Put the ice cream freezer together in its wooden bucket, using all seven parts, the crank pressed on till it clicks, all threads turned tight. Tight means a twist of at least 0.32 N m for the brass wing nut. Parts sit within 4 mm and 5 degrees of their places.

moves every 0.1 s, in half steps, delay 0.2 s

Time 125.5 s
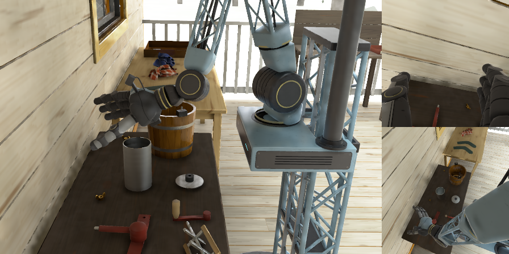C523 R440607507409542502494481598152t500408676i530590678m500590678r470590678e538477548

hold
R494506509498500497500t500503500i500497500m500497500r500497500
R484516522496500491500t500505500i500495500m500495500r500495500
R468530541490502483500
R455544556485502474500t500503501i500499500m500499500r500499500
R455554574484502469500t500511503i500495501m500495501r500495501
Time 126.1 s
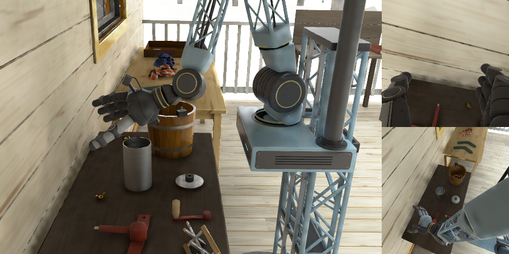C523 R436611511412547501493485599150t500412676i530585678m500585678r470585678e537477551

R463558588483502468500t500501500i500500499m500500499r500500499
R483556598488500467500t500506502i500497501m500497501r500497501
R502554603490500467500t500496498i500502499m500502499r500502499
R517548602494500469500
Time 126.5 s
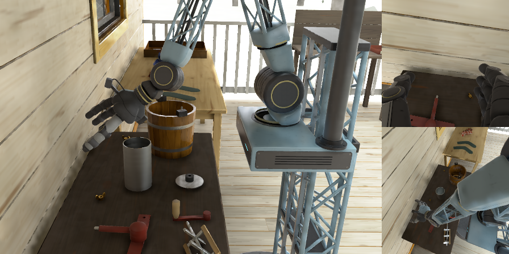C523 R429623528425566496492497600143t500417678i530583678m500583678r470583678e533478559

R527546602498500471500
R534542602501498472500
R538540601501500474500
R541538602502500476500
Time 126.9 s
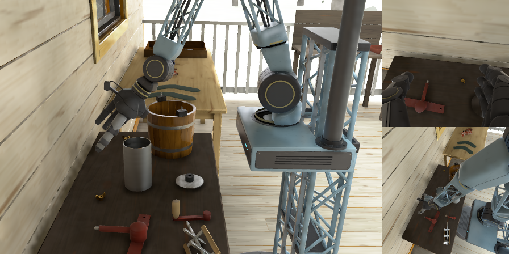C523 R434633549440580494491501600147t500414676i530584678m500584678r470584678e532478569

R541536599502502479500
R543530598501504482500
R545526596502506483500
R547522597502508486500
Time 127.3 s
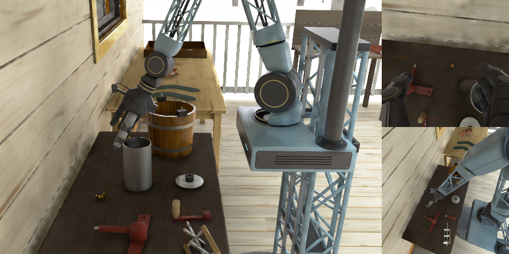C523 R443641570452588495493501600147t500414676i530585678m500585678r470585678e532479580

R550518597503508490500
R550516597501510492500
R548516591502510493500
R536516575502510493500
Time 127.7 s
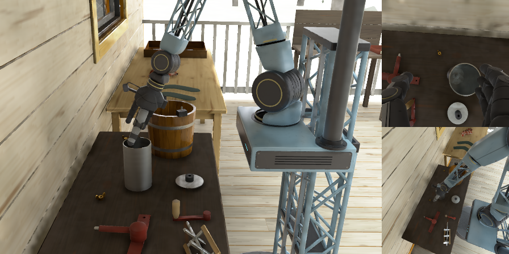C523 R453645590459591499498501600147t500414676i530585678m500585678r470585678e536480590

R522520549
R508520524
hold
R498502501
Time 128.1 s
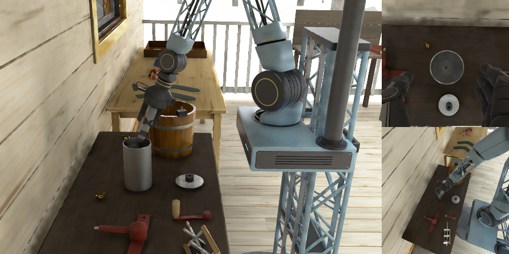C523 R459648601462592501503500600147t500414676i530585678m500585678r470585678e537481596

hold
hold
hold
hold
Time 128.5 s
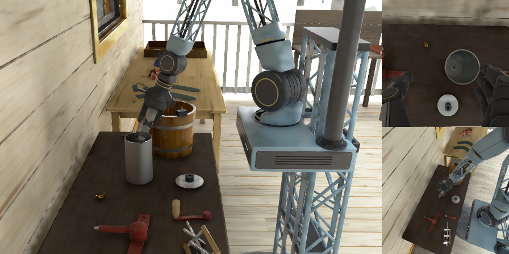C523 R458649601462592501503500600147t500414676i530585678m500585678r470585678e535482597

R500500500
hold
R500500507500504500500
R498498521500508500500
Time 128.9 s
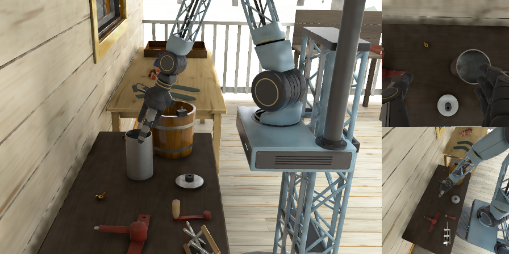C523 R458649601462592501503500600147t500414676i530585678m500585678r470585678e535482597

R497498540502516499500
R498498561502522499500
R499498568500526500500
R500500570500528500500
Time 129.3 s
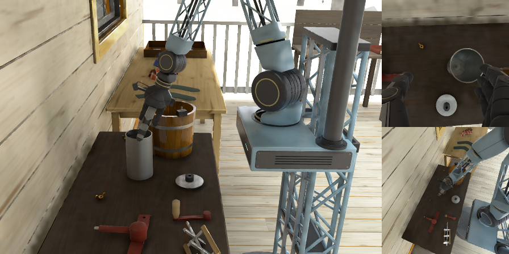C523 R458649609462593506513499599147t500414676i530585678m500585678r470585678e534482596

R499504558502524499500
R494514532502514499500
R494516515
R496512505501502502500
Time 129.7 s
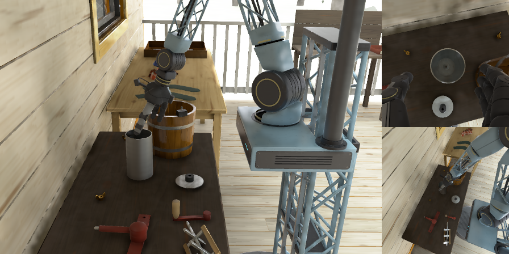C523 R457650620464593511528500596147t500414676i530585678m500585678r470585678e531483596

hold
hold
hold
R494514502t500504500i500496500m500496500r500496500
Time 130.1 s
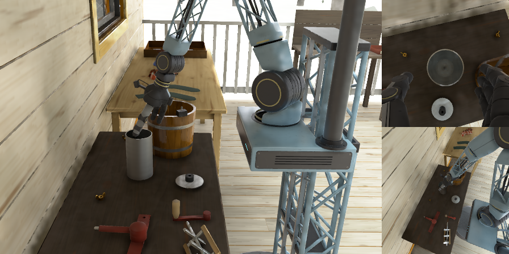C523 R457651621463592512529499596147t500414676i530585678m500585678r470585678e530484597

R488532504t500506500i500495500m500495500r500495500
R484546505i500495500m500495500r500495500
R482550506i500495500m500495500r500495500
R482548506t500501500i500495500m500495500r500495500
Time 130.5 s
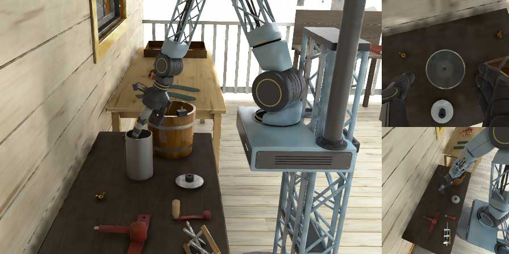C523 R455657622464592512529499596137t500419676i530580678m500580678r470580678e524487601

R482546506502500499500t500502500i500495500m500495500r500495500e448534517
R485538504t500503500i500495500m500495500r500495500e457528510
R488528501t500503499i500495500m500495500r500495500e470522510
R495514504500500500500t500503499i500495500m500495500r500495500e485512506
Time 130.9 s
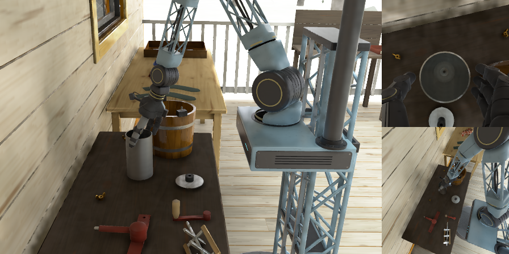C523 R451666623464593512529499596129t500421676i530573678m500573678r470573678e514494606

R500504503t500504500i500495500m500495500r500495500e494504502
Rt500504500i500495500m500495500r500495500
Rt500504500i500495500m500495500r500495500
Rt500505500i500495500m500495500r500495500
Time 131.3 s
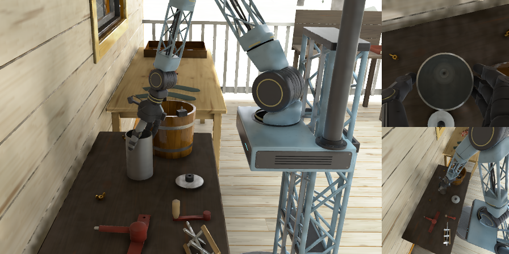C523 R450668623464593512529499596119t500425676i530567678m500567678r470567678e512495607

Rt500505500i500495500m500495500r500495500
Rt500505500i500495500m500495500r500495500
Rt500505500i500495500m500499500r500495500
Rt500505500i500494500r500494500
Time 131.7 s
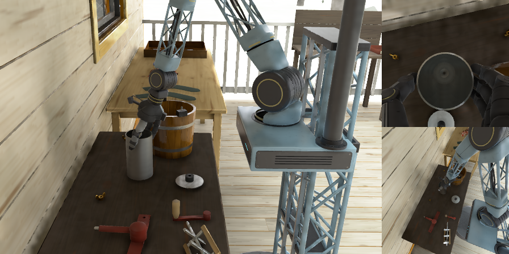C523 R450668623464593512529499596109t500430676i530562678m500563678r470562678e512495607

R499500498t500505500i500494500r500495500
Rt500505500i500495500r500495500
Rt500500501i500499500r500495500
Rt500507500i500496500m500496500r500497500
Rt500520500i500490500m500489501r500491500
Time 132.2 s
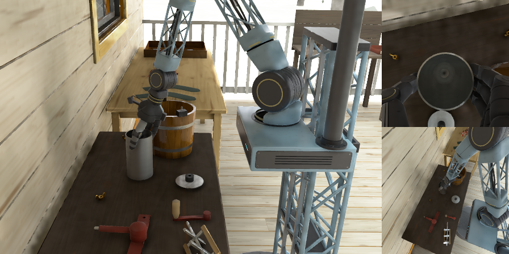C523 R450668623464593512529499596106t500434676i530557678m500563678r470556678e512495607

Rt500532497i500483499m500483500r500485499
Rt500534497i500481499m500481500r500482499
Rt500536497i500480499m500479500r500481499
hold
Rt500536496
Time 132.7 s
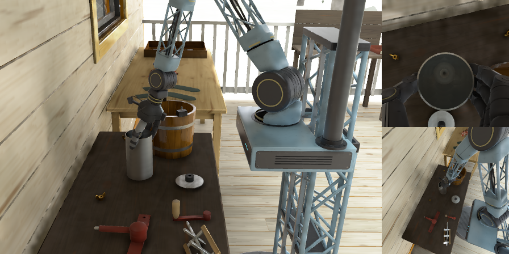C523 R450668623464593512529499596101t500436676i530555678m500561678r470554678e512495606

hold
R501496502
R501480502
R501458502
R503426508
R508400514498502501500
R512388526498504501500
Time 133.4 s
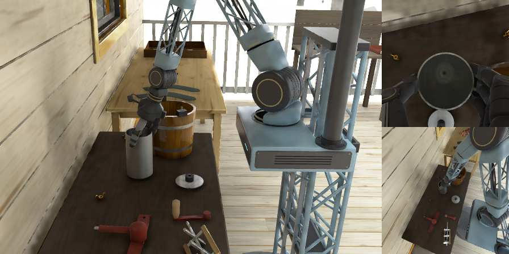C523 R450663623464593512529499596101t500437676i530556678m500562678r470555678e518491603

R517386532500506500500
R518388537
R519388538500506500500
R520388543500506500500
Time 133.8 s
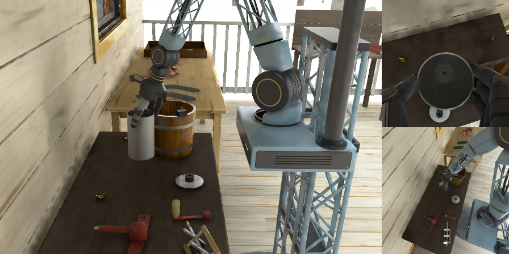C523 R453642629464593513532499595101t500437676i530556678m500562678r470555678e537480592

R519390546500508500500
R524396552500508500500
R528404561500512500500
R536428578500516500500
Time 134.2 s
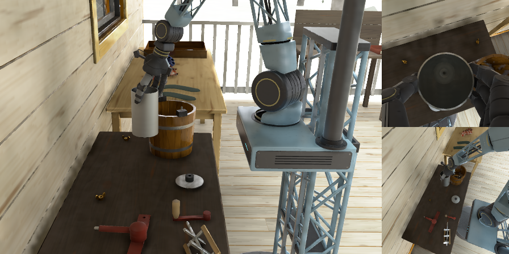C523 R457620637465593514536499593101t500437676i530556678m500562678r470555678e552474582

R540454590500520500500
R544478599500522500500
R548488604500520500500
R551492602500518500500e498506537
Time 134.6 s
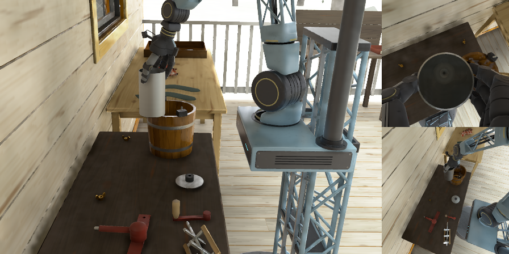C523 R465608654467593518547500588101t500437676i530556678m500562678r470555678e556474582

R551492602503518500500e499508538
R549492596503518500500e496510535
R542496583502516499500
R529504556502510499500
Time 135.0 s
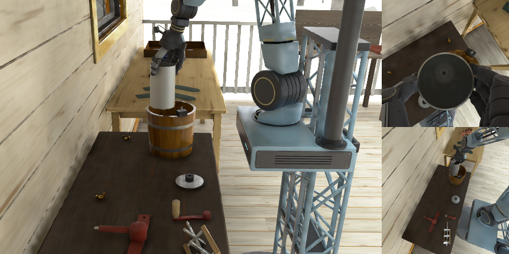C523 R475607675469593522558500581101t500437676i530556678m500562678r470555678e555475589

R517512530
R506508508503502500500
hold
hold
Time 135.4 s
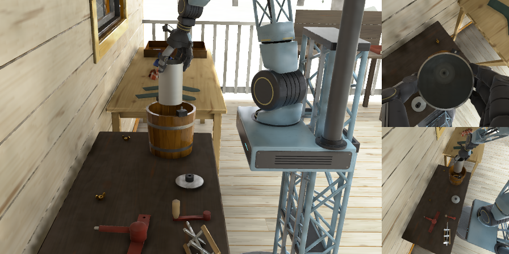C523 R480609686471593524563500578101t500437676i530556678m500562678r470555678e554476594

hold
R502512499
R500532497500500497500
R500556497
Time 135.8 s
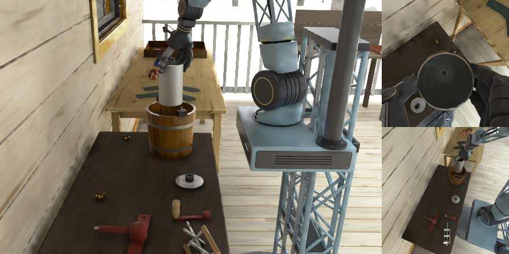C523 R480609686471593525563499577101t500437676i530556678m500562678r470555678e553476594

R500572497
R503582498
R503588498
R502590499
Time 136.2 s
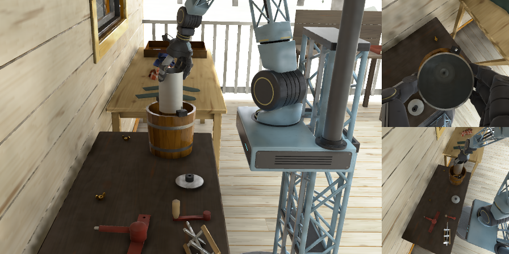C523 R480622686473593525563498577101t500437676i530556678m500562678r470555678e548480602

R500592497
R502590499
R502586499
R502574499
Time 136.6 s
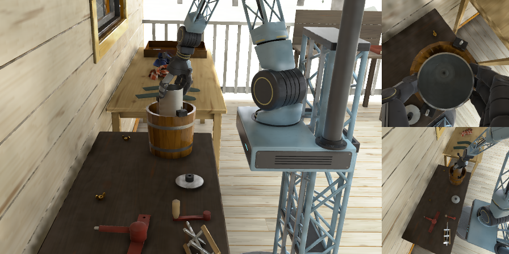C523 R480642686473593525563498577101t500437676i530556678m500562678r470555678e541487616

R503560498
R503540498502500499500
R502524496
R500514497
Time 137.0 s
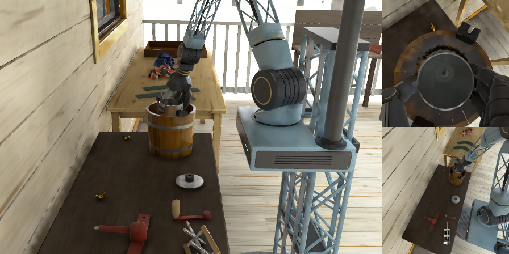C523 R480658686473593525563498577101t500437676i530556678m500562678r470555678e537494626

R502512499
R502512499
R500510497
R502504499
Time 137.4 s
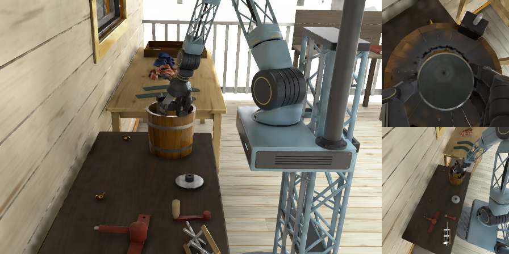C523 R480662686473593525563497577101t500437676i530556678m500562678r470555678e536496629

hold
hold
hold
R499500498t500518500i500490500m500489500r500490500
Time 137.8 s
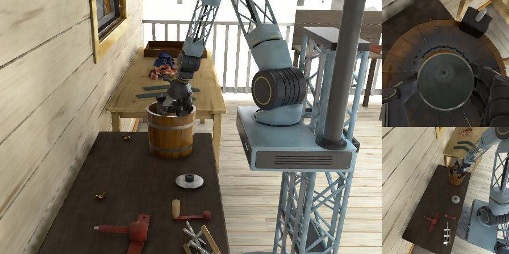C523 R480663686473593525563498577101t500437676i530556678m500562678r470555678e536497630

Rt500499500i500499500m500500501r500499500
Ri500501500m500501500r500501500
hold
Rt500499500m500500499r500501500
Ri500501500m500501500
Rt500495500i500504500m500504500r500505500
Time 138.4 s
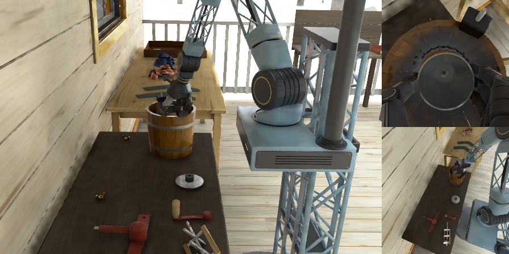C523 R480663686473593525563497577107t500435675i530559678m500565678r470557678e536497630

Rt500493500i500510500m500508500r500512500
Rt500492500i500514500m500510500r500516499
Ri500509500m500506500r500510500
Rt500497500i500503500m500502500r500503500
Rt500499500m500499500
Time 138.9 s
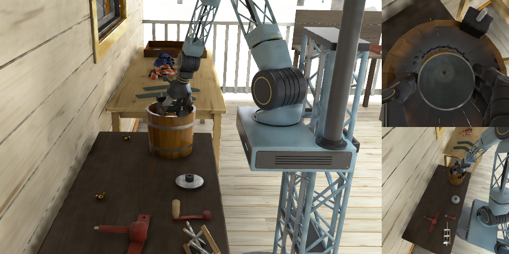C523 R480663686473593525563497577122t500428676i530570678m500573678r470570678e535497630

R500496500m500498500
R500480500m500497500
R500460500
R502434499
R500416500e529456438
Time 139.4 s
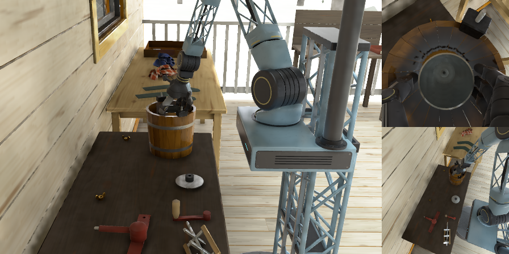C523 R480661686473593525563497577122t500427676i530571678m500572678r470571678e536494627

R500410500e531456434
R501416502e526464438
R498438501e518474454
R500462500e511486472
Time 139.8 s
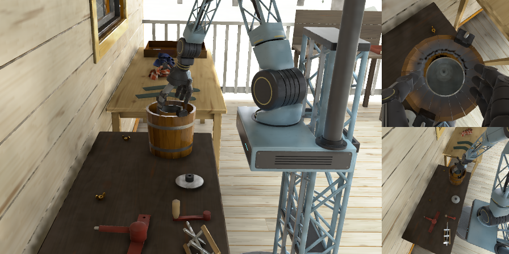C523 R481644686473593525564497577121t500427676i530571678m500571678r470571678e542486614

R500484500e503494488
R498494501e500498497
Re498500501
hold
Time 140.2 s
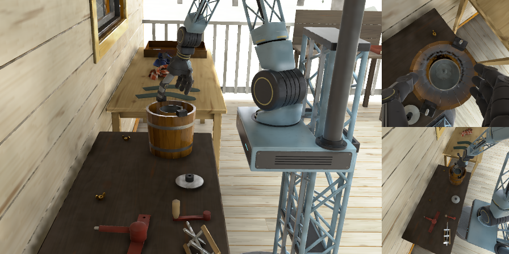C523 R480637685473593525563497577121t500427676i530571678m500571678r470571678e544484610

hold
Rt500497501i500509499m500503500r500508499
Rt500490502i500521496m500509501r500521496
Rt500488502i500536490m500515501r500536490
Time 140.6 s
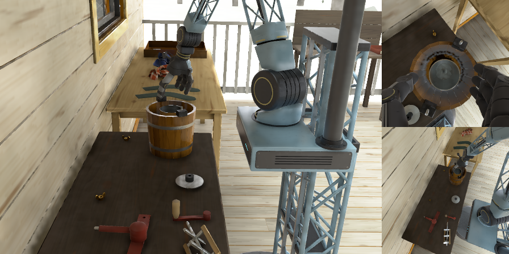C523 R480637686473593525563497577122t500426676i530573678m500572678r470573678e543484610

Rt500485500i500541482m500515500r500542482
Ri500532482r500532482
Rr500517488
Rt500497499
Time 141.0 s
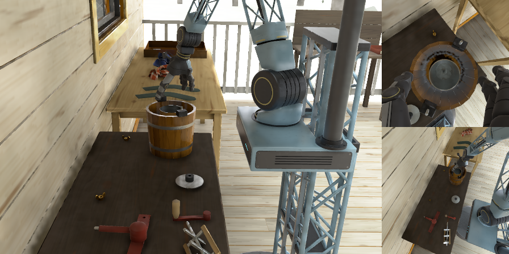C523 R480637686473593525563497577152t500410677i530617662m500590678r470618662e543484610

Rr500503498
hold
R500494500
R500486500e500486500
R500474500e500474503
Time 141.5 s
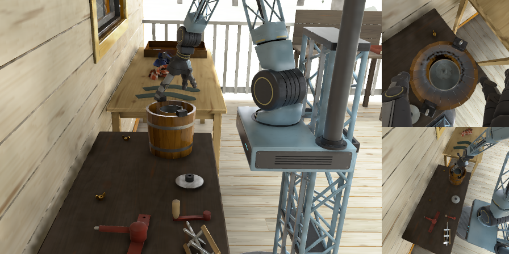C523 R480637686473593525563497577152t500407676i530624657m500590678r470625656e544484610

R500466500e500462503
R502458499e500458500
R500448497e502452496
R500442500e502450493
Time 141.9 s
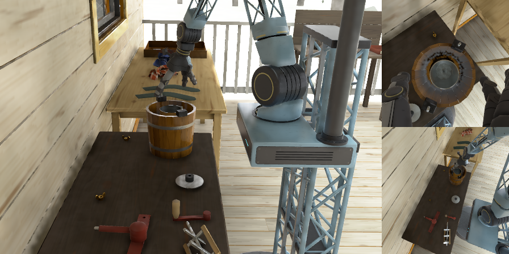C523 R480631686473593525563497577152t500407676i530624657m500590678r470625657e544477610

R500446500e501452494
R500454500e500456500
R500456500e500456500
R500456500e500456500
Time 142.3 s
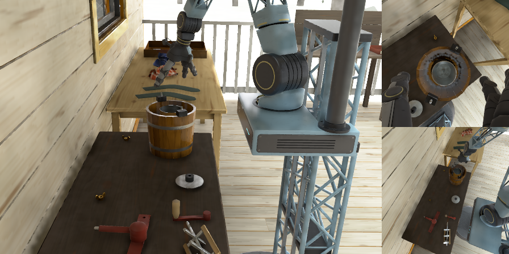C523 R480620686473593525563497577152t500407676i530624657m500590678r470625657e544467609

R500458500e498456501
R500458500e500456503
R500454500e500456500
R500456500e500456500
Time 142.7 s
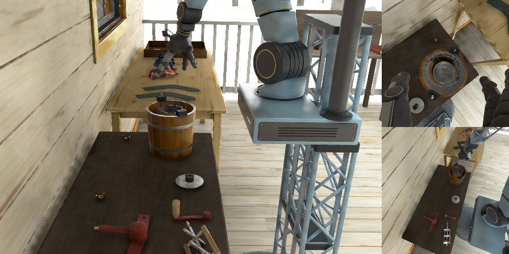C523 R480611686473593525563497577152t500407676i530624657m500590678r470625657e544458609

R500456500e500456500
R500456500e500456500
R500454500e502456499
R502458499e498458501
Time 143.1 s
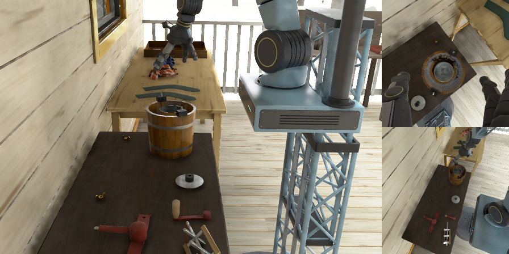C523 R480602686473593525563497577152t500407676i530624657m500590678r470625657e544448609

R500458500e500456500
R500458500e500458503
R500456500e500456500
R502456499e500456500
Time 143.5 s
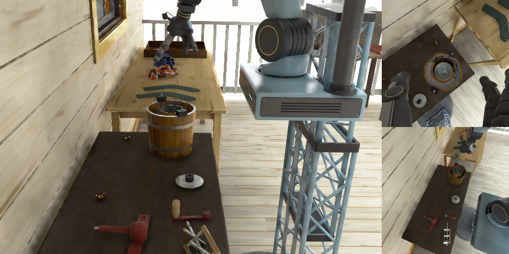C523 R480593686473593525563497577152t500407676i530624657m500590678r470625657e544439609

R500456500e500456500
R500456500e500456500
R500462500e498458504
R500470500e496462511
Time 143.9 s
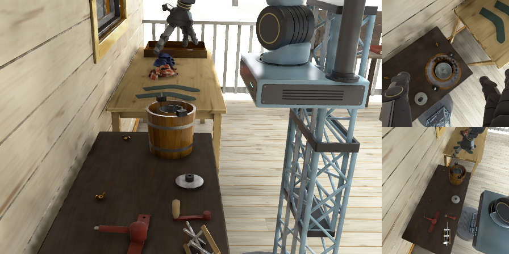C523 R480584686473593525563497577152t500407676i530624657m500590678r470625657e544430609

R500482500e496476508
Re500490503
hold
hold
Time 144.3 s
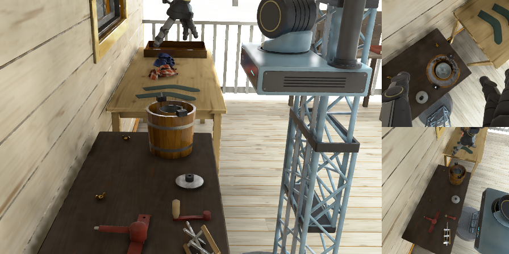C523 R480578686473593525563497577152t500407676i530624657m500590678r470625657e543425610

hold
hold
R501510484496502498500t500502500m500498500
R500522467493504498500t500505500m500495500
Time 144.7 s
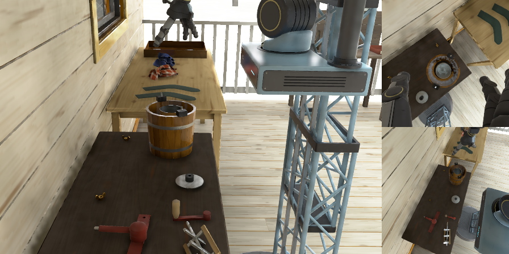C523 R480578686473593525563497577152t500407676i530624657m500590678r470625657e544425610

R502540446489504496500t500508500m500492500
R503550430485506494500t500510499m500491499
R506560418481508492500t500510499m500490499
R505564414481508492500t500509499m500490499
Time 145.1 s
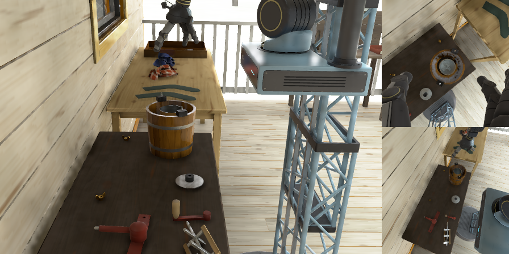C523 R481586676477595519566501575142t500416676i530624657m500581679r470625657e540426610

R506568411481508492500t500508500m500490500
R507566412481508492500t500507500m500490500
R507564410480508490500t500507500m500489500
R507564410482508489500t500507500m500489500
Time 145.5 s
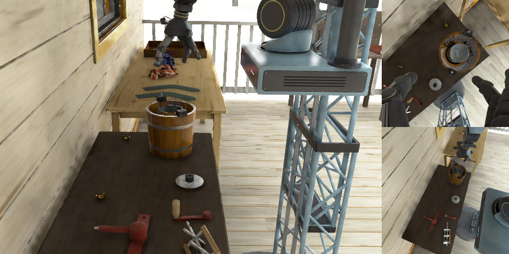C523 R482600657483598508571507570119t500426676i530624657m500569678r470625657e531430613

R507564410483508488500t500507500m500489500
R509564411483508488500t500508500m500489500
R509564411483508488500t500509500m500488500
R507564410485508486500t500509500m500488500
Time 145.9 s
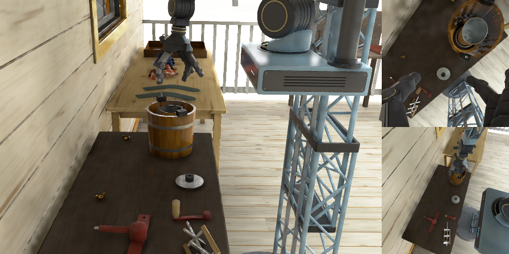C523 R484613638491600496575509565098t500433676i530624657m500555678r470625657e520436615

R507564410485510486500t500509500m500488500
R509564408485510486500t500509500m500489500
R510564410485510484500t500509500m500495500
R510562410485508484500t500509500m500495500e433560510
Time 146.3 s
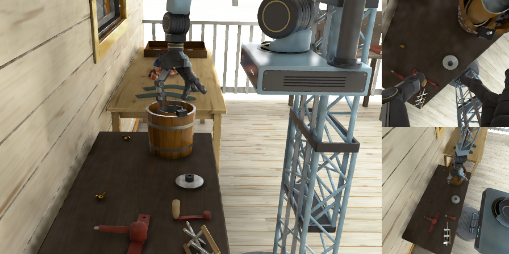C523 R486627619500599486581508558074t500443676i530624657m500541678r470625657e506446617

R509562408484508485500t500510500e438564517
R510562410485510486500t500511500e440568517
R511564412485510486500t500502500m500499500e440574513
R509564408485510486500t500507499i500498502m500488498r500498502e442578513
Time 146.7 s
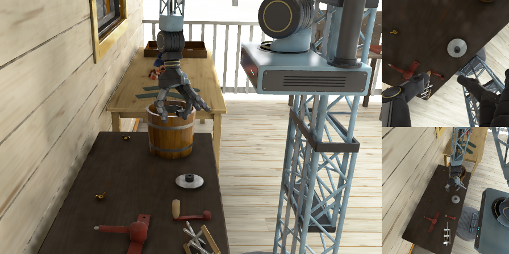C523 R488640601510596475585505552059t500454676i530624657m500537678r470625657e492459618

R509562408485510486500t500502500i500501500m500499500r500499500e444582515
R510560410485510486500t500505500m500502501e447584512
R512562409486510485500t500504500m500506501r500502498e452590519
R512562406486510485500r500503497e454594515
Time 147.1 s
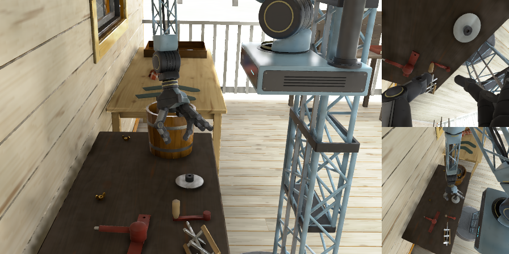C523 R490653581518592464589501546051t500458676i530625657m500533678r470621660e480475620

R512560409486510488500m500501500r500503497e458596514
R512560409486510488500i500502498r500505496e461596512
R512560409486510488500r500503497
R513560408488510487500
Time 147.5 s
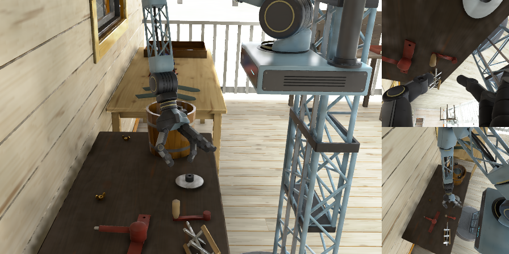C523 R493666562524585454592495539051t500461676i530623659m500536678r470620661e470495622

R513560408488510487500r500505496
R513560408489510488500i500503497r500503497
R512556416487510490500
R512552426488508491500r500505496
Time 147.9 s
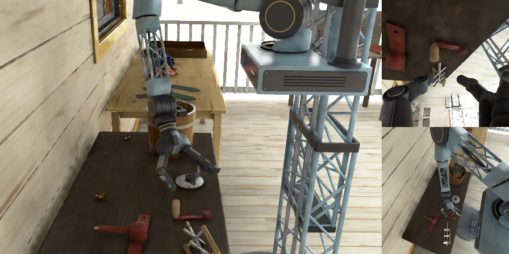C523 R495677545528579446593490535051t500461676i530623659m500536678r470621661e464512621

R509542448494506495500r500505496
R506532468
R503516488498502501500r500503497
hold
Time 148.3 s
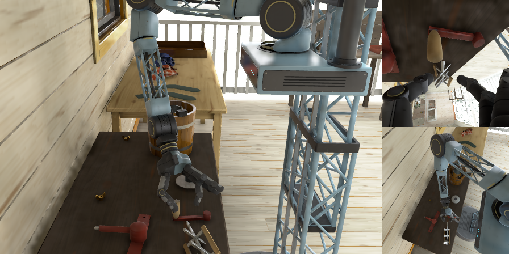C523 R497688530530574440594486530051t500461676i530622659m500536678r470623658e460533619

hold
R500500500
R502504499t500502500i500502498m500498500
R504516495t500505500m500495500
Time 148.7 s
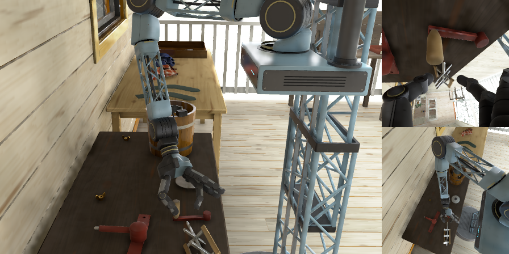C523 R498688530529574439594487530051t500461676i530622659m500536678r470625657e461534621

R506532491t500505500m500495500
R506542485t500505500m500495500
R510546483t500505500m500495500
R508538484t500505500m500495500
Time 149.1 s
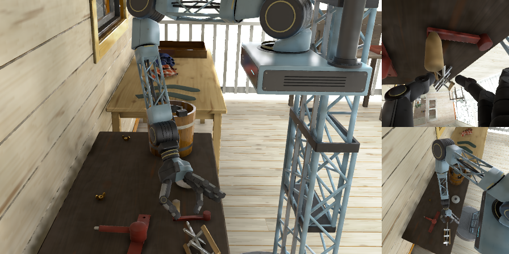C523 R499694528530574439594487530042t500466676i530621660m500531678r470625657e461541620

R506528488t500505500m500495500
R502514493t500505500m500495500
R502506499t500505500m500495500
Rt500505500m500495500
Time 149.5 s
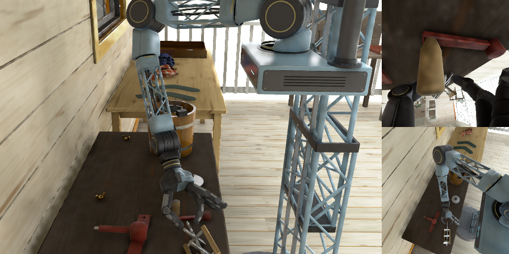C523 R500700525530574439594487530030t500472676i530621660m500525678r470625657e461548619

Rt500505500m500495500
Rt500505500m500495500
Rt500505500m500495500
Rt500505500m500495500
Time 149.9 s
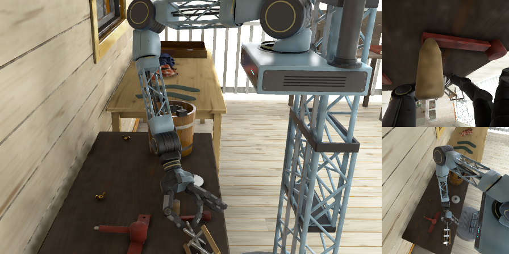C523 R500700526529574439594487530019t500477676i530621660m500519678r470625657e461548620

Rt500505500m500495500
Rt500505500m500495500
Rt500505500m500495500
Rt500501500m500499500
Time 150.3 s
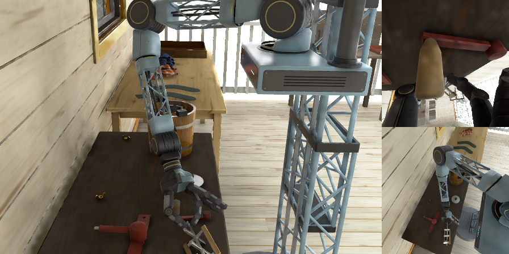C523 R500700526529574439595487530008t500482676i530621660m500514678r470625657e461548620

Rt500510496i500501499m500483492r500496503
Rt500521489i500498502m500467481r500493506
Rt500528484i500494505m500458472r500493506
Ri500492506m500459474r500492506
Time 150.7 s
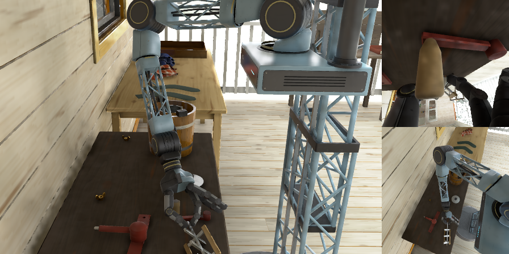C523 R500700526529574439594487530004t500484676i530620661m500511678r470621660e461548620

Rt500527485i500492506m500459474r500492506
Ri500494505r500492506
Rt500527486i500493504r500492505
R500496500502500499500i500496503r500492505
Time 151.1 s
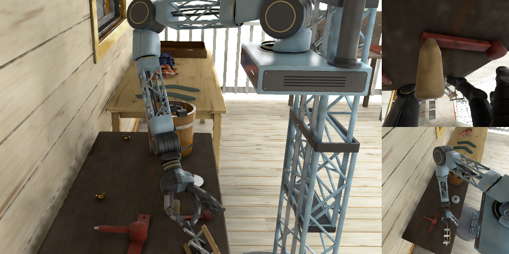C523 R500700526529574439594487530002t500485675i530612668m500511677r470612667e461548619

R502480499508500501500r500492505
R500460497514500505500r500492505
R501434494523502508500r500493504
R502416493530502510500
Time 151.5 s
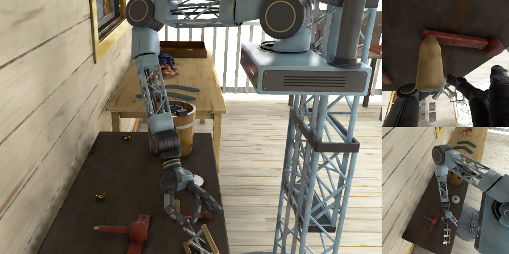C523 R500697525529577443595487529002t500485675i530607671m500511677r470602673e460543619

R503406488536502511500e490402470
R505406486538502511500e484398445
R505410484538502511500e479398418
R506418481537502512500e479406398
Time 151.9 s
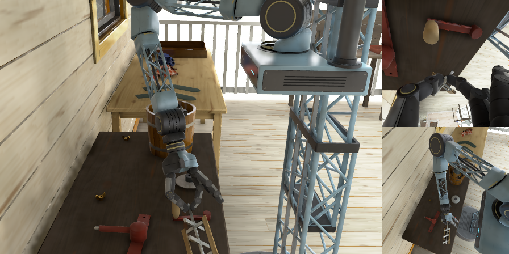C523 R500679524521590463596488524002t500485675i530608671m500511677r470598675e459524614

R506428478537502512500e479412376
R508436477538502514500e482416356
R508448477537500512500e490426346
R508458477537500512500e497444345
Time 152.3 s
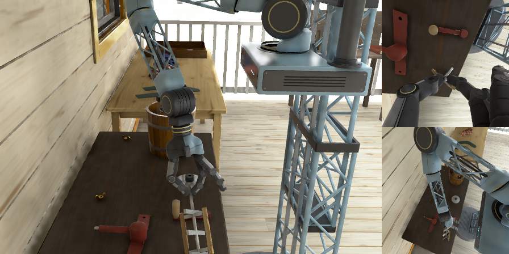C523 R501664521511599488598491519002t500485675i530608671m500511677r470598675e455506591

R504468479537500510500
R504474482539500508500
R503478480540500510500
R506478481540500510500
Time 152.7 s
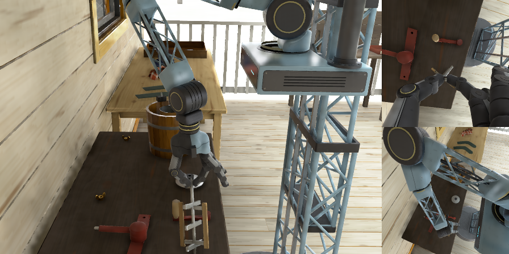C523 R502656518504599515598494517002t500485675i530608671m500511677r470598675e455496560

R506480481540500510500
R506484481540498510500
R506488481540498510500
R504486482538500511500
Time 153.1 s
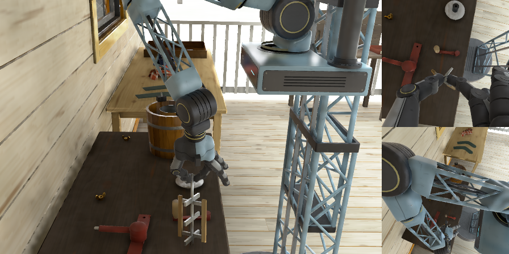C523 R503652515496591541599496516002t500485675i530608671m500511677r470598675e459495534

R494468499526500508500e517502450
R482448523514500505500
R466436555502502503500
R458432574500502503500
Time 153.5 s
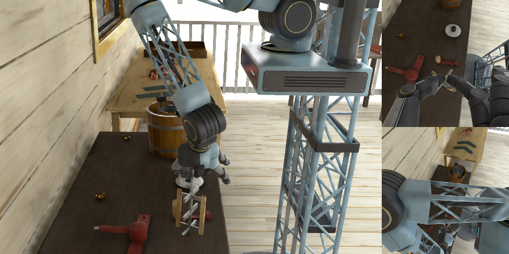C523 R502645515492581558599499516002t500485675i530608671m500511677r470598675e463495523

R454434582
R452434583500500503500e521418594
R452436586
R453436588500500503500
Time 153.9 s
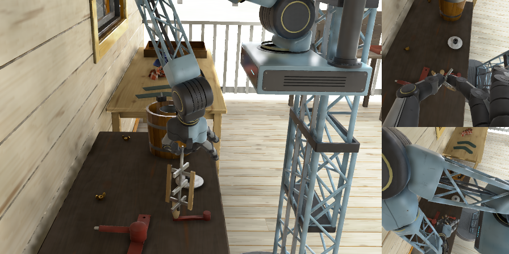C523 R494634529491581558599500516002t500485675i530608671m500511677r470598675e465482536

R455438591
R455440591500500503500
R458444594
R460446597501500504500e558434581
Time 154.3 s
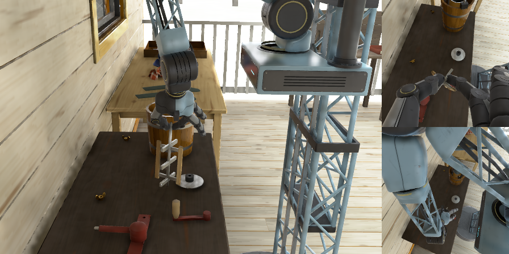C523 R483619550490582557599502516002t500485675i530608671m500511677r470598675e475460560

R463450598
R463454600501500504500
R464456602500498503500
R467458602500498503500
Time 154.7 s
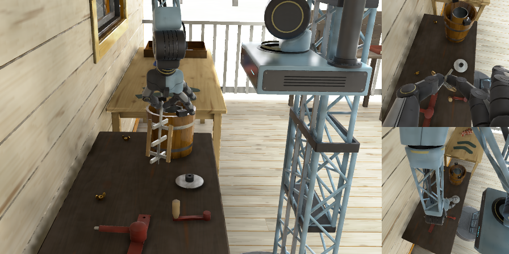C523 R475609570488581557599504516002t500486675i530608671m500511677r470598675e487447577

R469462606499498506500
R471466609
R476468608500496503500e563468551
R480470610500496503500e560472547
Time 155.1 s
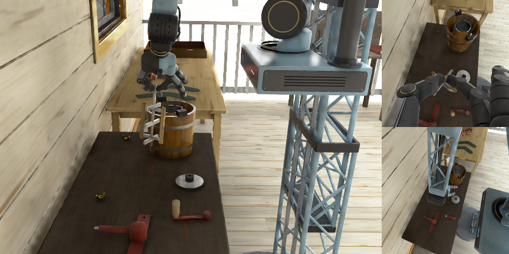C523 R469602592486582556598506517002t500486675i530608671m500511677r470598675e502437587

R485474614499496506500e558476541
R491476614499496506500e556480535
R497480612500496503500e553484538
R503482615500494503500
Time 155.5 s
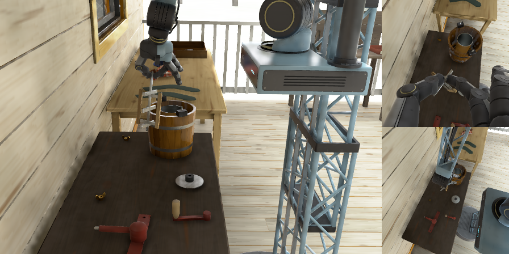C523 R465596616482582555598508520002t500486675i530608671m500511677r470598675e514432597

R512488616500494503500
R519490613499494506500
R528494611499492506500
R534498612500492503500
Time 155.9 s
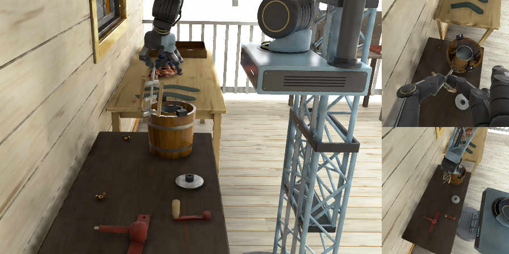C523 R467594639479582553597510523002t500485675i530608671m500511677r470598675e524430605

R540502610500492503500
R541506609500492503500
R545506606500492503500e553512565
R547506607498492501500
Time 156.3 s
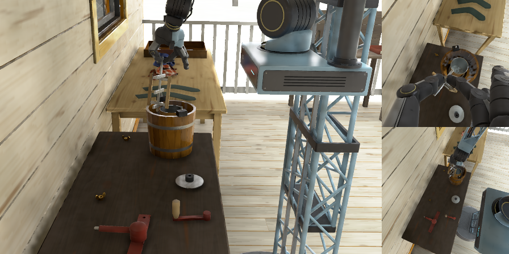C523 R474595662474582551595511529002t500486675i530608671m500511677r470598675e532431615

R545506601498492501500
R539508588500492503500
R525512561
R514514535500498503500
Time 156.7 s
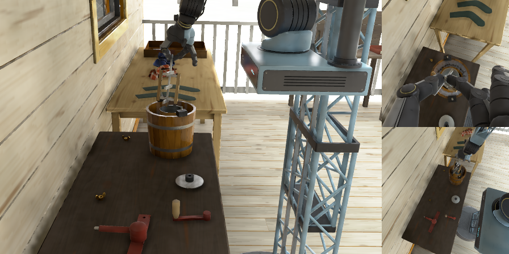C523 R483596683471582549593512535002t500485675i530608671m500511677r470598675e543434627

R504512512
hold
hold
hold
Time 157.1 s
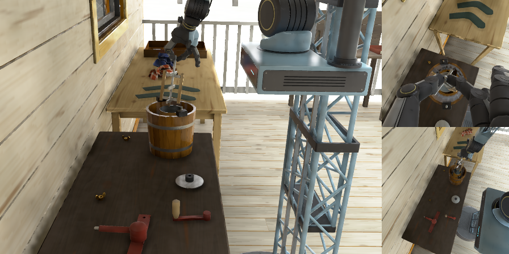C523 R485599688470582549593513535002t500485675i530608671m500511677r470598675e546436632

hold
R501510502
R501522504
R500532507
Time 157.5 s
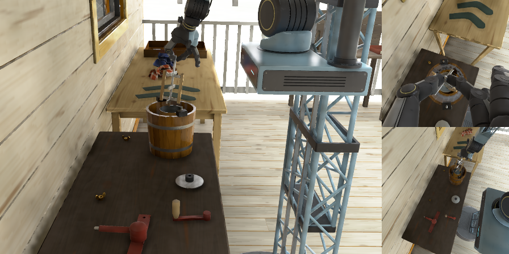C523 R485599688470582549593513535002t500486675i530608671m500511677r470598675e546437633

R500530507
R502526503
R502520503
R505514504
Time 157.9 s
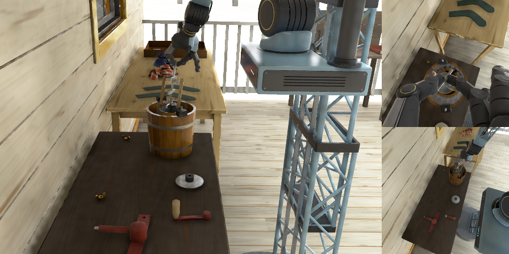C523 R485606690470582549593513535002t500485675i530608671m500511677r470598675e545442640

R509508508
R513502510
R516502511
R512504509
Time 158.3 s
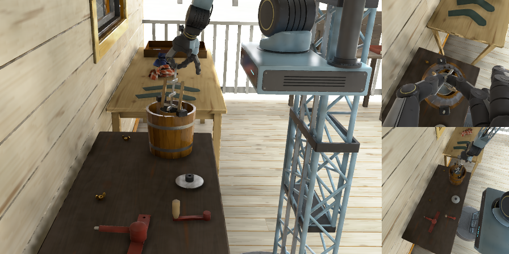C523 R487608691470582549593513535002t500485675i530608671m500511677r470598675e546444643

R510508507
R505512504
R503514500
R500508500
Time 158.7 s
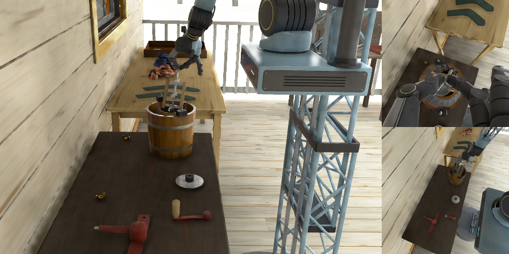C523 R489610693470582549593513535002t500486675i530608671m500511677r470598675e547445644

hold
hold
hold
R489504488504500495500
R478510477507500490500
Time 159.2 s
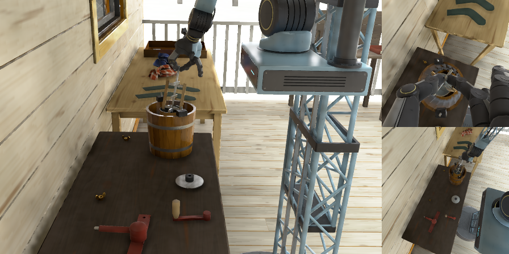C523 R489611693469582549593513535002t500486675i530608671m500511677r470598675e547447646

R464516465511500484500e420510480
R462520463511500482500e422520486
R473532470509500486500
R483546480506500491500
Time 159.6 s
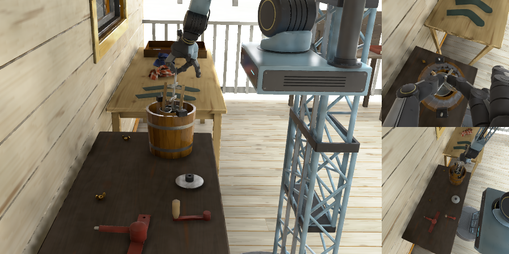C523 R485613689474581552593506536002t500486675i530608671m500511677r470598675e537448644

R493556490
R498560497502500499500
R500560500
R502562499
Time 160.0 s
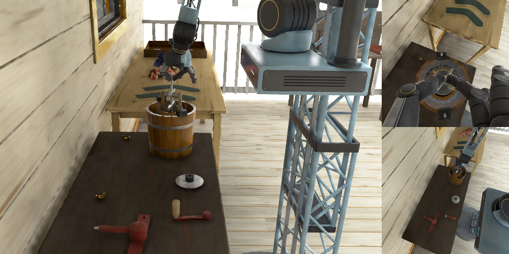C523 R480622685481581556593498536002t500486675i530608671m500511677r470598675e526456646

R502560499
R502560499
R500554497
R500548497
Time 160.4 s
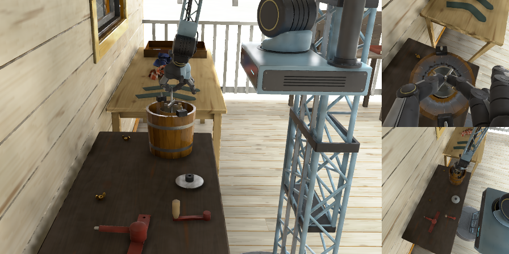C523 R480637685481580556593497536002t500486675i530608671m500511677r470598675e521471657

R499534498
R502524499
R500518497
R500514500
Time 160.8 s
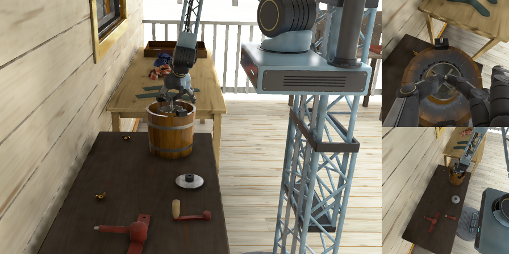C523 R480646685481580556593498536002t500486675i530608671m500511677r470598675e518480661

R500508500
hold
R500500497
hold
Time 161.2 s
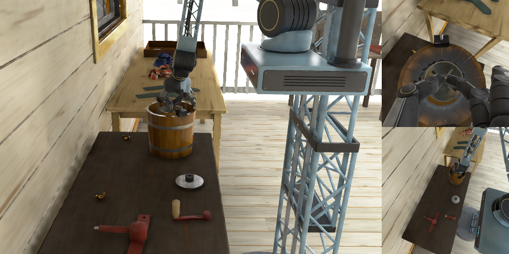C523 R481649685480580556593498536002t500486675i530608671m500511677r470598675e518482662

Rt500520490m500467481r500499500
R500500500t500507497m500488495
Rt500499500m500500501r500501500
Rm500501500r500501500
R500500500
Rt500500499m500500499
Rt500497499m500502499
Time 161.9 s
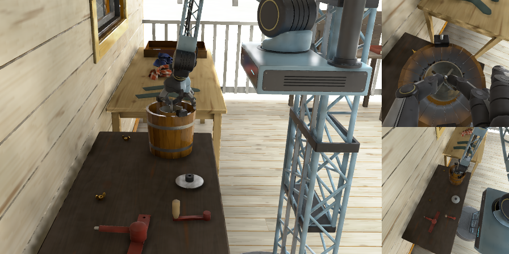C523 R480649685480580556593498536007t500483675i530608671m500514678r470598675e518482662

Rt500492500i500506496m500508500r500509495
Rt500490501i500507495m500510500r500515491
Rt500494501m500507500r500519487
Rt500498501i500506496r500516488
Ri500505496r500512491
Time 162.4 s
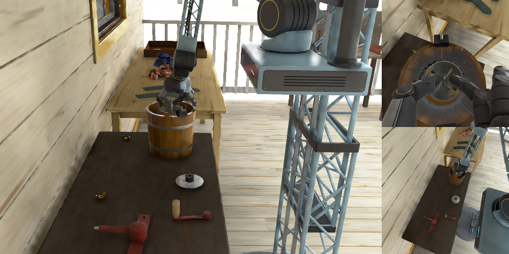C523 R480649685480580556593498536019t500477675i530611668m500520678r470606671e518482662

Ri500506495r500507494
Ri500508493m500500501r500504497
Ri500507494
Rr500501499
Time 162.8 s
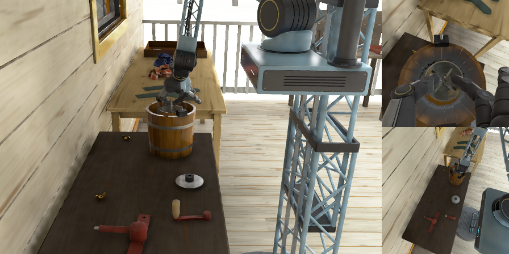C523 R480649685480580556593498536024t500475676i530618663m500523677r470623658e518482662

Ri500503498m500499500
hold
hold
hold
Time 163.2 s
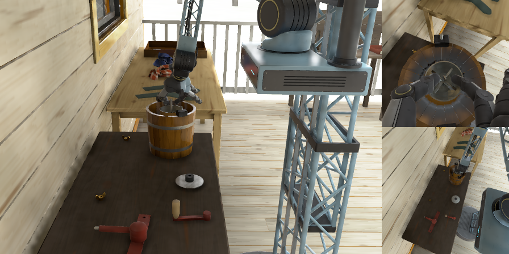C523 R480649685480580556593498536024t500475676i530625657m500523678r470624657e518482662

Ri500502498
hold
hold
R500482500t500498500m500501500
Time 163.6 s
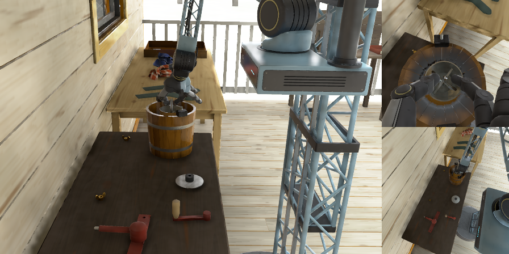C523 R480649685480580556593498536024t500475676i530623659m500523678r470624657e518482662

R500464497t500495500m500505500
R505448476498496497500t500492500m500508500
R510446453496492495500t500490500m500511500
R516456428495488494500t500488500m500511500e506446465
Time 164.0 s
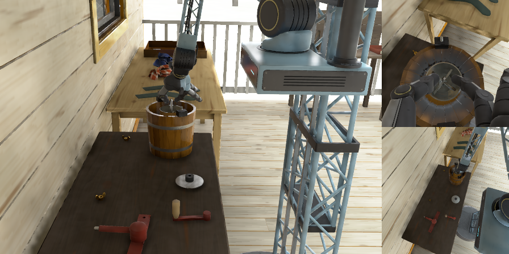C523 R481644685480580556593498536029t500473676i530623659m500525678r470624657e519475659

R522470409491484492500t500488500m500511500e503458468
R525482399490482490500t500488500m500511500e494468469
R523492398490482490500e488478474
R523510398489482488500e480498487
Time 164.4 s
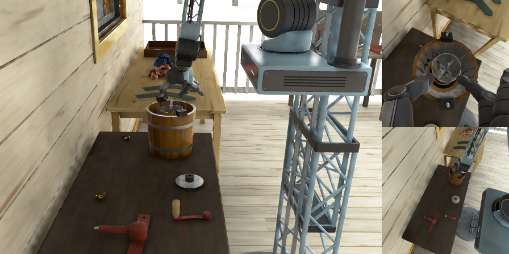C523 R484636669479584550589495545055t500460676i530623659m500538678r470624657e520466652

R524528402487480490500e476518501
R525548409484480492500
R522560416483480490500
R521570424483482490500
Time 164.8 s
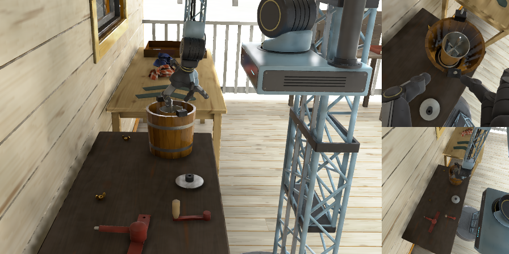C523 R489639648479589541581493557067t500454676i530623659m500544678r470624657e515469651

R519576431483482490500
R519582436483484490500
R521584437484484492500
R519584436484482492500
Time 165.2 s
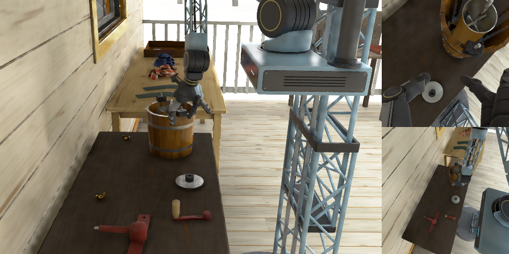C523 R493654632481594528573495568067t500454676i530623659m500544678r470624657e508485657

R520584437483482490500
R521582437484482489500
R525580436487480490500
R526572441490480490500
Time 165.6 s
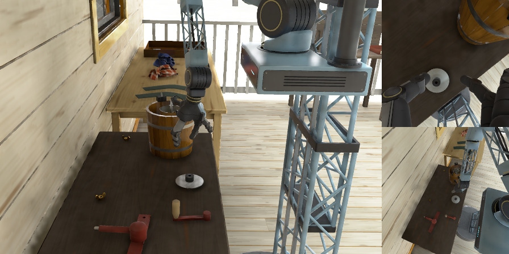C523 R497672619485598515564498577067t500454676i530623659m500544678r470624657e500504661

R527564450493482490500
R516550468495488494500
R506536485498494497500
R500520497
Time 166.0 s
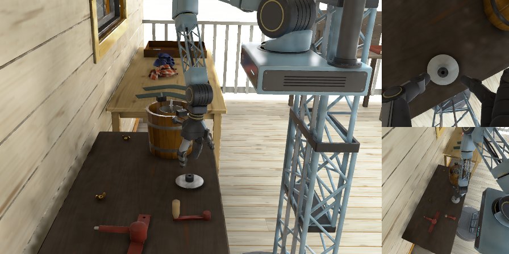C523 R503687607490599507552500585067t500454676i530623659m500544678r470624657e493520659

hold
hold
hold
R498514501t500504500i500502498m500496500
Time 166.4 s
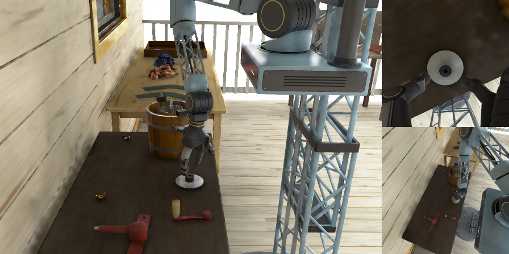C523 R503691606491599506551500586067t500454676i530623659m500544678r470624657e492523659

R497530502t500505500m500495500
R495542504t500505500m500495500
R495544504t500505500m500495500
R497538502t500505500m500494500
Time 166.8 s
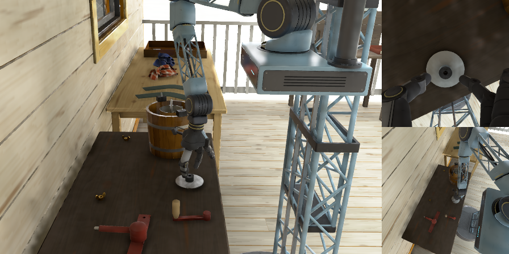C523 R502694607491599506551500586061t500457676i530622659m500541678r470624657e492526659

R498526501t500505500m500494500
R498512501t500506500m500494500
R500504500t500506500m500494500
Rt500506500m500494500
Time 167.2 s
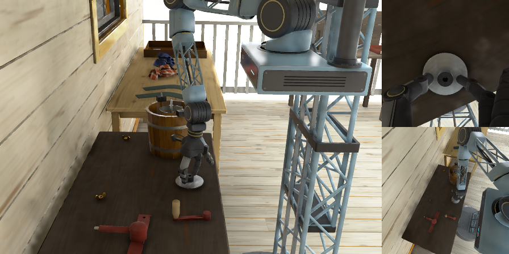C523 R501702607491599506551500586048t500463676i530622659m500534678r470624657e491534659

Rt500506500m500494500
Rt500506500m500494500
Rt500506500m500494500
Rt500501500m500498500
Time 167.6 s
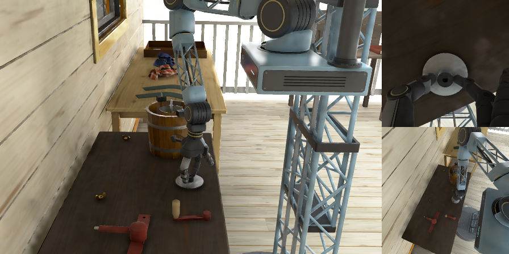C523 R501702607491599506551500586034t500469676i530622659m500527679r470624657e491534659

Rt500511497i500501499m500483494r500497503
Rt500522492i500497502m500466485r500493506
Rt500531486i500493505m500456476r500493506
Ri500492506r500492506
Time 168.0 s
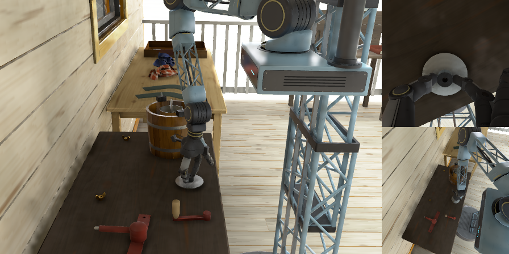C523 R501702607491599506551500586029t500471676i530620661m500524678r470622659e491534659

Rt500530487i500495504m500456476r500492506
Ri500498501m500455476r500492506
Rr500492505
R500496500i500499500r500492505
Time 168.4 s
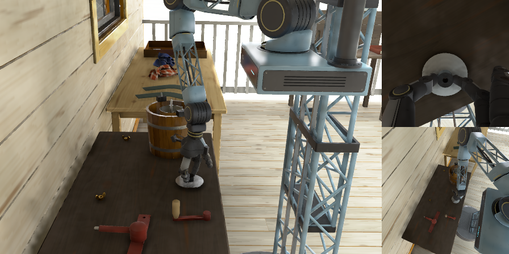C523 R501702607491599506551500586028t500473675i530609670m500524678r470612667e491534659

R500480500i500495503r500492505
R501458502i500493504r500492504
R497430510
R494410519i500495502r500496502
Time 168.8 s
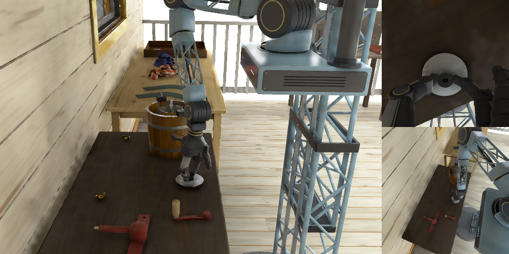C523 R502699607491599506551500586028t500473675i530606671m500524678r470604672e491532659

R490400527i500496502r500495502e531378502
R490398533i500496502e540376497
R489400536i500495502e539374486
R488404537500498500500
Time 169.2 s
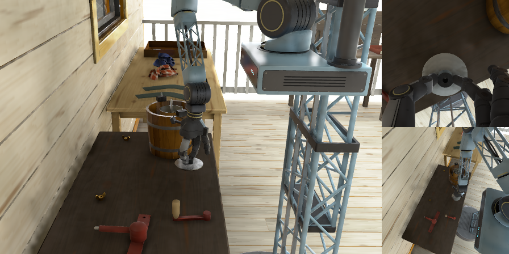C523 R500681611491599506551500586028t500473675i530599674m500524678r470597675e495513659

R486408538
R485410544e539380458
R485410546e550384460
R481412554e545388449
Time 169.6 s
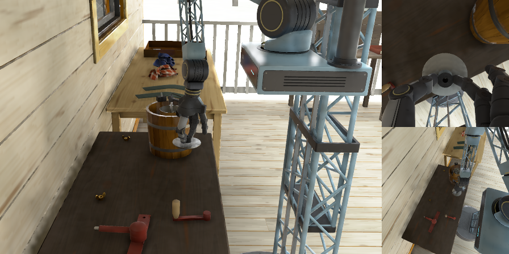C523 R498659621490599506551499586028t500473675i530595676m500524678r470595676e505480652

R475414564502500499500e531392432
R469422576e518406424
R467432587503502500500e505424424
R467446600e495448436
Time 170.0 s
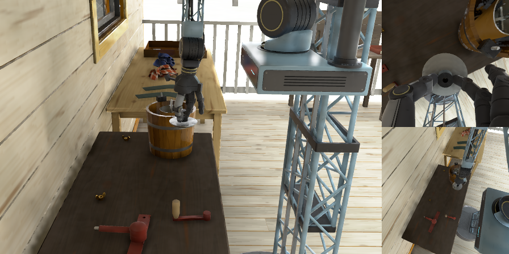C523 R493641633491599507551499586028t500473675i530595676m500524678r470595676e512458640

R468460604502500499500
R470474610502498499500
R472484613502498499500e479508488
R473492615502498499500e474520499
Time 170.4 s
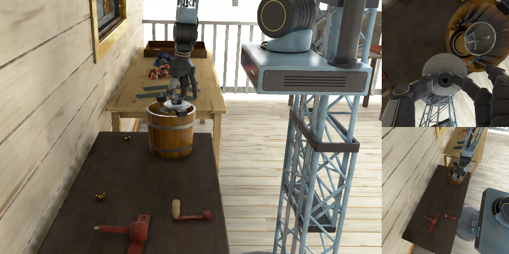C523 R486632654490599507551498586028t500473675i530595676m500524678r470595676e511451631

R472498613502496499500
R476500605
R482502593
R488510564
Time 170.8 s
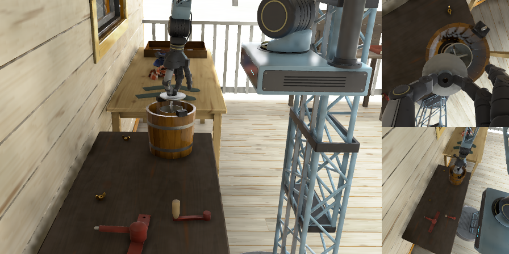C523 R481631677491599507549498587028t500473675i530595676m500524678r470595676e507456632

R492516533
R498512511
R500502503
hold
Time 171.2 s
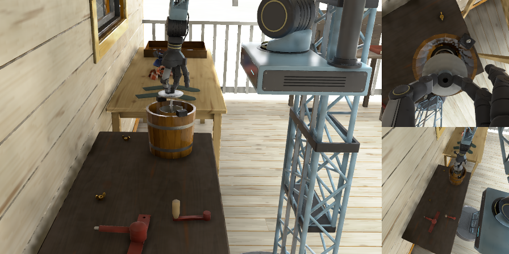C523 R479634687491599507549498587028t500473675i530595676m500524678r470595676e505461636

hold
R502512499502498499500
R504526499
R503530498
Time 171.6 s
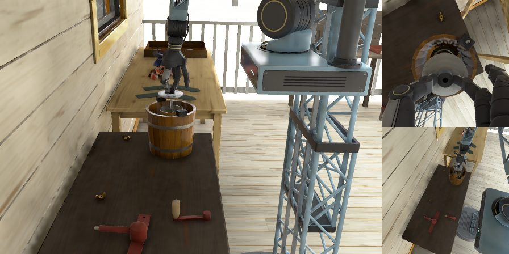C523 R479634687491599508549497587028t500473675i530595676m500524678r470595676e505461636

R502526499
R500520500
R500516500
R500510500
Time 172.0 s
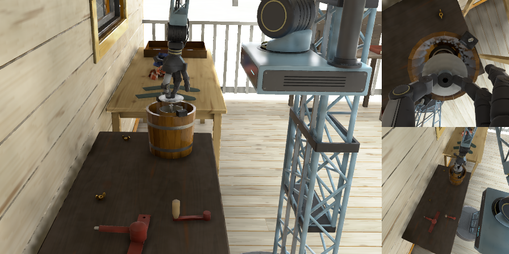C523 R480640687492599508548497588028t500473675i530595676m500524678r470595676e504465640

hold
hold
hold
hold
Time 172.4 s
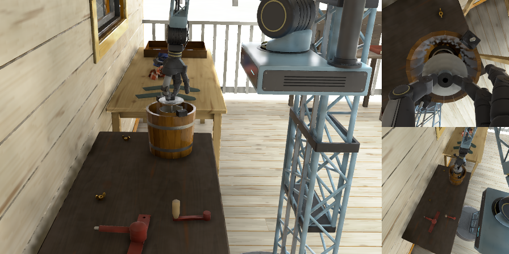C523 R480641687492599508548497588028t500473675i530595676m500524678r470595676e504466640

R500514500500502500500
R502528499
R502536499
R501532502
R500524500
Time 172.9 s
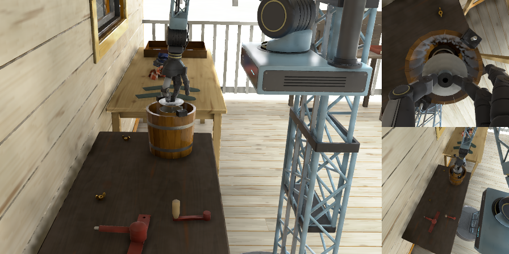C523 R480645687492599508549497587028t500473675i530595676m500524678r470595676e503470643

R500518500
R500514500
R500514500
R502514499
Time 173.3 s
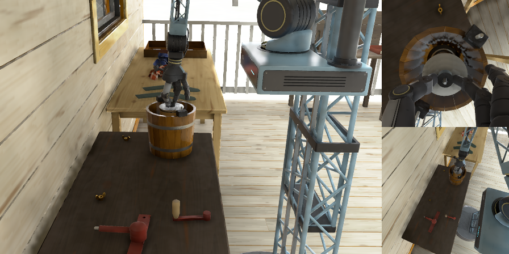C523 R480650687492599508549497587028t500473675i530595676m500524678r470595676e503474646

R502516499
R500518500
R500522500
hold
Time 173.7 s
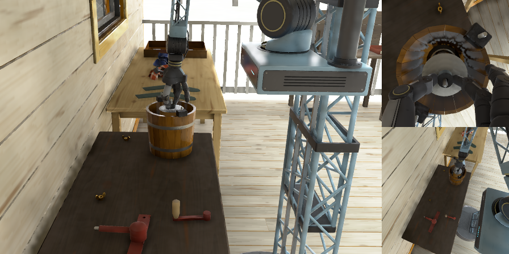C523 R480652687492599509549497587027t500473675i530595676m500524678r470595676e503475647

R502522499
hold
hold
hold
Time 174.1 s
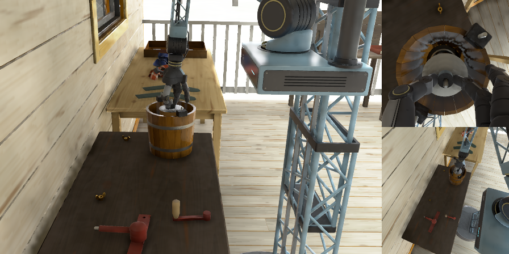C523 R480652687491599508549497587027t500474675i530595676m500525678r470595676e503475647

R502510499t500515495m500475491
R502498499t500500501m500499500
R502498499t500499500m500500501
Rm500501500
Rt500500499
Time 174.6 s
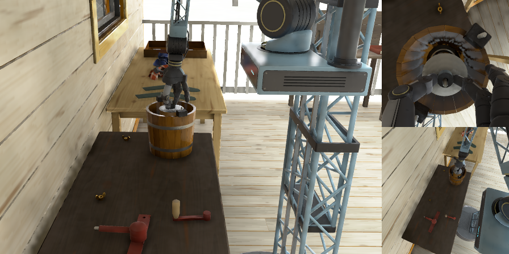C523 R480652687492599508549497587031t500472675i530595676m500526678r470595676e503474646

R500500500t500500499m500500499
Rt500496499i500502499m500504499r500502499
Rt500493500i500515492m500507499r500515492
Rt500492501i500517491m500506500r500517491
Rt500496501i500516490r500516490
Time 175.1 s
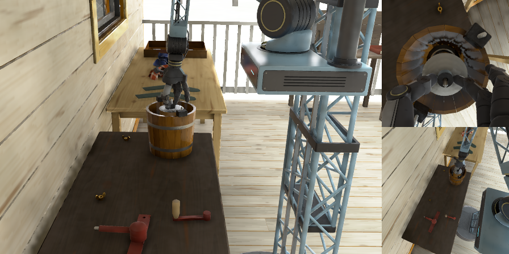C523 R480652687492599508549497587039t500468675i530599674m500530678r470599674e503475646

R499496498t500497501i500515489m500503501r500515489
R499480498t500495500i500513490m500505500r500513490
R500460497t500492500m500508500
R500436493t500489500i500505496m500511500r500505496
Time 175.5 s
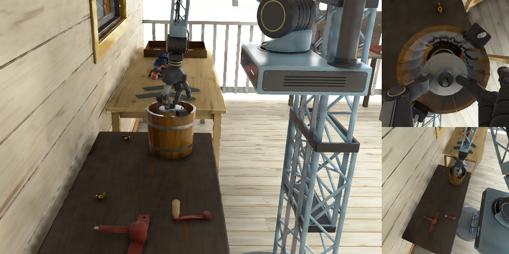C523 R480650687492599508549497587049t500463676i530620661m500535678r470619661e503473646

R498424481t500488500m500512500
R492440446502494499500t500488500m500512500
R490472410505488496500t500491500m500509500
R487498390505486494500t500494500
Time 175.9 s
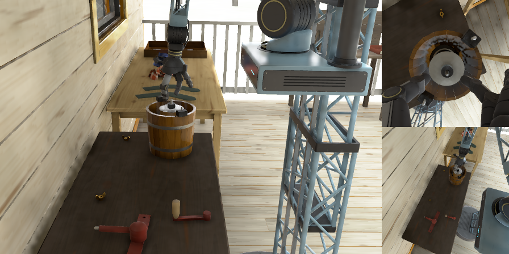C523 R479637682491599509548496588075t500450676i530624657m500548678r470624657e504462636

R485508386505486494500
R485514386505486496500
R488518387505486496500
R489520388503486498500
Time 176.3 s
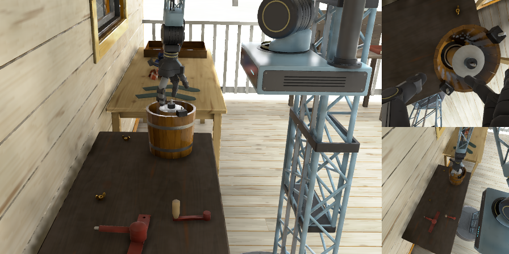C523 R476638659494599512538491592085t500445676i530624657m500553678r470624657e497458624

R486522388503484498500
R489524388504484499500
R489526388503484500500
R487526390502482503500
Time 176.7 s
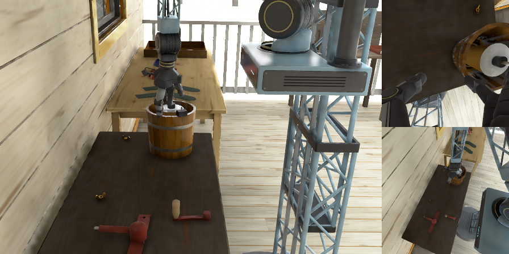C523 R474642639494599515529488595085t500445676i530624657m500553678r470624657e491459617

R486528391501480504500
R489532391500480507500
R489532391499478508500
R489534396497478510500
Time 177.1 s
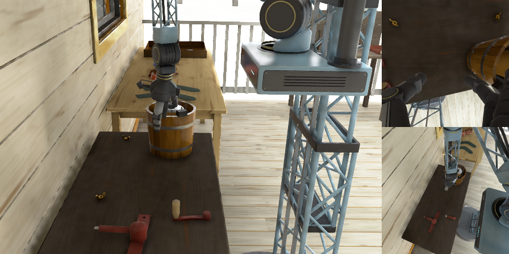C523 R471648613489598516515486598085t500445676i530624657m500553678r470624657e482465610

R489536396496476511500
R489540396494474512500
R488542397492472513500
R489542396491472514500e458578501
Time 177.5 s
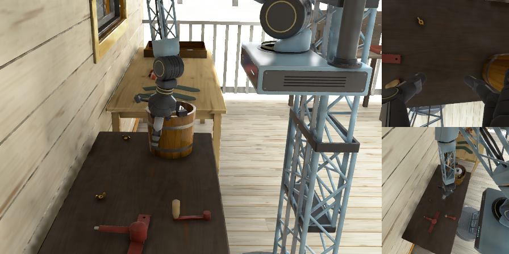C523 R469656591480597511499488599085t500445676i530624657m500553678r470624657e474477610

R491542397491472514500e458582494
R491544397491472514500e460586497
R492544399489470516500e463588498
R492542399489470516500e465588494
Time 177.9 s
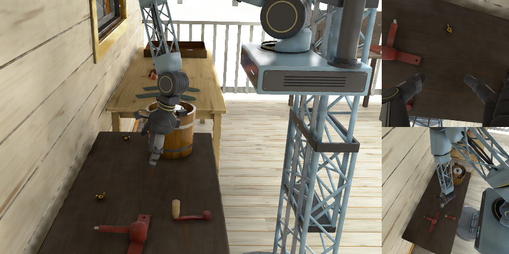C523 R466664569469595501480492598085t500445676i530624657m500553678r470624657e465493608

R492542399489470516500e466588488
R493542398488468514500e470588480
R496542398486468515500
R496540398485468516500
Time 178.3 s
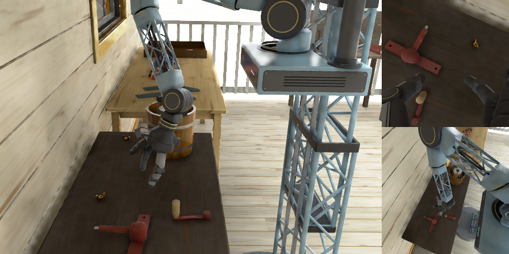C523 R464672550462592489463496593085t500445676i530624657m500553678r470624657e459506605

R497538400485468516500
R498536407486470515500
R499536418490474513500
R496534445492482509500
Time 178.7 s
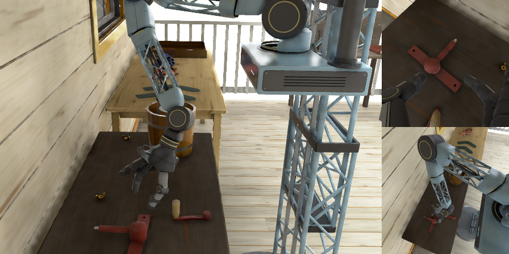C523 R463680526457585469441499581085t500445676i530624657m500553678r470624657e453527598

R497530470494490505500
R496518491
hold
hold
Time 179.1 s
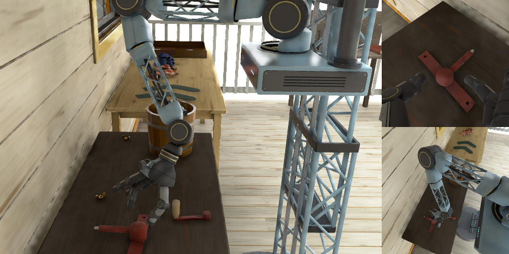C523 R463686518456581462434499575085t500445676i530624657m500553678r470624657e452536596

hold
hold
R499518498502498499500t500502500m500498500
R495534496t500505500m500495500
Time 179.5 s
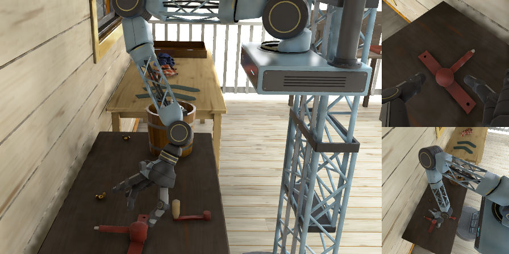C523 R462686518456581462434500575085t500445676i530624657m500553678r470624657e452536597

R492546493
R491548492t500505500m500495500
R492540493t500505500m500495500
R495530494t500505500m500495500
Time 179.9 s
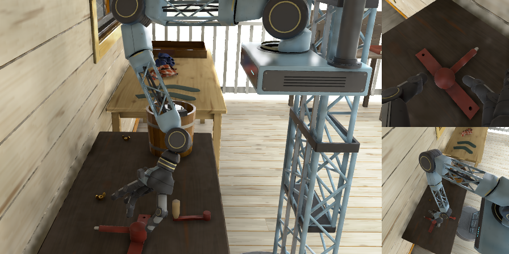C523 R461694517457582462433499575076t500449676i530624657m500549678r470624657e452543595

R498514497t500505500m500495500
Rt500505500m500495500
R500500500t500505500m500495500
R500500500t500505500m500495500
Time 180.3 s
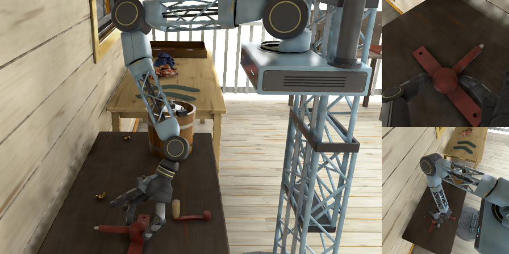C523 R460698516457582462433499575065t500454676i530624657m500543678r470624657e452547594

Rt500505500m500495500
Rt500505500m500495500
Rt500505500m500495500
Rt500505500m500495500
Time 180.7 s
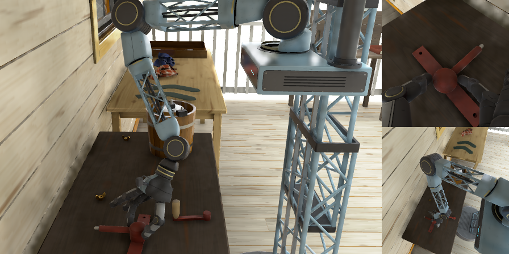C523 R460698516457582462433499575054t500460676i530624657m500537678r470624657e452547594

Rt500505500m500495500
Rt500505499i500499500m500491498
Rt500516496i500494505m500474492r500494505
Rt500527491i500493506m500459483r500493506
Rt500530489i500492506m500455480r500492506
Rt500532489i500492506m500454479r500492506
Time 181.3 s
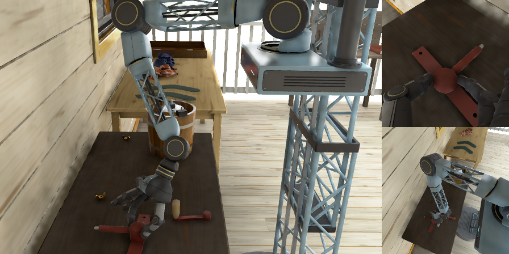C523 R460698516457582462433499575046t500463676i530621660m500533678r470622660e452547594

R500496500t500531489i500492506r500492506
R500480500i500492505r500492505
R499462506i500492505r500492505
R493448528501510502500i500492505r500492505
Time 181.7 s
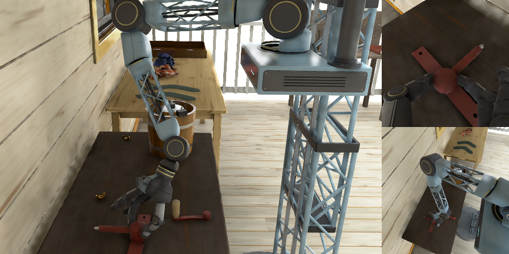C523 R460698516457582462433499575045t500464675i530612667m500533678r470612667e451546594

R485442556501522502500i500492505r500492505
R477446580498532501500i500492504r500492505
R471452594498536501500
R469458598500538500500i500495502r500496502
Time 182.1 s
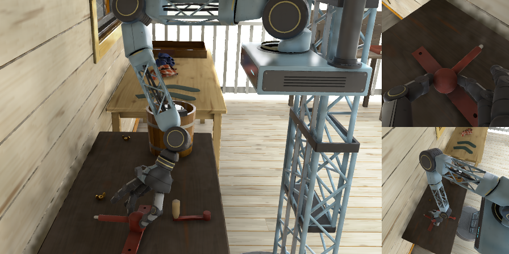C523 R458688523453582467441499581045t500465675i530602673m500533678r470602673e454536602

R470460597500538500500
R471460594500540500500
R472460596501540502500
R472458596501538502500i500499501r500499500
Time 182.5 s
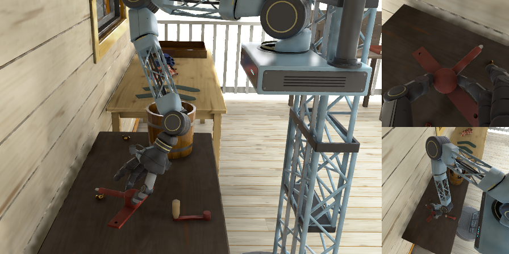C523 R452680544446582480465500594045t500464675i530596676m500533678r470597676e460527617

R476458595501538502500
R477454597501538502500
R482454596501540502500i500499500r500499500
R483452595500540500500
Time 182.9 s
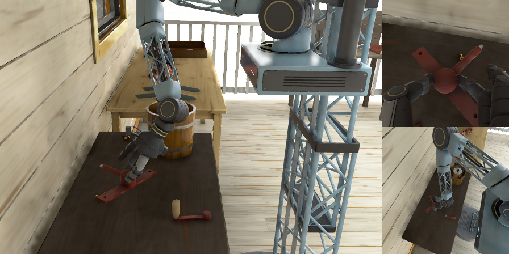C523 R446672564443582496492500600045t500465675i530595676m500533678r470596676e467517628

R487450592500538500500
R488446594501538502500
R489446593501538502500
R491444592501538502500
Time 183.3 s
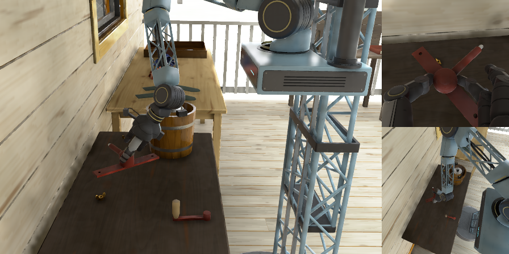C523 R443662584444582511520500598045t500465675i530594676m500533678r470595676e475505636

R494442592500538500500
R497440592500540500500
R498440594502540499500
R500444590503538500500
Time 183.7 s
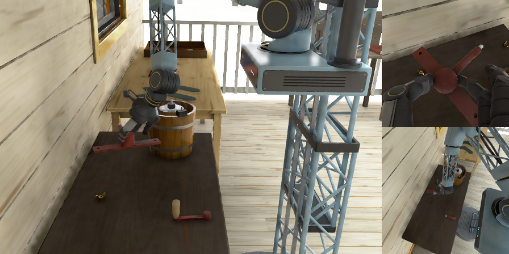C523 R442651604449582526546501589045t500465675i530594676m500533678r470595676e485491640

R504446589501538502500
R512450586501538502500
R515454586502540499500
R519460583502540499500
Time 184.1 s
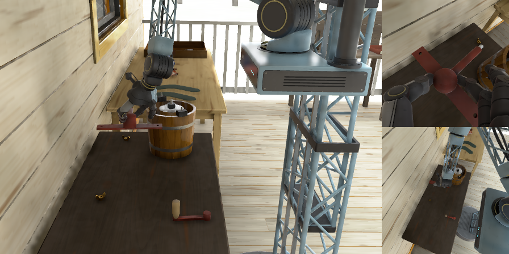C523 R442640623457582539569501573045t500465675i530594676m500533678r470595676e494478640

R521464582500538500500
R530468580500538500500e534470505
R534470579502538499500e530478507
R539476576502538499500e526482505
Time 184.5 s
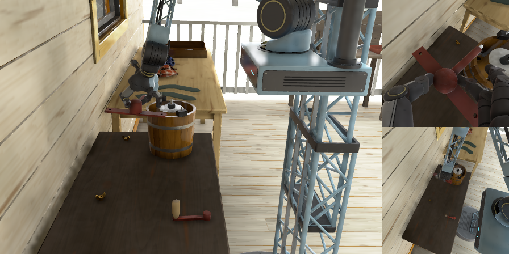C523 R447633641470582549586501551045t500465675i530594676m500533678r470595676e501470640

R541480574503538500500
R547486572503540500500
R553490571502540499500
R554492569500538500500
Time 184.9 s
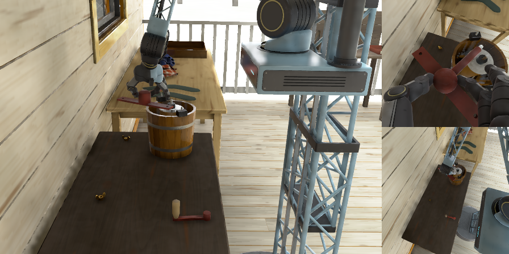C523 R455629657484582555597501525045t500465675i530594676m500533678r470595676e506466642

R557492570500538500500
R559494569502538499500e527502522
R556496568502538499500
R551496564500536500500
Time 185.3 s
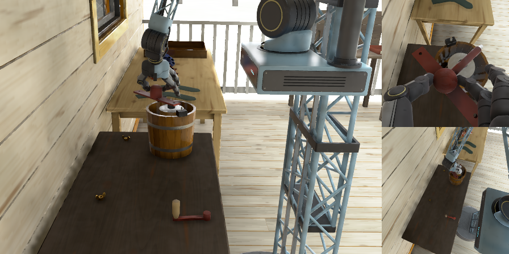C523 R467628672500582557600501497045t500465675i530594676m500533678r470595676e512466646

R545498556500532500500
R533506538502522499500
R517512520502512499500
R505510504
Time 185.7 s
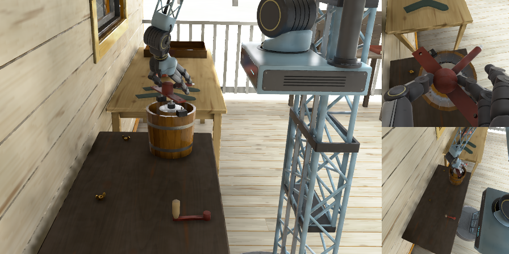C523 R478628685514582555596501473045t500465675i530594676m500533678r470595676e516467650

hold
hold
hold
R499502498500500497500
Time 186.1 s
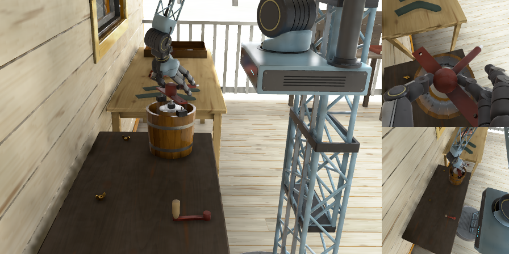C523 R479630686516582555595501470045t500465675i530594676m500533678r470595676e515468651

R499508498502500496500
R499512498502500496500
R499510498502500496500
hold
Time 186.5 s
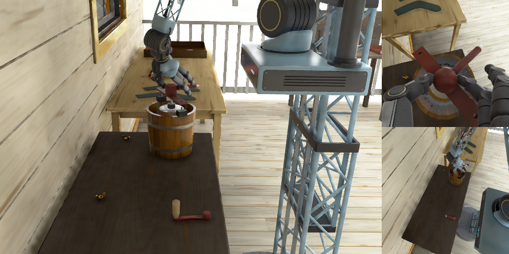C523 R479632686517581556595500470045t500465675i530594676m500533678r470595676e513470652

R500500497
hold
hold
hold
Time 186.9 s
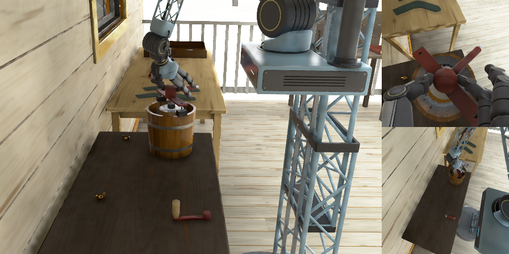C523 R479633686518581556595499470045t500465675i530594676m500533678r470595676e512472652

R502500499500502500500
R500504497
R500508497
R499508498
R502508499
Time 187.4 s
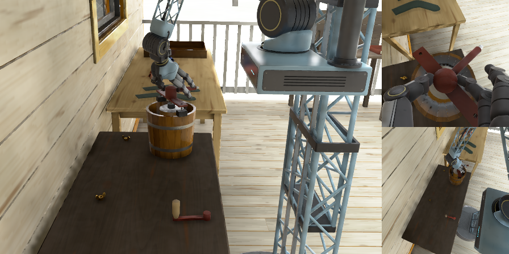C523 R479634686519581556595499469045t500465675i530594676m500533678r470595676e512473652

R502508499
R499510498
R499508498
R499508498
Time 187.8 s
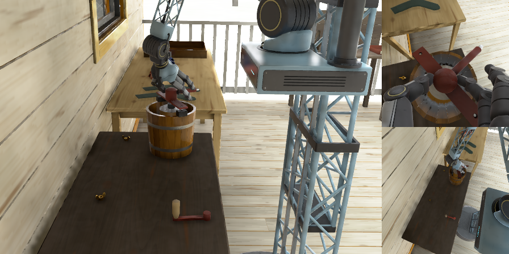C523 R479637686519581556595499469045t500465675i530594676m500533678r470595676e511475653

R502506499
R500508497
R499508498
hold
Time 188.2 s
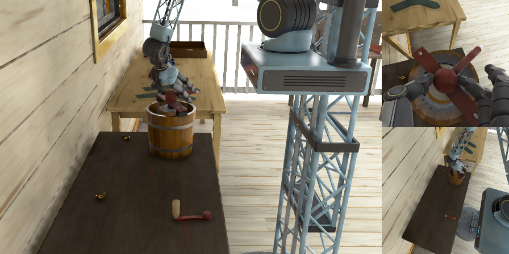C523 R479639686519581556595499469045t500465675i530594676m500533678r470595676e510476654

hold
hold
R502508499t500515496m500475492
R502506499t500501500m500499500
Rt500499500m500500501
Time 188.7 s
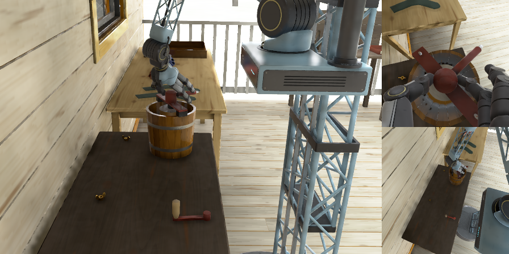C523 R479639686519581556595499469046t500464675i530594676m500534678r470595676e509477654

Rm500500501
Rt500499500m500499500
Rt500499500m500500499
Rt500495500i500502499m500504499r500502499
Rt500491500i500515492m500509499r500515492
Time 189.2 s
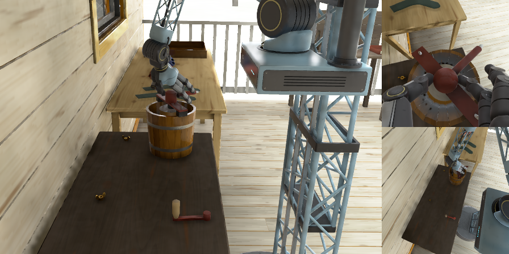C523 R479640686519581556595499469050t500463675i530594676m500536679r470595676e509477654

Rt500490501i500517491m500508500r500520489
Rt500495501i500516490m500504500r500520488
R500496500i500515490r500516489
R500480500t500497500i500512491m500503500r500510492e512486499
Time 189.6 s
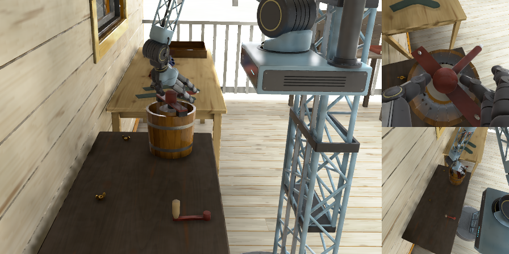C523 R479640686519581556595499469066t500454676i530610668m500543678r470613666e509478654

R499464498i500509493m500504500r500506495
R494458502499490498500i500505496r500503497
R485466506498480497500i500503497r500502498
R479482508497470492500
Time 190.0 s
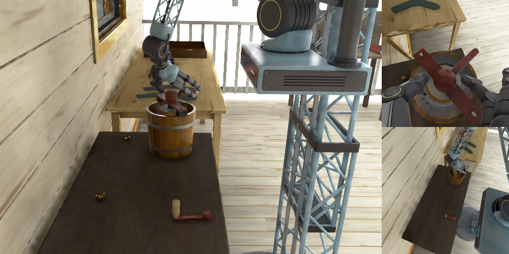C523 R479634686518581556596499472071t500452676i530623658m500546678r470624658e512473652

R474494509498466491500
R473504508498462491500
R472506509498462491500
R472506509498462491500
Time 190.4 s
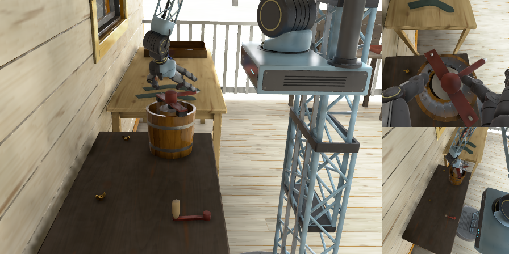C523 R473632688509581558600492495072t500451676i530624657m500547678r470624657e512470651

R472506509501462492500e502504503
R472506509501462492500
R473508510501462492500
R473508510501462492500
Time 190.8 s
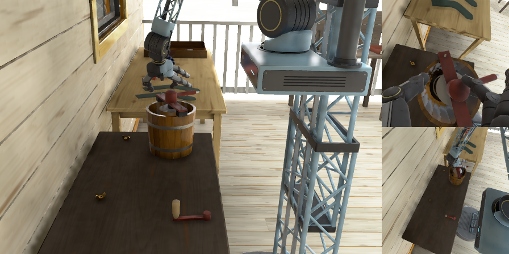C523 R467633690499581559596485522072t500451676i530624657m500547678r470625657e512471651

R472510509501462492500
R473512510500462493500
R471514512500462493500
R471518512500462493500
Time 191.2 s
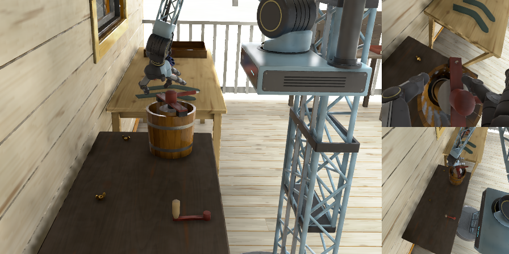C523 R461636692488581558586479547072t500451676i530624657m500547678r470625657e511472651

R470520510500462493500
R471522512500462493500
R472522513500462493500
R470526513498462491500
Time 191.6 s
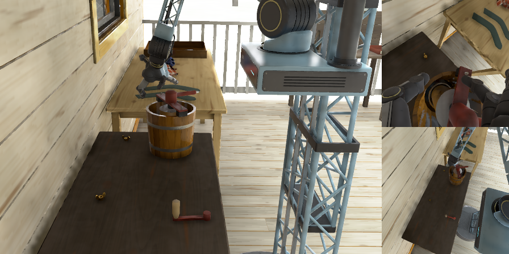C523 R454640694478582553568474568072t500451676i530624657m500547678r470625657e510475653

R470528513497462492500
R468532511497462492500
R470534513497462490500
R470536513496464488500
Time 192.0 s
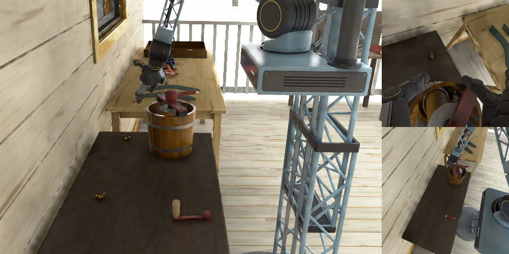C523 R448646697470585544545472585072t500451676i530624657m500547678r470625657e510480656

R468538511496464488500
R468540511496464488500
R468542514498464487500
R468544514496464485500
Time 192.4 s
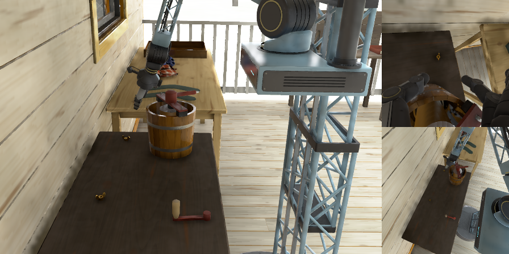C523 R441654699468588534519471594072t500451676i530624657m500547678r470625657e504487656

R467546512498464484500
R470546513499466486500
R468546511499466486500
R470542513501466484500
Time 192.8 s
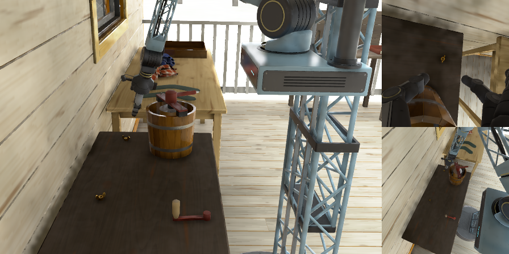C523 R435662701470592525494472596072t500451676i530624657m500547678r470625657e497494654

R471542512501464484500
R473540510501464484500
R476540511501464484500
R476536511504466485500
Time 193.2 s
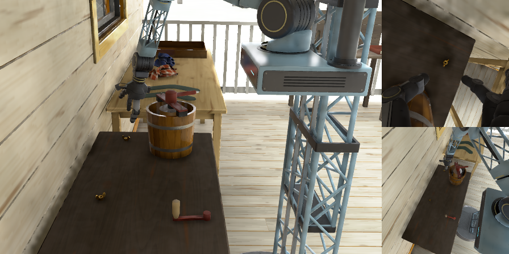C523 R429672704475595518467475591072t500451676i530624657m500547678r470625657e489505651

R477536510504466485500
R479532508502464486500
R484530509502464486500
R486526508502464486500
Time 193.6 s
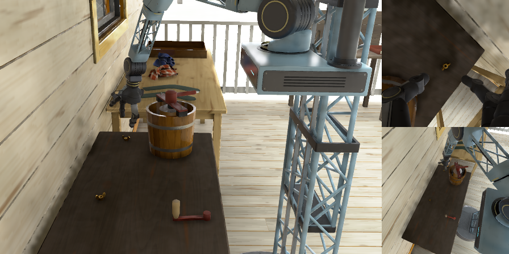C523 R424680706482597513442479579072t500451676i530624657m500547678r470625657e482516648

R486522505501464484500
R490518507501464484500
R493516508501466484500
R496516505504466485500
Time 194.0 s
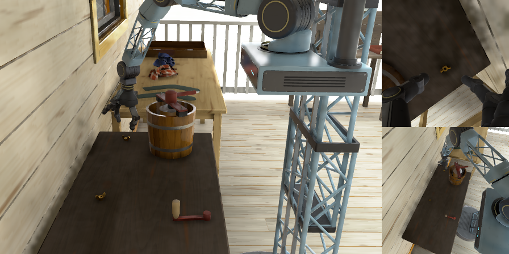C523 R421685707491599510420487558072t500451676i530624657m500547678r470625657e479529647

R495516504504466485500
R495516504504468485500
R496516505503472488500
R498520504502480493500
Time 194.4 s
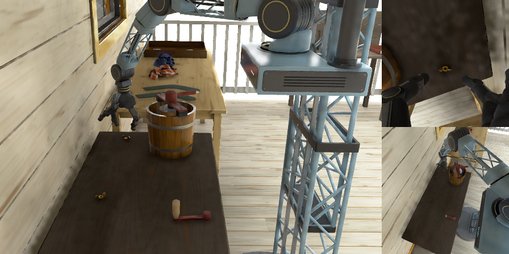C523 R421689709499599510407496536072t500451676i530624657m500547678r470625657e477537645

R500522503502490496500
R500518500
hold
hold
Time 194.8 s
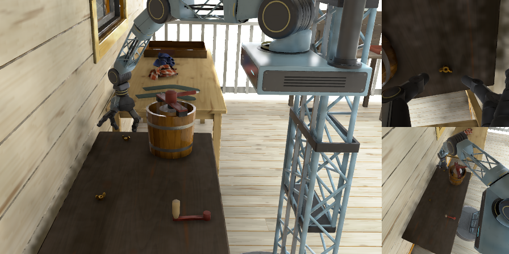C523 R420693709503599512404499527072t500451676i530624657m500547678r470625657e476542644

hold
R502514503t500502500m500498500
R504530505t500505500m500495500
R505542506500498500500
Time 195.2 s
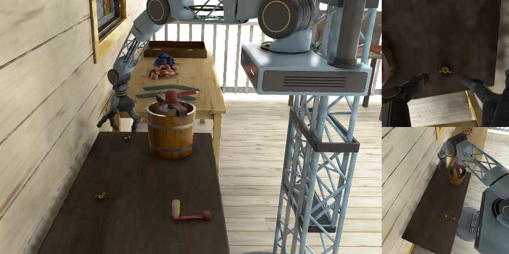C523 R420694710502599512404499527072t500451676i530624657m500547678r470625657e476543644

R500542507501498502500t500505500m500495500
R502538506t500505500m500495500
R501526504t500505500m500495500
R501512502t500505500m500495500
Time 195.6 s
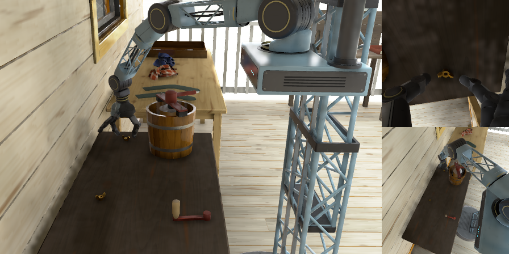C523 R421702711502599512404499527061t500457676i530624657m500541678r470625657e478553644

Rt500505500m500495500
Rt500505500m500495500
R500500500t500505500m500495500
Rt500505500m500495500
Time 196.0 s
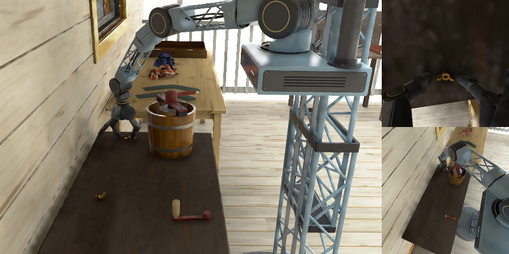C523 R421704711502599512404499527050t500462676i530624657m500535678r470625657e478555645

Rt500505500m500495500
Rt500505500m500495500
Rt500505500m500495500
Rt500502499m500497499
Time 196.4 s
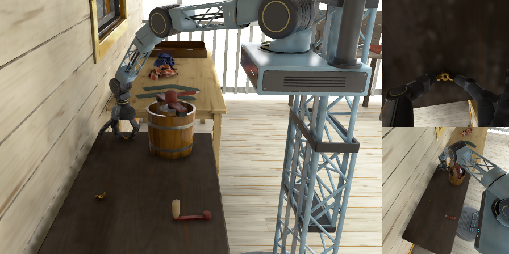C523 R421704711502599512404499527039t500468676i530624657m500530678r470625657e478555645

Rt500506498i500497503m500490497r500496504
Rt500510497i500494505m500484495r500493506
Rt500511497i500493506m500482495r500493506
Rt500512497i500492506m500482495r500492506
Ri500492506r500492506
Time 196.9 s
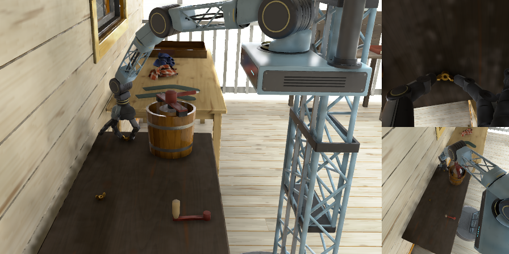C523 R421704711502599512404499527036t500468676i530621660m500528678r470620661e478555645

R500496500i500492506r500492506
R500482500i500492505m500483495r500492505
R500462500i500492505r500492505
R505436504500494500500i500492505r500493504
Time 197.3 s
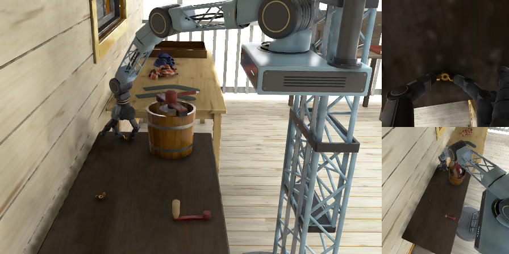C523 R421703711502599512404499527036t500469676i530611667m500528678r470611668e478553645

R514418509500488500500i500492505r500492504
R525406516500478500500i500492504
R534402522499470498500i500494503r500494503
R539402526499464498500i500495502r500494502
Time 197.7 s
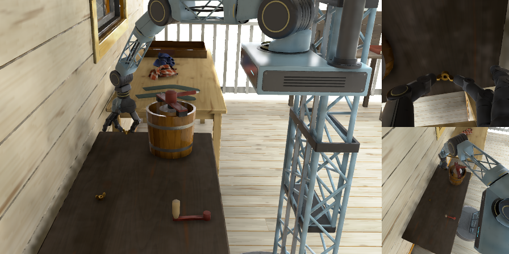C523 R422692712501599513403498523036t500469676i530603673m500528678r470603673e478541646

R544402525499464498500
R546402518499466498500
R545400514500466500500
R549402508499468498500
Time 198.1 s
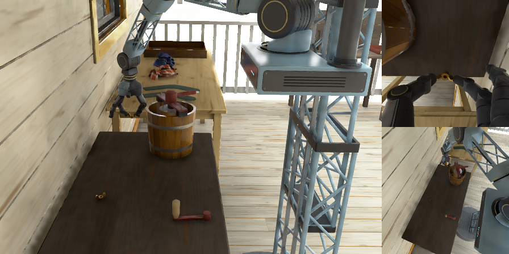C523 R431670717498599513400498496036t500469676i530596676m500528678r470594676e488513653

R552404503499470498500
R558410497499470498500
R564414492499470498500
R575424484499474498500
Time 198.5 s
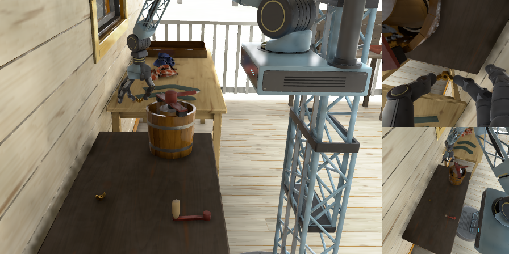C523 R441650718495599513404499473036t500469676i530595676m500528678r470594676e500492655

R583438478499476498500
R582454473499478498500
R574466475497482500500
R550488483497490500500
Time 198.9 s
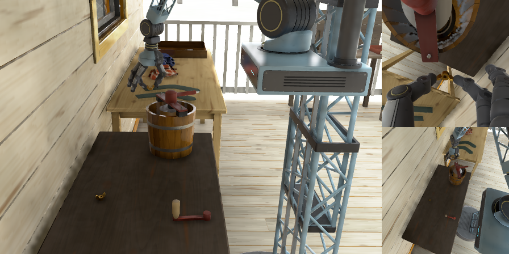C523 R457635715493599512411499455036t500469676i530595676m500528678r470594676e514475655

R528506491499496498500
R510512497499498498500
R502506499
hold
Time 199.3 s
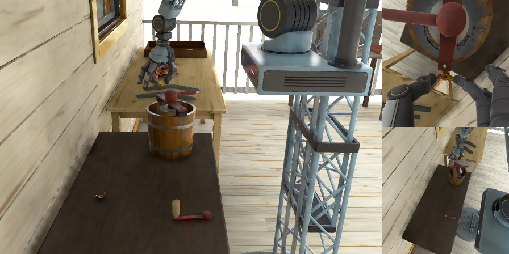C523 R466633711493599511414499449036t500469676i530595676m500528678r470594676e519472656

hold
R499512498500500497500
R499522496
R499526496502500496500
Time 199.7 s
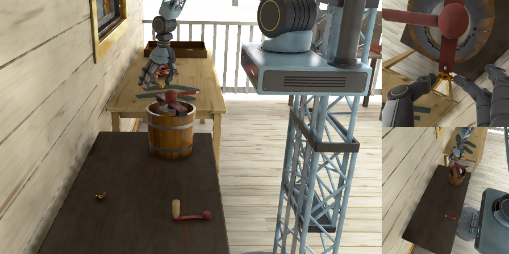C523 R466634712493599511414499448036t500469676i530595676m500528678r470594676e518473656

R499520498
hold
hold
hold
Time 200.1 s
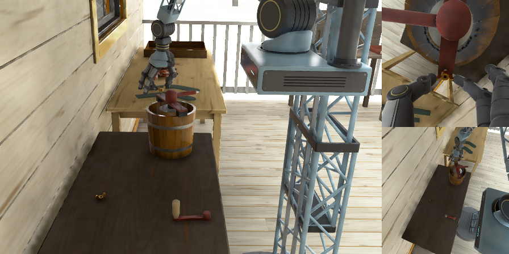C523 R466639711495599512414502448036t500469676i530595676m500528678r470594676e515475656

hold
R498502501
R500504503
R500508503
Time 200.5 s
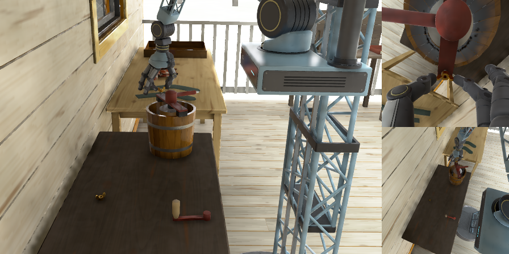C523 R466639711495599512414502448036t500469676i530595676m500528678r470594676e515475656

R500508500
R500508500
R500506500
hold
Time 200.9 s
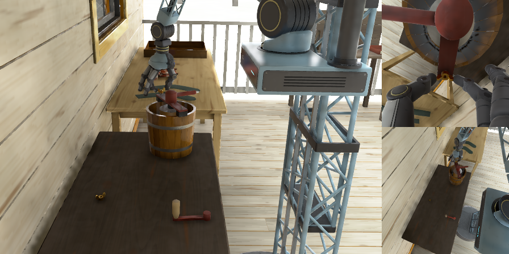C523 R466641711495599512414502448036t500469676i530595676m500528678r470594676e514477657

hold
hold
Rt500506499m500491498
Rt500501500m500499500
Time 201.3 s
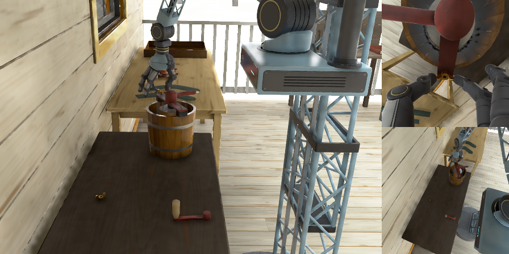C523 R466641711495599512414502448036t500469676i530595676m500528678r470594676e514477657

Rt500499500m500501500
hold
Rt500499500m500500499
Rt500499500i500502499m500501500r500502499
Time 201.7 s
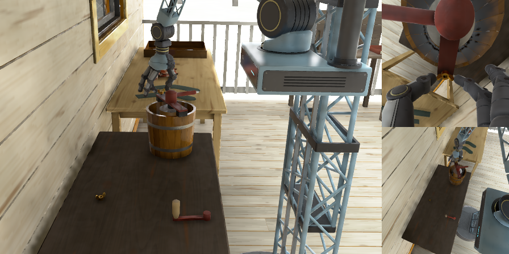C523 R466641711495599512414502448039t500467676i530595676m500530678r470594676e514477657

Rt500495500i500505497m500505500r500506498
Rt500490499i500515492m500509500r500517491
Rt500489500i500520488m500511500r500520489
Rt500489500i500519488m500512500r500519488
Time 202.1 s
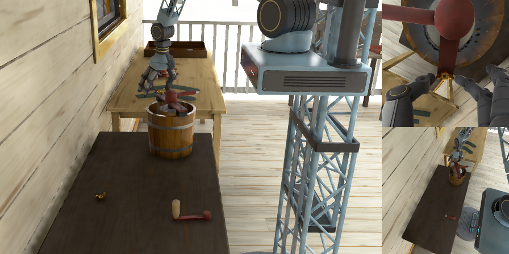C523 R466641711495599512414502448045t500464676i530599674m500532678r470598674e514477657

Rt500489500i500513490m500511500r500513490
Rt500488500i500509493m500512500r500508493
Rt500488500m500512500r500505495
Rt500488500m500512500r500504497
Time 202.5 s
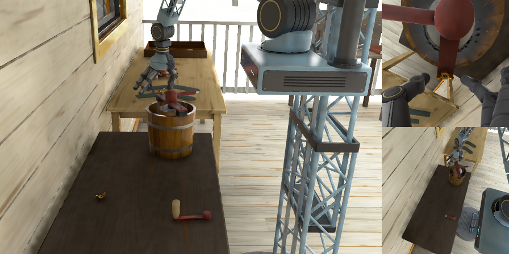C523 R466641711495599512414502448075t500450676i530621660m500548678r470621660e514477657

Rt500488500i500501499m500511500
Rt500487500m500511500
Rt500488500m500511500
Rt500489500m500512500
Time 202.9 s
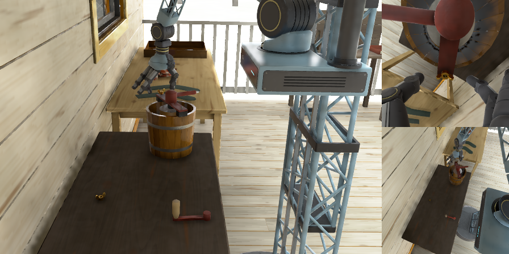C523 R466641711495599512414502448099t500438676i530624657m500560678r470625656e514477657

Rt500488500m500512500
Rt500488500m500511500
Rt500489500m500511500
Rt500487500m500510500
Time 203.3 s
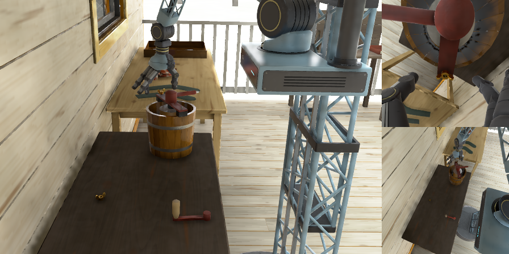C523 R466641711495599512414502448131t500422676i530625657m500577679r470625657e514477657

Rm500510500
hold
hold
R507500502t500497500
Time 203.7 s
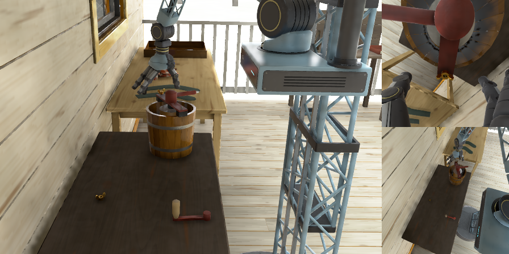C523 R466641711495599512414502448152t500410676i530625657m500590678r470625657e514477657

R515500506
R518500511
R518500511
R517500510
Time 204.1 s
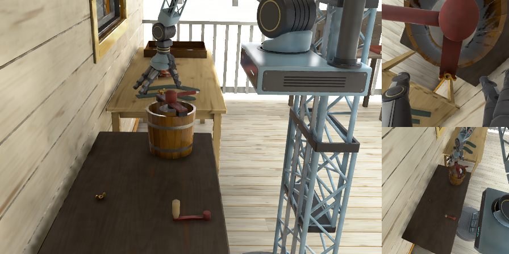C523 R468641713495599512414502448152t500407676i530625657m500591678r470625657e516477658

R516500508
R509498506
hold
hold
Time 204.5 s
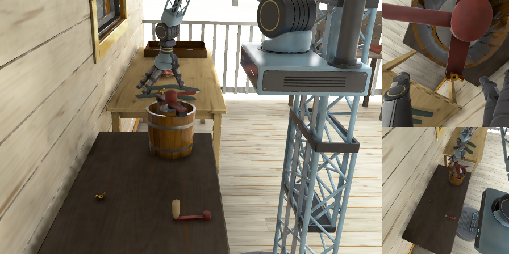C523 R471641714495599512414502448152t500407676i530625657m500591678r470625657e518477659

R500500500
R504500499
R528502497
R552502493
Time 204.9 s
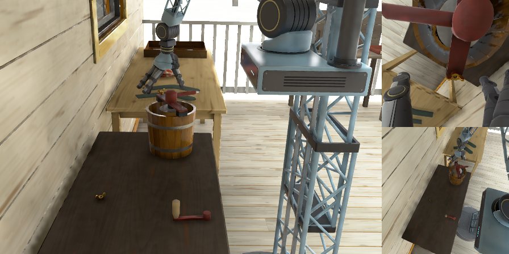C523 R471641714495599512414502448152t500407676i530625657m500591678r470625657e518477659

R566504495494500499500
R561504502489500498500
R535506514485500496500e545518534
R508504524483500498500e531528532
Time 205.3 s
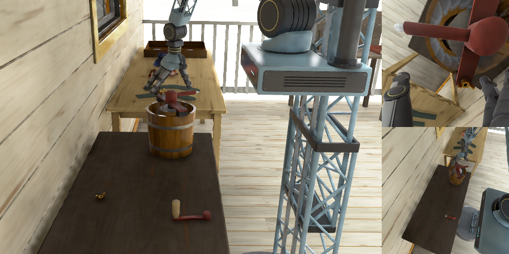C523 R483642714496600509414501448152t500407676i530625657m500591678r470625657e526475662

R486504525483500498500e520536530
R482504526486500498500e513540528
R484502529492500499500
R491500534
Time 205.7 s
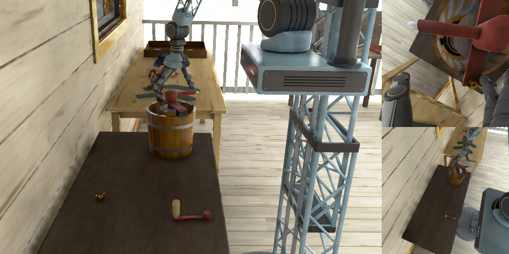C523 R482643719497600497415497448152t500407676i530625657m500591678r470625657e531482668

R499500538m500499500
R507500540
R518500537m500497501
R526500531m500495502
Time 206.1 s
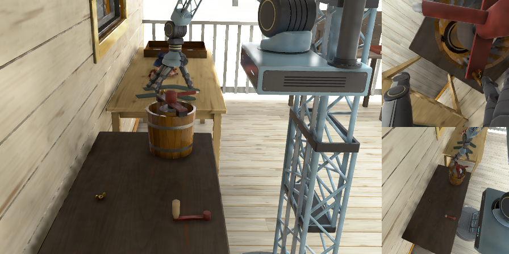C523 R482643725498600496415496447152t500407676i530625657m500595676r470625657e532487671

R530500517m500493503
R531500504m500492503
R528500491m500492503
R526500481m500492503
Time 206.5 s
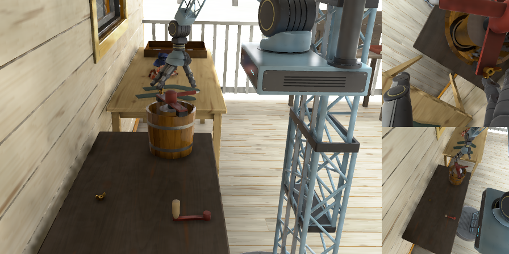C523 R487643729497600496415496448152t500407676i530625657m500593677r470625657e536487673

R516498471
R508500461
R496500458
R490500460
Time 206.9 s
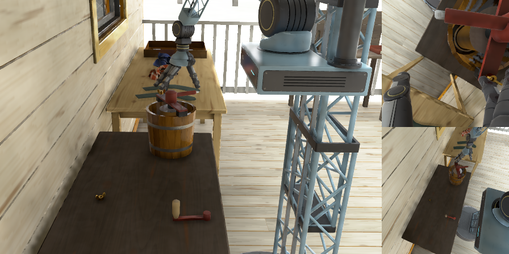C523 R490643725497600496414496449152t500407676i530625657m500586680r470625657e537484671

R487500472m500503499
R488500484m500506498
R488500491m500508497
R488500491m500509497
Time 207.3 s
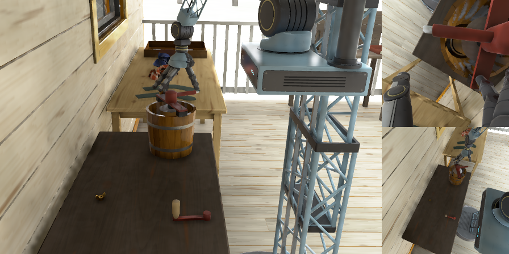C523 R489643719498600496414496449152t500407676i530625657m500582681r470625657e535482670

R488500491m500511496
R488498494m500511496
R483498498
R475500504m500508497
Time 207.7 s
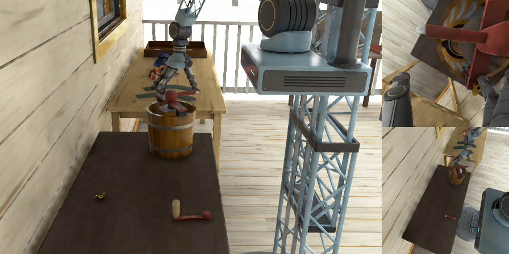C523 R487643717498600496414496448152t500407676i530625657m500587679r470625657e533481669

R474500512
R478500521
R487500532
R496500538m500502499
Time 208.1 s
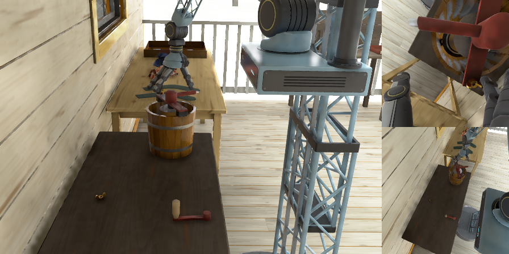C523 R482643719498600496415496448152t500407676i530625657m500593677r470625657e531484669

R506500541m500501499
R516500538m500499500
R524500532m500496501
R528498524m500494502
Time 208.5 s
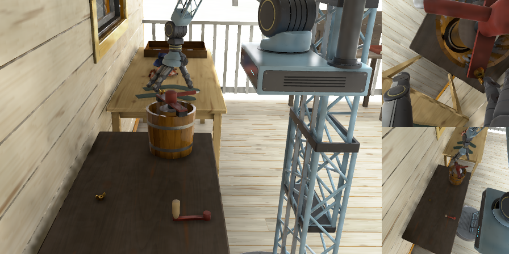C523 R482643726498600496415496448152t500407676i530625657m500598675r470625657e533487672

R532500509m500492503
R530500497m500491504
R528500484m500491504
R524500475m500490505
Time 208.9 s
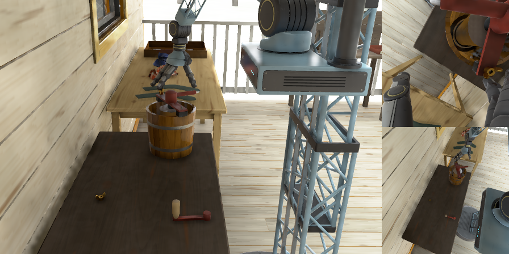C523 R487643729497600496415496448152t500407676i530625657m500596675r470625657e536487673

R516502465m500489505
R507502460
R501504464m500489504
R502506469
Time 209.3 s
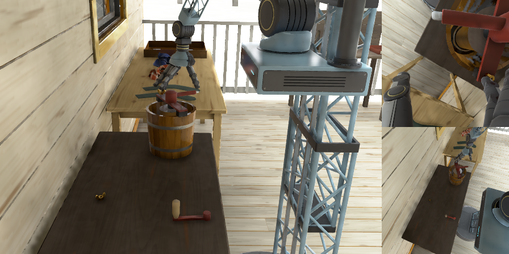C523 R489643725496600497413495451152t500407676i530625657m500592677r470625657e537483671

R504508472
R503508470
R502508469m500496502
R500510467m500498501
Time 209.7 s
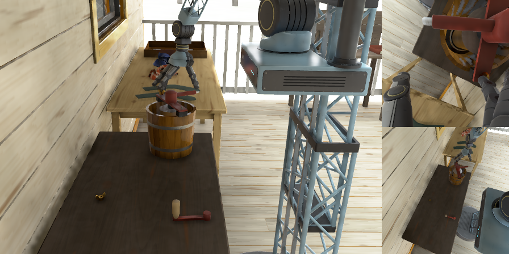C523 R488642723495600497411494454152t500407676i530625657m500586679r470625657e537482670

R502512469m500500501
R501510472m500498501
R502498499500500500500m500496502
hold
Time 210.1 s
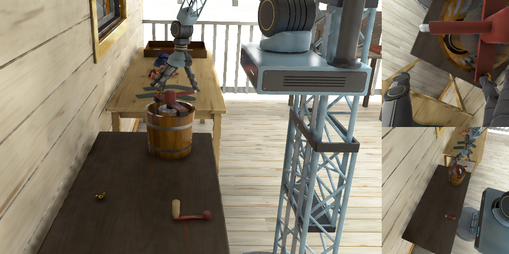C523 R486642720495600497411494455152t500407676i530625657m500593678r470625657e535481669

Rm500495501
Rm500501499
Rm500504498
hold
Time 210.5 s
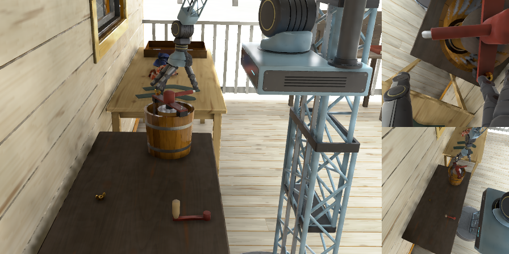C523 R487642721494600497411494456152t500407676i530625657m500586680r470625657e536481670

R501502502
R501506502
R500508493500500497500
R499504478498500494500
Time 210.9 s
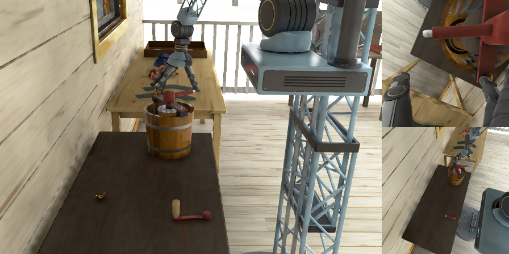C523 R487643721495600497411494455152t500407676i530625657m500590678r470625657e536482670

R492500469498500494500
R486498465
R482500469m500505498
R477500472
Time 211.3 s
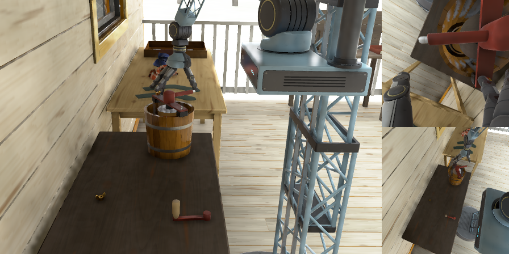C523 R486643716498600496411496455152t500407676i530625657m500587680r470625657e532481668

R474500482m500507497
R471498492m500507497
R474498502
R478500511m500505498
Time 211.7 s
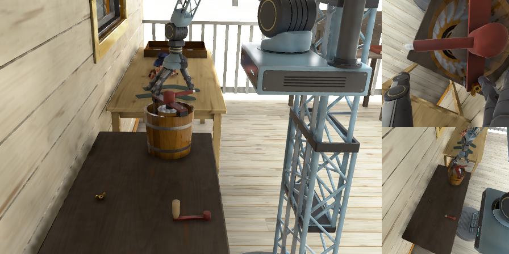C523 R481643712498600496411496455152t500407676i530625657m500589678r470625657e528480666

R484500519
R490500527
R497500532
R502500536m500501500
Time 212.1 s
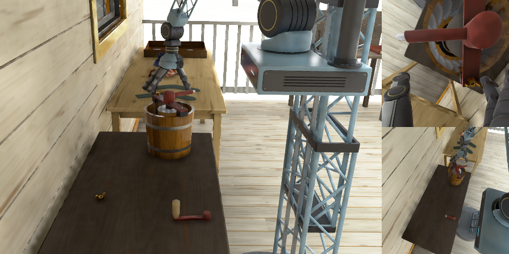C523 R478643715498600496411496454152t500407676i530625657m500593677r470625657e526483667

R509500536
R515500534m500498501
R522500529m500496502
R527500522m500494503
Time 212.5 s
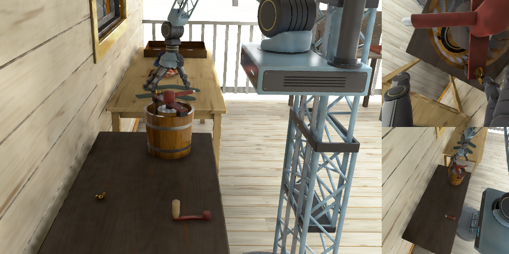C523 R479643722498600496411496454152t500407676i530625657m500597676r470625657e529486669

R528500514m500492503
R528500504m500491504
R524500492m500491504
R522500483m500491503
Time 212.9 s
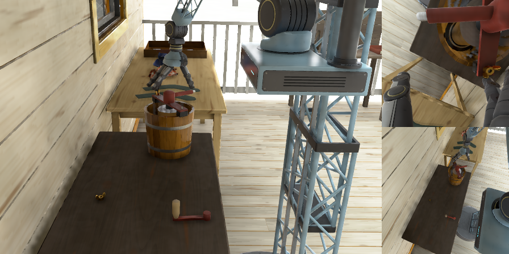C523 R483643725497600496411496455152t500407676i530625657m500594677r470625657e532486671

R516502475m500492503
R510502470
R502500466
R495500464m500499500
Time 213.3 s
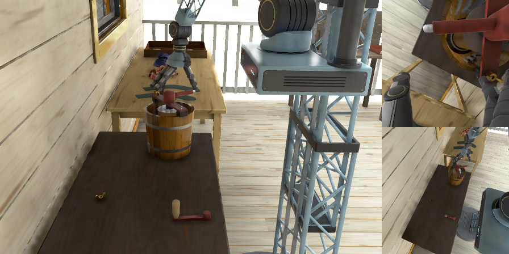C523 R487643722497600496411496455152t500407676i530625657m500588679r470625657e533484670

R492500469m500502499
R492500479m500504498
R490500487m500507498
R492500489m500509497
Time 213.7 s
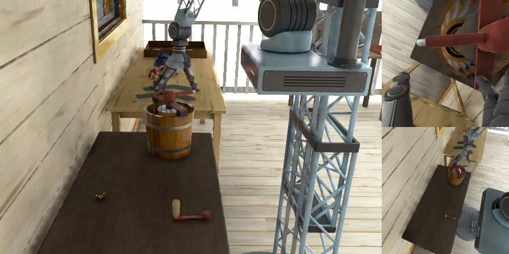C523 R486643716498600496411496455152t500407676i530625657m500582681r470625657e531481668

R492498489m500509497
R490498490m500510496
R486498491m500510496
R479500488m500510496
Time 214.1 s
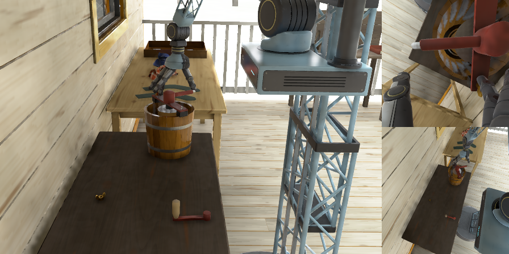C523 R484643714498600496411496455152t500407676i530625657m500586680r470625657e530480667

R475500494m500506497
R474500499
R478498511
R484500519m500499501
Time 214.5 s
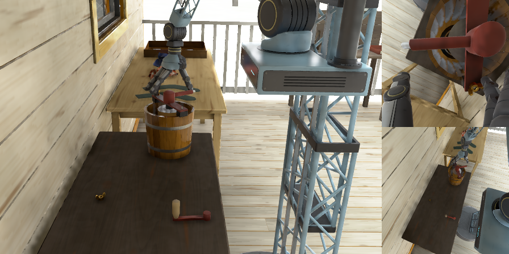C523 R480643712498600496411496455152t500407676i530625657m500594676r470625657e527481666

R492500526m500497502
R496502528m500496502
R477496510498500494500
R450490480495500486500
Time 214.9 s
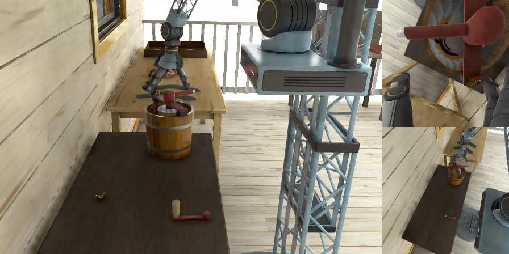C523 R477644717498600496411496455152t500407676i530625657m500593678r470625657e527484667

R425488456494498482500
R417494449493498480500
R442500466495500486500
R474502485
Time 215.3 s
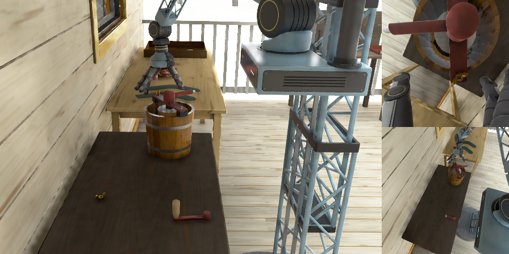C523 R467642712507599492411503454152t500407676i530625657m500591678r470625657e518486664

R498500497
R503498500500500500500
hold
hold
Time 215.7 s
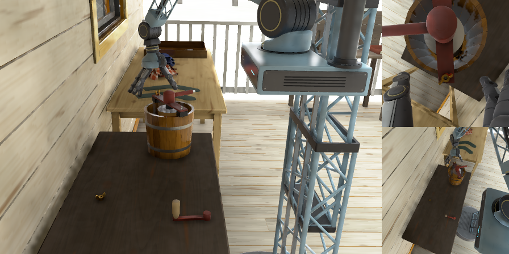C523 R462642709511599491411506455152t500407676i530625657m500591678r470625657e510489661

R506498518
R514496542
R519498556500492503500
R521502554500480507500
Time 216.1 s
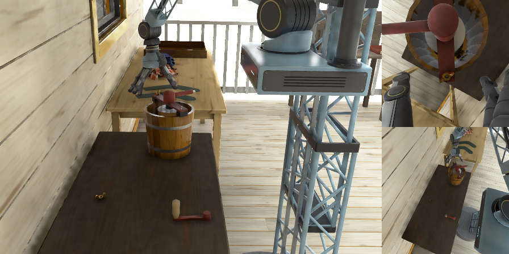C523 R463642712512599491411506454152t500407676i530625657m500591678r470625657e511490662

R521504549503472510500
R522504546503470510500
R520506547503470510500
R519506548503470510500
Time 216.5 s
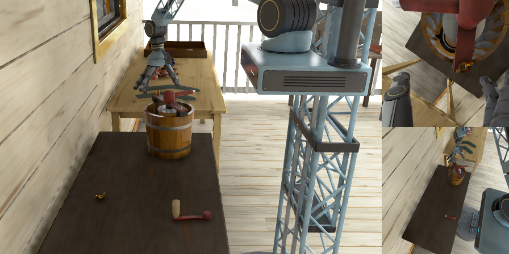C523 R467642723507599493420502440152t500407676i530625657m500591678r470625657e518493668

R525504544503470510500
R535502534503470510500
R537502520502480509500
R530502507501492504500
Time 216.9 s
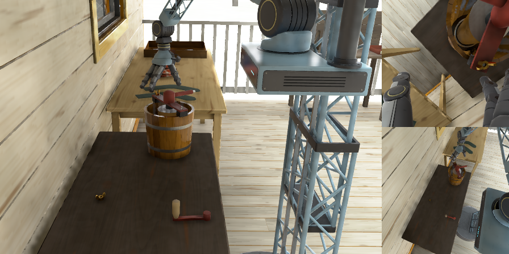C523 R472643732502600496435498424152t500407676i530625657m500591678r470625657e527495673

R524500495
R522500483
R522500476
R517500470
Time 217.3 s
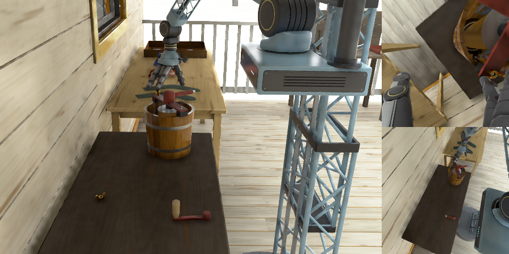C523 R478644732500600496438497422152t500407676i530625657m500590678r470625657e532493674

R511500464
R504500462
R498500467m500505498
R493500478m500507497
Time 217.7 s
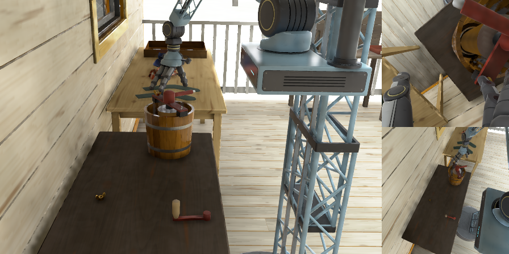C523 R480644726500600496438497422152t500407676i530625657m500586680r470625657e533489672

R492500486m500508497
R492500489m500509496
R493500488m500509496
R493498488m500509496
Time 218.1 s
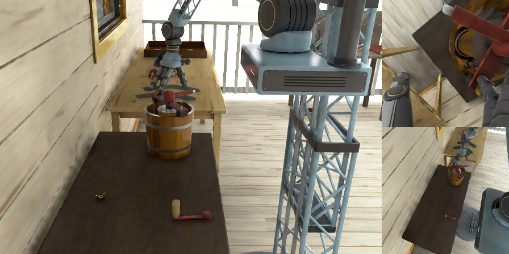C523 R479644723500600496438497422152t500407676i530625657m500587680r470625657e532488671

R487498490
R480500490
R475500494m500503499
R474500502
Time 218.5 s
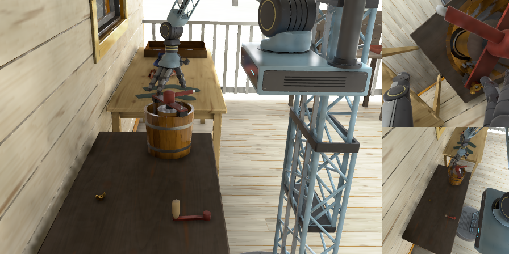C523 R477644721500600496438497421152t500407676i530625657m500592677r470625657e530487670

R475500514
R480500523m500500501
R473498500498500497500m500499501
R462494466494500489500m500497501
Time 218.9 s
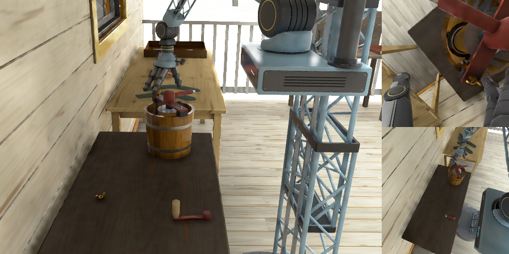C523 R472644723500600496439497421152t500407676i530625657m500596676r470625657e528490671

R449492435494500485500m500496501
R445492426495500484500
R462494446496500488500
R484498475m500499500
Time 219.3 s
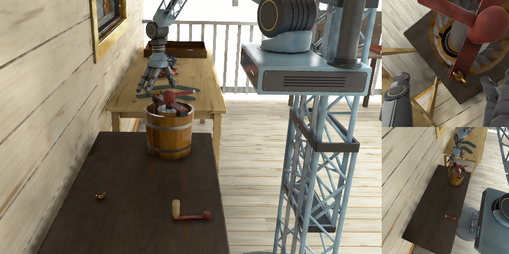C523 R463643712508599492438499421152t500407676i530625657m500591678r470625657e517490666

hold
hold
Rt500495497m500496500
Rt500493495m500495501
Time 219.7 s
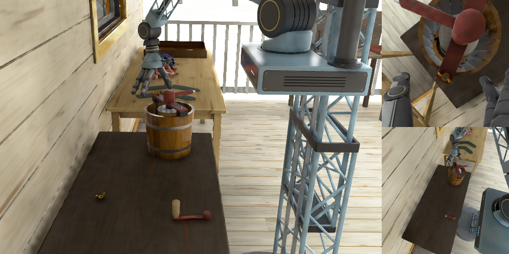C523 R461642709511599491438500421152t500407676i530625657m500590678r470625657e514490664

Rt500496497m500481505
Rt500524509m500481505
Rt500528511m500481504
Rt500529510m500481503
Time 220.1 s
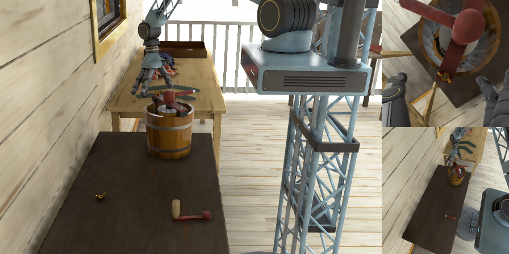C523 R461642709511599491438499421145t500406675i530625657m500574682r470625657e514491664

Rt500524506m500481502
Rt500517503m500481501
Rt500513502m500481500
Rt500510500m500481499
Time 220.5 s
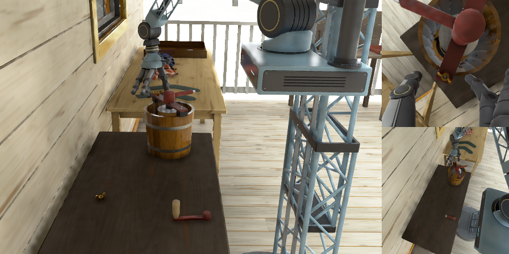C523 R461642709511599491438499421091t500437686i530625657m500552685r470625657e514491664

Rt500510500m500482498
Rt500510499m500487498
Rt500508496m500481493
Rt500533492m500482495
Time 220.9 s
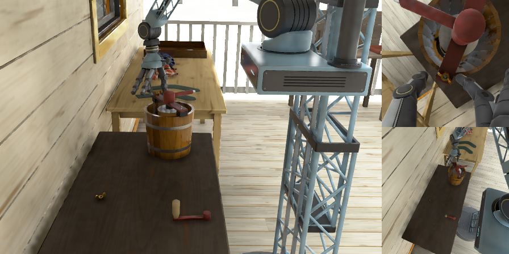C523 R461642709511599491438499421058t500449686i530625657m500530683r470625657e514491664

Rt500529491m500490496
Rt500520493m500498499
R501498502500502500500m500500498
Rt500502497
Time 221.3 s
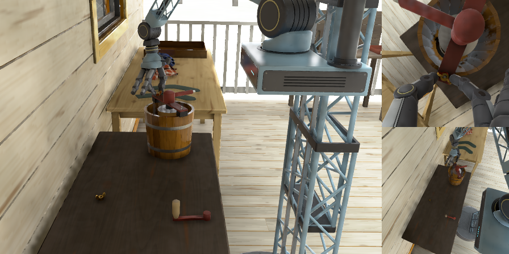C523 R461642709511599491438499421020t500477678i530625657m500520679r470625657e514491664

Rm500498498
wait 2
R500498500500502500500
Rt500503499i500498502m500494498r500499501
R502496499t500506498i500493506m500489496r500495504
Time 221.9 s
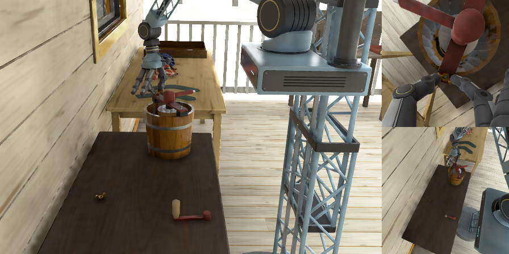C523 R461642709511599490438499422020t500478675i530625657m500521678r470625657e514491664

Rt500508497m500486495r500491508
Rt500507498i500493506m500489496
R501498502502504499500i500492506m500493498r500492506
R501498502503522498500t500502500i500492506m500497499r500492506
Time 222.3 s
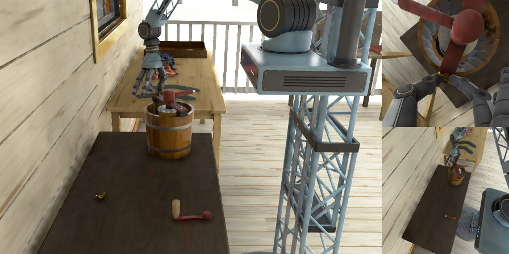C523 R461642709511599490437499422010t500482674i530618663m500516676r470617663e514490664

R500498500505542496500i500493505m500498500r500493505
R500500500507568492500t500499501m500499500
R500500500510588490500t500499501i500499500m500500501r500501499
R500500500510584490500t500498500i500503498m500501500r500504497
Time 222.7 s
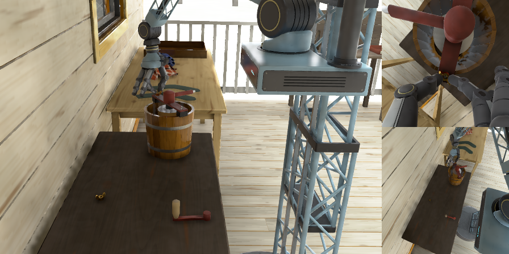C523 R461642709511599490418503443011t500482675i530610669m500517677r470609669e511490662

R502500499510566493500t500499500i500504497r500505496
R502500499506552495500i500505496m500501500r500504497
R500500500506546495500t500499500i500504496r500504497
R500500500505544496500i500505496r500504497
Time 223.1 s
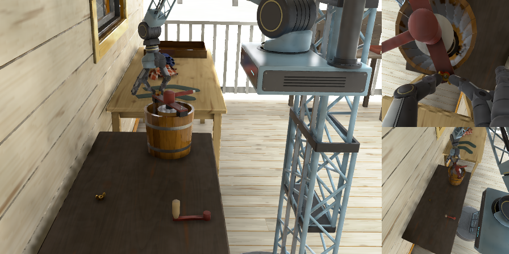C523 R461642709511599491401510491014t500481675i530613666m500518677r470614666e505489657

R500500500505542496500i500505496m500501500r500504496
R502500499504544495500i500504497r500504497
R500500500505544494500i500503498r500503497
R499500498506544495500r500502498
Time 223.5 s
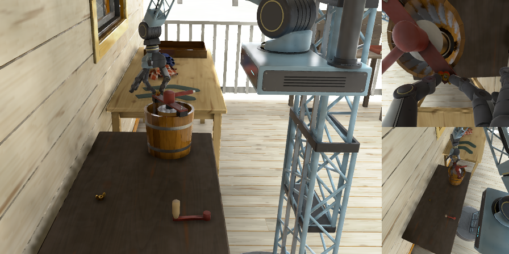C523 R461642709511599490403513522015t500480675i530618662m500518677r470618662e502489655

R499500498506544495500t500501500m500499500
R499500498505544496500t500503500i500497502m500498500r500498502
R499500498505544496500i500495504r500497503
R499500498506544495500i500494504r500495504
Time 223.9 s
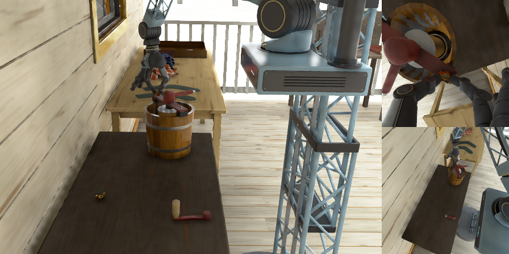C523 R461642709511599490416514552016t500479676i530620661m500518677r470620661e498489652

R499500498506544495500t500502499i500496503m500499500r500495504
R499502498505536496500i500498501r500497502
R499502498503526498500i500501499m500499500r500501500
R499502498502518499500t500501500i500503498r500503498
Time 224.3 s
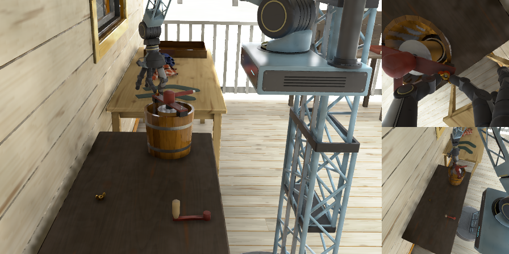C523 R462642709511599491434514574017t500479676i530614665m500519678r470614665e495489649

R500500500500496500500i500504498r500503498
Ri500503498r500504497
Ri500501499
Ri500502498
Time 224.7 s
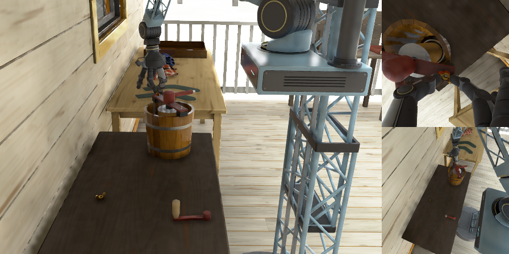C523 R462642709511599491435514574017t500479676i530619662m500519678r470617663e494489649

hold
R500500500500498500500i500504497
R500498500498492501500t500501500i500501500m500499500r500499501
R499488498498488501500t500499500i500499501m500501500
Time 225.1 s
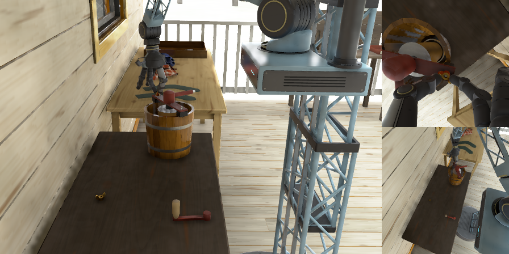C523 R462642709511599491434515574017t500479676i530617664m500519678r470621660e494489649

R498466497498484501500
R488456481498482501500t500498500i500498501m500501500
R470478447497478502500t500497500i500502499m500503500r500501499
R452510416496476501500t500493500i500506495m500506500r500503497
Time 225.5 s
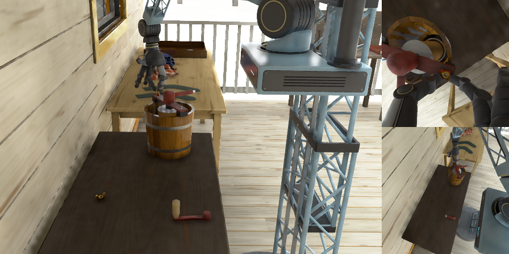C523 R461636708511599491426515566018t500478676i530615665m500520678r470620661e496485648

R441528404494474499500t500491500i500508494m500509500r500504497
R443530403496474498500t500489500i500506495m500511500r500505496
R450532403497474500500t500488500i500503497m500511500
R453534400498472501500t500488500i500502498m500511500r500502498
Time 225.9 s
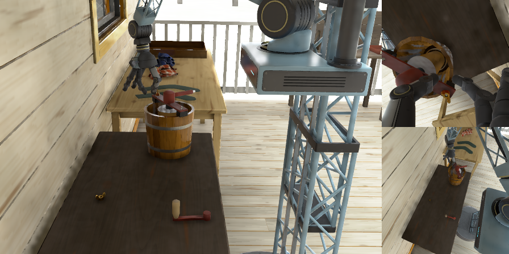C523 R450640690513599490415516551035t500470676i530622659m500529678r470622659e490484641

R459538401497472502500t500488500i500504497m500511500
R461538402497472502500t500488500m500512500r500502498
R466540401498472501500i500503497r500503497
R468542397498470501500
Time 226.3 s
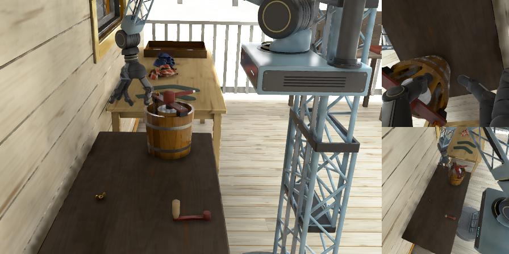C523 R442647672514599491408516535059t500458676i530623659m500540678r470622659e484485634

R471544397498470501500
R472544399500472503500r500504496
R475544399500472503500
R476544398498470504500
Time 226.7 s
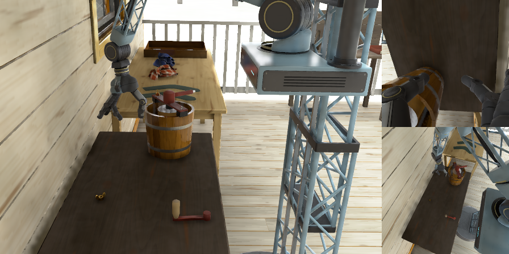C523 R435657648515599494402515512072t500452676i530625657m500547678r470622660e474489623

R478544397498470504500
R476544398498470504500
R478546397500470503500
R478546397501470504500
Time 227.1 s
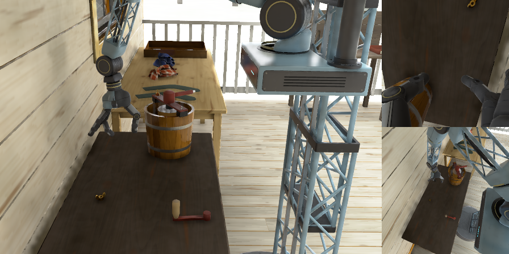C523 R429666627514599496401513490072t500451676i530625657m500547678r470622659e466494613

R476544398500470507500
R477544400499468508500
R477544400499468508500
R476546398500468510500
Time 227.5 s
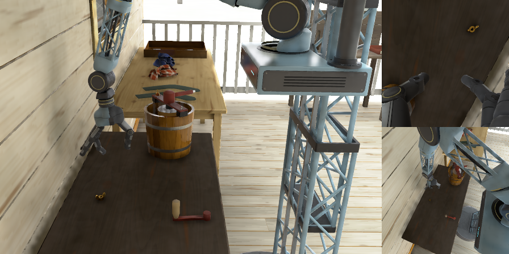C523 R425676606510599498405509469072t500451676i530625657m500547678r470622659e459500600

R476546398501466512500
R479544401501468512500
R480542410500470510500
R482538426499476508500
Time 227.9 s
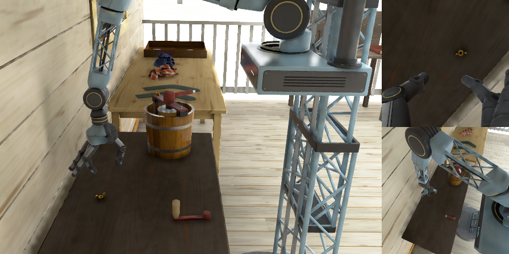C523 R420685585504600500415503447072t500451676i530625657m500547678r470622659e453507584

R489534456498484507500
R496526481
R501514494500498503500
hold
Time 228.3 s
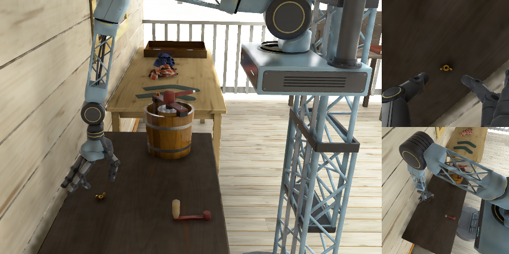C523 R417693574500600500422500437072t500451676i530625657m500547678r470622659e451513577

hold
hold
hold
R500514500t500501500m500499500r500503497
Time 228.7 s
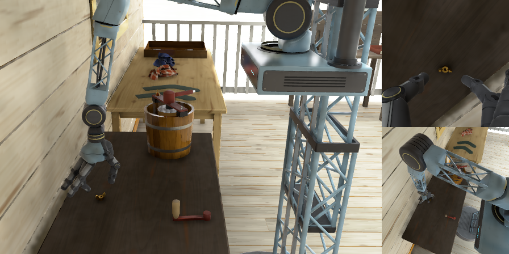C523 R417693574499600500422499437072t500451676i530625657m500547678r470622659e451514576

R500530500t500505500m500495500
R501544502499498498500
R500546500t500505500m500495500r500503497
R502538499t500505500m500495500
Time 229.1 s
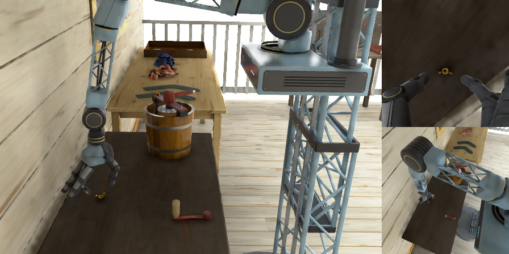C523 R417698574499600500423499437066t500454676i530625657m500544679r470621660e450519577

R502526499t500505500m500494500
R500512500t500505500m500494500
Rt500505500m500494500
Rt500506500m500494500
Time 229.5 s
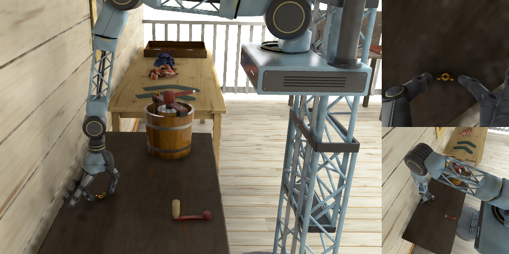C523 R417704574499600499423499436055t500459676i530625657m500538679r470621661e449524577

Rt500506500m500494500
Rt500506500m500494500
Rt500506500m500494500
Rt500506500m500494500
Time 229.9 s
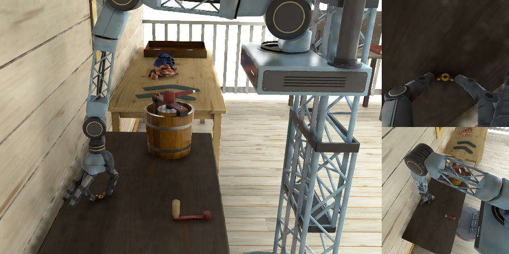C523 R417704574499600499423499436042t500466676i530625657m500531679r470621661e449524577

Rt500503499m500496499
Rt500506498i500495504m500489496r500501499
Rt500510496i500493506m500482493r500497502
Rt500512496i500493506m500481493r500494505
Rt500513496i500492506r500494505
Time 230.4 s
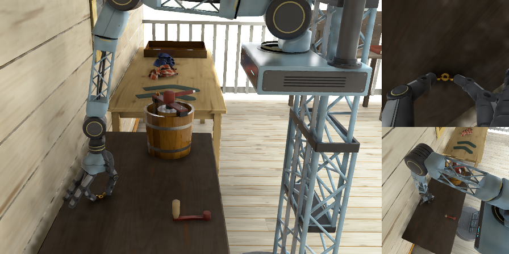C523 R417704574499600499423499437037t500468676i530622659m500528678r470619662e449524577

Ri500492506m500483495r500495503
Ri500492506r500496503
R500498500i500492505r500496503
R500482500i500492505r500495503
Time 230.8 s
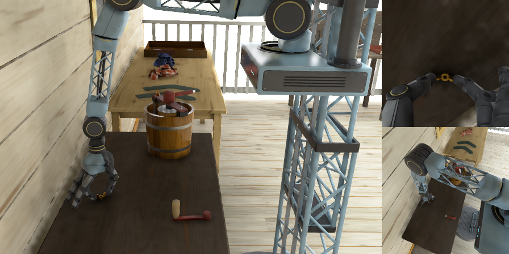C523 R417704574499600499423499437035t500468676i530613666m500527677r470610669e449524577

R502462503500498500500i500492505r500498501
R511448522500488500500i500492505
R524444545500476500500i500493504r500497501
R529446563500468500500
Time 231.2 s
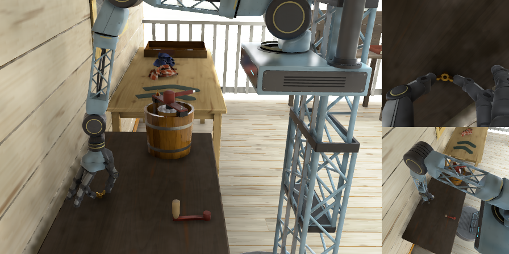C523 R417699574499600499424499435035t500468676i530604672m500527677r470606671e450518578

R531450569500464500500r500495503
R533452570500460497500r500494503
R534454569500460497500
R535454571499462498500
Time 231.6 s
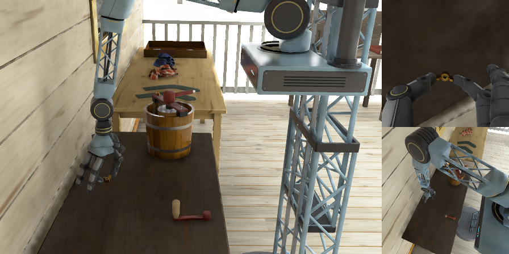C523 R423688587499600500441499419035t500468676i530598675m500527677r470602673e455507591

R537452570500462500500i500499500m500484495r500497501
R540450570500462500500
R542450566500462500500i500499500r500497501
R546450565502462499500i500498501
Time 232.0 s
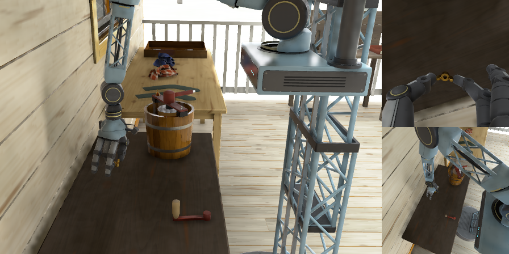C523 R431678602499600500466499406035t500468676i530597676m500527677r470597675e462497605

R551448565500462497500
R555444564500462497500
R560442563500462500500
R564440559500462500500
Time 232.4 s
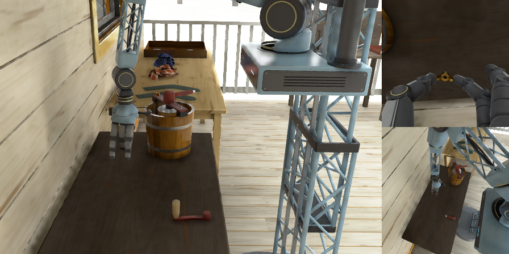C523 R441668615500600500494500400035t500468676i530595676m500527677r470595676e473486619

R567440557500462500500
R569440559500460497500
R569444559500460497500
R566450555500462500500
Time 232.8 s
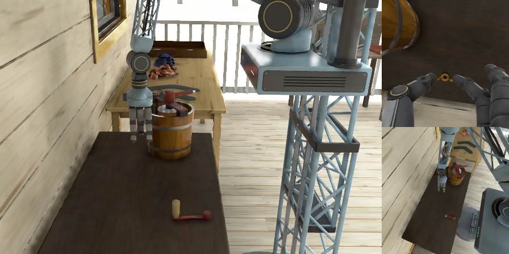C523 R454655627499600501522501402035t500468676i530595676m500527677r470595676e488474630

R565454554500462500500
R564456555499462498500
R562460556499462498500
R560466557500462500500
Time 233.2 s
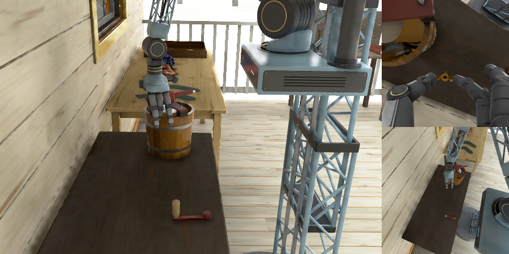C523 R468645639499600501549502413035t500468676i530595676m500527677r470595676e506465642

R559470553500462500500
R558470551500462500500
R558470554500462500500
R553474551498464501500
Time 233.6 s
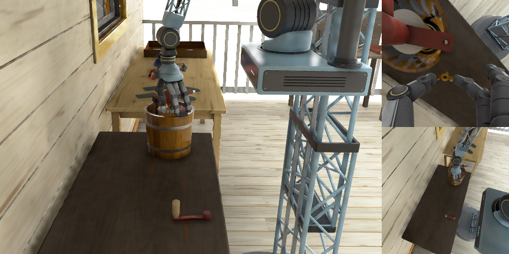C523 R480638650499600501571502429035t500468676i530595676m500527677r470595676e526461651

R547480542499470498500
R532496529499480498500
R516508515500488500500
R505510506
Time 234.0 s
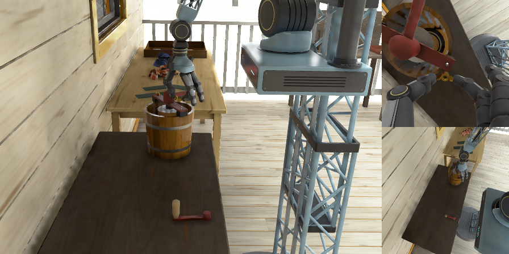C523 R491633661499600501586501448035t500468676i530595676m500527677r470595676e542460657

R501504502
hold
hold
R500512500502500503500
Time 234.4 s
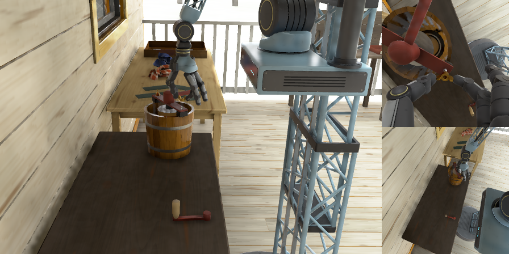C523 R492634662499600501587501451035t500468676i530595676m500527677r470595676e542461658

R500522497506500508500
R502526496506500508500
R499518496505500506500
R502510499
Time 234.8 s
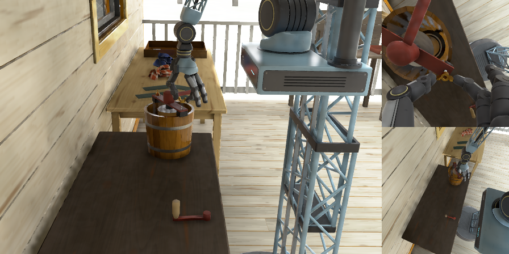C523 R492637662495600503587505451035t500468676i530595677m500527677r470595676e535461655

R502502499501500502500
hold
hold
R499502498
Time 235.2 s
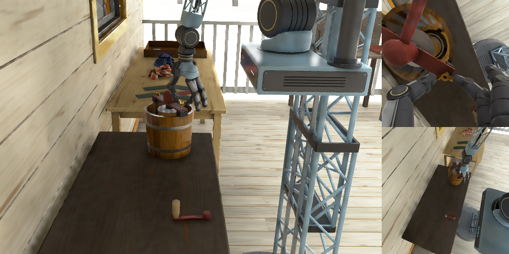C523 R492639661493600504587508452035t500468676i530595677m500527677r470595676e531460653

R499504498
R499506498
R500508500
R500508500
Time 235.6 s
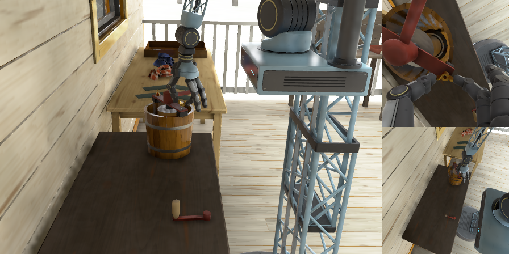C523 R492640661493600505587508452035t500468676i530595677m500527677r470595676e529461653

R500508500
hold
hold
hold
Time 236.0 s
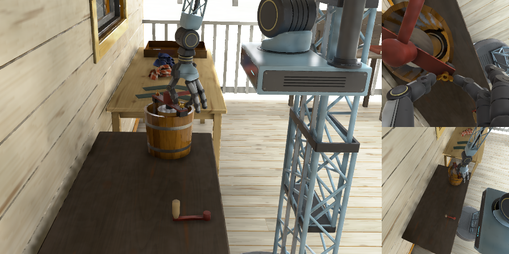C523 R492642661493600505587508452035t500468676i530595677m500527677r470595676e527462653

Rt500507498m500492498
Rt500501500m500499500
Rt500499500m500501500
Rt500499500
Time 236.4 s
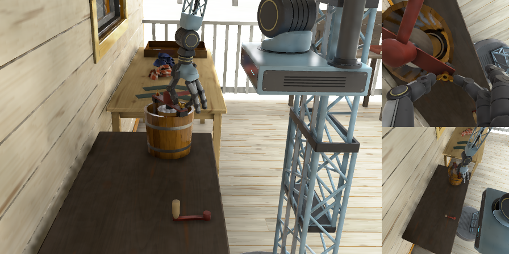C523 R492642661493600505587508452036t500468676i530595677m500528678r470595676e527462653

Rt500499500
Rt500499500m500500499
Rt500495500i500502499m500505500r500502499
Rt500490500i500515491m500511500r500515492
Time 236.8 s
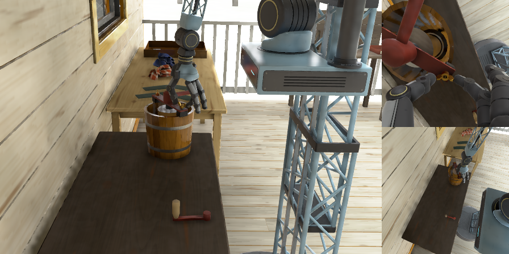C523 R492642661493600505587508452039t500466676i530595677m500529678r470595676e527462653

Rt500489500i500518490m500513501r500517491
Rt500488500i500519488m500512501r500516490
Rt500489500i500515489m500511500r500515489
Rt500488500i500511491m500511500r500513490
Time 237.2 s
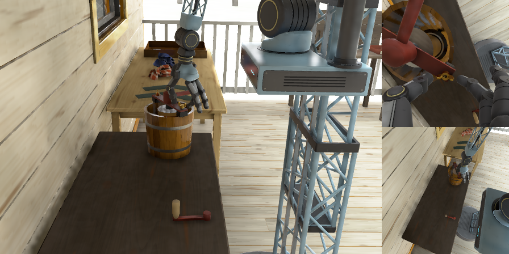C523 R492642661493600505587508452059t500457676i530610668m500540678r470609669e527462653

Rt500488500i500508494m500512500
Rt500488500m500512500r500505496
Rt500488500m500512500
Rt500487500m500511500
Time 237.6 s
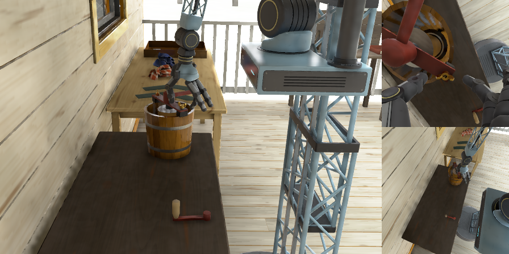C523 R492642661493600505587508452086t500444676i530624658m500554678r470623658e527462653

Rm500511500r500501499
Rt500489500m500511500
Rt500489500m500511500
Rt500488500m500511500
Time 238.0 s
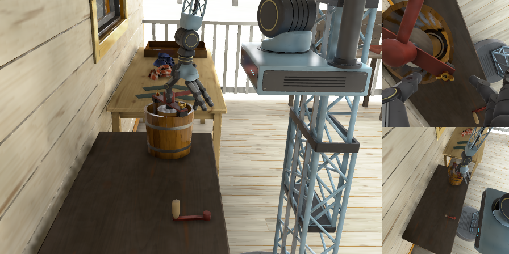C523 R492642661493600505587508452113t500431676i530624657m500568679r470624657e527462653

Rt500486499m500511499
Rt500489500m500511499
Rt500491500m500508500
Rt500495501m500507500
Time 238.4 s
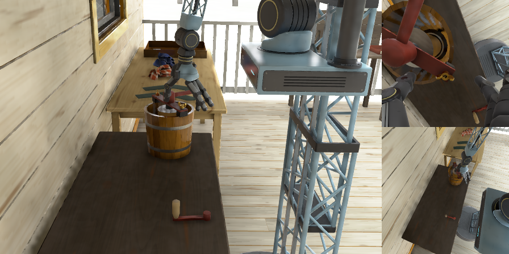C523 R492642661493600505587508452142t500417676i530624657m500582678r470625657e527462653

Rt500498501
Rt500498500
R498500501t500497499
R491500504
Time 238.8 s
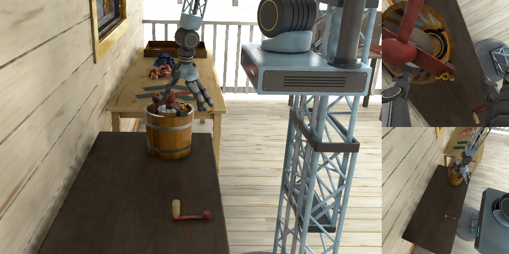C523 R492642661493600505587508452152t500410677i530624657m500590678r470625657e527462653

R484500509
R483500510
R483500510
R482500509
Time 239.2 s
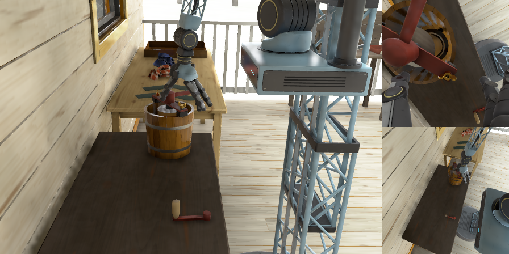C523 R490642662493600505587508451152t500407676i530624657m500591678r470625657e529463655

R486500508
hold
hold
R500498500
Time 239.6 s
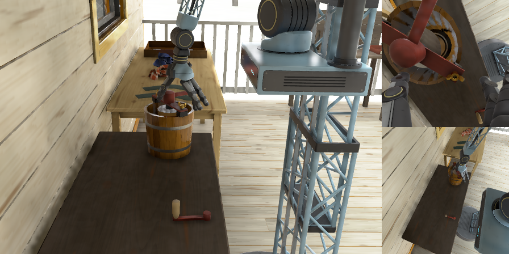C523 R487642664493600505587508452152t500407676i530624657m500590678r470625657e530465656

hold
R500500500
R496498511
R488494534
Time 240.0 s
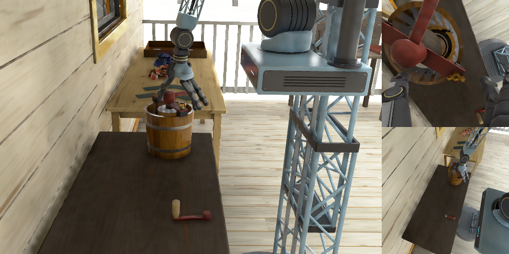C523 R487642664493600505587508452152t500407676i530624657m500590678r470625657e530464656

R479494556499498498500
R473500560498500494500
R470506543497500492500
R471508512498500491500
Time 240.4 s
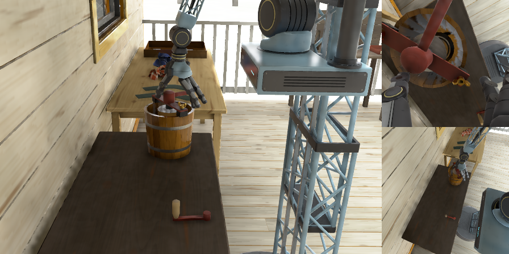C523 R484641672494600504588507452152t500407676i530624657m500590678r470625657e538469663

R479508488498500491500
R485506476498500491500
R484506472498500491500
R477504472
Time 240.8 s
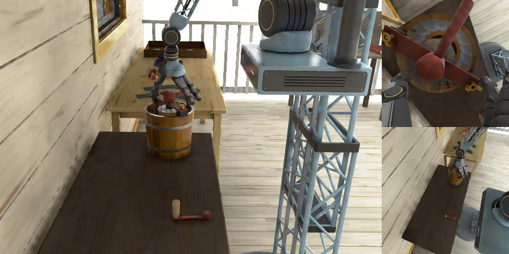C523 R479642674501600502588500452152t500407676i530624657m500590678r470625657e535474665

R469502476
R461500482
R458500491
R458500501e489516506
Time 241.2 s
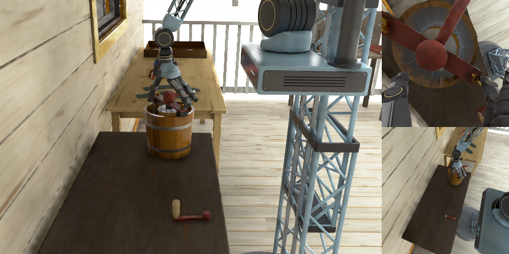C523 R474643669505600502588497452152t500407676i530624657m500592677r470625657e530476664

R464500512m500494502e497518510
R476500521m500493503e503516510
R486500525m500492503e506510508
R500500530m500493503e513506510
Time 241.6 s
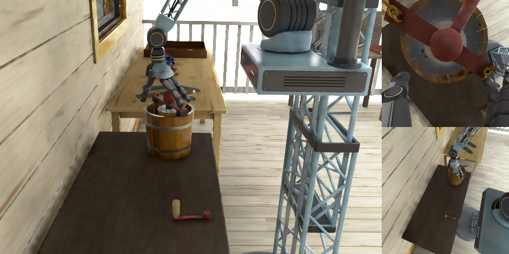C523 R467643670505600502588497452152t500407676i530624657m500594676r470625657e528479665

R513500530m500493503e518504511
R525500526e524500509
R536500521e528494507
R541500514e525490504
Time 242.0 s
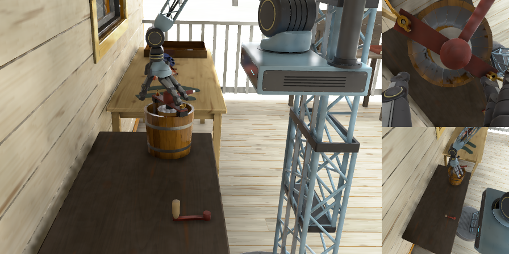C523 R467643675504600502587497452152t500407676i530624657m500589679r470625657e531480667

R539500506m500502500e520490503
R527500500m500505499e513492500
R516500495500500500500m500507498e506494498
R512500493m500509496e503496498
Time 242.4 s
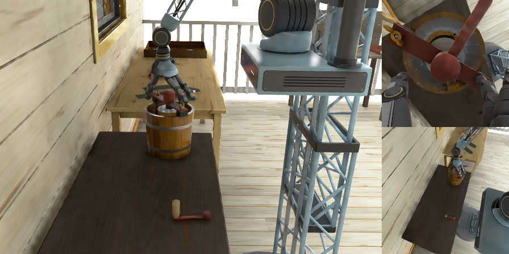C523 R475643678504600502587497451152t500407676i530624657m500582681r470625657e535478668

R512500493m500509496e503494498
R511500494m500510496
R510500490
R510500480m500506497
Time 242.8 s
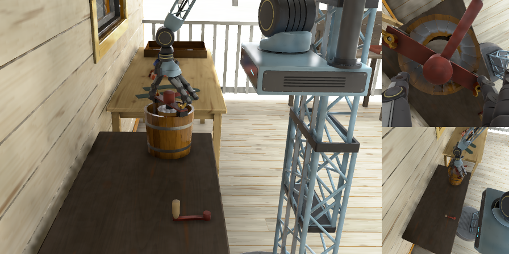C523 R477643677504600502587497451152t500407676i530624657m500587680r470625657e536477667

R507500472m500505497
R494500469
R483498470
R472498473
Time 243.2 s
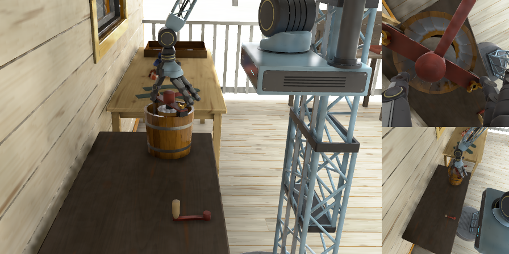C523 R479643673504600502588497452152t500407676i530624657m500591678r470625657e534476666

R466498481
R459500488m500501500
R459500498
R460500507m500496502
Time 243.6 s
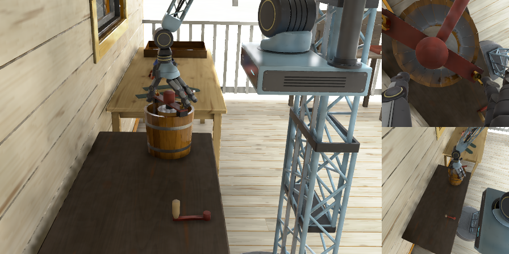C523 R473643669504600502588497452152t500407676i530624657m500596675r470625657e529476664

R470500517m500493503
R481500524m500491504
R493500530m500490505
R507500532m500489505
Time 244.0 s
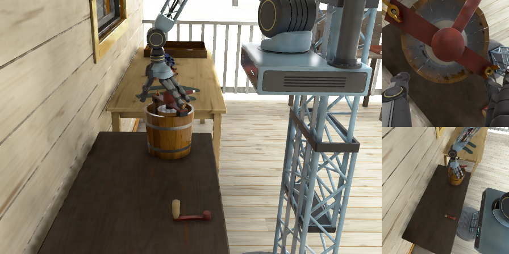C523 R467643670505600501588497452152t500407676i530624657m500598675r470625657e528479665

R518500531m500490504
R530500527
R533500520
R527500510
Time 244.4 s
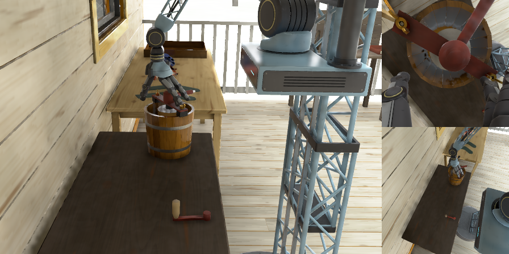C523 R468643676504600501587497451152t500407676i530624657m500587680r470625657e531480667

R518500501m500503499
R514500499m500506498
R516500501t500501500m500507497
R516500501m500509497
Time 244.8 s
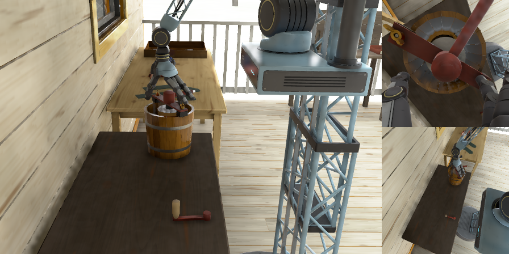C523 R473643677504600502587497451152t500407676i530624657m500583681r470625657e534479667

R519500496m500510496
R524500489m500511496
R524500482m500511496
R514500475
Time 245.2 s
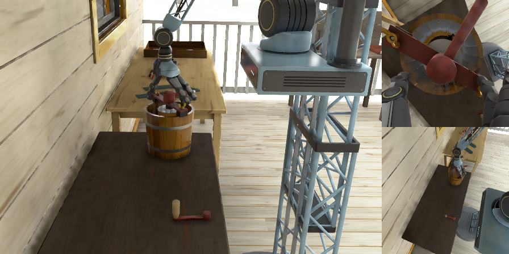C523 R476644677504600502587497451152t500408676i530624657m500586680r470625657e535477667

R500500470
R487500470m500504498e486498495
R477500472m500503498e484502495
R468500477m500501499
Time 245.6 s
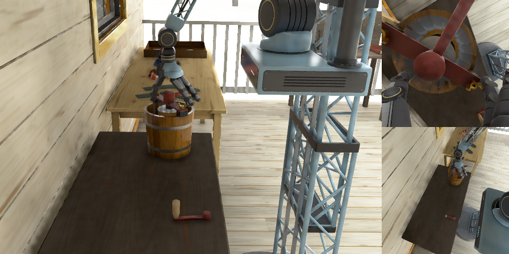C523 R478644672504600502588497452152t500408676i530624657m500593678r470625657e533475665

R461498484
R457498492m500498500
R460500503m500496501
R466500515m500494503
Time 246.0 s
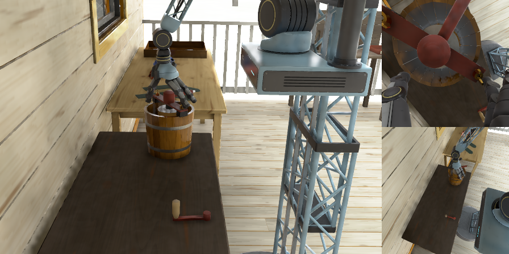C523 R472644668504600502588497452152t500408676i530624657m500597675r470625657e529477664

R477500522m500492504
R489500528m500491504
R503500530m500490504
R514500532m500490504
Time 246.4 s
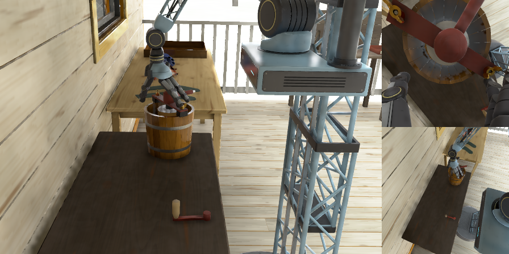C523 R466644671504600501587497452152t500407676i530624657m500596675r470625657e528480666

R526500528m500492504
R536502521
R537502512
R528500504m500502499
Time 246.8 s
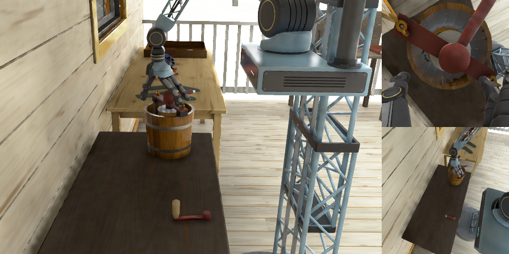C523 R469644677504600501587497451152t500407676i530624657m500586680r470625657e532480667

R517500500m500505498
R514500499m500507497
R516500498m500509496
R516500498m500511496
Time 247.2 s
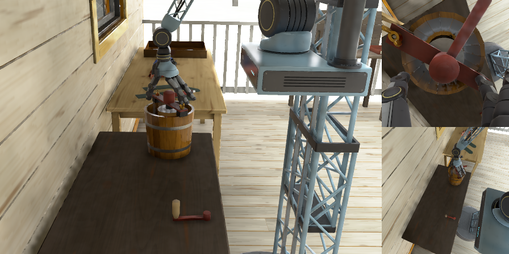C523 R474644678504600502587497451151t500408676i530624657m500582681r470625657e534479668

R517500492m500512495
R519500486m500511496
R516500478
R506500471
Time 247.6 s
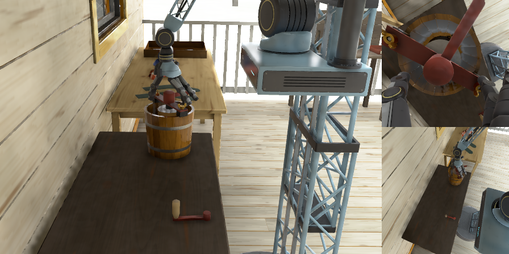C523 R477644677504600502587497451152t500408676i530624657m500588679r470625657e535477667

R492498469
R480498470
R491496472504500502500m500502499
R530490470510500507500m500501500e473452458
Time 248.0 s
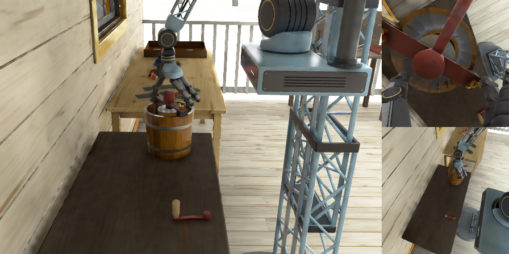C523 R478644671504600502588497452152t500408676i530624657m500593677r470625657e532475665

R556484471514500509500m500499500e467436440
R552488476510500507500m500496501e462448443
R534498485508500504500i500500499m500496501e461470454
R524502489505502504500m500498501e462482463
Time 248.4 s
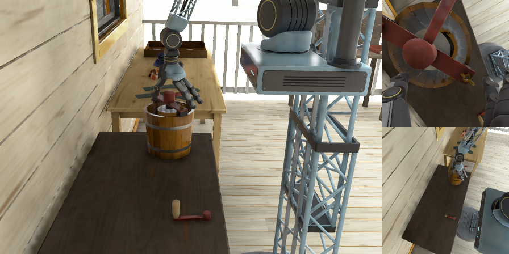C523 R484642666499600509588505452152t500407676i530624657m500594677r470625657e525465654

R528502487505500504500i500501499e479488476
R529500486506500501500e503494498
R529504486506500501500
R517502492504500502500
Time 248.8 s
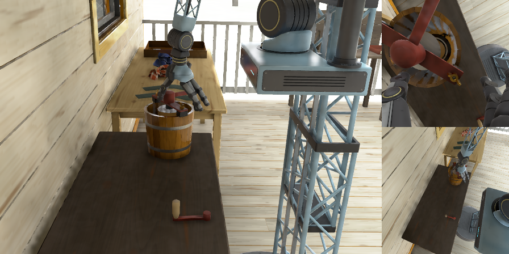C523 R489642663496599513588510453152t500407676i530625656m500591678r470625657e521462650

hold
hold
R499500498
Rt500502501m500498500
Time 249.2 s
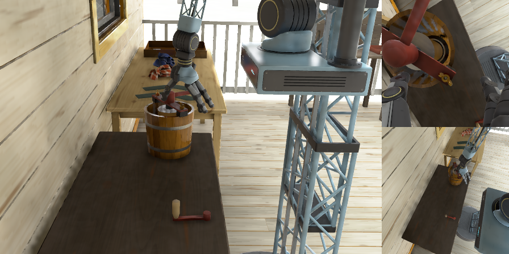C523 R492642661495599515587511453152t500407676i530625657m500591678r470625657e525463652

Rt500498498m500497500
Rt500515506m500481506
Rt500529509m500481505
Rt500529509m500481505
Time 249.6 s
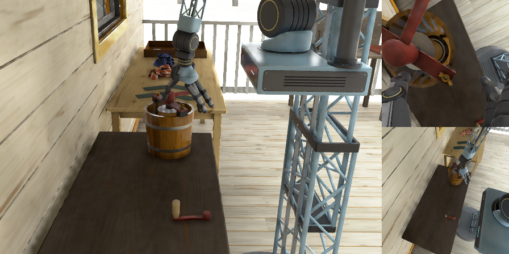C523 R492643661495599515587511453152t500408675i530625657m500588678r470625657e525463652

Rt500527506m500481503
Rt500519503m500481502
Rt500514501m500481501
Rt500510500m500481500
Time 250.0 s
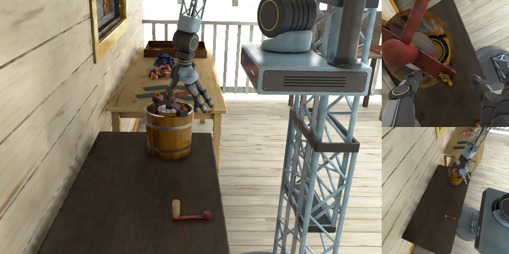C523 R492643661495599515587511453101t500439685i530625657m500563685r470625657e525463652

Rt500509499m500481499
Rt500510498m500482498
Rt500511498m500486498
Rt500512497m500490497
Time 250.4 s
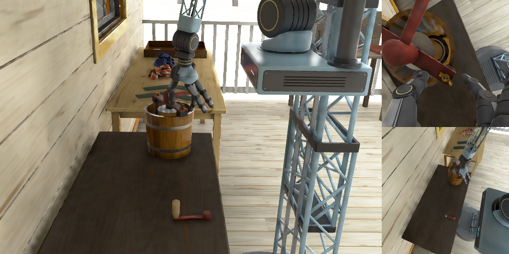C523 R492643661495599515587511453065t500451685i530625657m500539685r470625657e525463652

Rt500524494m500482496
Rt500523492m500486495
Rt500514494m500494497
R499500498500502500500t500504496m500500498
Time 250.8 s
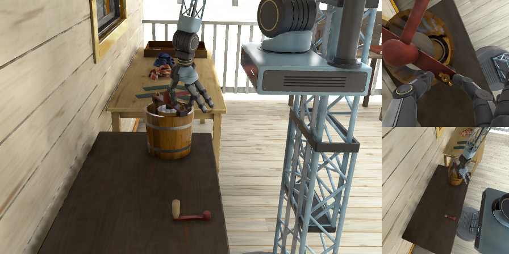C523 R492643661495599515587511453028t500470681i530625657m500521681r470625657e525463652

R499498498m500501498
Rt500501498m500500498
Rt500501498
Rm500499499
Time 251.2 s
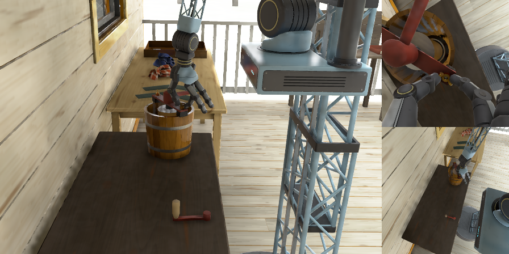C523 R492643661496599515587511452020t500477676i530625657m500521678r470625657e525463652

R499498498500502503500m500501500
R500498497500516503500t500503499i500498502m500495499r500499501
R502498499499536506500t500507498i500493506m500489496r500495505
R499500498497562510500t500511497i500493506m500484494r500493506
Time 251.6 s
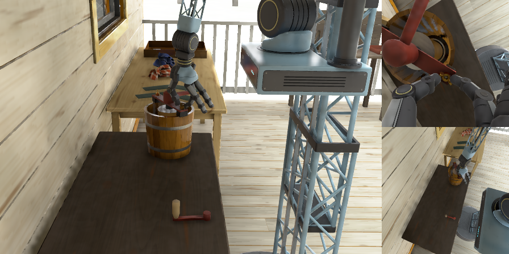C523 R492642661495599515586512451020t500478675i530625657m500521678r470625657e526463653

R500500500495582514500i500492506m500485494r500493506
R500498500495594514500i500492506m500487495r500492506e552518536
R500498500495596514500t500504499i500492506m500492497r500492506
R500500500496594515500t500501500i500492505m500497499r500492506
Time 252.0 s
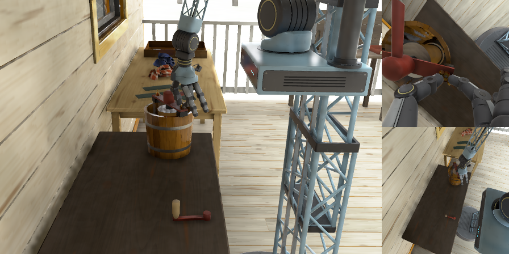C523 R492642661495599515553515417005t500485674i530617664m500513675r470618663e534466659

R501500502496592515500t500499501i500492505m500499501r500492505e547522533
R500500500495590514500t500498501i500492505m500500501r500494504
R500500500495590514500t500498501i500496502m500501501r500498501e543524528
R502502499495590514500i500502499m500501501
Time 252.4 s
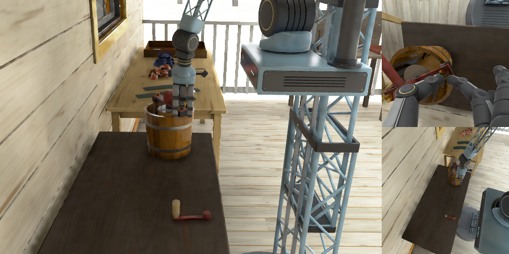C523 R492642661495599515488514402005t500485674i530607670m500513676r470608670e543470665

R503502498495590514500t500498501i500507496m500501501r500504497e542528526
R503502498495590514500i500509494m500502501r500507495
R503504498495590514500t500495501i500508494m500503500r500508495e539530526
R503504498495590514500t500493502i500514489m500505501r500515489
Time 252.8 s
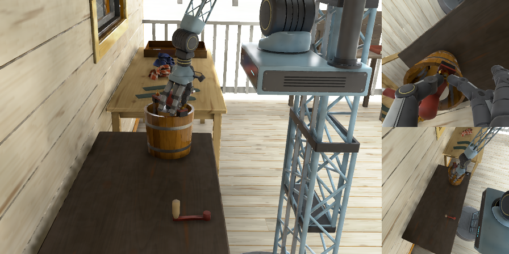C523 R492642661495599515430507429007t500484674i530609669m500515677r470609669e551475670

R502504496495590514500t500492503e538532524
R504504495495590514500t500492503
R502502496495590514500t500494502i500504497m500501500e538532521
R499502496495590514500
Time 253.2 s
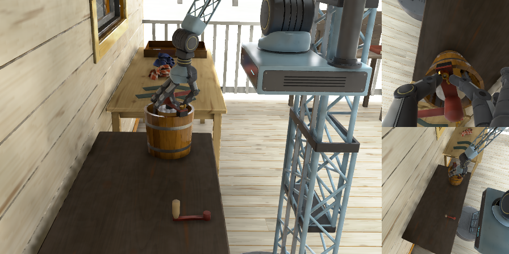C523 R492642661495599515401497486017t500479676i530622659m500519678r470623659e559480675

R500502497497590512500e534534519
R500502497497590512500t500499500
R499500496496590515500e535534516
R499500496496588515500t500501499
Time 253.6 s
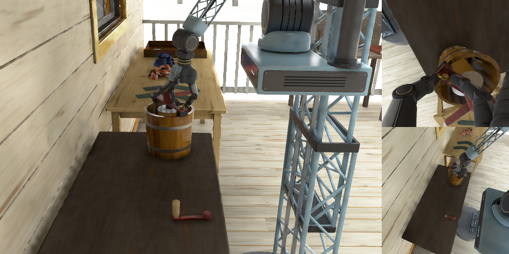C523 R492642661496599515413489549021t500475677i530625656m500520678r470624657e566487678

R500502497495584514500r500499501e531534514
R498502497497570510500t500502499e525532514
R499500498498554507500m500499500
R499500498498546507500t500503499i500502498
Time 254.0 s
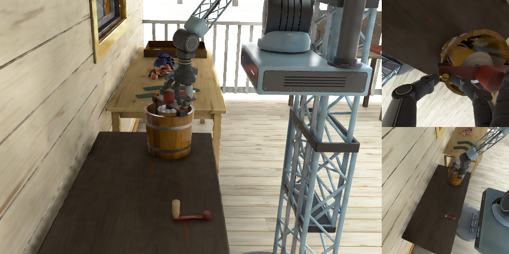C523 R492642661495599515453485587021t500476676i530625657m500520678r470625657e571492681

R499500498498544507500
R499500498498544507500t500504499i500499501m500498500e519522508
R499500498498544507500
R500500500498544507500t500504499m500497499
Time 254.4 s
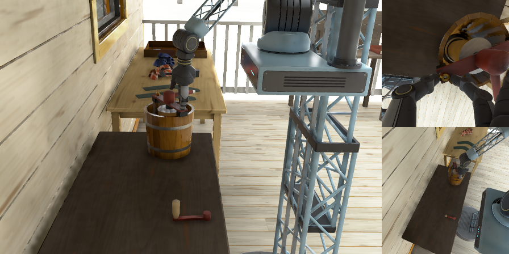C523 R492642661495599515488484598022t500476676i530627655m500521678r470625657e574496682

R500500500498544507500t500504499m500496499
R500500500498544507500e516522505
R500500500498542507500t500505499
R500500500498528504500m500495499
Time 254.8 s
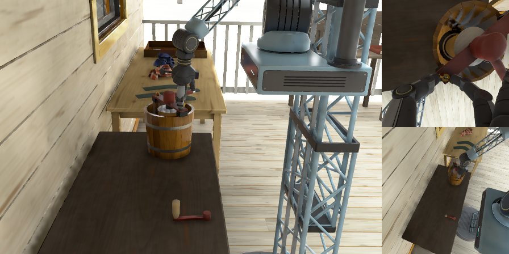C523 R492642661495599515523486596022t500476676i530625656m500522679r470625657e578501684

Rt500506498
Rm500494499
R502500499t500507497m500494498
Rm500493498
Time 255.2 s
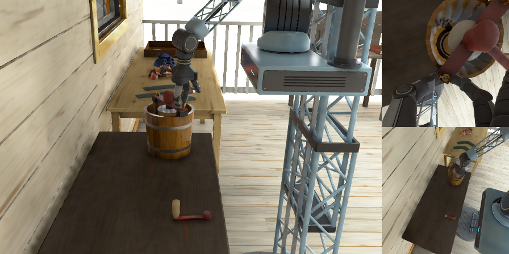C523 R492642661496599515538488592022t500476677i530625657m500522679r470625657e579502684

Rt500507497
R502498499t500508497
R502488499500492500500m500492498
R502478499502482499500
R502468499502480499500m500491498e507470490
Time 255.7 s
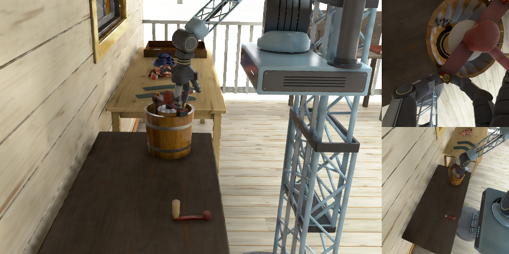C523 R492642661495599515535488593021t500477676i530625657m500522679r470625657e578501684

R502468499500480497500t500507498m500493498
R500482503501460494500t500500501m500501500
R498494501503434490500t500496502m500505501e484472489
R499500498503418488500t500495502
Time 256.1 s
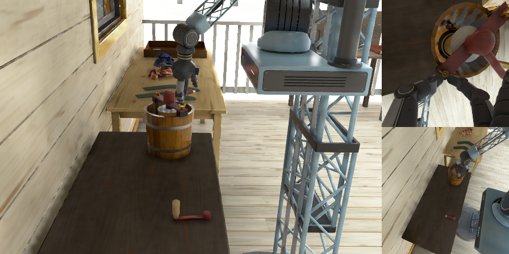C523 R492636661495599515516486598007t500484674i530625657m500514677r470625657e579494682

R500498500503416488500t500496501m500504501e480474490
R500498500503416488500
R500500500503418488500e480476490
R500500500503418488500
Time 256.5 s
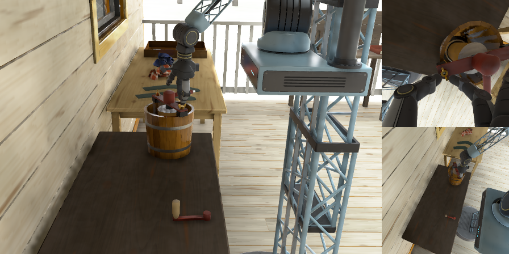C523 R492636661495599515464484592016t500479676i530625657m500519678r470625657e575490680

R500500500503416488500e477476490
R501498502505416486500
R500500500503416488500e477478490
R500500500503416488500
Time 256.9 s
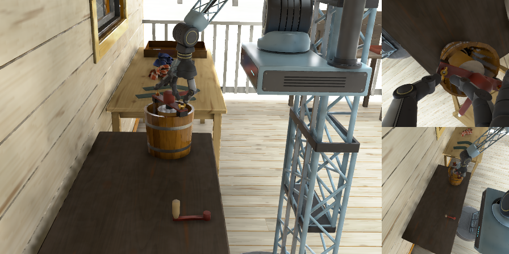C523 R492636661495599515413488548017t500479676i530625657m500519678r470625657e569483677

R500500500503416488500e482480489
R500498500504418489500
R500498500504418489500e480480487
R500498500503416488500
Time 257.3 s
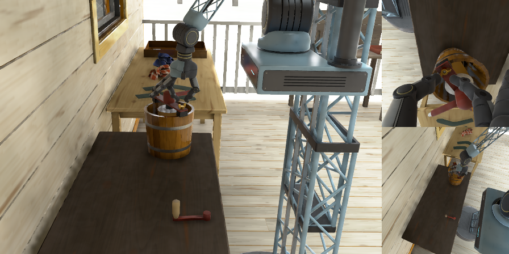C523 R492636661495599515401496490017t500479676i530625657m500519678r470625657e565479674

R500500500505416486500e475482486
R500500500505418486500
R502500499503418488500e478484487
R500498500503416488500
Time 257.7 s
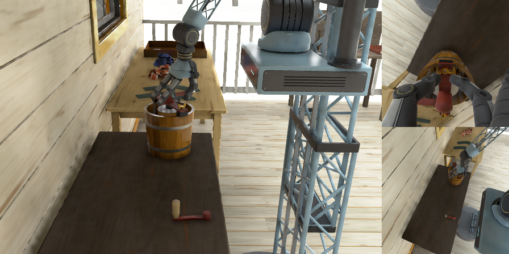C523 R492636661495599515424506436017t500479676i530625657m500519678r470625657e560475672

R500500500503416488500e478484487
R499500498503416488500
R500500500504422489500e480486487
R500498500504450492500
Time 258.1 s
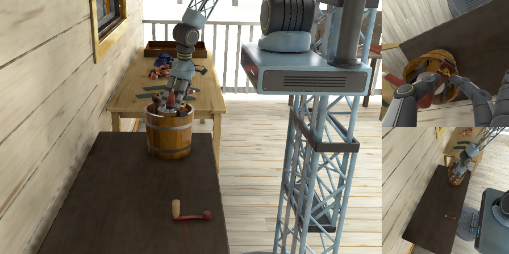C523 R492636661495599514475513404017t500479676i530625657m500519678r470625657e555471669

hold
R500500500
hold
R500502500
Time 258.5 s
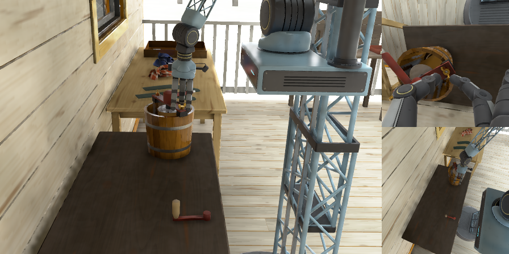C523 R492636661495599515497515401017t500479676i530625657m500519678r470625657e553469667

R501510502
R502518503
R500522503
R498522501
R500520500
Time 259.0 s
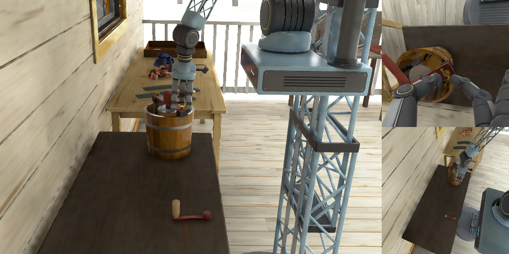C523 R492638661495599515496515401017t500479676i530625657m500519678r470625657e553471668

R502516499
Re506512508
R500502500
hold
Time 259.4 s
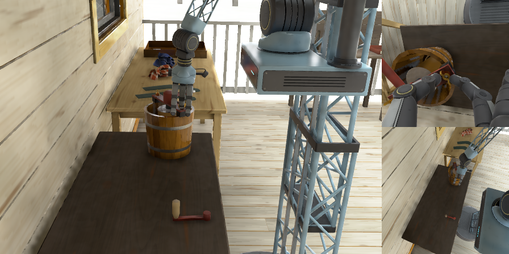C523 R492643662495599515496515401017t500479676i530625657m500519678r470625657e552476671

hold
R499500498
R499498498498502501500
R499498498500512503500
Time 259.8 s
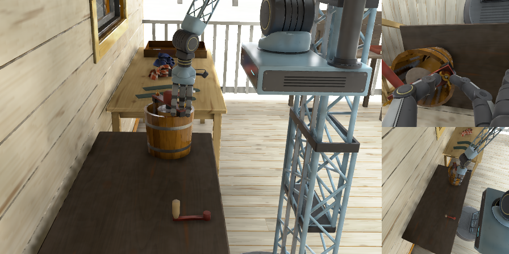C523 R492643662495599515496515401018t500479676i530625657m500520678r470625657e552476671

R500498500498526504500
R502500499498536504500
R500500500499542506500e516514511
R500500500498544507500
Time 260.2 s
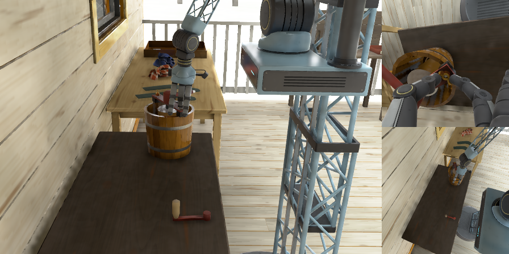C523 R492642661495599515481513403018t500478676i530625657m500520678r470625657e553477672

R502500499498544507500
R502500499498544507500e520514510
R502502499498542507500m500498500
R502502499499534506500m500498499
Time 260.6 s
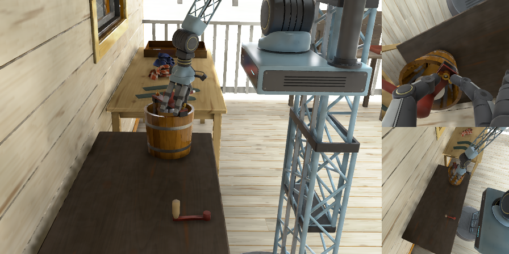C523 R492642661495599515452511413021t500477676i530625657m500521678r470625657e557479674

R500500497500524503500m500497499
R500500500500494500500t500502500m500496499
R500500500m500496499
hold
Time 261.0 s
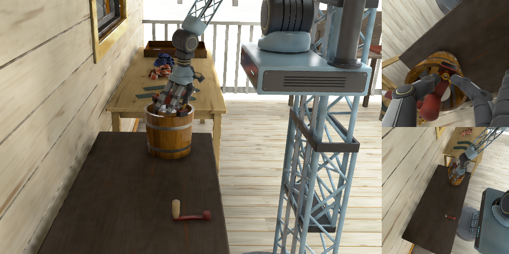C523 R492642662495599515442509419021t500477676i530625657m500521679r470625657e558480674

Rm500496499
Rt500502499m500495498
R500500500500500500500t500500499m500498498
R500498500500494500500t500495499m500502498
R500488500500486497500t500490500m500506499e502488493
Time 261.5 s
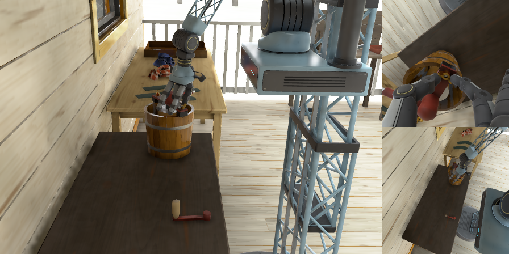C523 R492642662495599515444509417020t500478676i530625657m500521678r470625657e558480674

R502464499500482497500t500485500m500511499
R499452496500480497500t500486500m500514500
R498464491499472498500t500488500m500513501
R498488487498464497500t500491500m500510501
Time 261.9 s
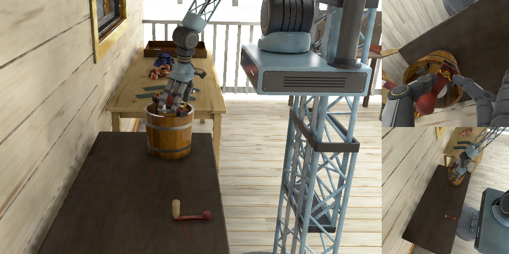C523 R492638662495599514453511412038t500467676i530625657m500529677r470625657e558477672

R499500486496460498500e499496498
R498502484496460498500m500503500
R500502483498460497500e497500500
R500502483496460495500e493500498
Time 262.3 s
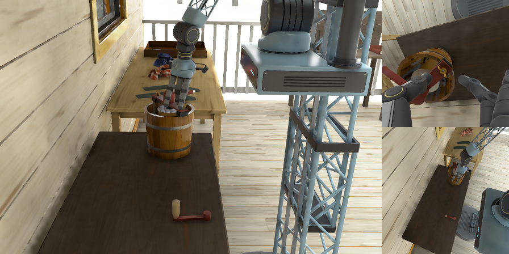C523 R492635658493599511481509402060t500457676i530625657m500541678r470625657e558471669

R498502484496460495500e493500498
R498502484499460496500e489500498
R500504483499462496500
R500504483499462496500
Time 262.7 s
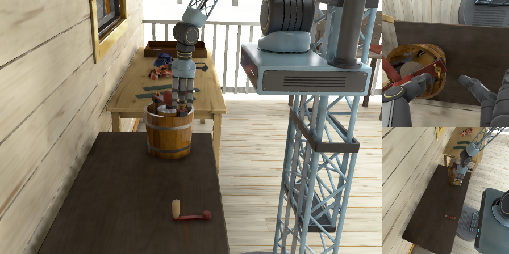C523 R492636655494600508510508401061t500457676i530625657m500541678r470625657e556471669

R500504483499460496500
R498504481499460496500e488504501
R497506480499460496500e490508503
R499508478499460496500
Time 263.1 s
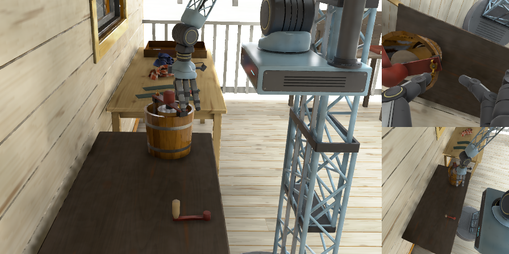C523 R491637651495600506538507408061t500457676i530625657m500541678r470625657e553471668

R500510477499460496500
R500512473499462498500
R501514472499462498500e482512503
R503514470500460497500e482514503
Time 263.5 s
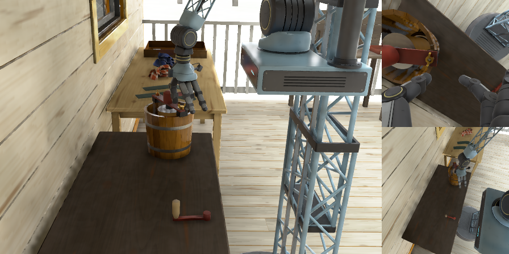C523 R491639646496600504563505422061t500457676i530625657m500541678r470625657e549472668

R500516467500460497500
R501518464499460498500
R504522462498460497500
R504524459498460497500e470524507
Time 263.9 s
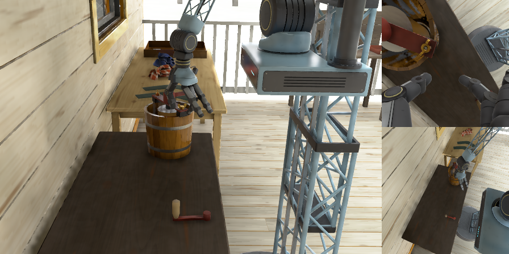C523 R491642640497600503583504444061t500457676i530625657m500541678r470625657e545475669

R502526456497460500500
R504530452497462500500
R506532448496462498500
R505536444496460498500e459540506
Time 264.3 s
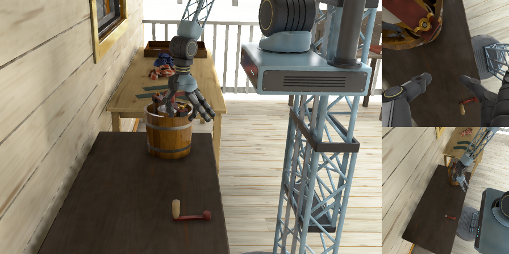C523 R492648631498600501595503470061t500457676i530625657m500541678r470625657e538480670

R506538441496460498500e459548508
R511542437496462498500
R511542434496462498500
R512544429495460496500e443558500
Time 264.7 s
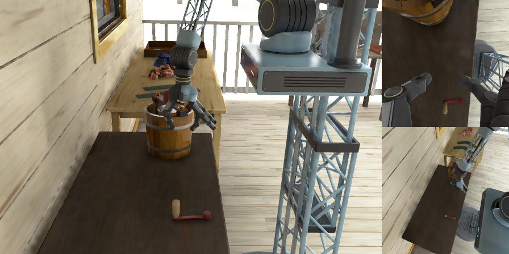C523 R494656619499600498600501498061t500456676i530625657m500541678r470625657e529489671

R513542428496460498500
R515542426496460498500
R517542422499460498500
R517540420499460498500e431572481
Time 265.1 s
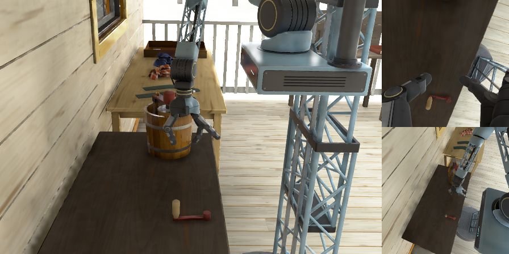C523 R496664606502600495597499523061t500456676i530625657m500541678r470625657e520499671

R521538417500460500500e433580477
R527538415500460500500e428580471
R529538411501460502500e423586460
R529536406501460502500e421592451
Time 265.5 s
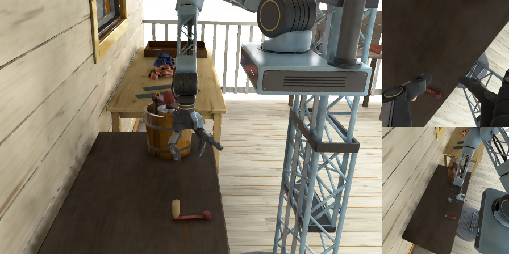C523 R501673587504600496585499553061t500456676i530625657m500541678r470625657e502517665

R533536403502462503500
R537534402502462503500e415598429
R537536400501460504500e420600420
R536534401501460504500e423598407
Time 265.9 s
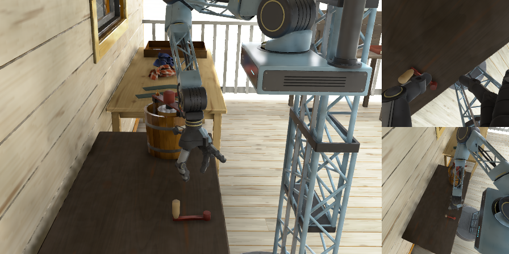C523 R508681567503600498566499575061t500456676i530625657m500541678r470625657e485537653

R535532409501464504500e431590401
R530532423501470504500e445578409
R519532448500480503500e468558441
R509528476500490503500e487538472
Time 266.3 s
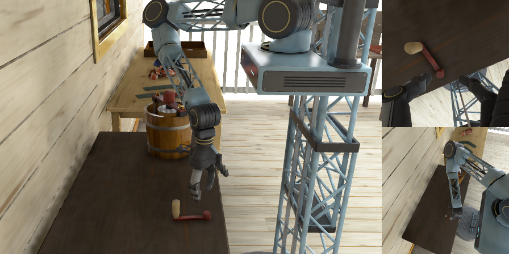C523 R514688548500600500545500590061t500456676i530625657m500541678r470625657e471555634

R504514495
R502504499
hold
R500500500
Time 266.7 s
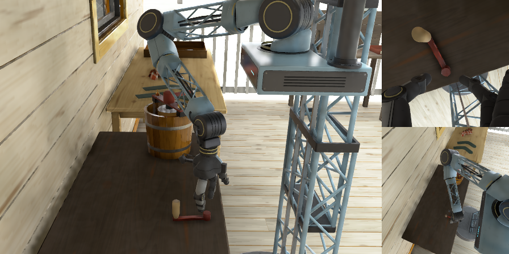C523 R516691545499600500540501591061t500456676i530625657m500541678r470625657e469560630

R500504500t500502500m500498500
R504520502499500498500t500505500m500495500
R508538501
R507550502t500505500m500495500e506538495
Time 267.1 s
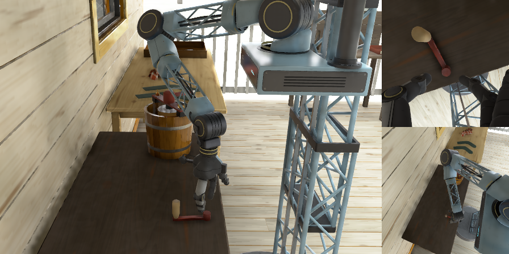C523 R516693545499600499541501591058t500458676i530625657m500540678r470625657e469562630

R503552500502500499500t500505500m500495500e507542492
R502544499t500505500m500495500e505534494
R500530500t500505500m500495500e505524496
R500514500t500505500m500495500
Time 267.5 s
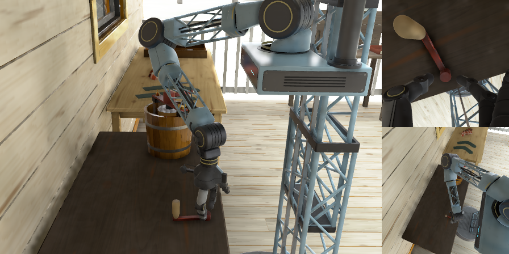C523 R517703545500600500541500591047t500463676i530625657m500533678r470625657e470569629

Rt500505500m500495500
Rt500505500m500495500
Rt500505500m500495500
Rt500505500m500495500
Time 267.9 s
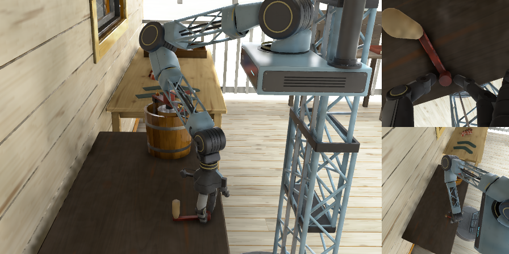C523 R517705545500600500541500591035t500469676i530625657m500528678r470625657e471571628

Rt500505500m500495500
Rt500505500m500495500
Rt500505500m500495500
Rt500507498i500498501m500489496r500499501
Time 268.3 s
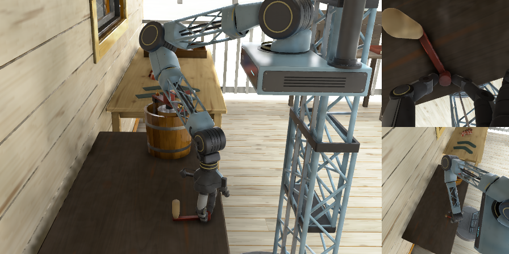C523 R517705545500600500541500591025t500474676i530625657m500523678r470625657e471571629

Rt500517493i500495504m500472487r500495504
Rt500527487i500493506m500458477r500492507
Rt500528487i500492506m500458477r500492506
Rt500528487i500492506m500457476r500492506
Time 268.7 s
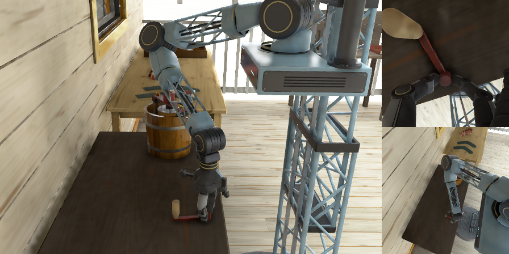C523 R517705545500600500541500591021t500476675i530621660m500521677r470621661e471571629

Rt500524490i500492506m500461480r500492506
Rt500519493i500492505m500468486r500492505
Rt500513496i500492505m500476491r500492505
R500494500t500512496i500492505m500479492r500492505
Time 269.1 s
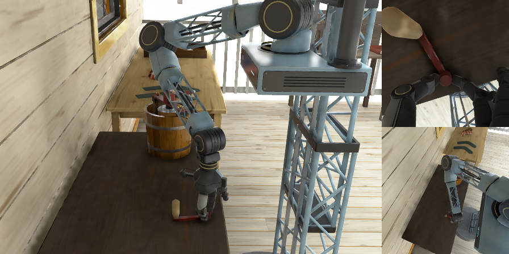C523 R517705545500600500541500591020t500477675i530612667m500521677r470612667e471571629

R500478500i500492505r500492505
R501458502i500492505r500492504
R502434506500502500500e496450515
R505426516498506497500e512440539
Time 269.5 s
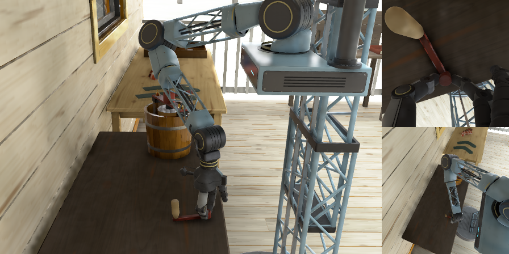C523 R517701545500600500541500591022t500476675i530601674m500521678r470601674e470567629

R514444542496518491500t500513495m500478491r500496501e537440572
R519472566493530488500t500516494m500474489e563448598
R523490578492534486500t500520492m500469486e583454611
R524496579490534487500t500522491m500465483e591454605
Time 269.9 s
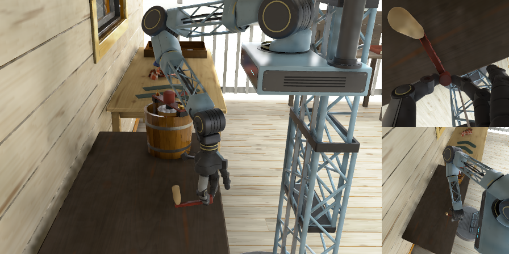C523 R519690553505600497551500586021t500476675i530598675m500521678r470595676e476556642

R524502579490534487500t500524490m500463482e592450596
R523504578489534488500t500518493i500499500m500471487r500498501e593450585
R522502573489534488500t500519492m500470486r500499501e593448578
R520500570489534488500t500521491m500468484e585446564
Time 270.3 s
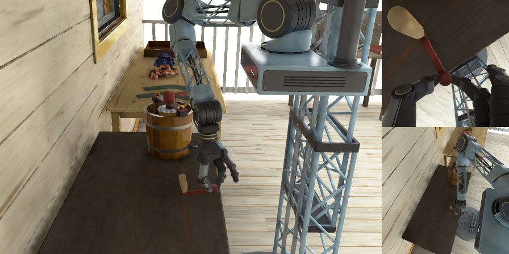C523 R524690569512598487571500571021t500476675i530598676m500520678r470594676e495546662

R515498564488534487500t500520492i500498501m500470486
R512496556486534488500t500522490m500466483
R507494550487534490500t500525489m500462480r500501500
R505490544489534488500t500528487i500499500m500458477
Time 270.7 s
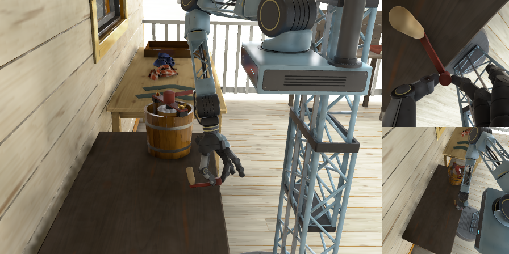C523 R528689582516596475586499551021t500476675i530596676m500520678r470593677e511535673

R503488538488532487500m500457476
R498486531486532488500
R496486525486534491500
R496484521486534491500
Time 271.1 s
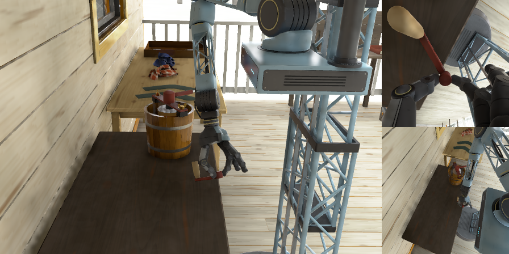C523 R529687590516591463595495530020t500477675i530594676m500520677r470595677e513524674

R493482518484532489500
R487480512484532489500
R486478508484532492500
R488476507482532493500
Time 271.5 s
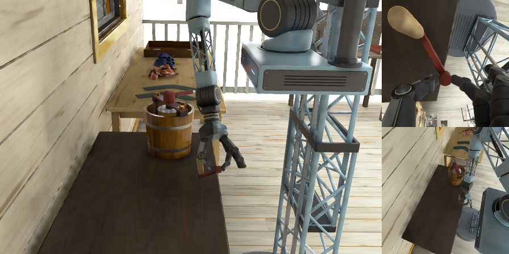C523 R527683593512585449599490506020t500477675i530595676m500520677r470595677e504516667

R488474504482532493500
R485474504482532493500
R486474511481532494500
R488472521479532496500
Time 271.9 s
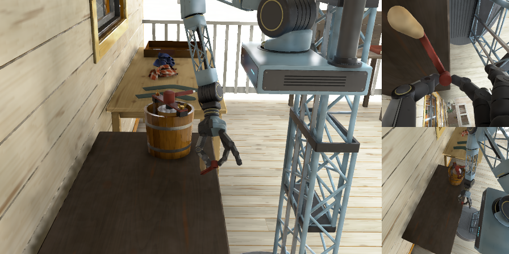C523 R524678594503578438598484485020t500477675i530595676m500520677r470595677e500513663

R488472531479532496500
R491472542480532497500
R494472555480532497500
R495472566479532498500
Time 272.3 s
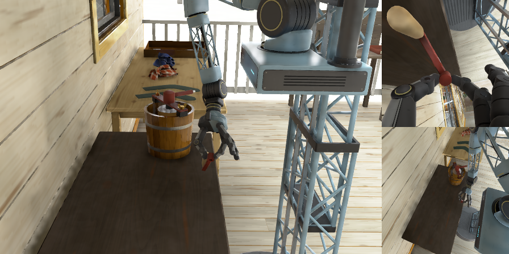C523 R521671600490569428591478466020t500477675i530595676m500520677r470595677e504512666

R496470578477530500500
R497470587478530501500
R500472597478530501500
R501474604480528503500
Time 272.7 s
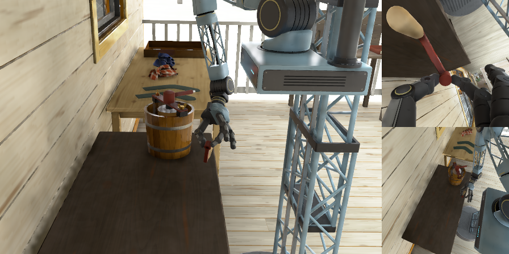C523 R520665615474557422582470451020t500477675i530595676m500520677r470595677e513512672

R502474606481524504500
R502476606482522503500
R505478606482522503500e562518529
R503480608485520504500e563522528
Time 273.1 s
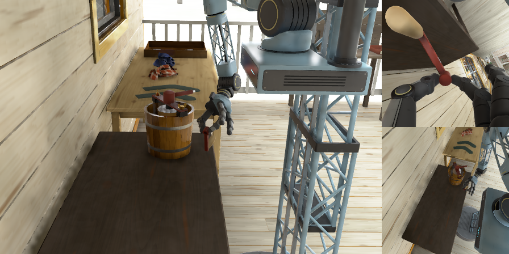C523 R520659637460546421572463442020t500477675i530595676m500520677r470595677e524515677

R506480608486520505500
R505480606486518505500
R505480606486518505500
R505482606488518507500
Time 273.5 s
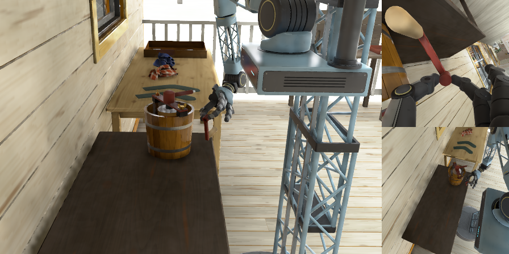C523 R521654659448537423565458437020t500477675i530595676m500520677r470595677e535519682

R505482606488518507500
R505482606488518507500
R503482605488518507500
R502480606489518508500
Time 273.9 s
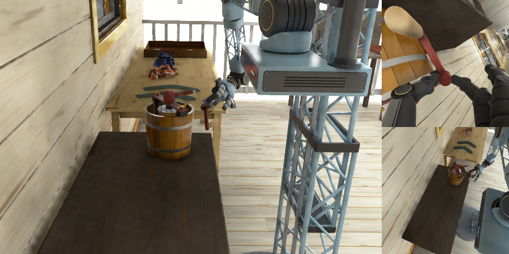C523 R522649682439528426559454434020t500477675i530595676m500520677r470595677e545527686

R502480606489518508500e565546514
R502482603489520508500e582546513
R501484594489518508500
R497486577490516507500e558540507
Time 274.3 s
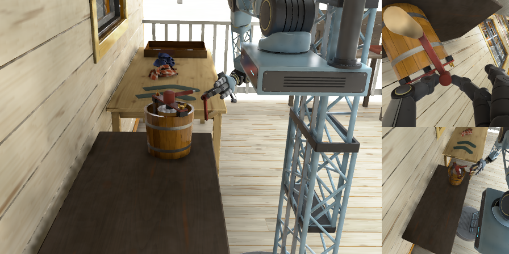C523 R522645701431520431554451432020t500477675i530595676m500520677r470595677e554534688

R484490542496512505500
R481496512
R484500499
hold
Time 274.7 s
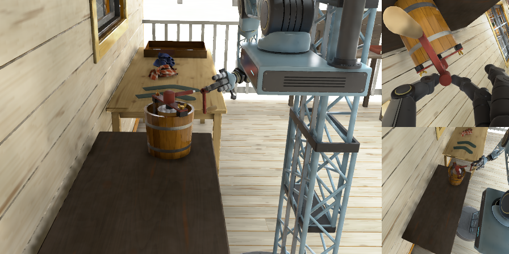C523 R521642714424513436550449430020t500477675i530595676m500520677r470595677e565541689

R500500500498502501500t500525490i500499500m500461480r500499500
Rt500519492i500496502m500469485r500497501
R499500498t500514495i500494502m500477490r500496502
Rt500512496i500498501m500479492r500498501
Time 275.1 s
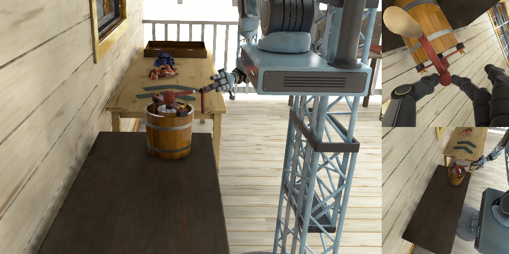C523 R520642714424512437550449430020t500477675i530593677m500520678r470593677e565541689

Ri500501499r500500499
R499500498i500503499r500502499
hold
hold
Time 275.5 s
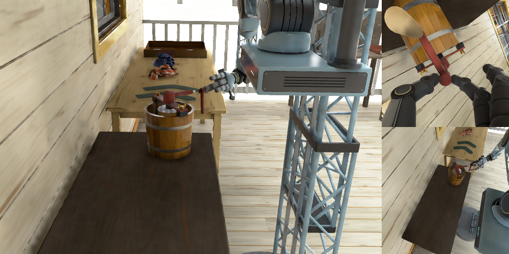C523 R520642714423512437550449430021t500476675i530592677m500521678r470592677e565541689

Ri500501499r500501499
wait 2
R491500492498502501500
R478498484496506505500
R470498477495506506500
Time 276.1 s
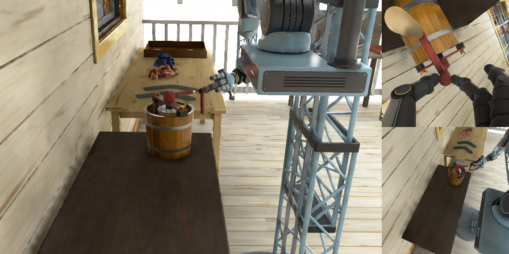C523 R519642714423512437550449430021t500476675i530594676m500521678r470594676e565541689

R472498479495506506500
R478500484
R483500488500502503500
R486500491
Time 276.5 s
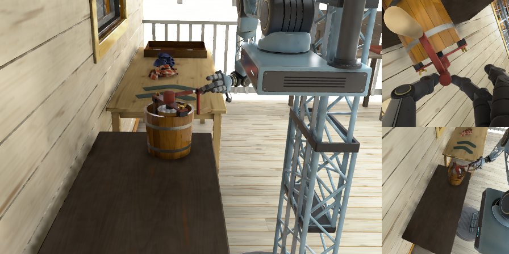C523 R514642710420507440549449429021t500476675i530594676m500521678r470594676e563540689

R486500491
R490498493
hold
hold
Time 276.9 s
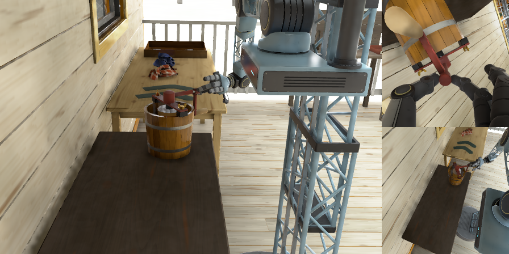C523 R511642708420506440549449429021t500476675i530594676m500521678r470594676e562539689

hold
hold
R498500497
R494500495
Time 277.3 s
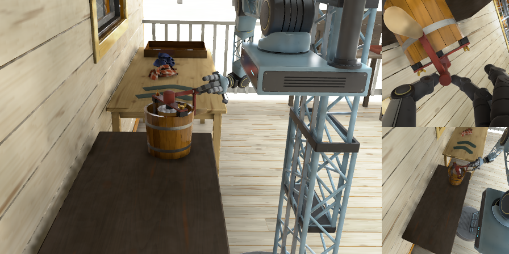C523 R510642708420506440549449429021t500476675i530594676m500521678r470594676e562539689

R491500494
R491500494
R492500493
R492500493t500514495i500501500m500477491
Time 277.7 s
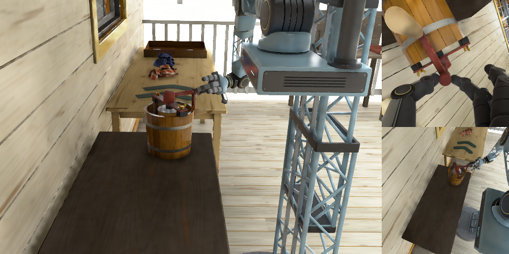C523 R509642707420506440549449429021t500476675i530594676m500521678r470594676e561539689

R492500493t500517493m500473488r500501500
R494500495t500520492m500469485
R499500498t500523490m500465482
R504500502t500525489m500461479
Rt500528487m500457476
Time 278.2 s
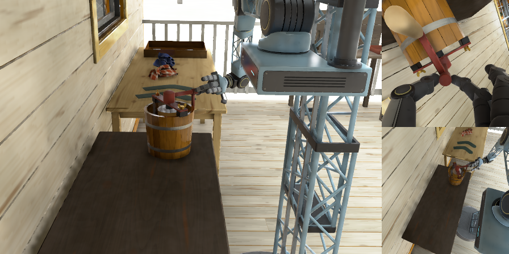C523 R509642707420506440549449429021t500476675i530595676m500520677r470595676e561539689

R503500500t500523490i500498501m500464481r500498501
Rt500519493m500470486r500497501
Rt500513496i500497501m500477491r500497501
Rt500511496i500499500m500481493r500499500
Rt500504499i500501500m500493498r500501500
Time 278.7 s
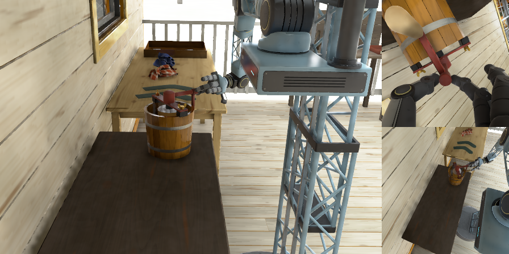C523 R509642707420506440549449429021t500476675i530592677m500521678r470592677e561539689

R499500498t500500499m500500499r500502499
Rm500500499
Rt500500499m500500499
R509494506t500499500m500500499
R521486514t500498500m500502500
R536476525t500493500i500510495m500508500r500510495
R548468531t500488500i500517491m500511501r500520490e550486503
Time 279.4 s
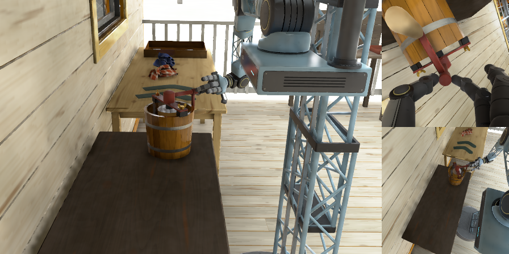C523 R510641707420506440549449429026t500473675i530594677m500523677r470594676e562538689

R555464536t500487501i500517490m500512501r500518490e568488504
R557462540t500488501i500516489m500511501r500517488e560492503
R552466536t500493500i500515489m500508500r500511491
R542470529i500511491r500510492
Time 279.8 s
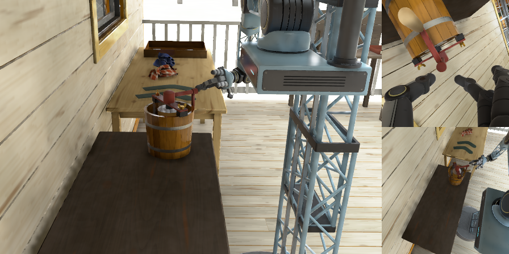C523 R520635714420506440549449429048t500462676i530610668m500534678r470612667e572536690

R531480522t500499500i500507495
R521488514r500503497
R509494506i500503497
Ri500502498r500501499
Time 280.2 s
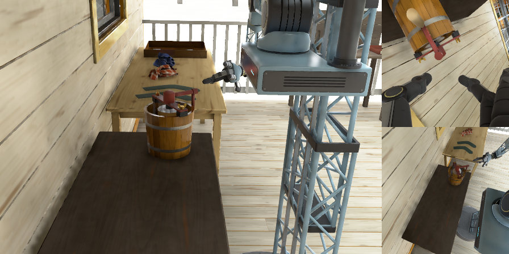C523 R528630720420507440549449429059t500457676i530622659m500540678r470623658e576535689

hold
hold
hold
hold
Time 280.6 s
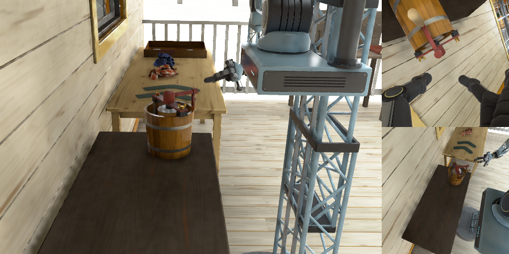C523 R529629720420507440549449429060t500457676i530625657m500540678r470625657e576535689

hold
hold
hold
hold
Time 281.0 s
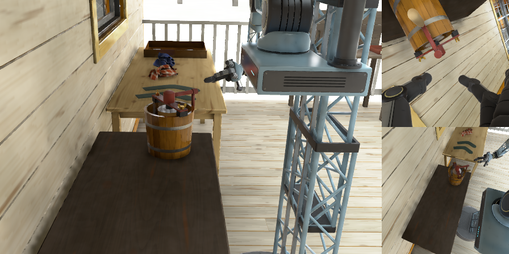C523 R529629720420506440549449429060t500457676i530625657m500540678r470625657e576535689

hold
hold
hold
hold
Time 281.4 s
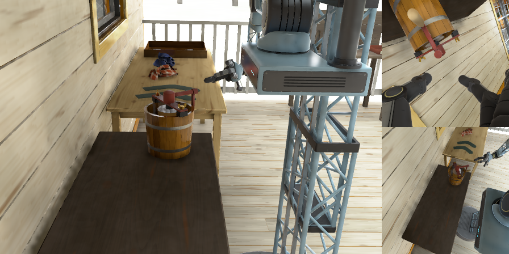C523 R529629720420506440549449429060t500457676i530625657m500540678r470625657e576535689

done
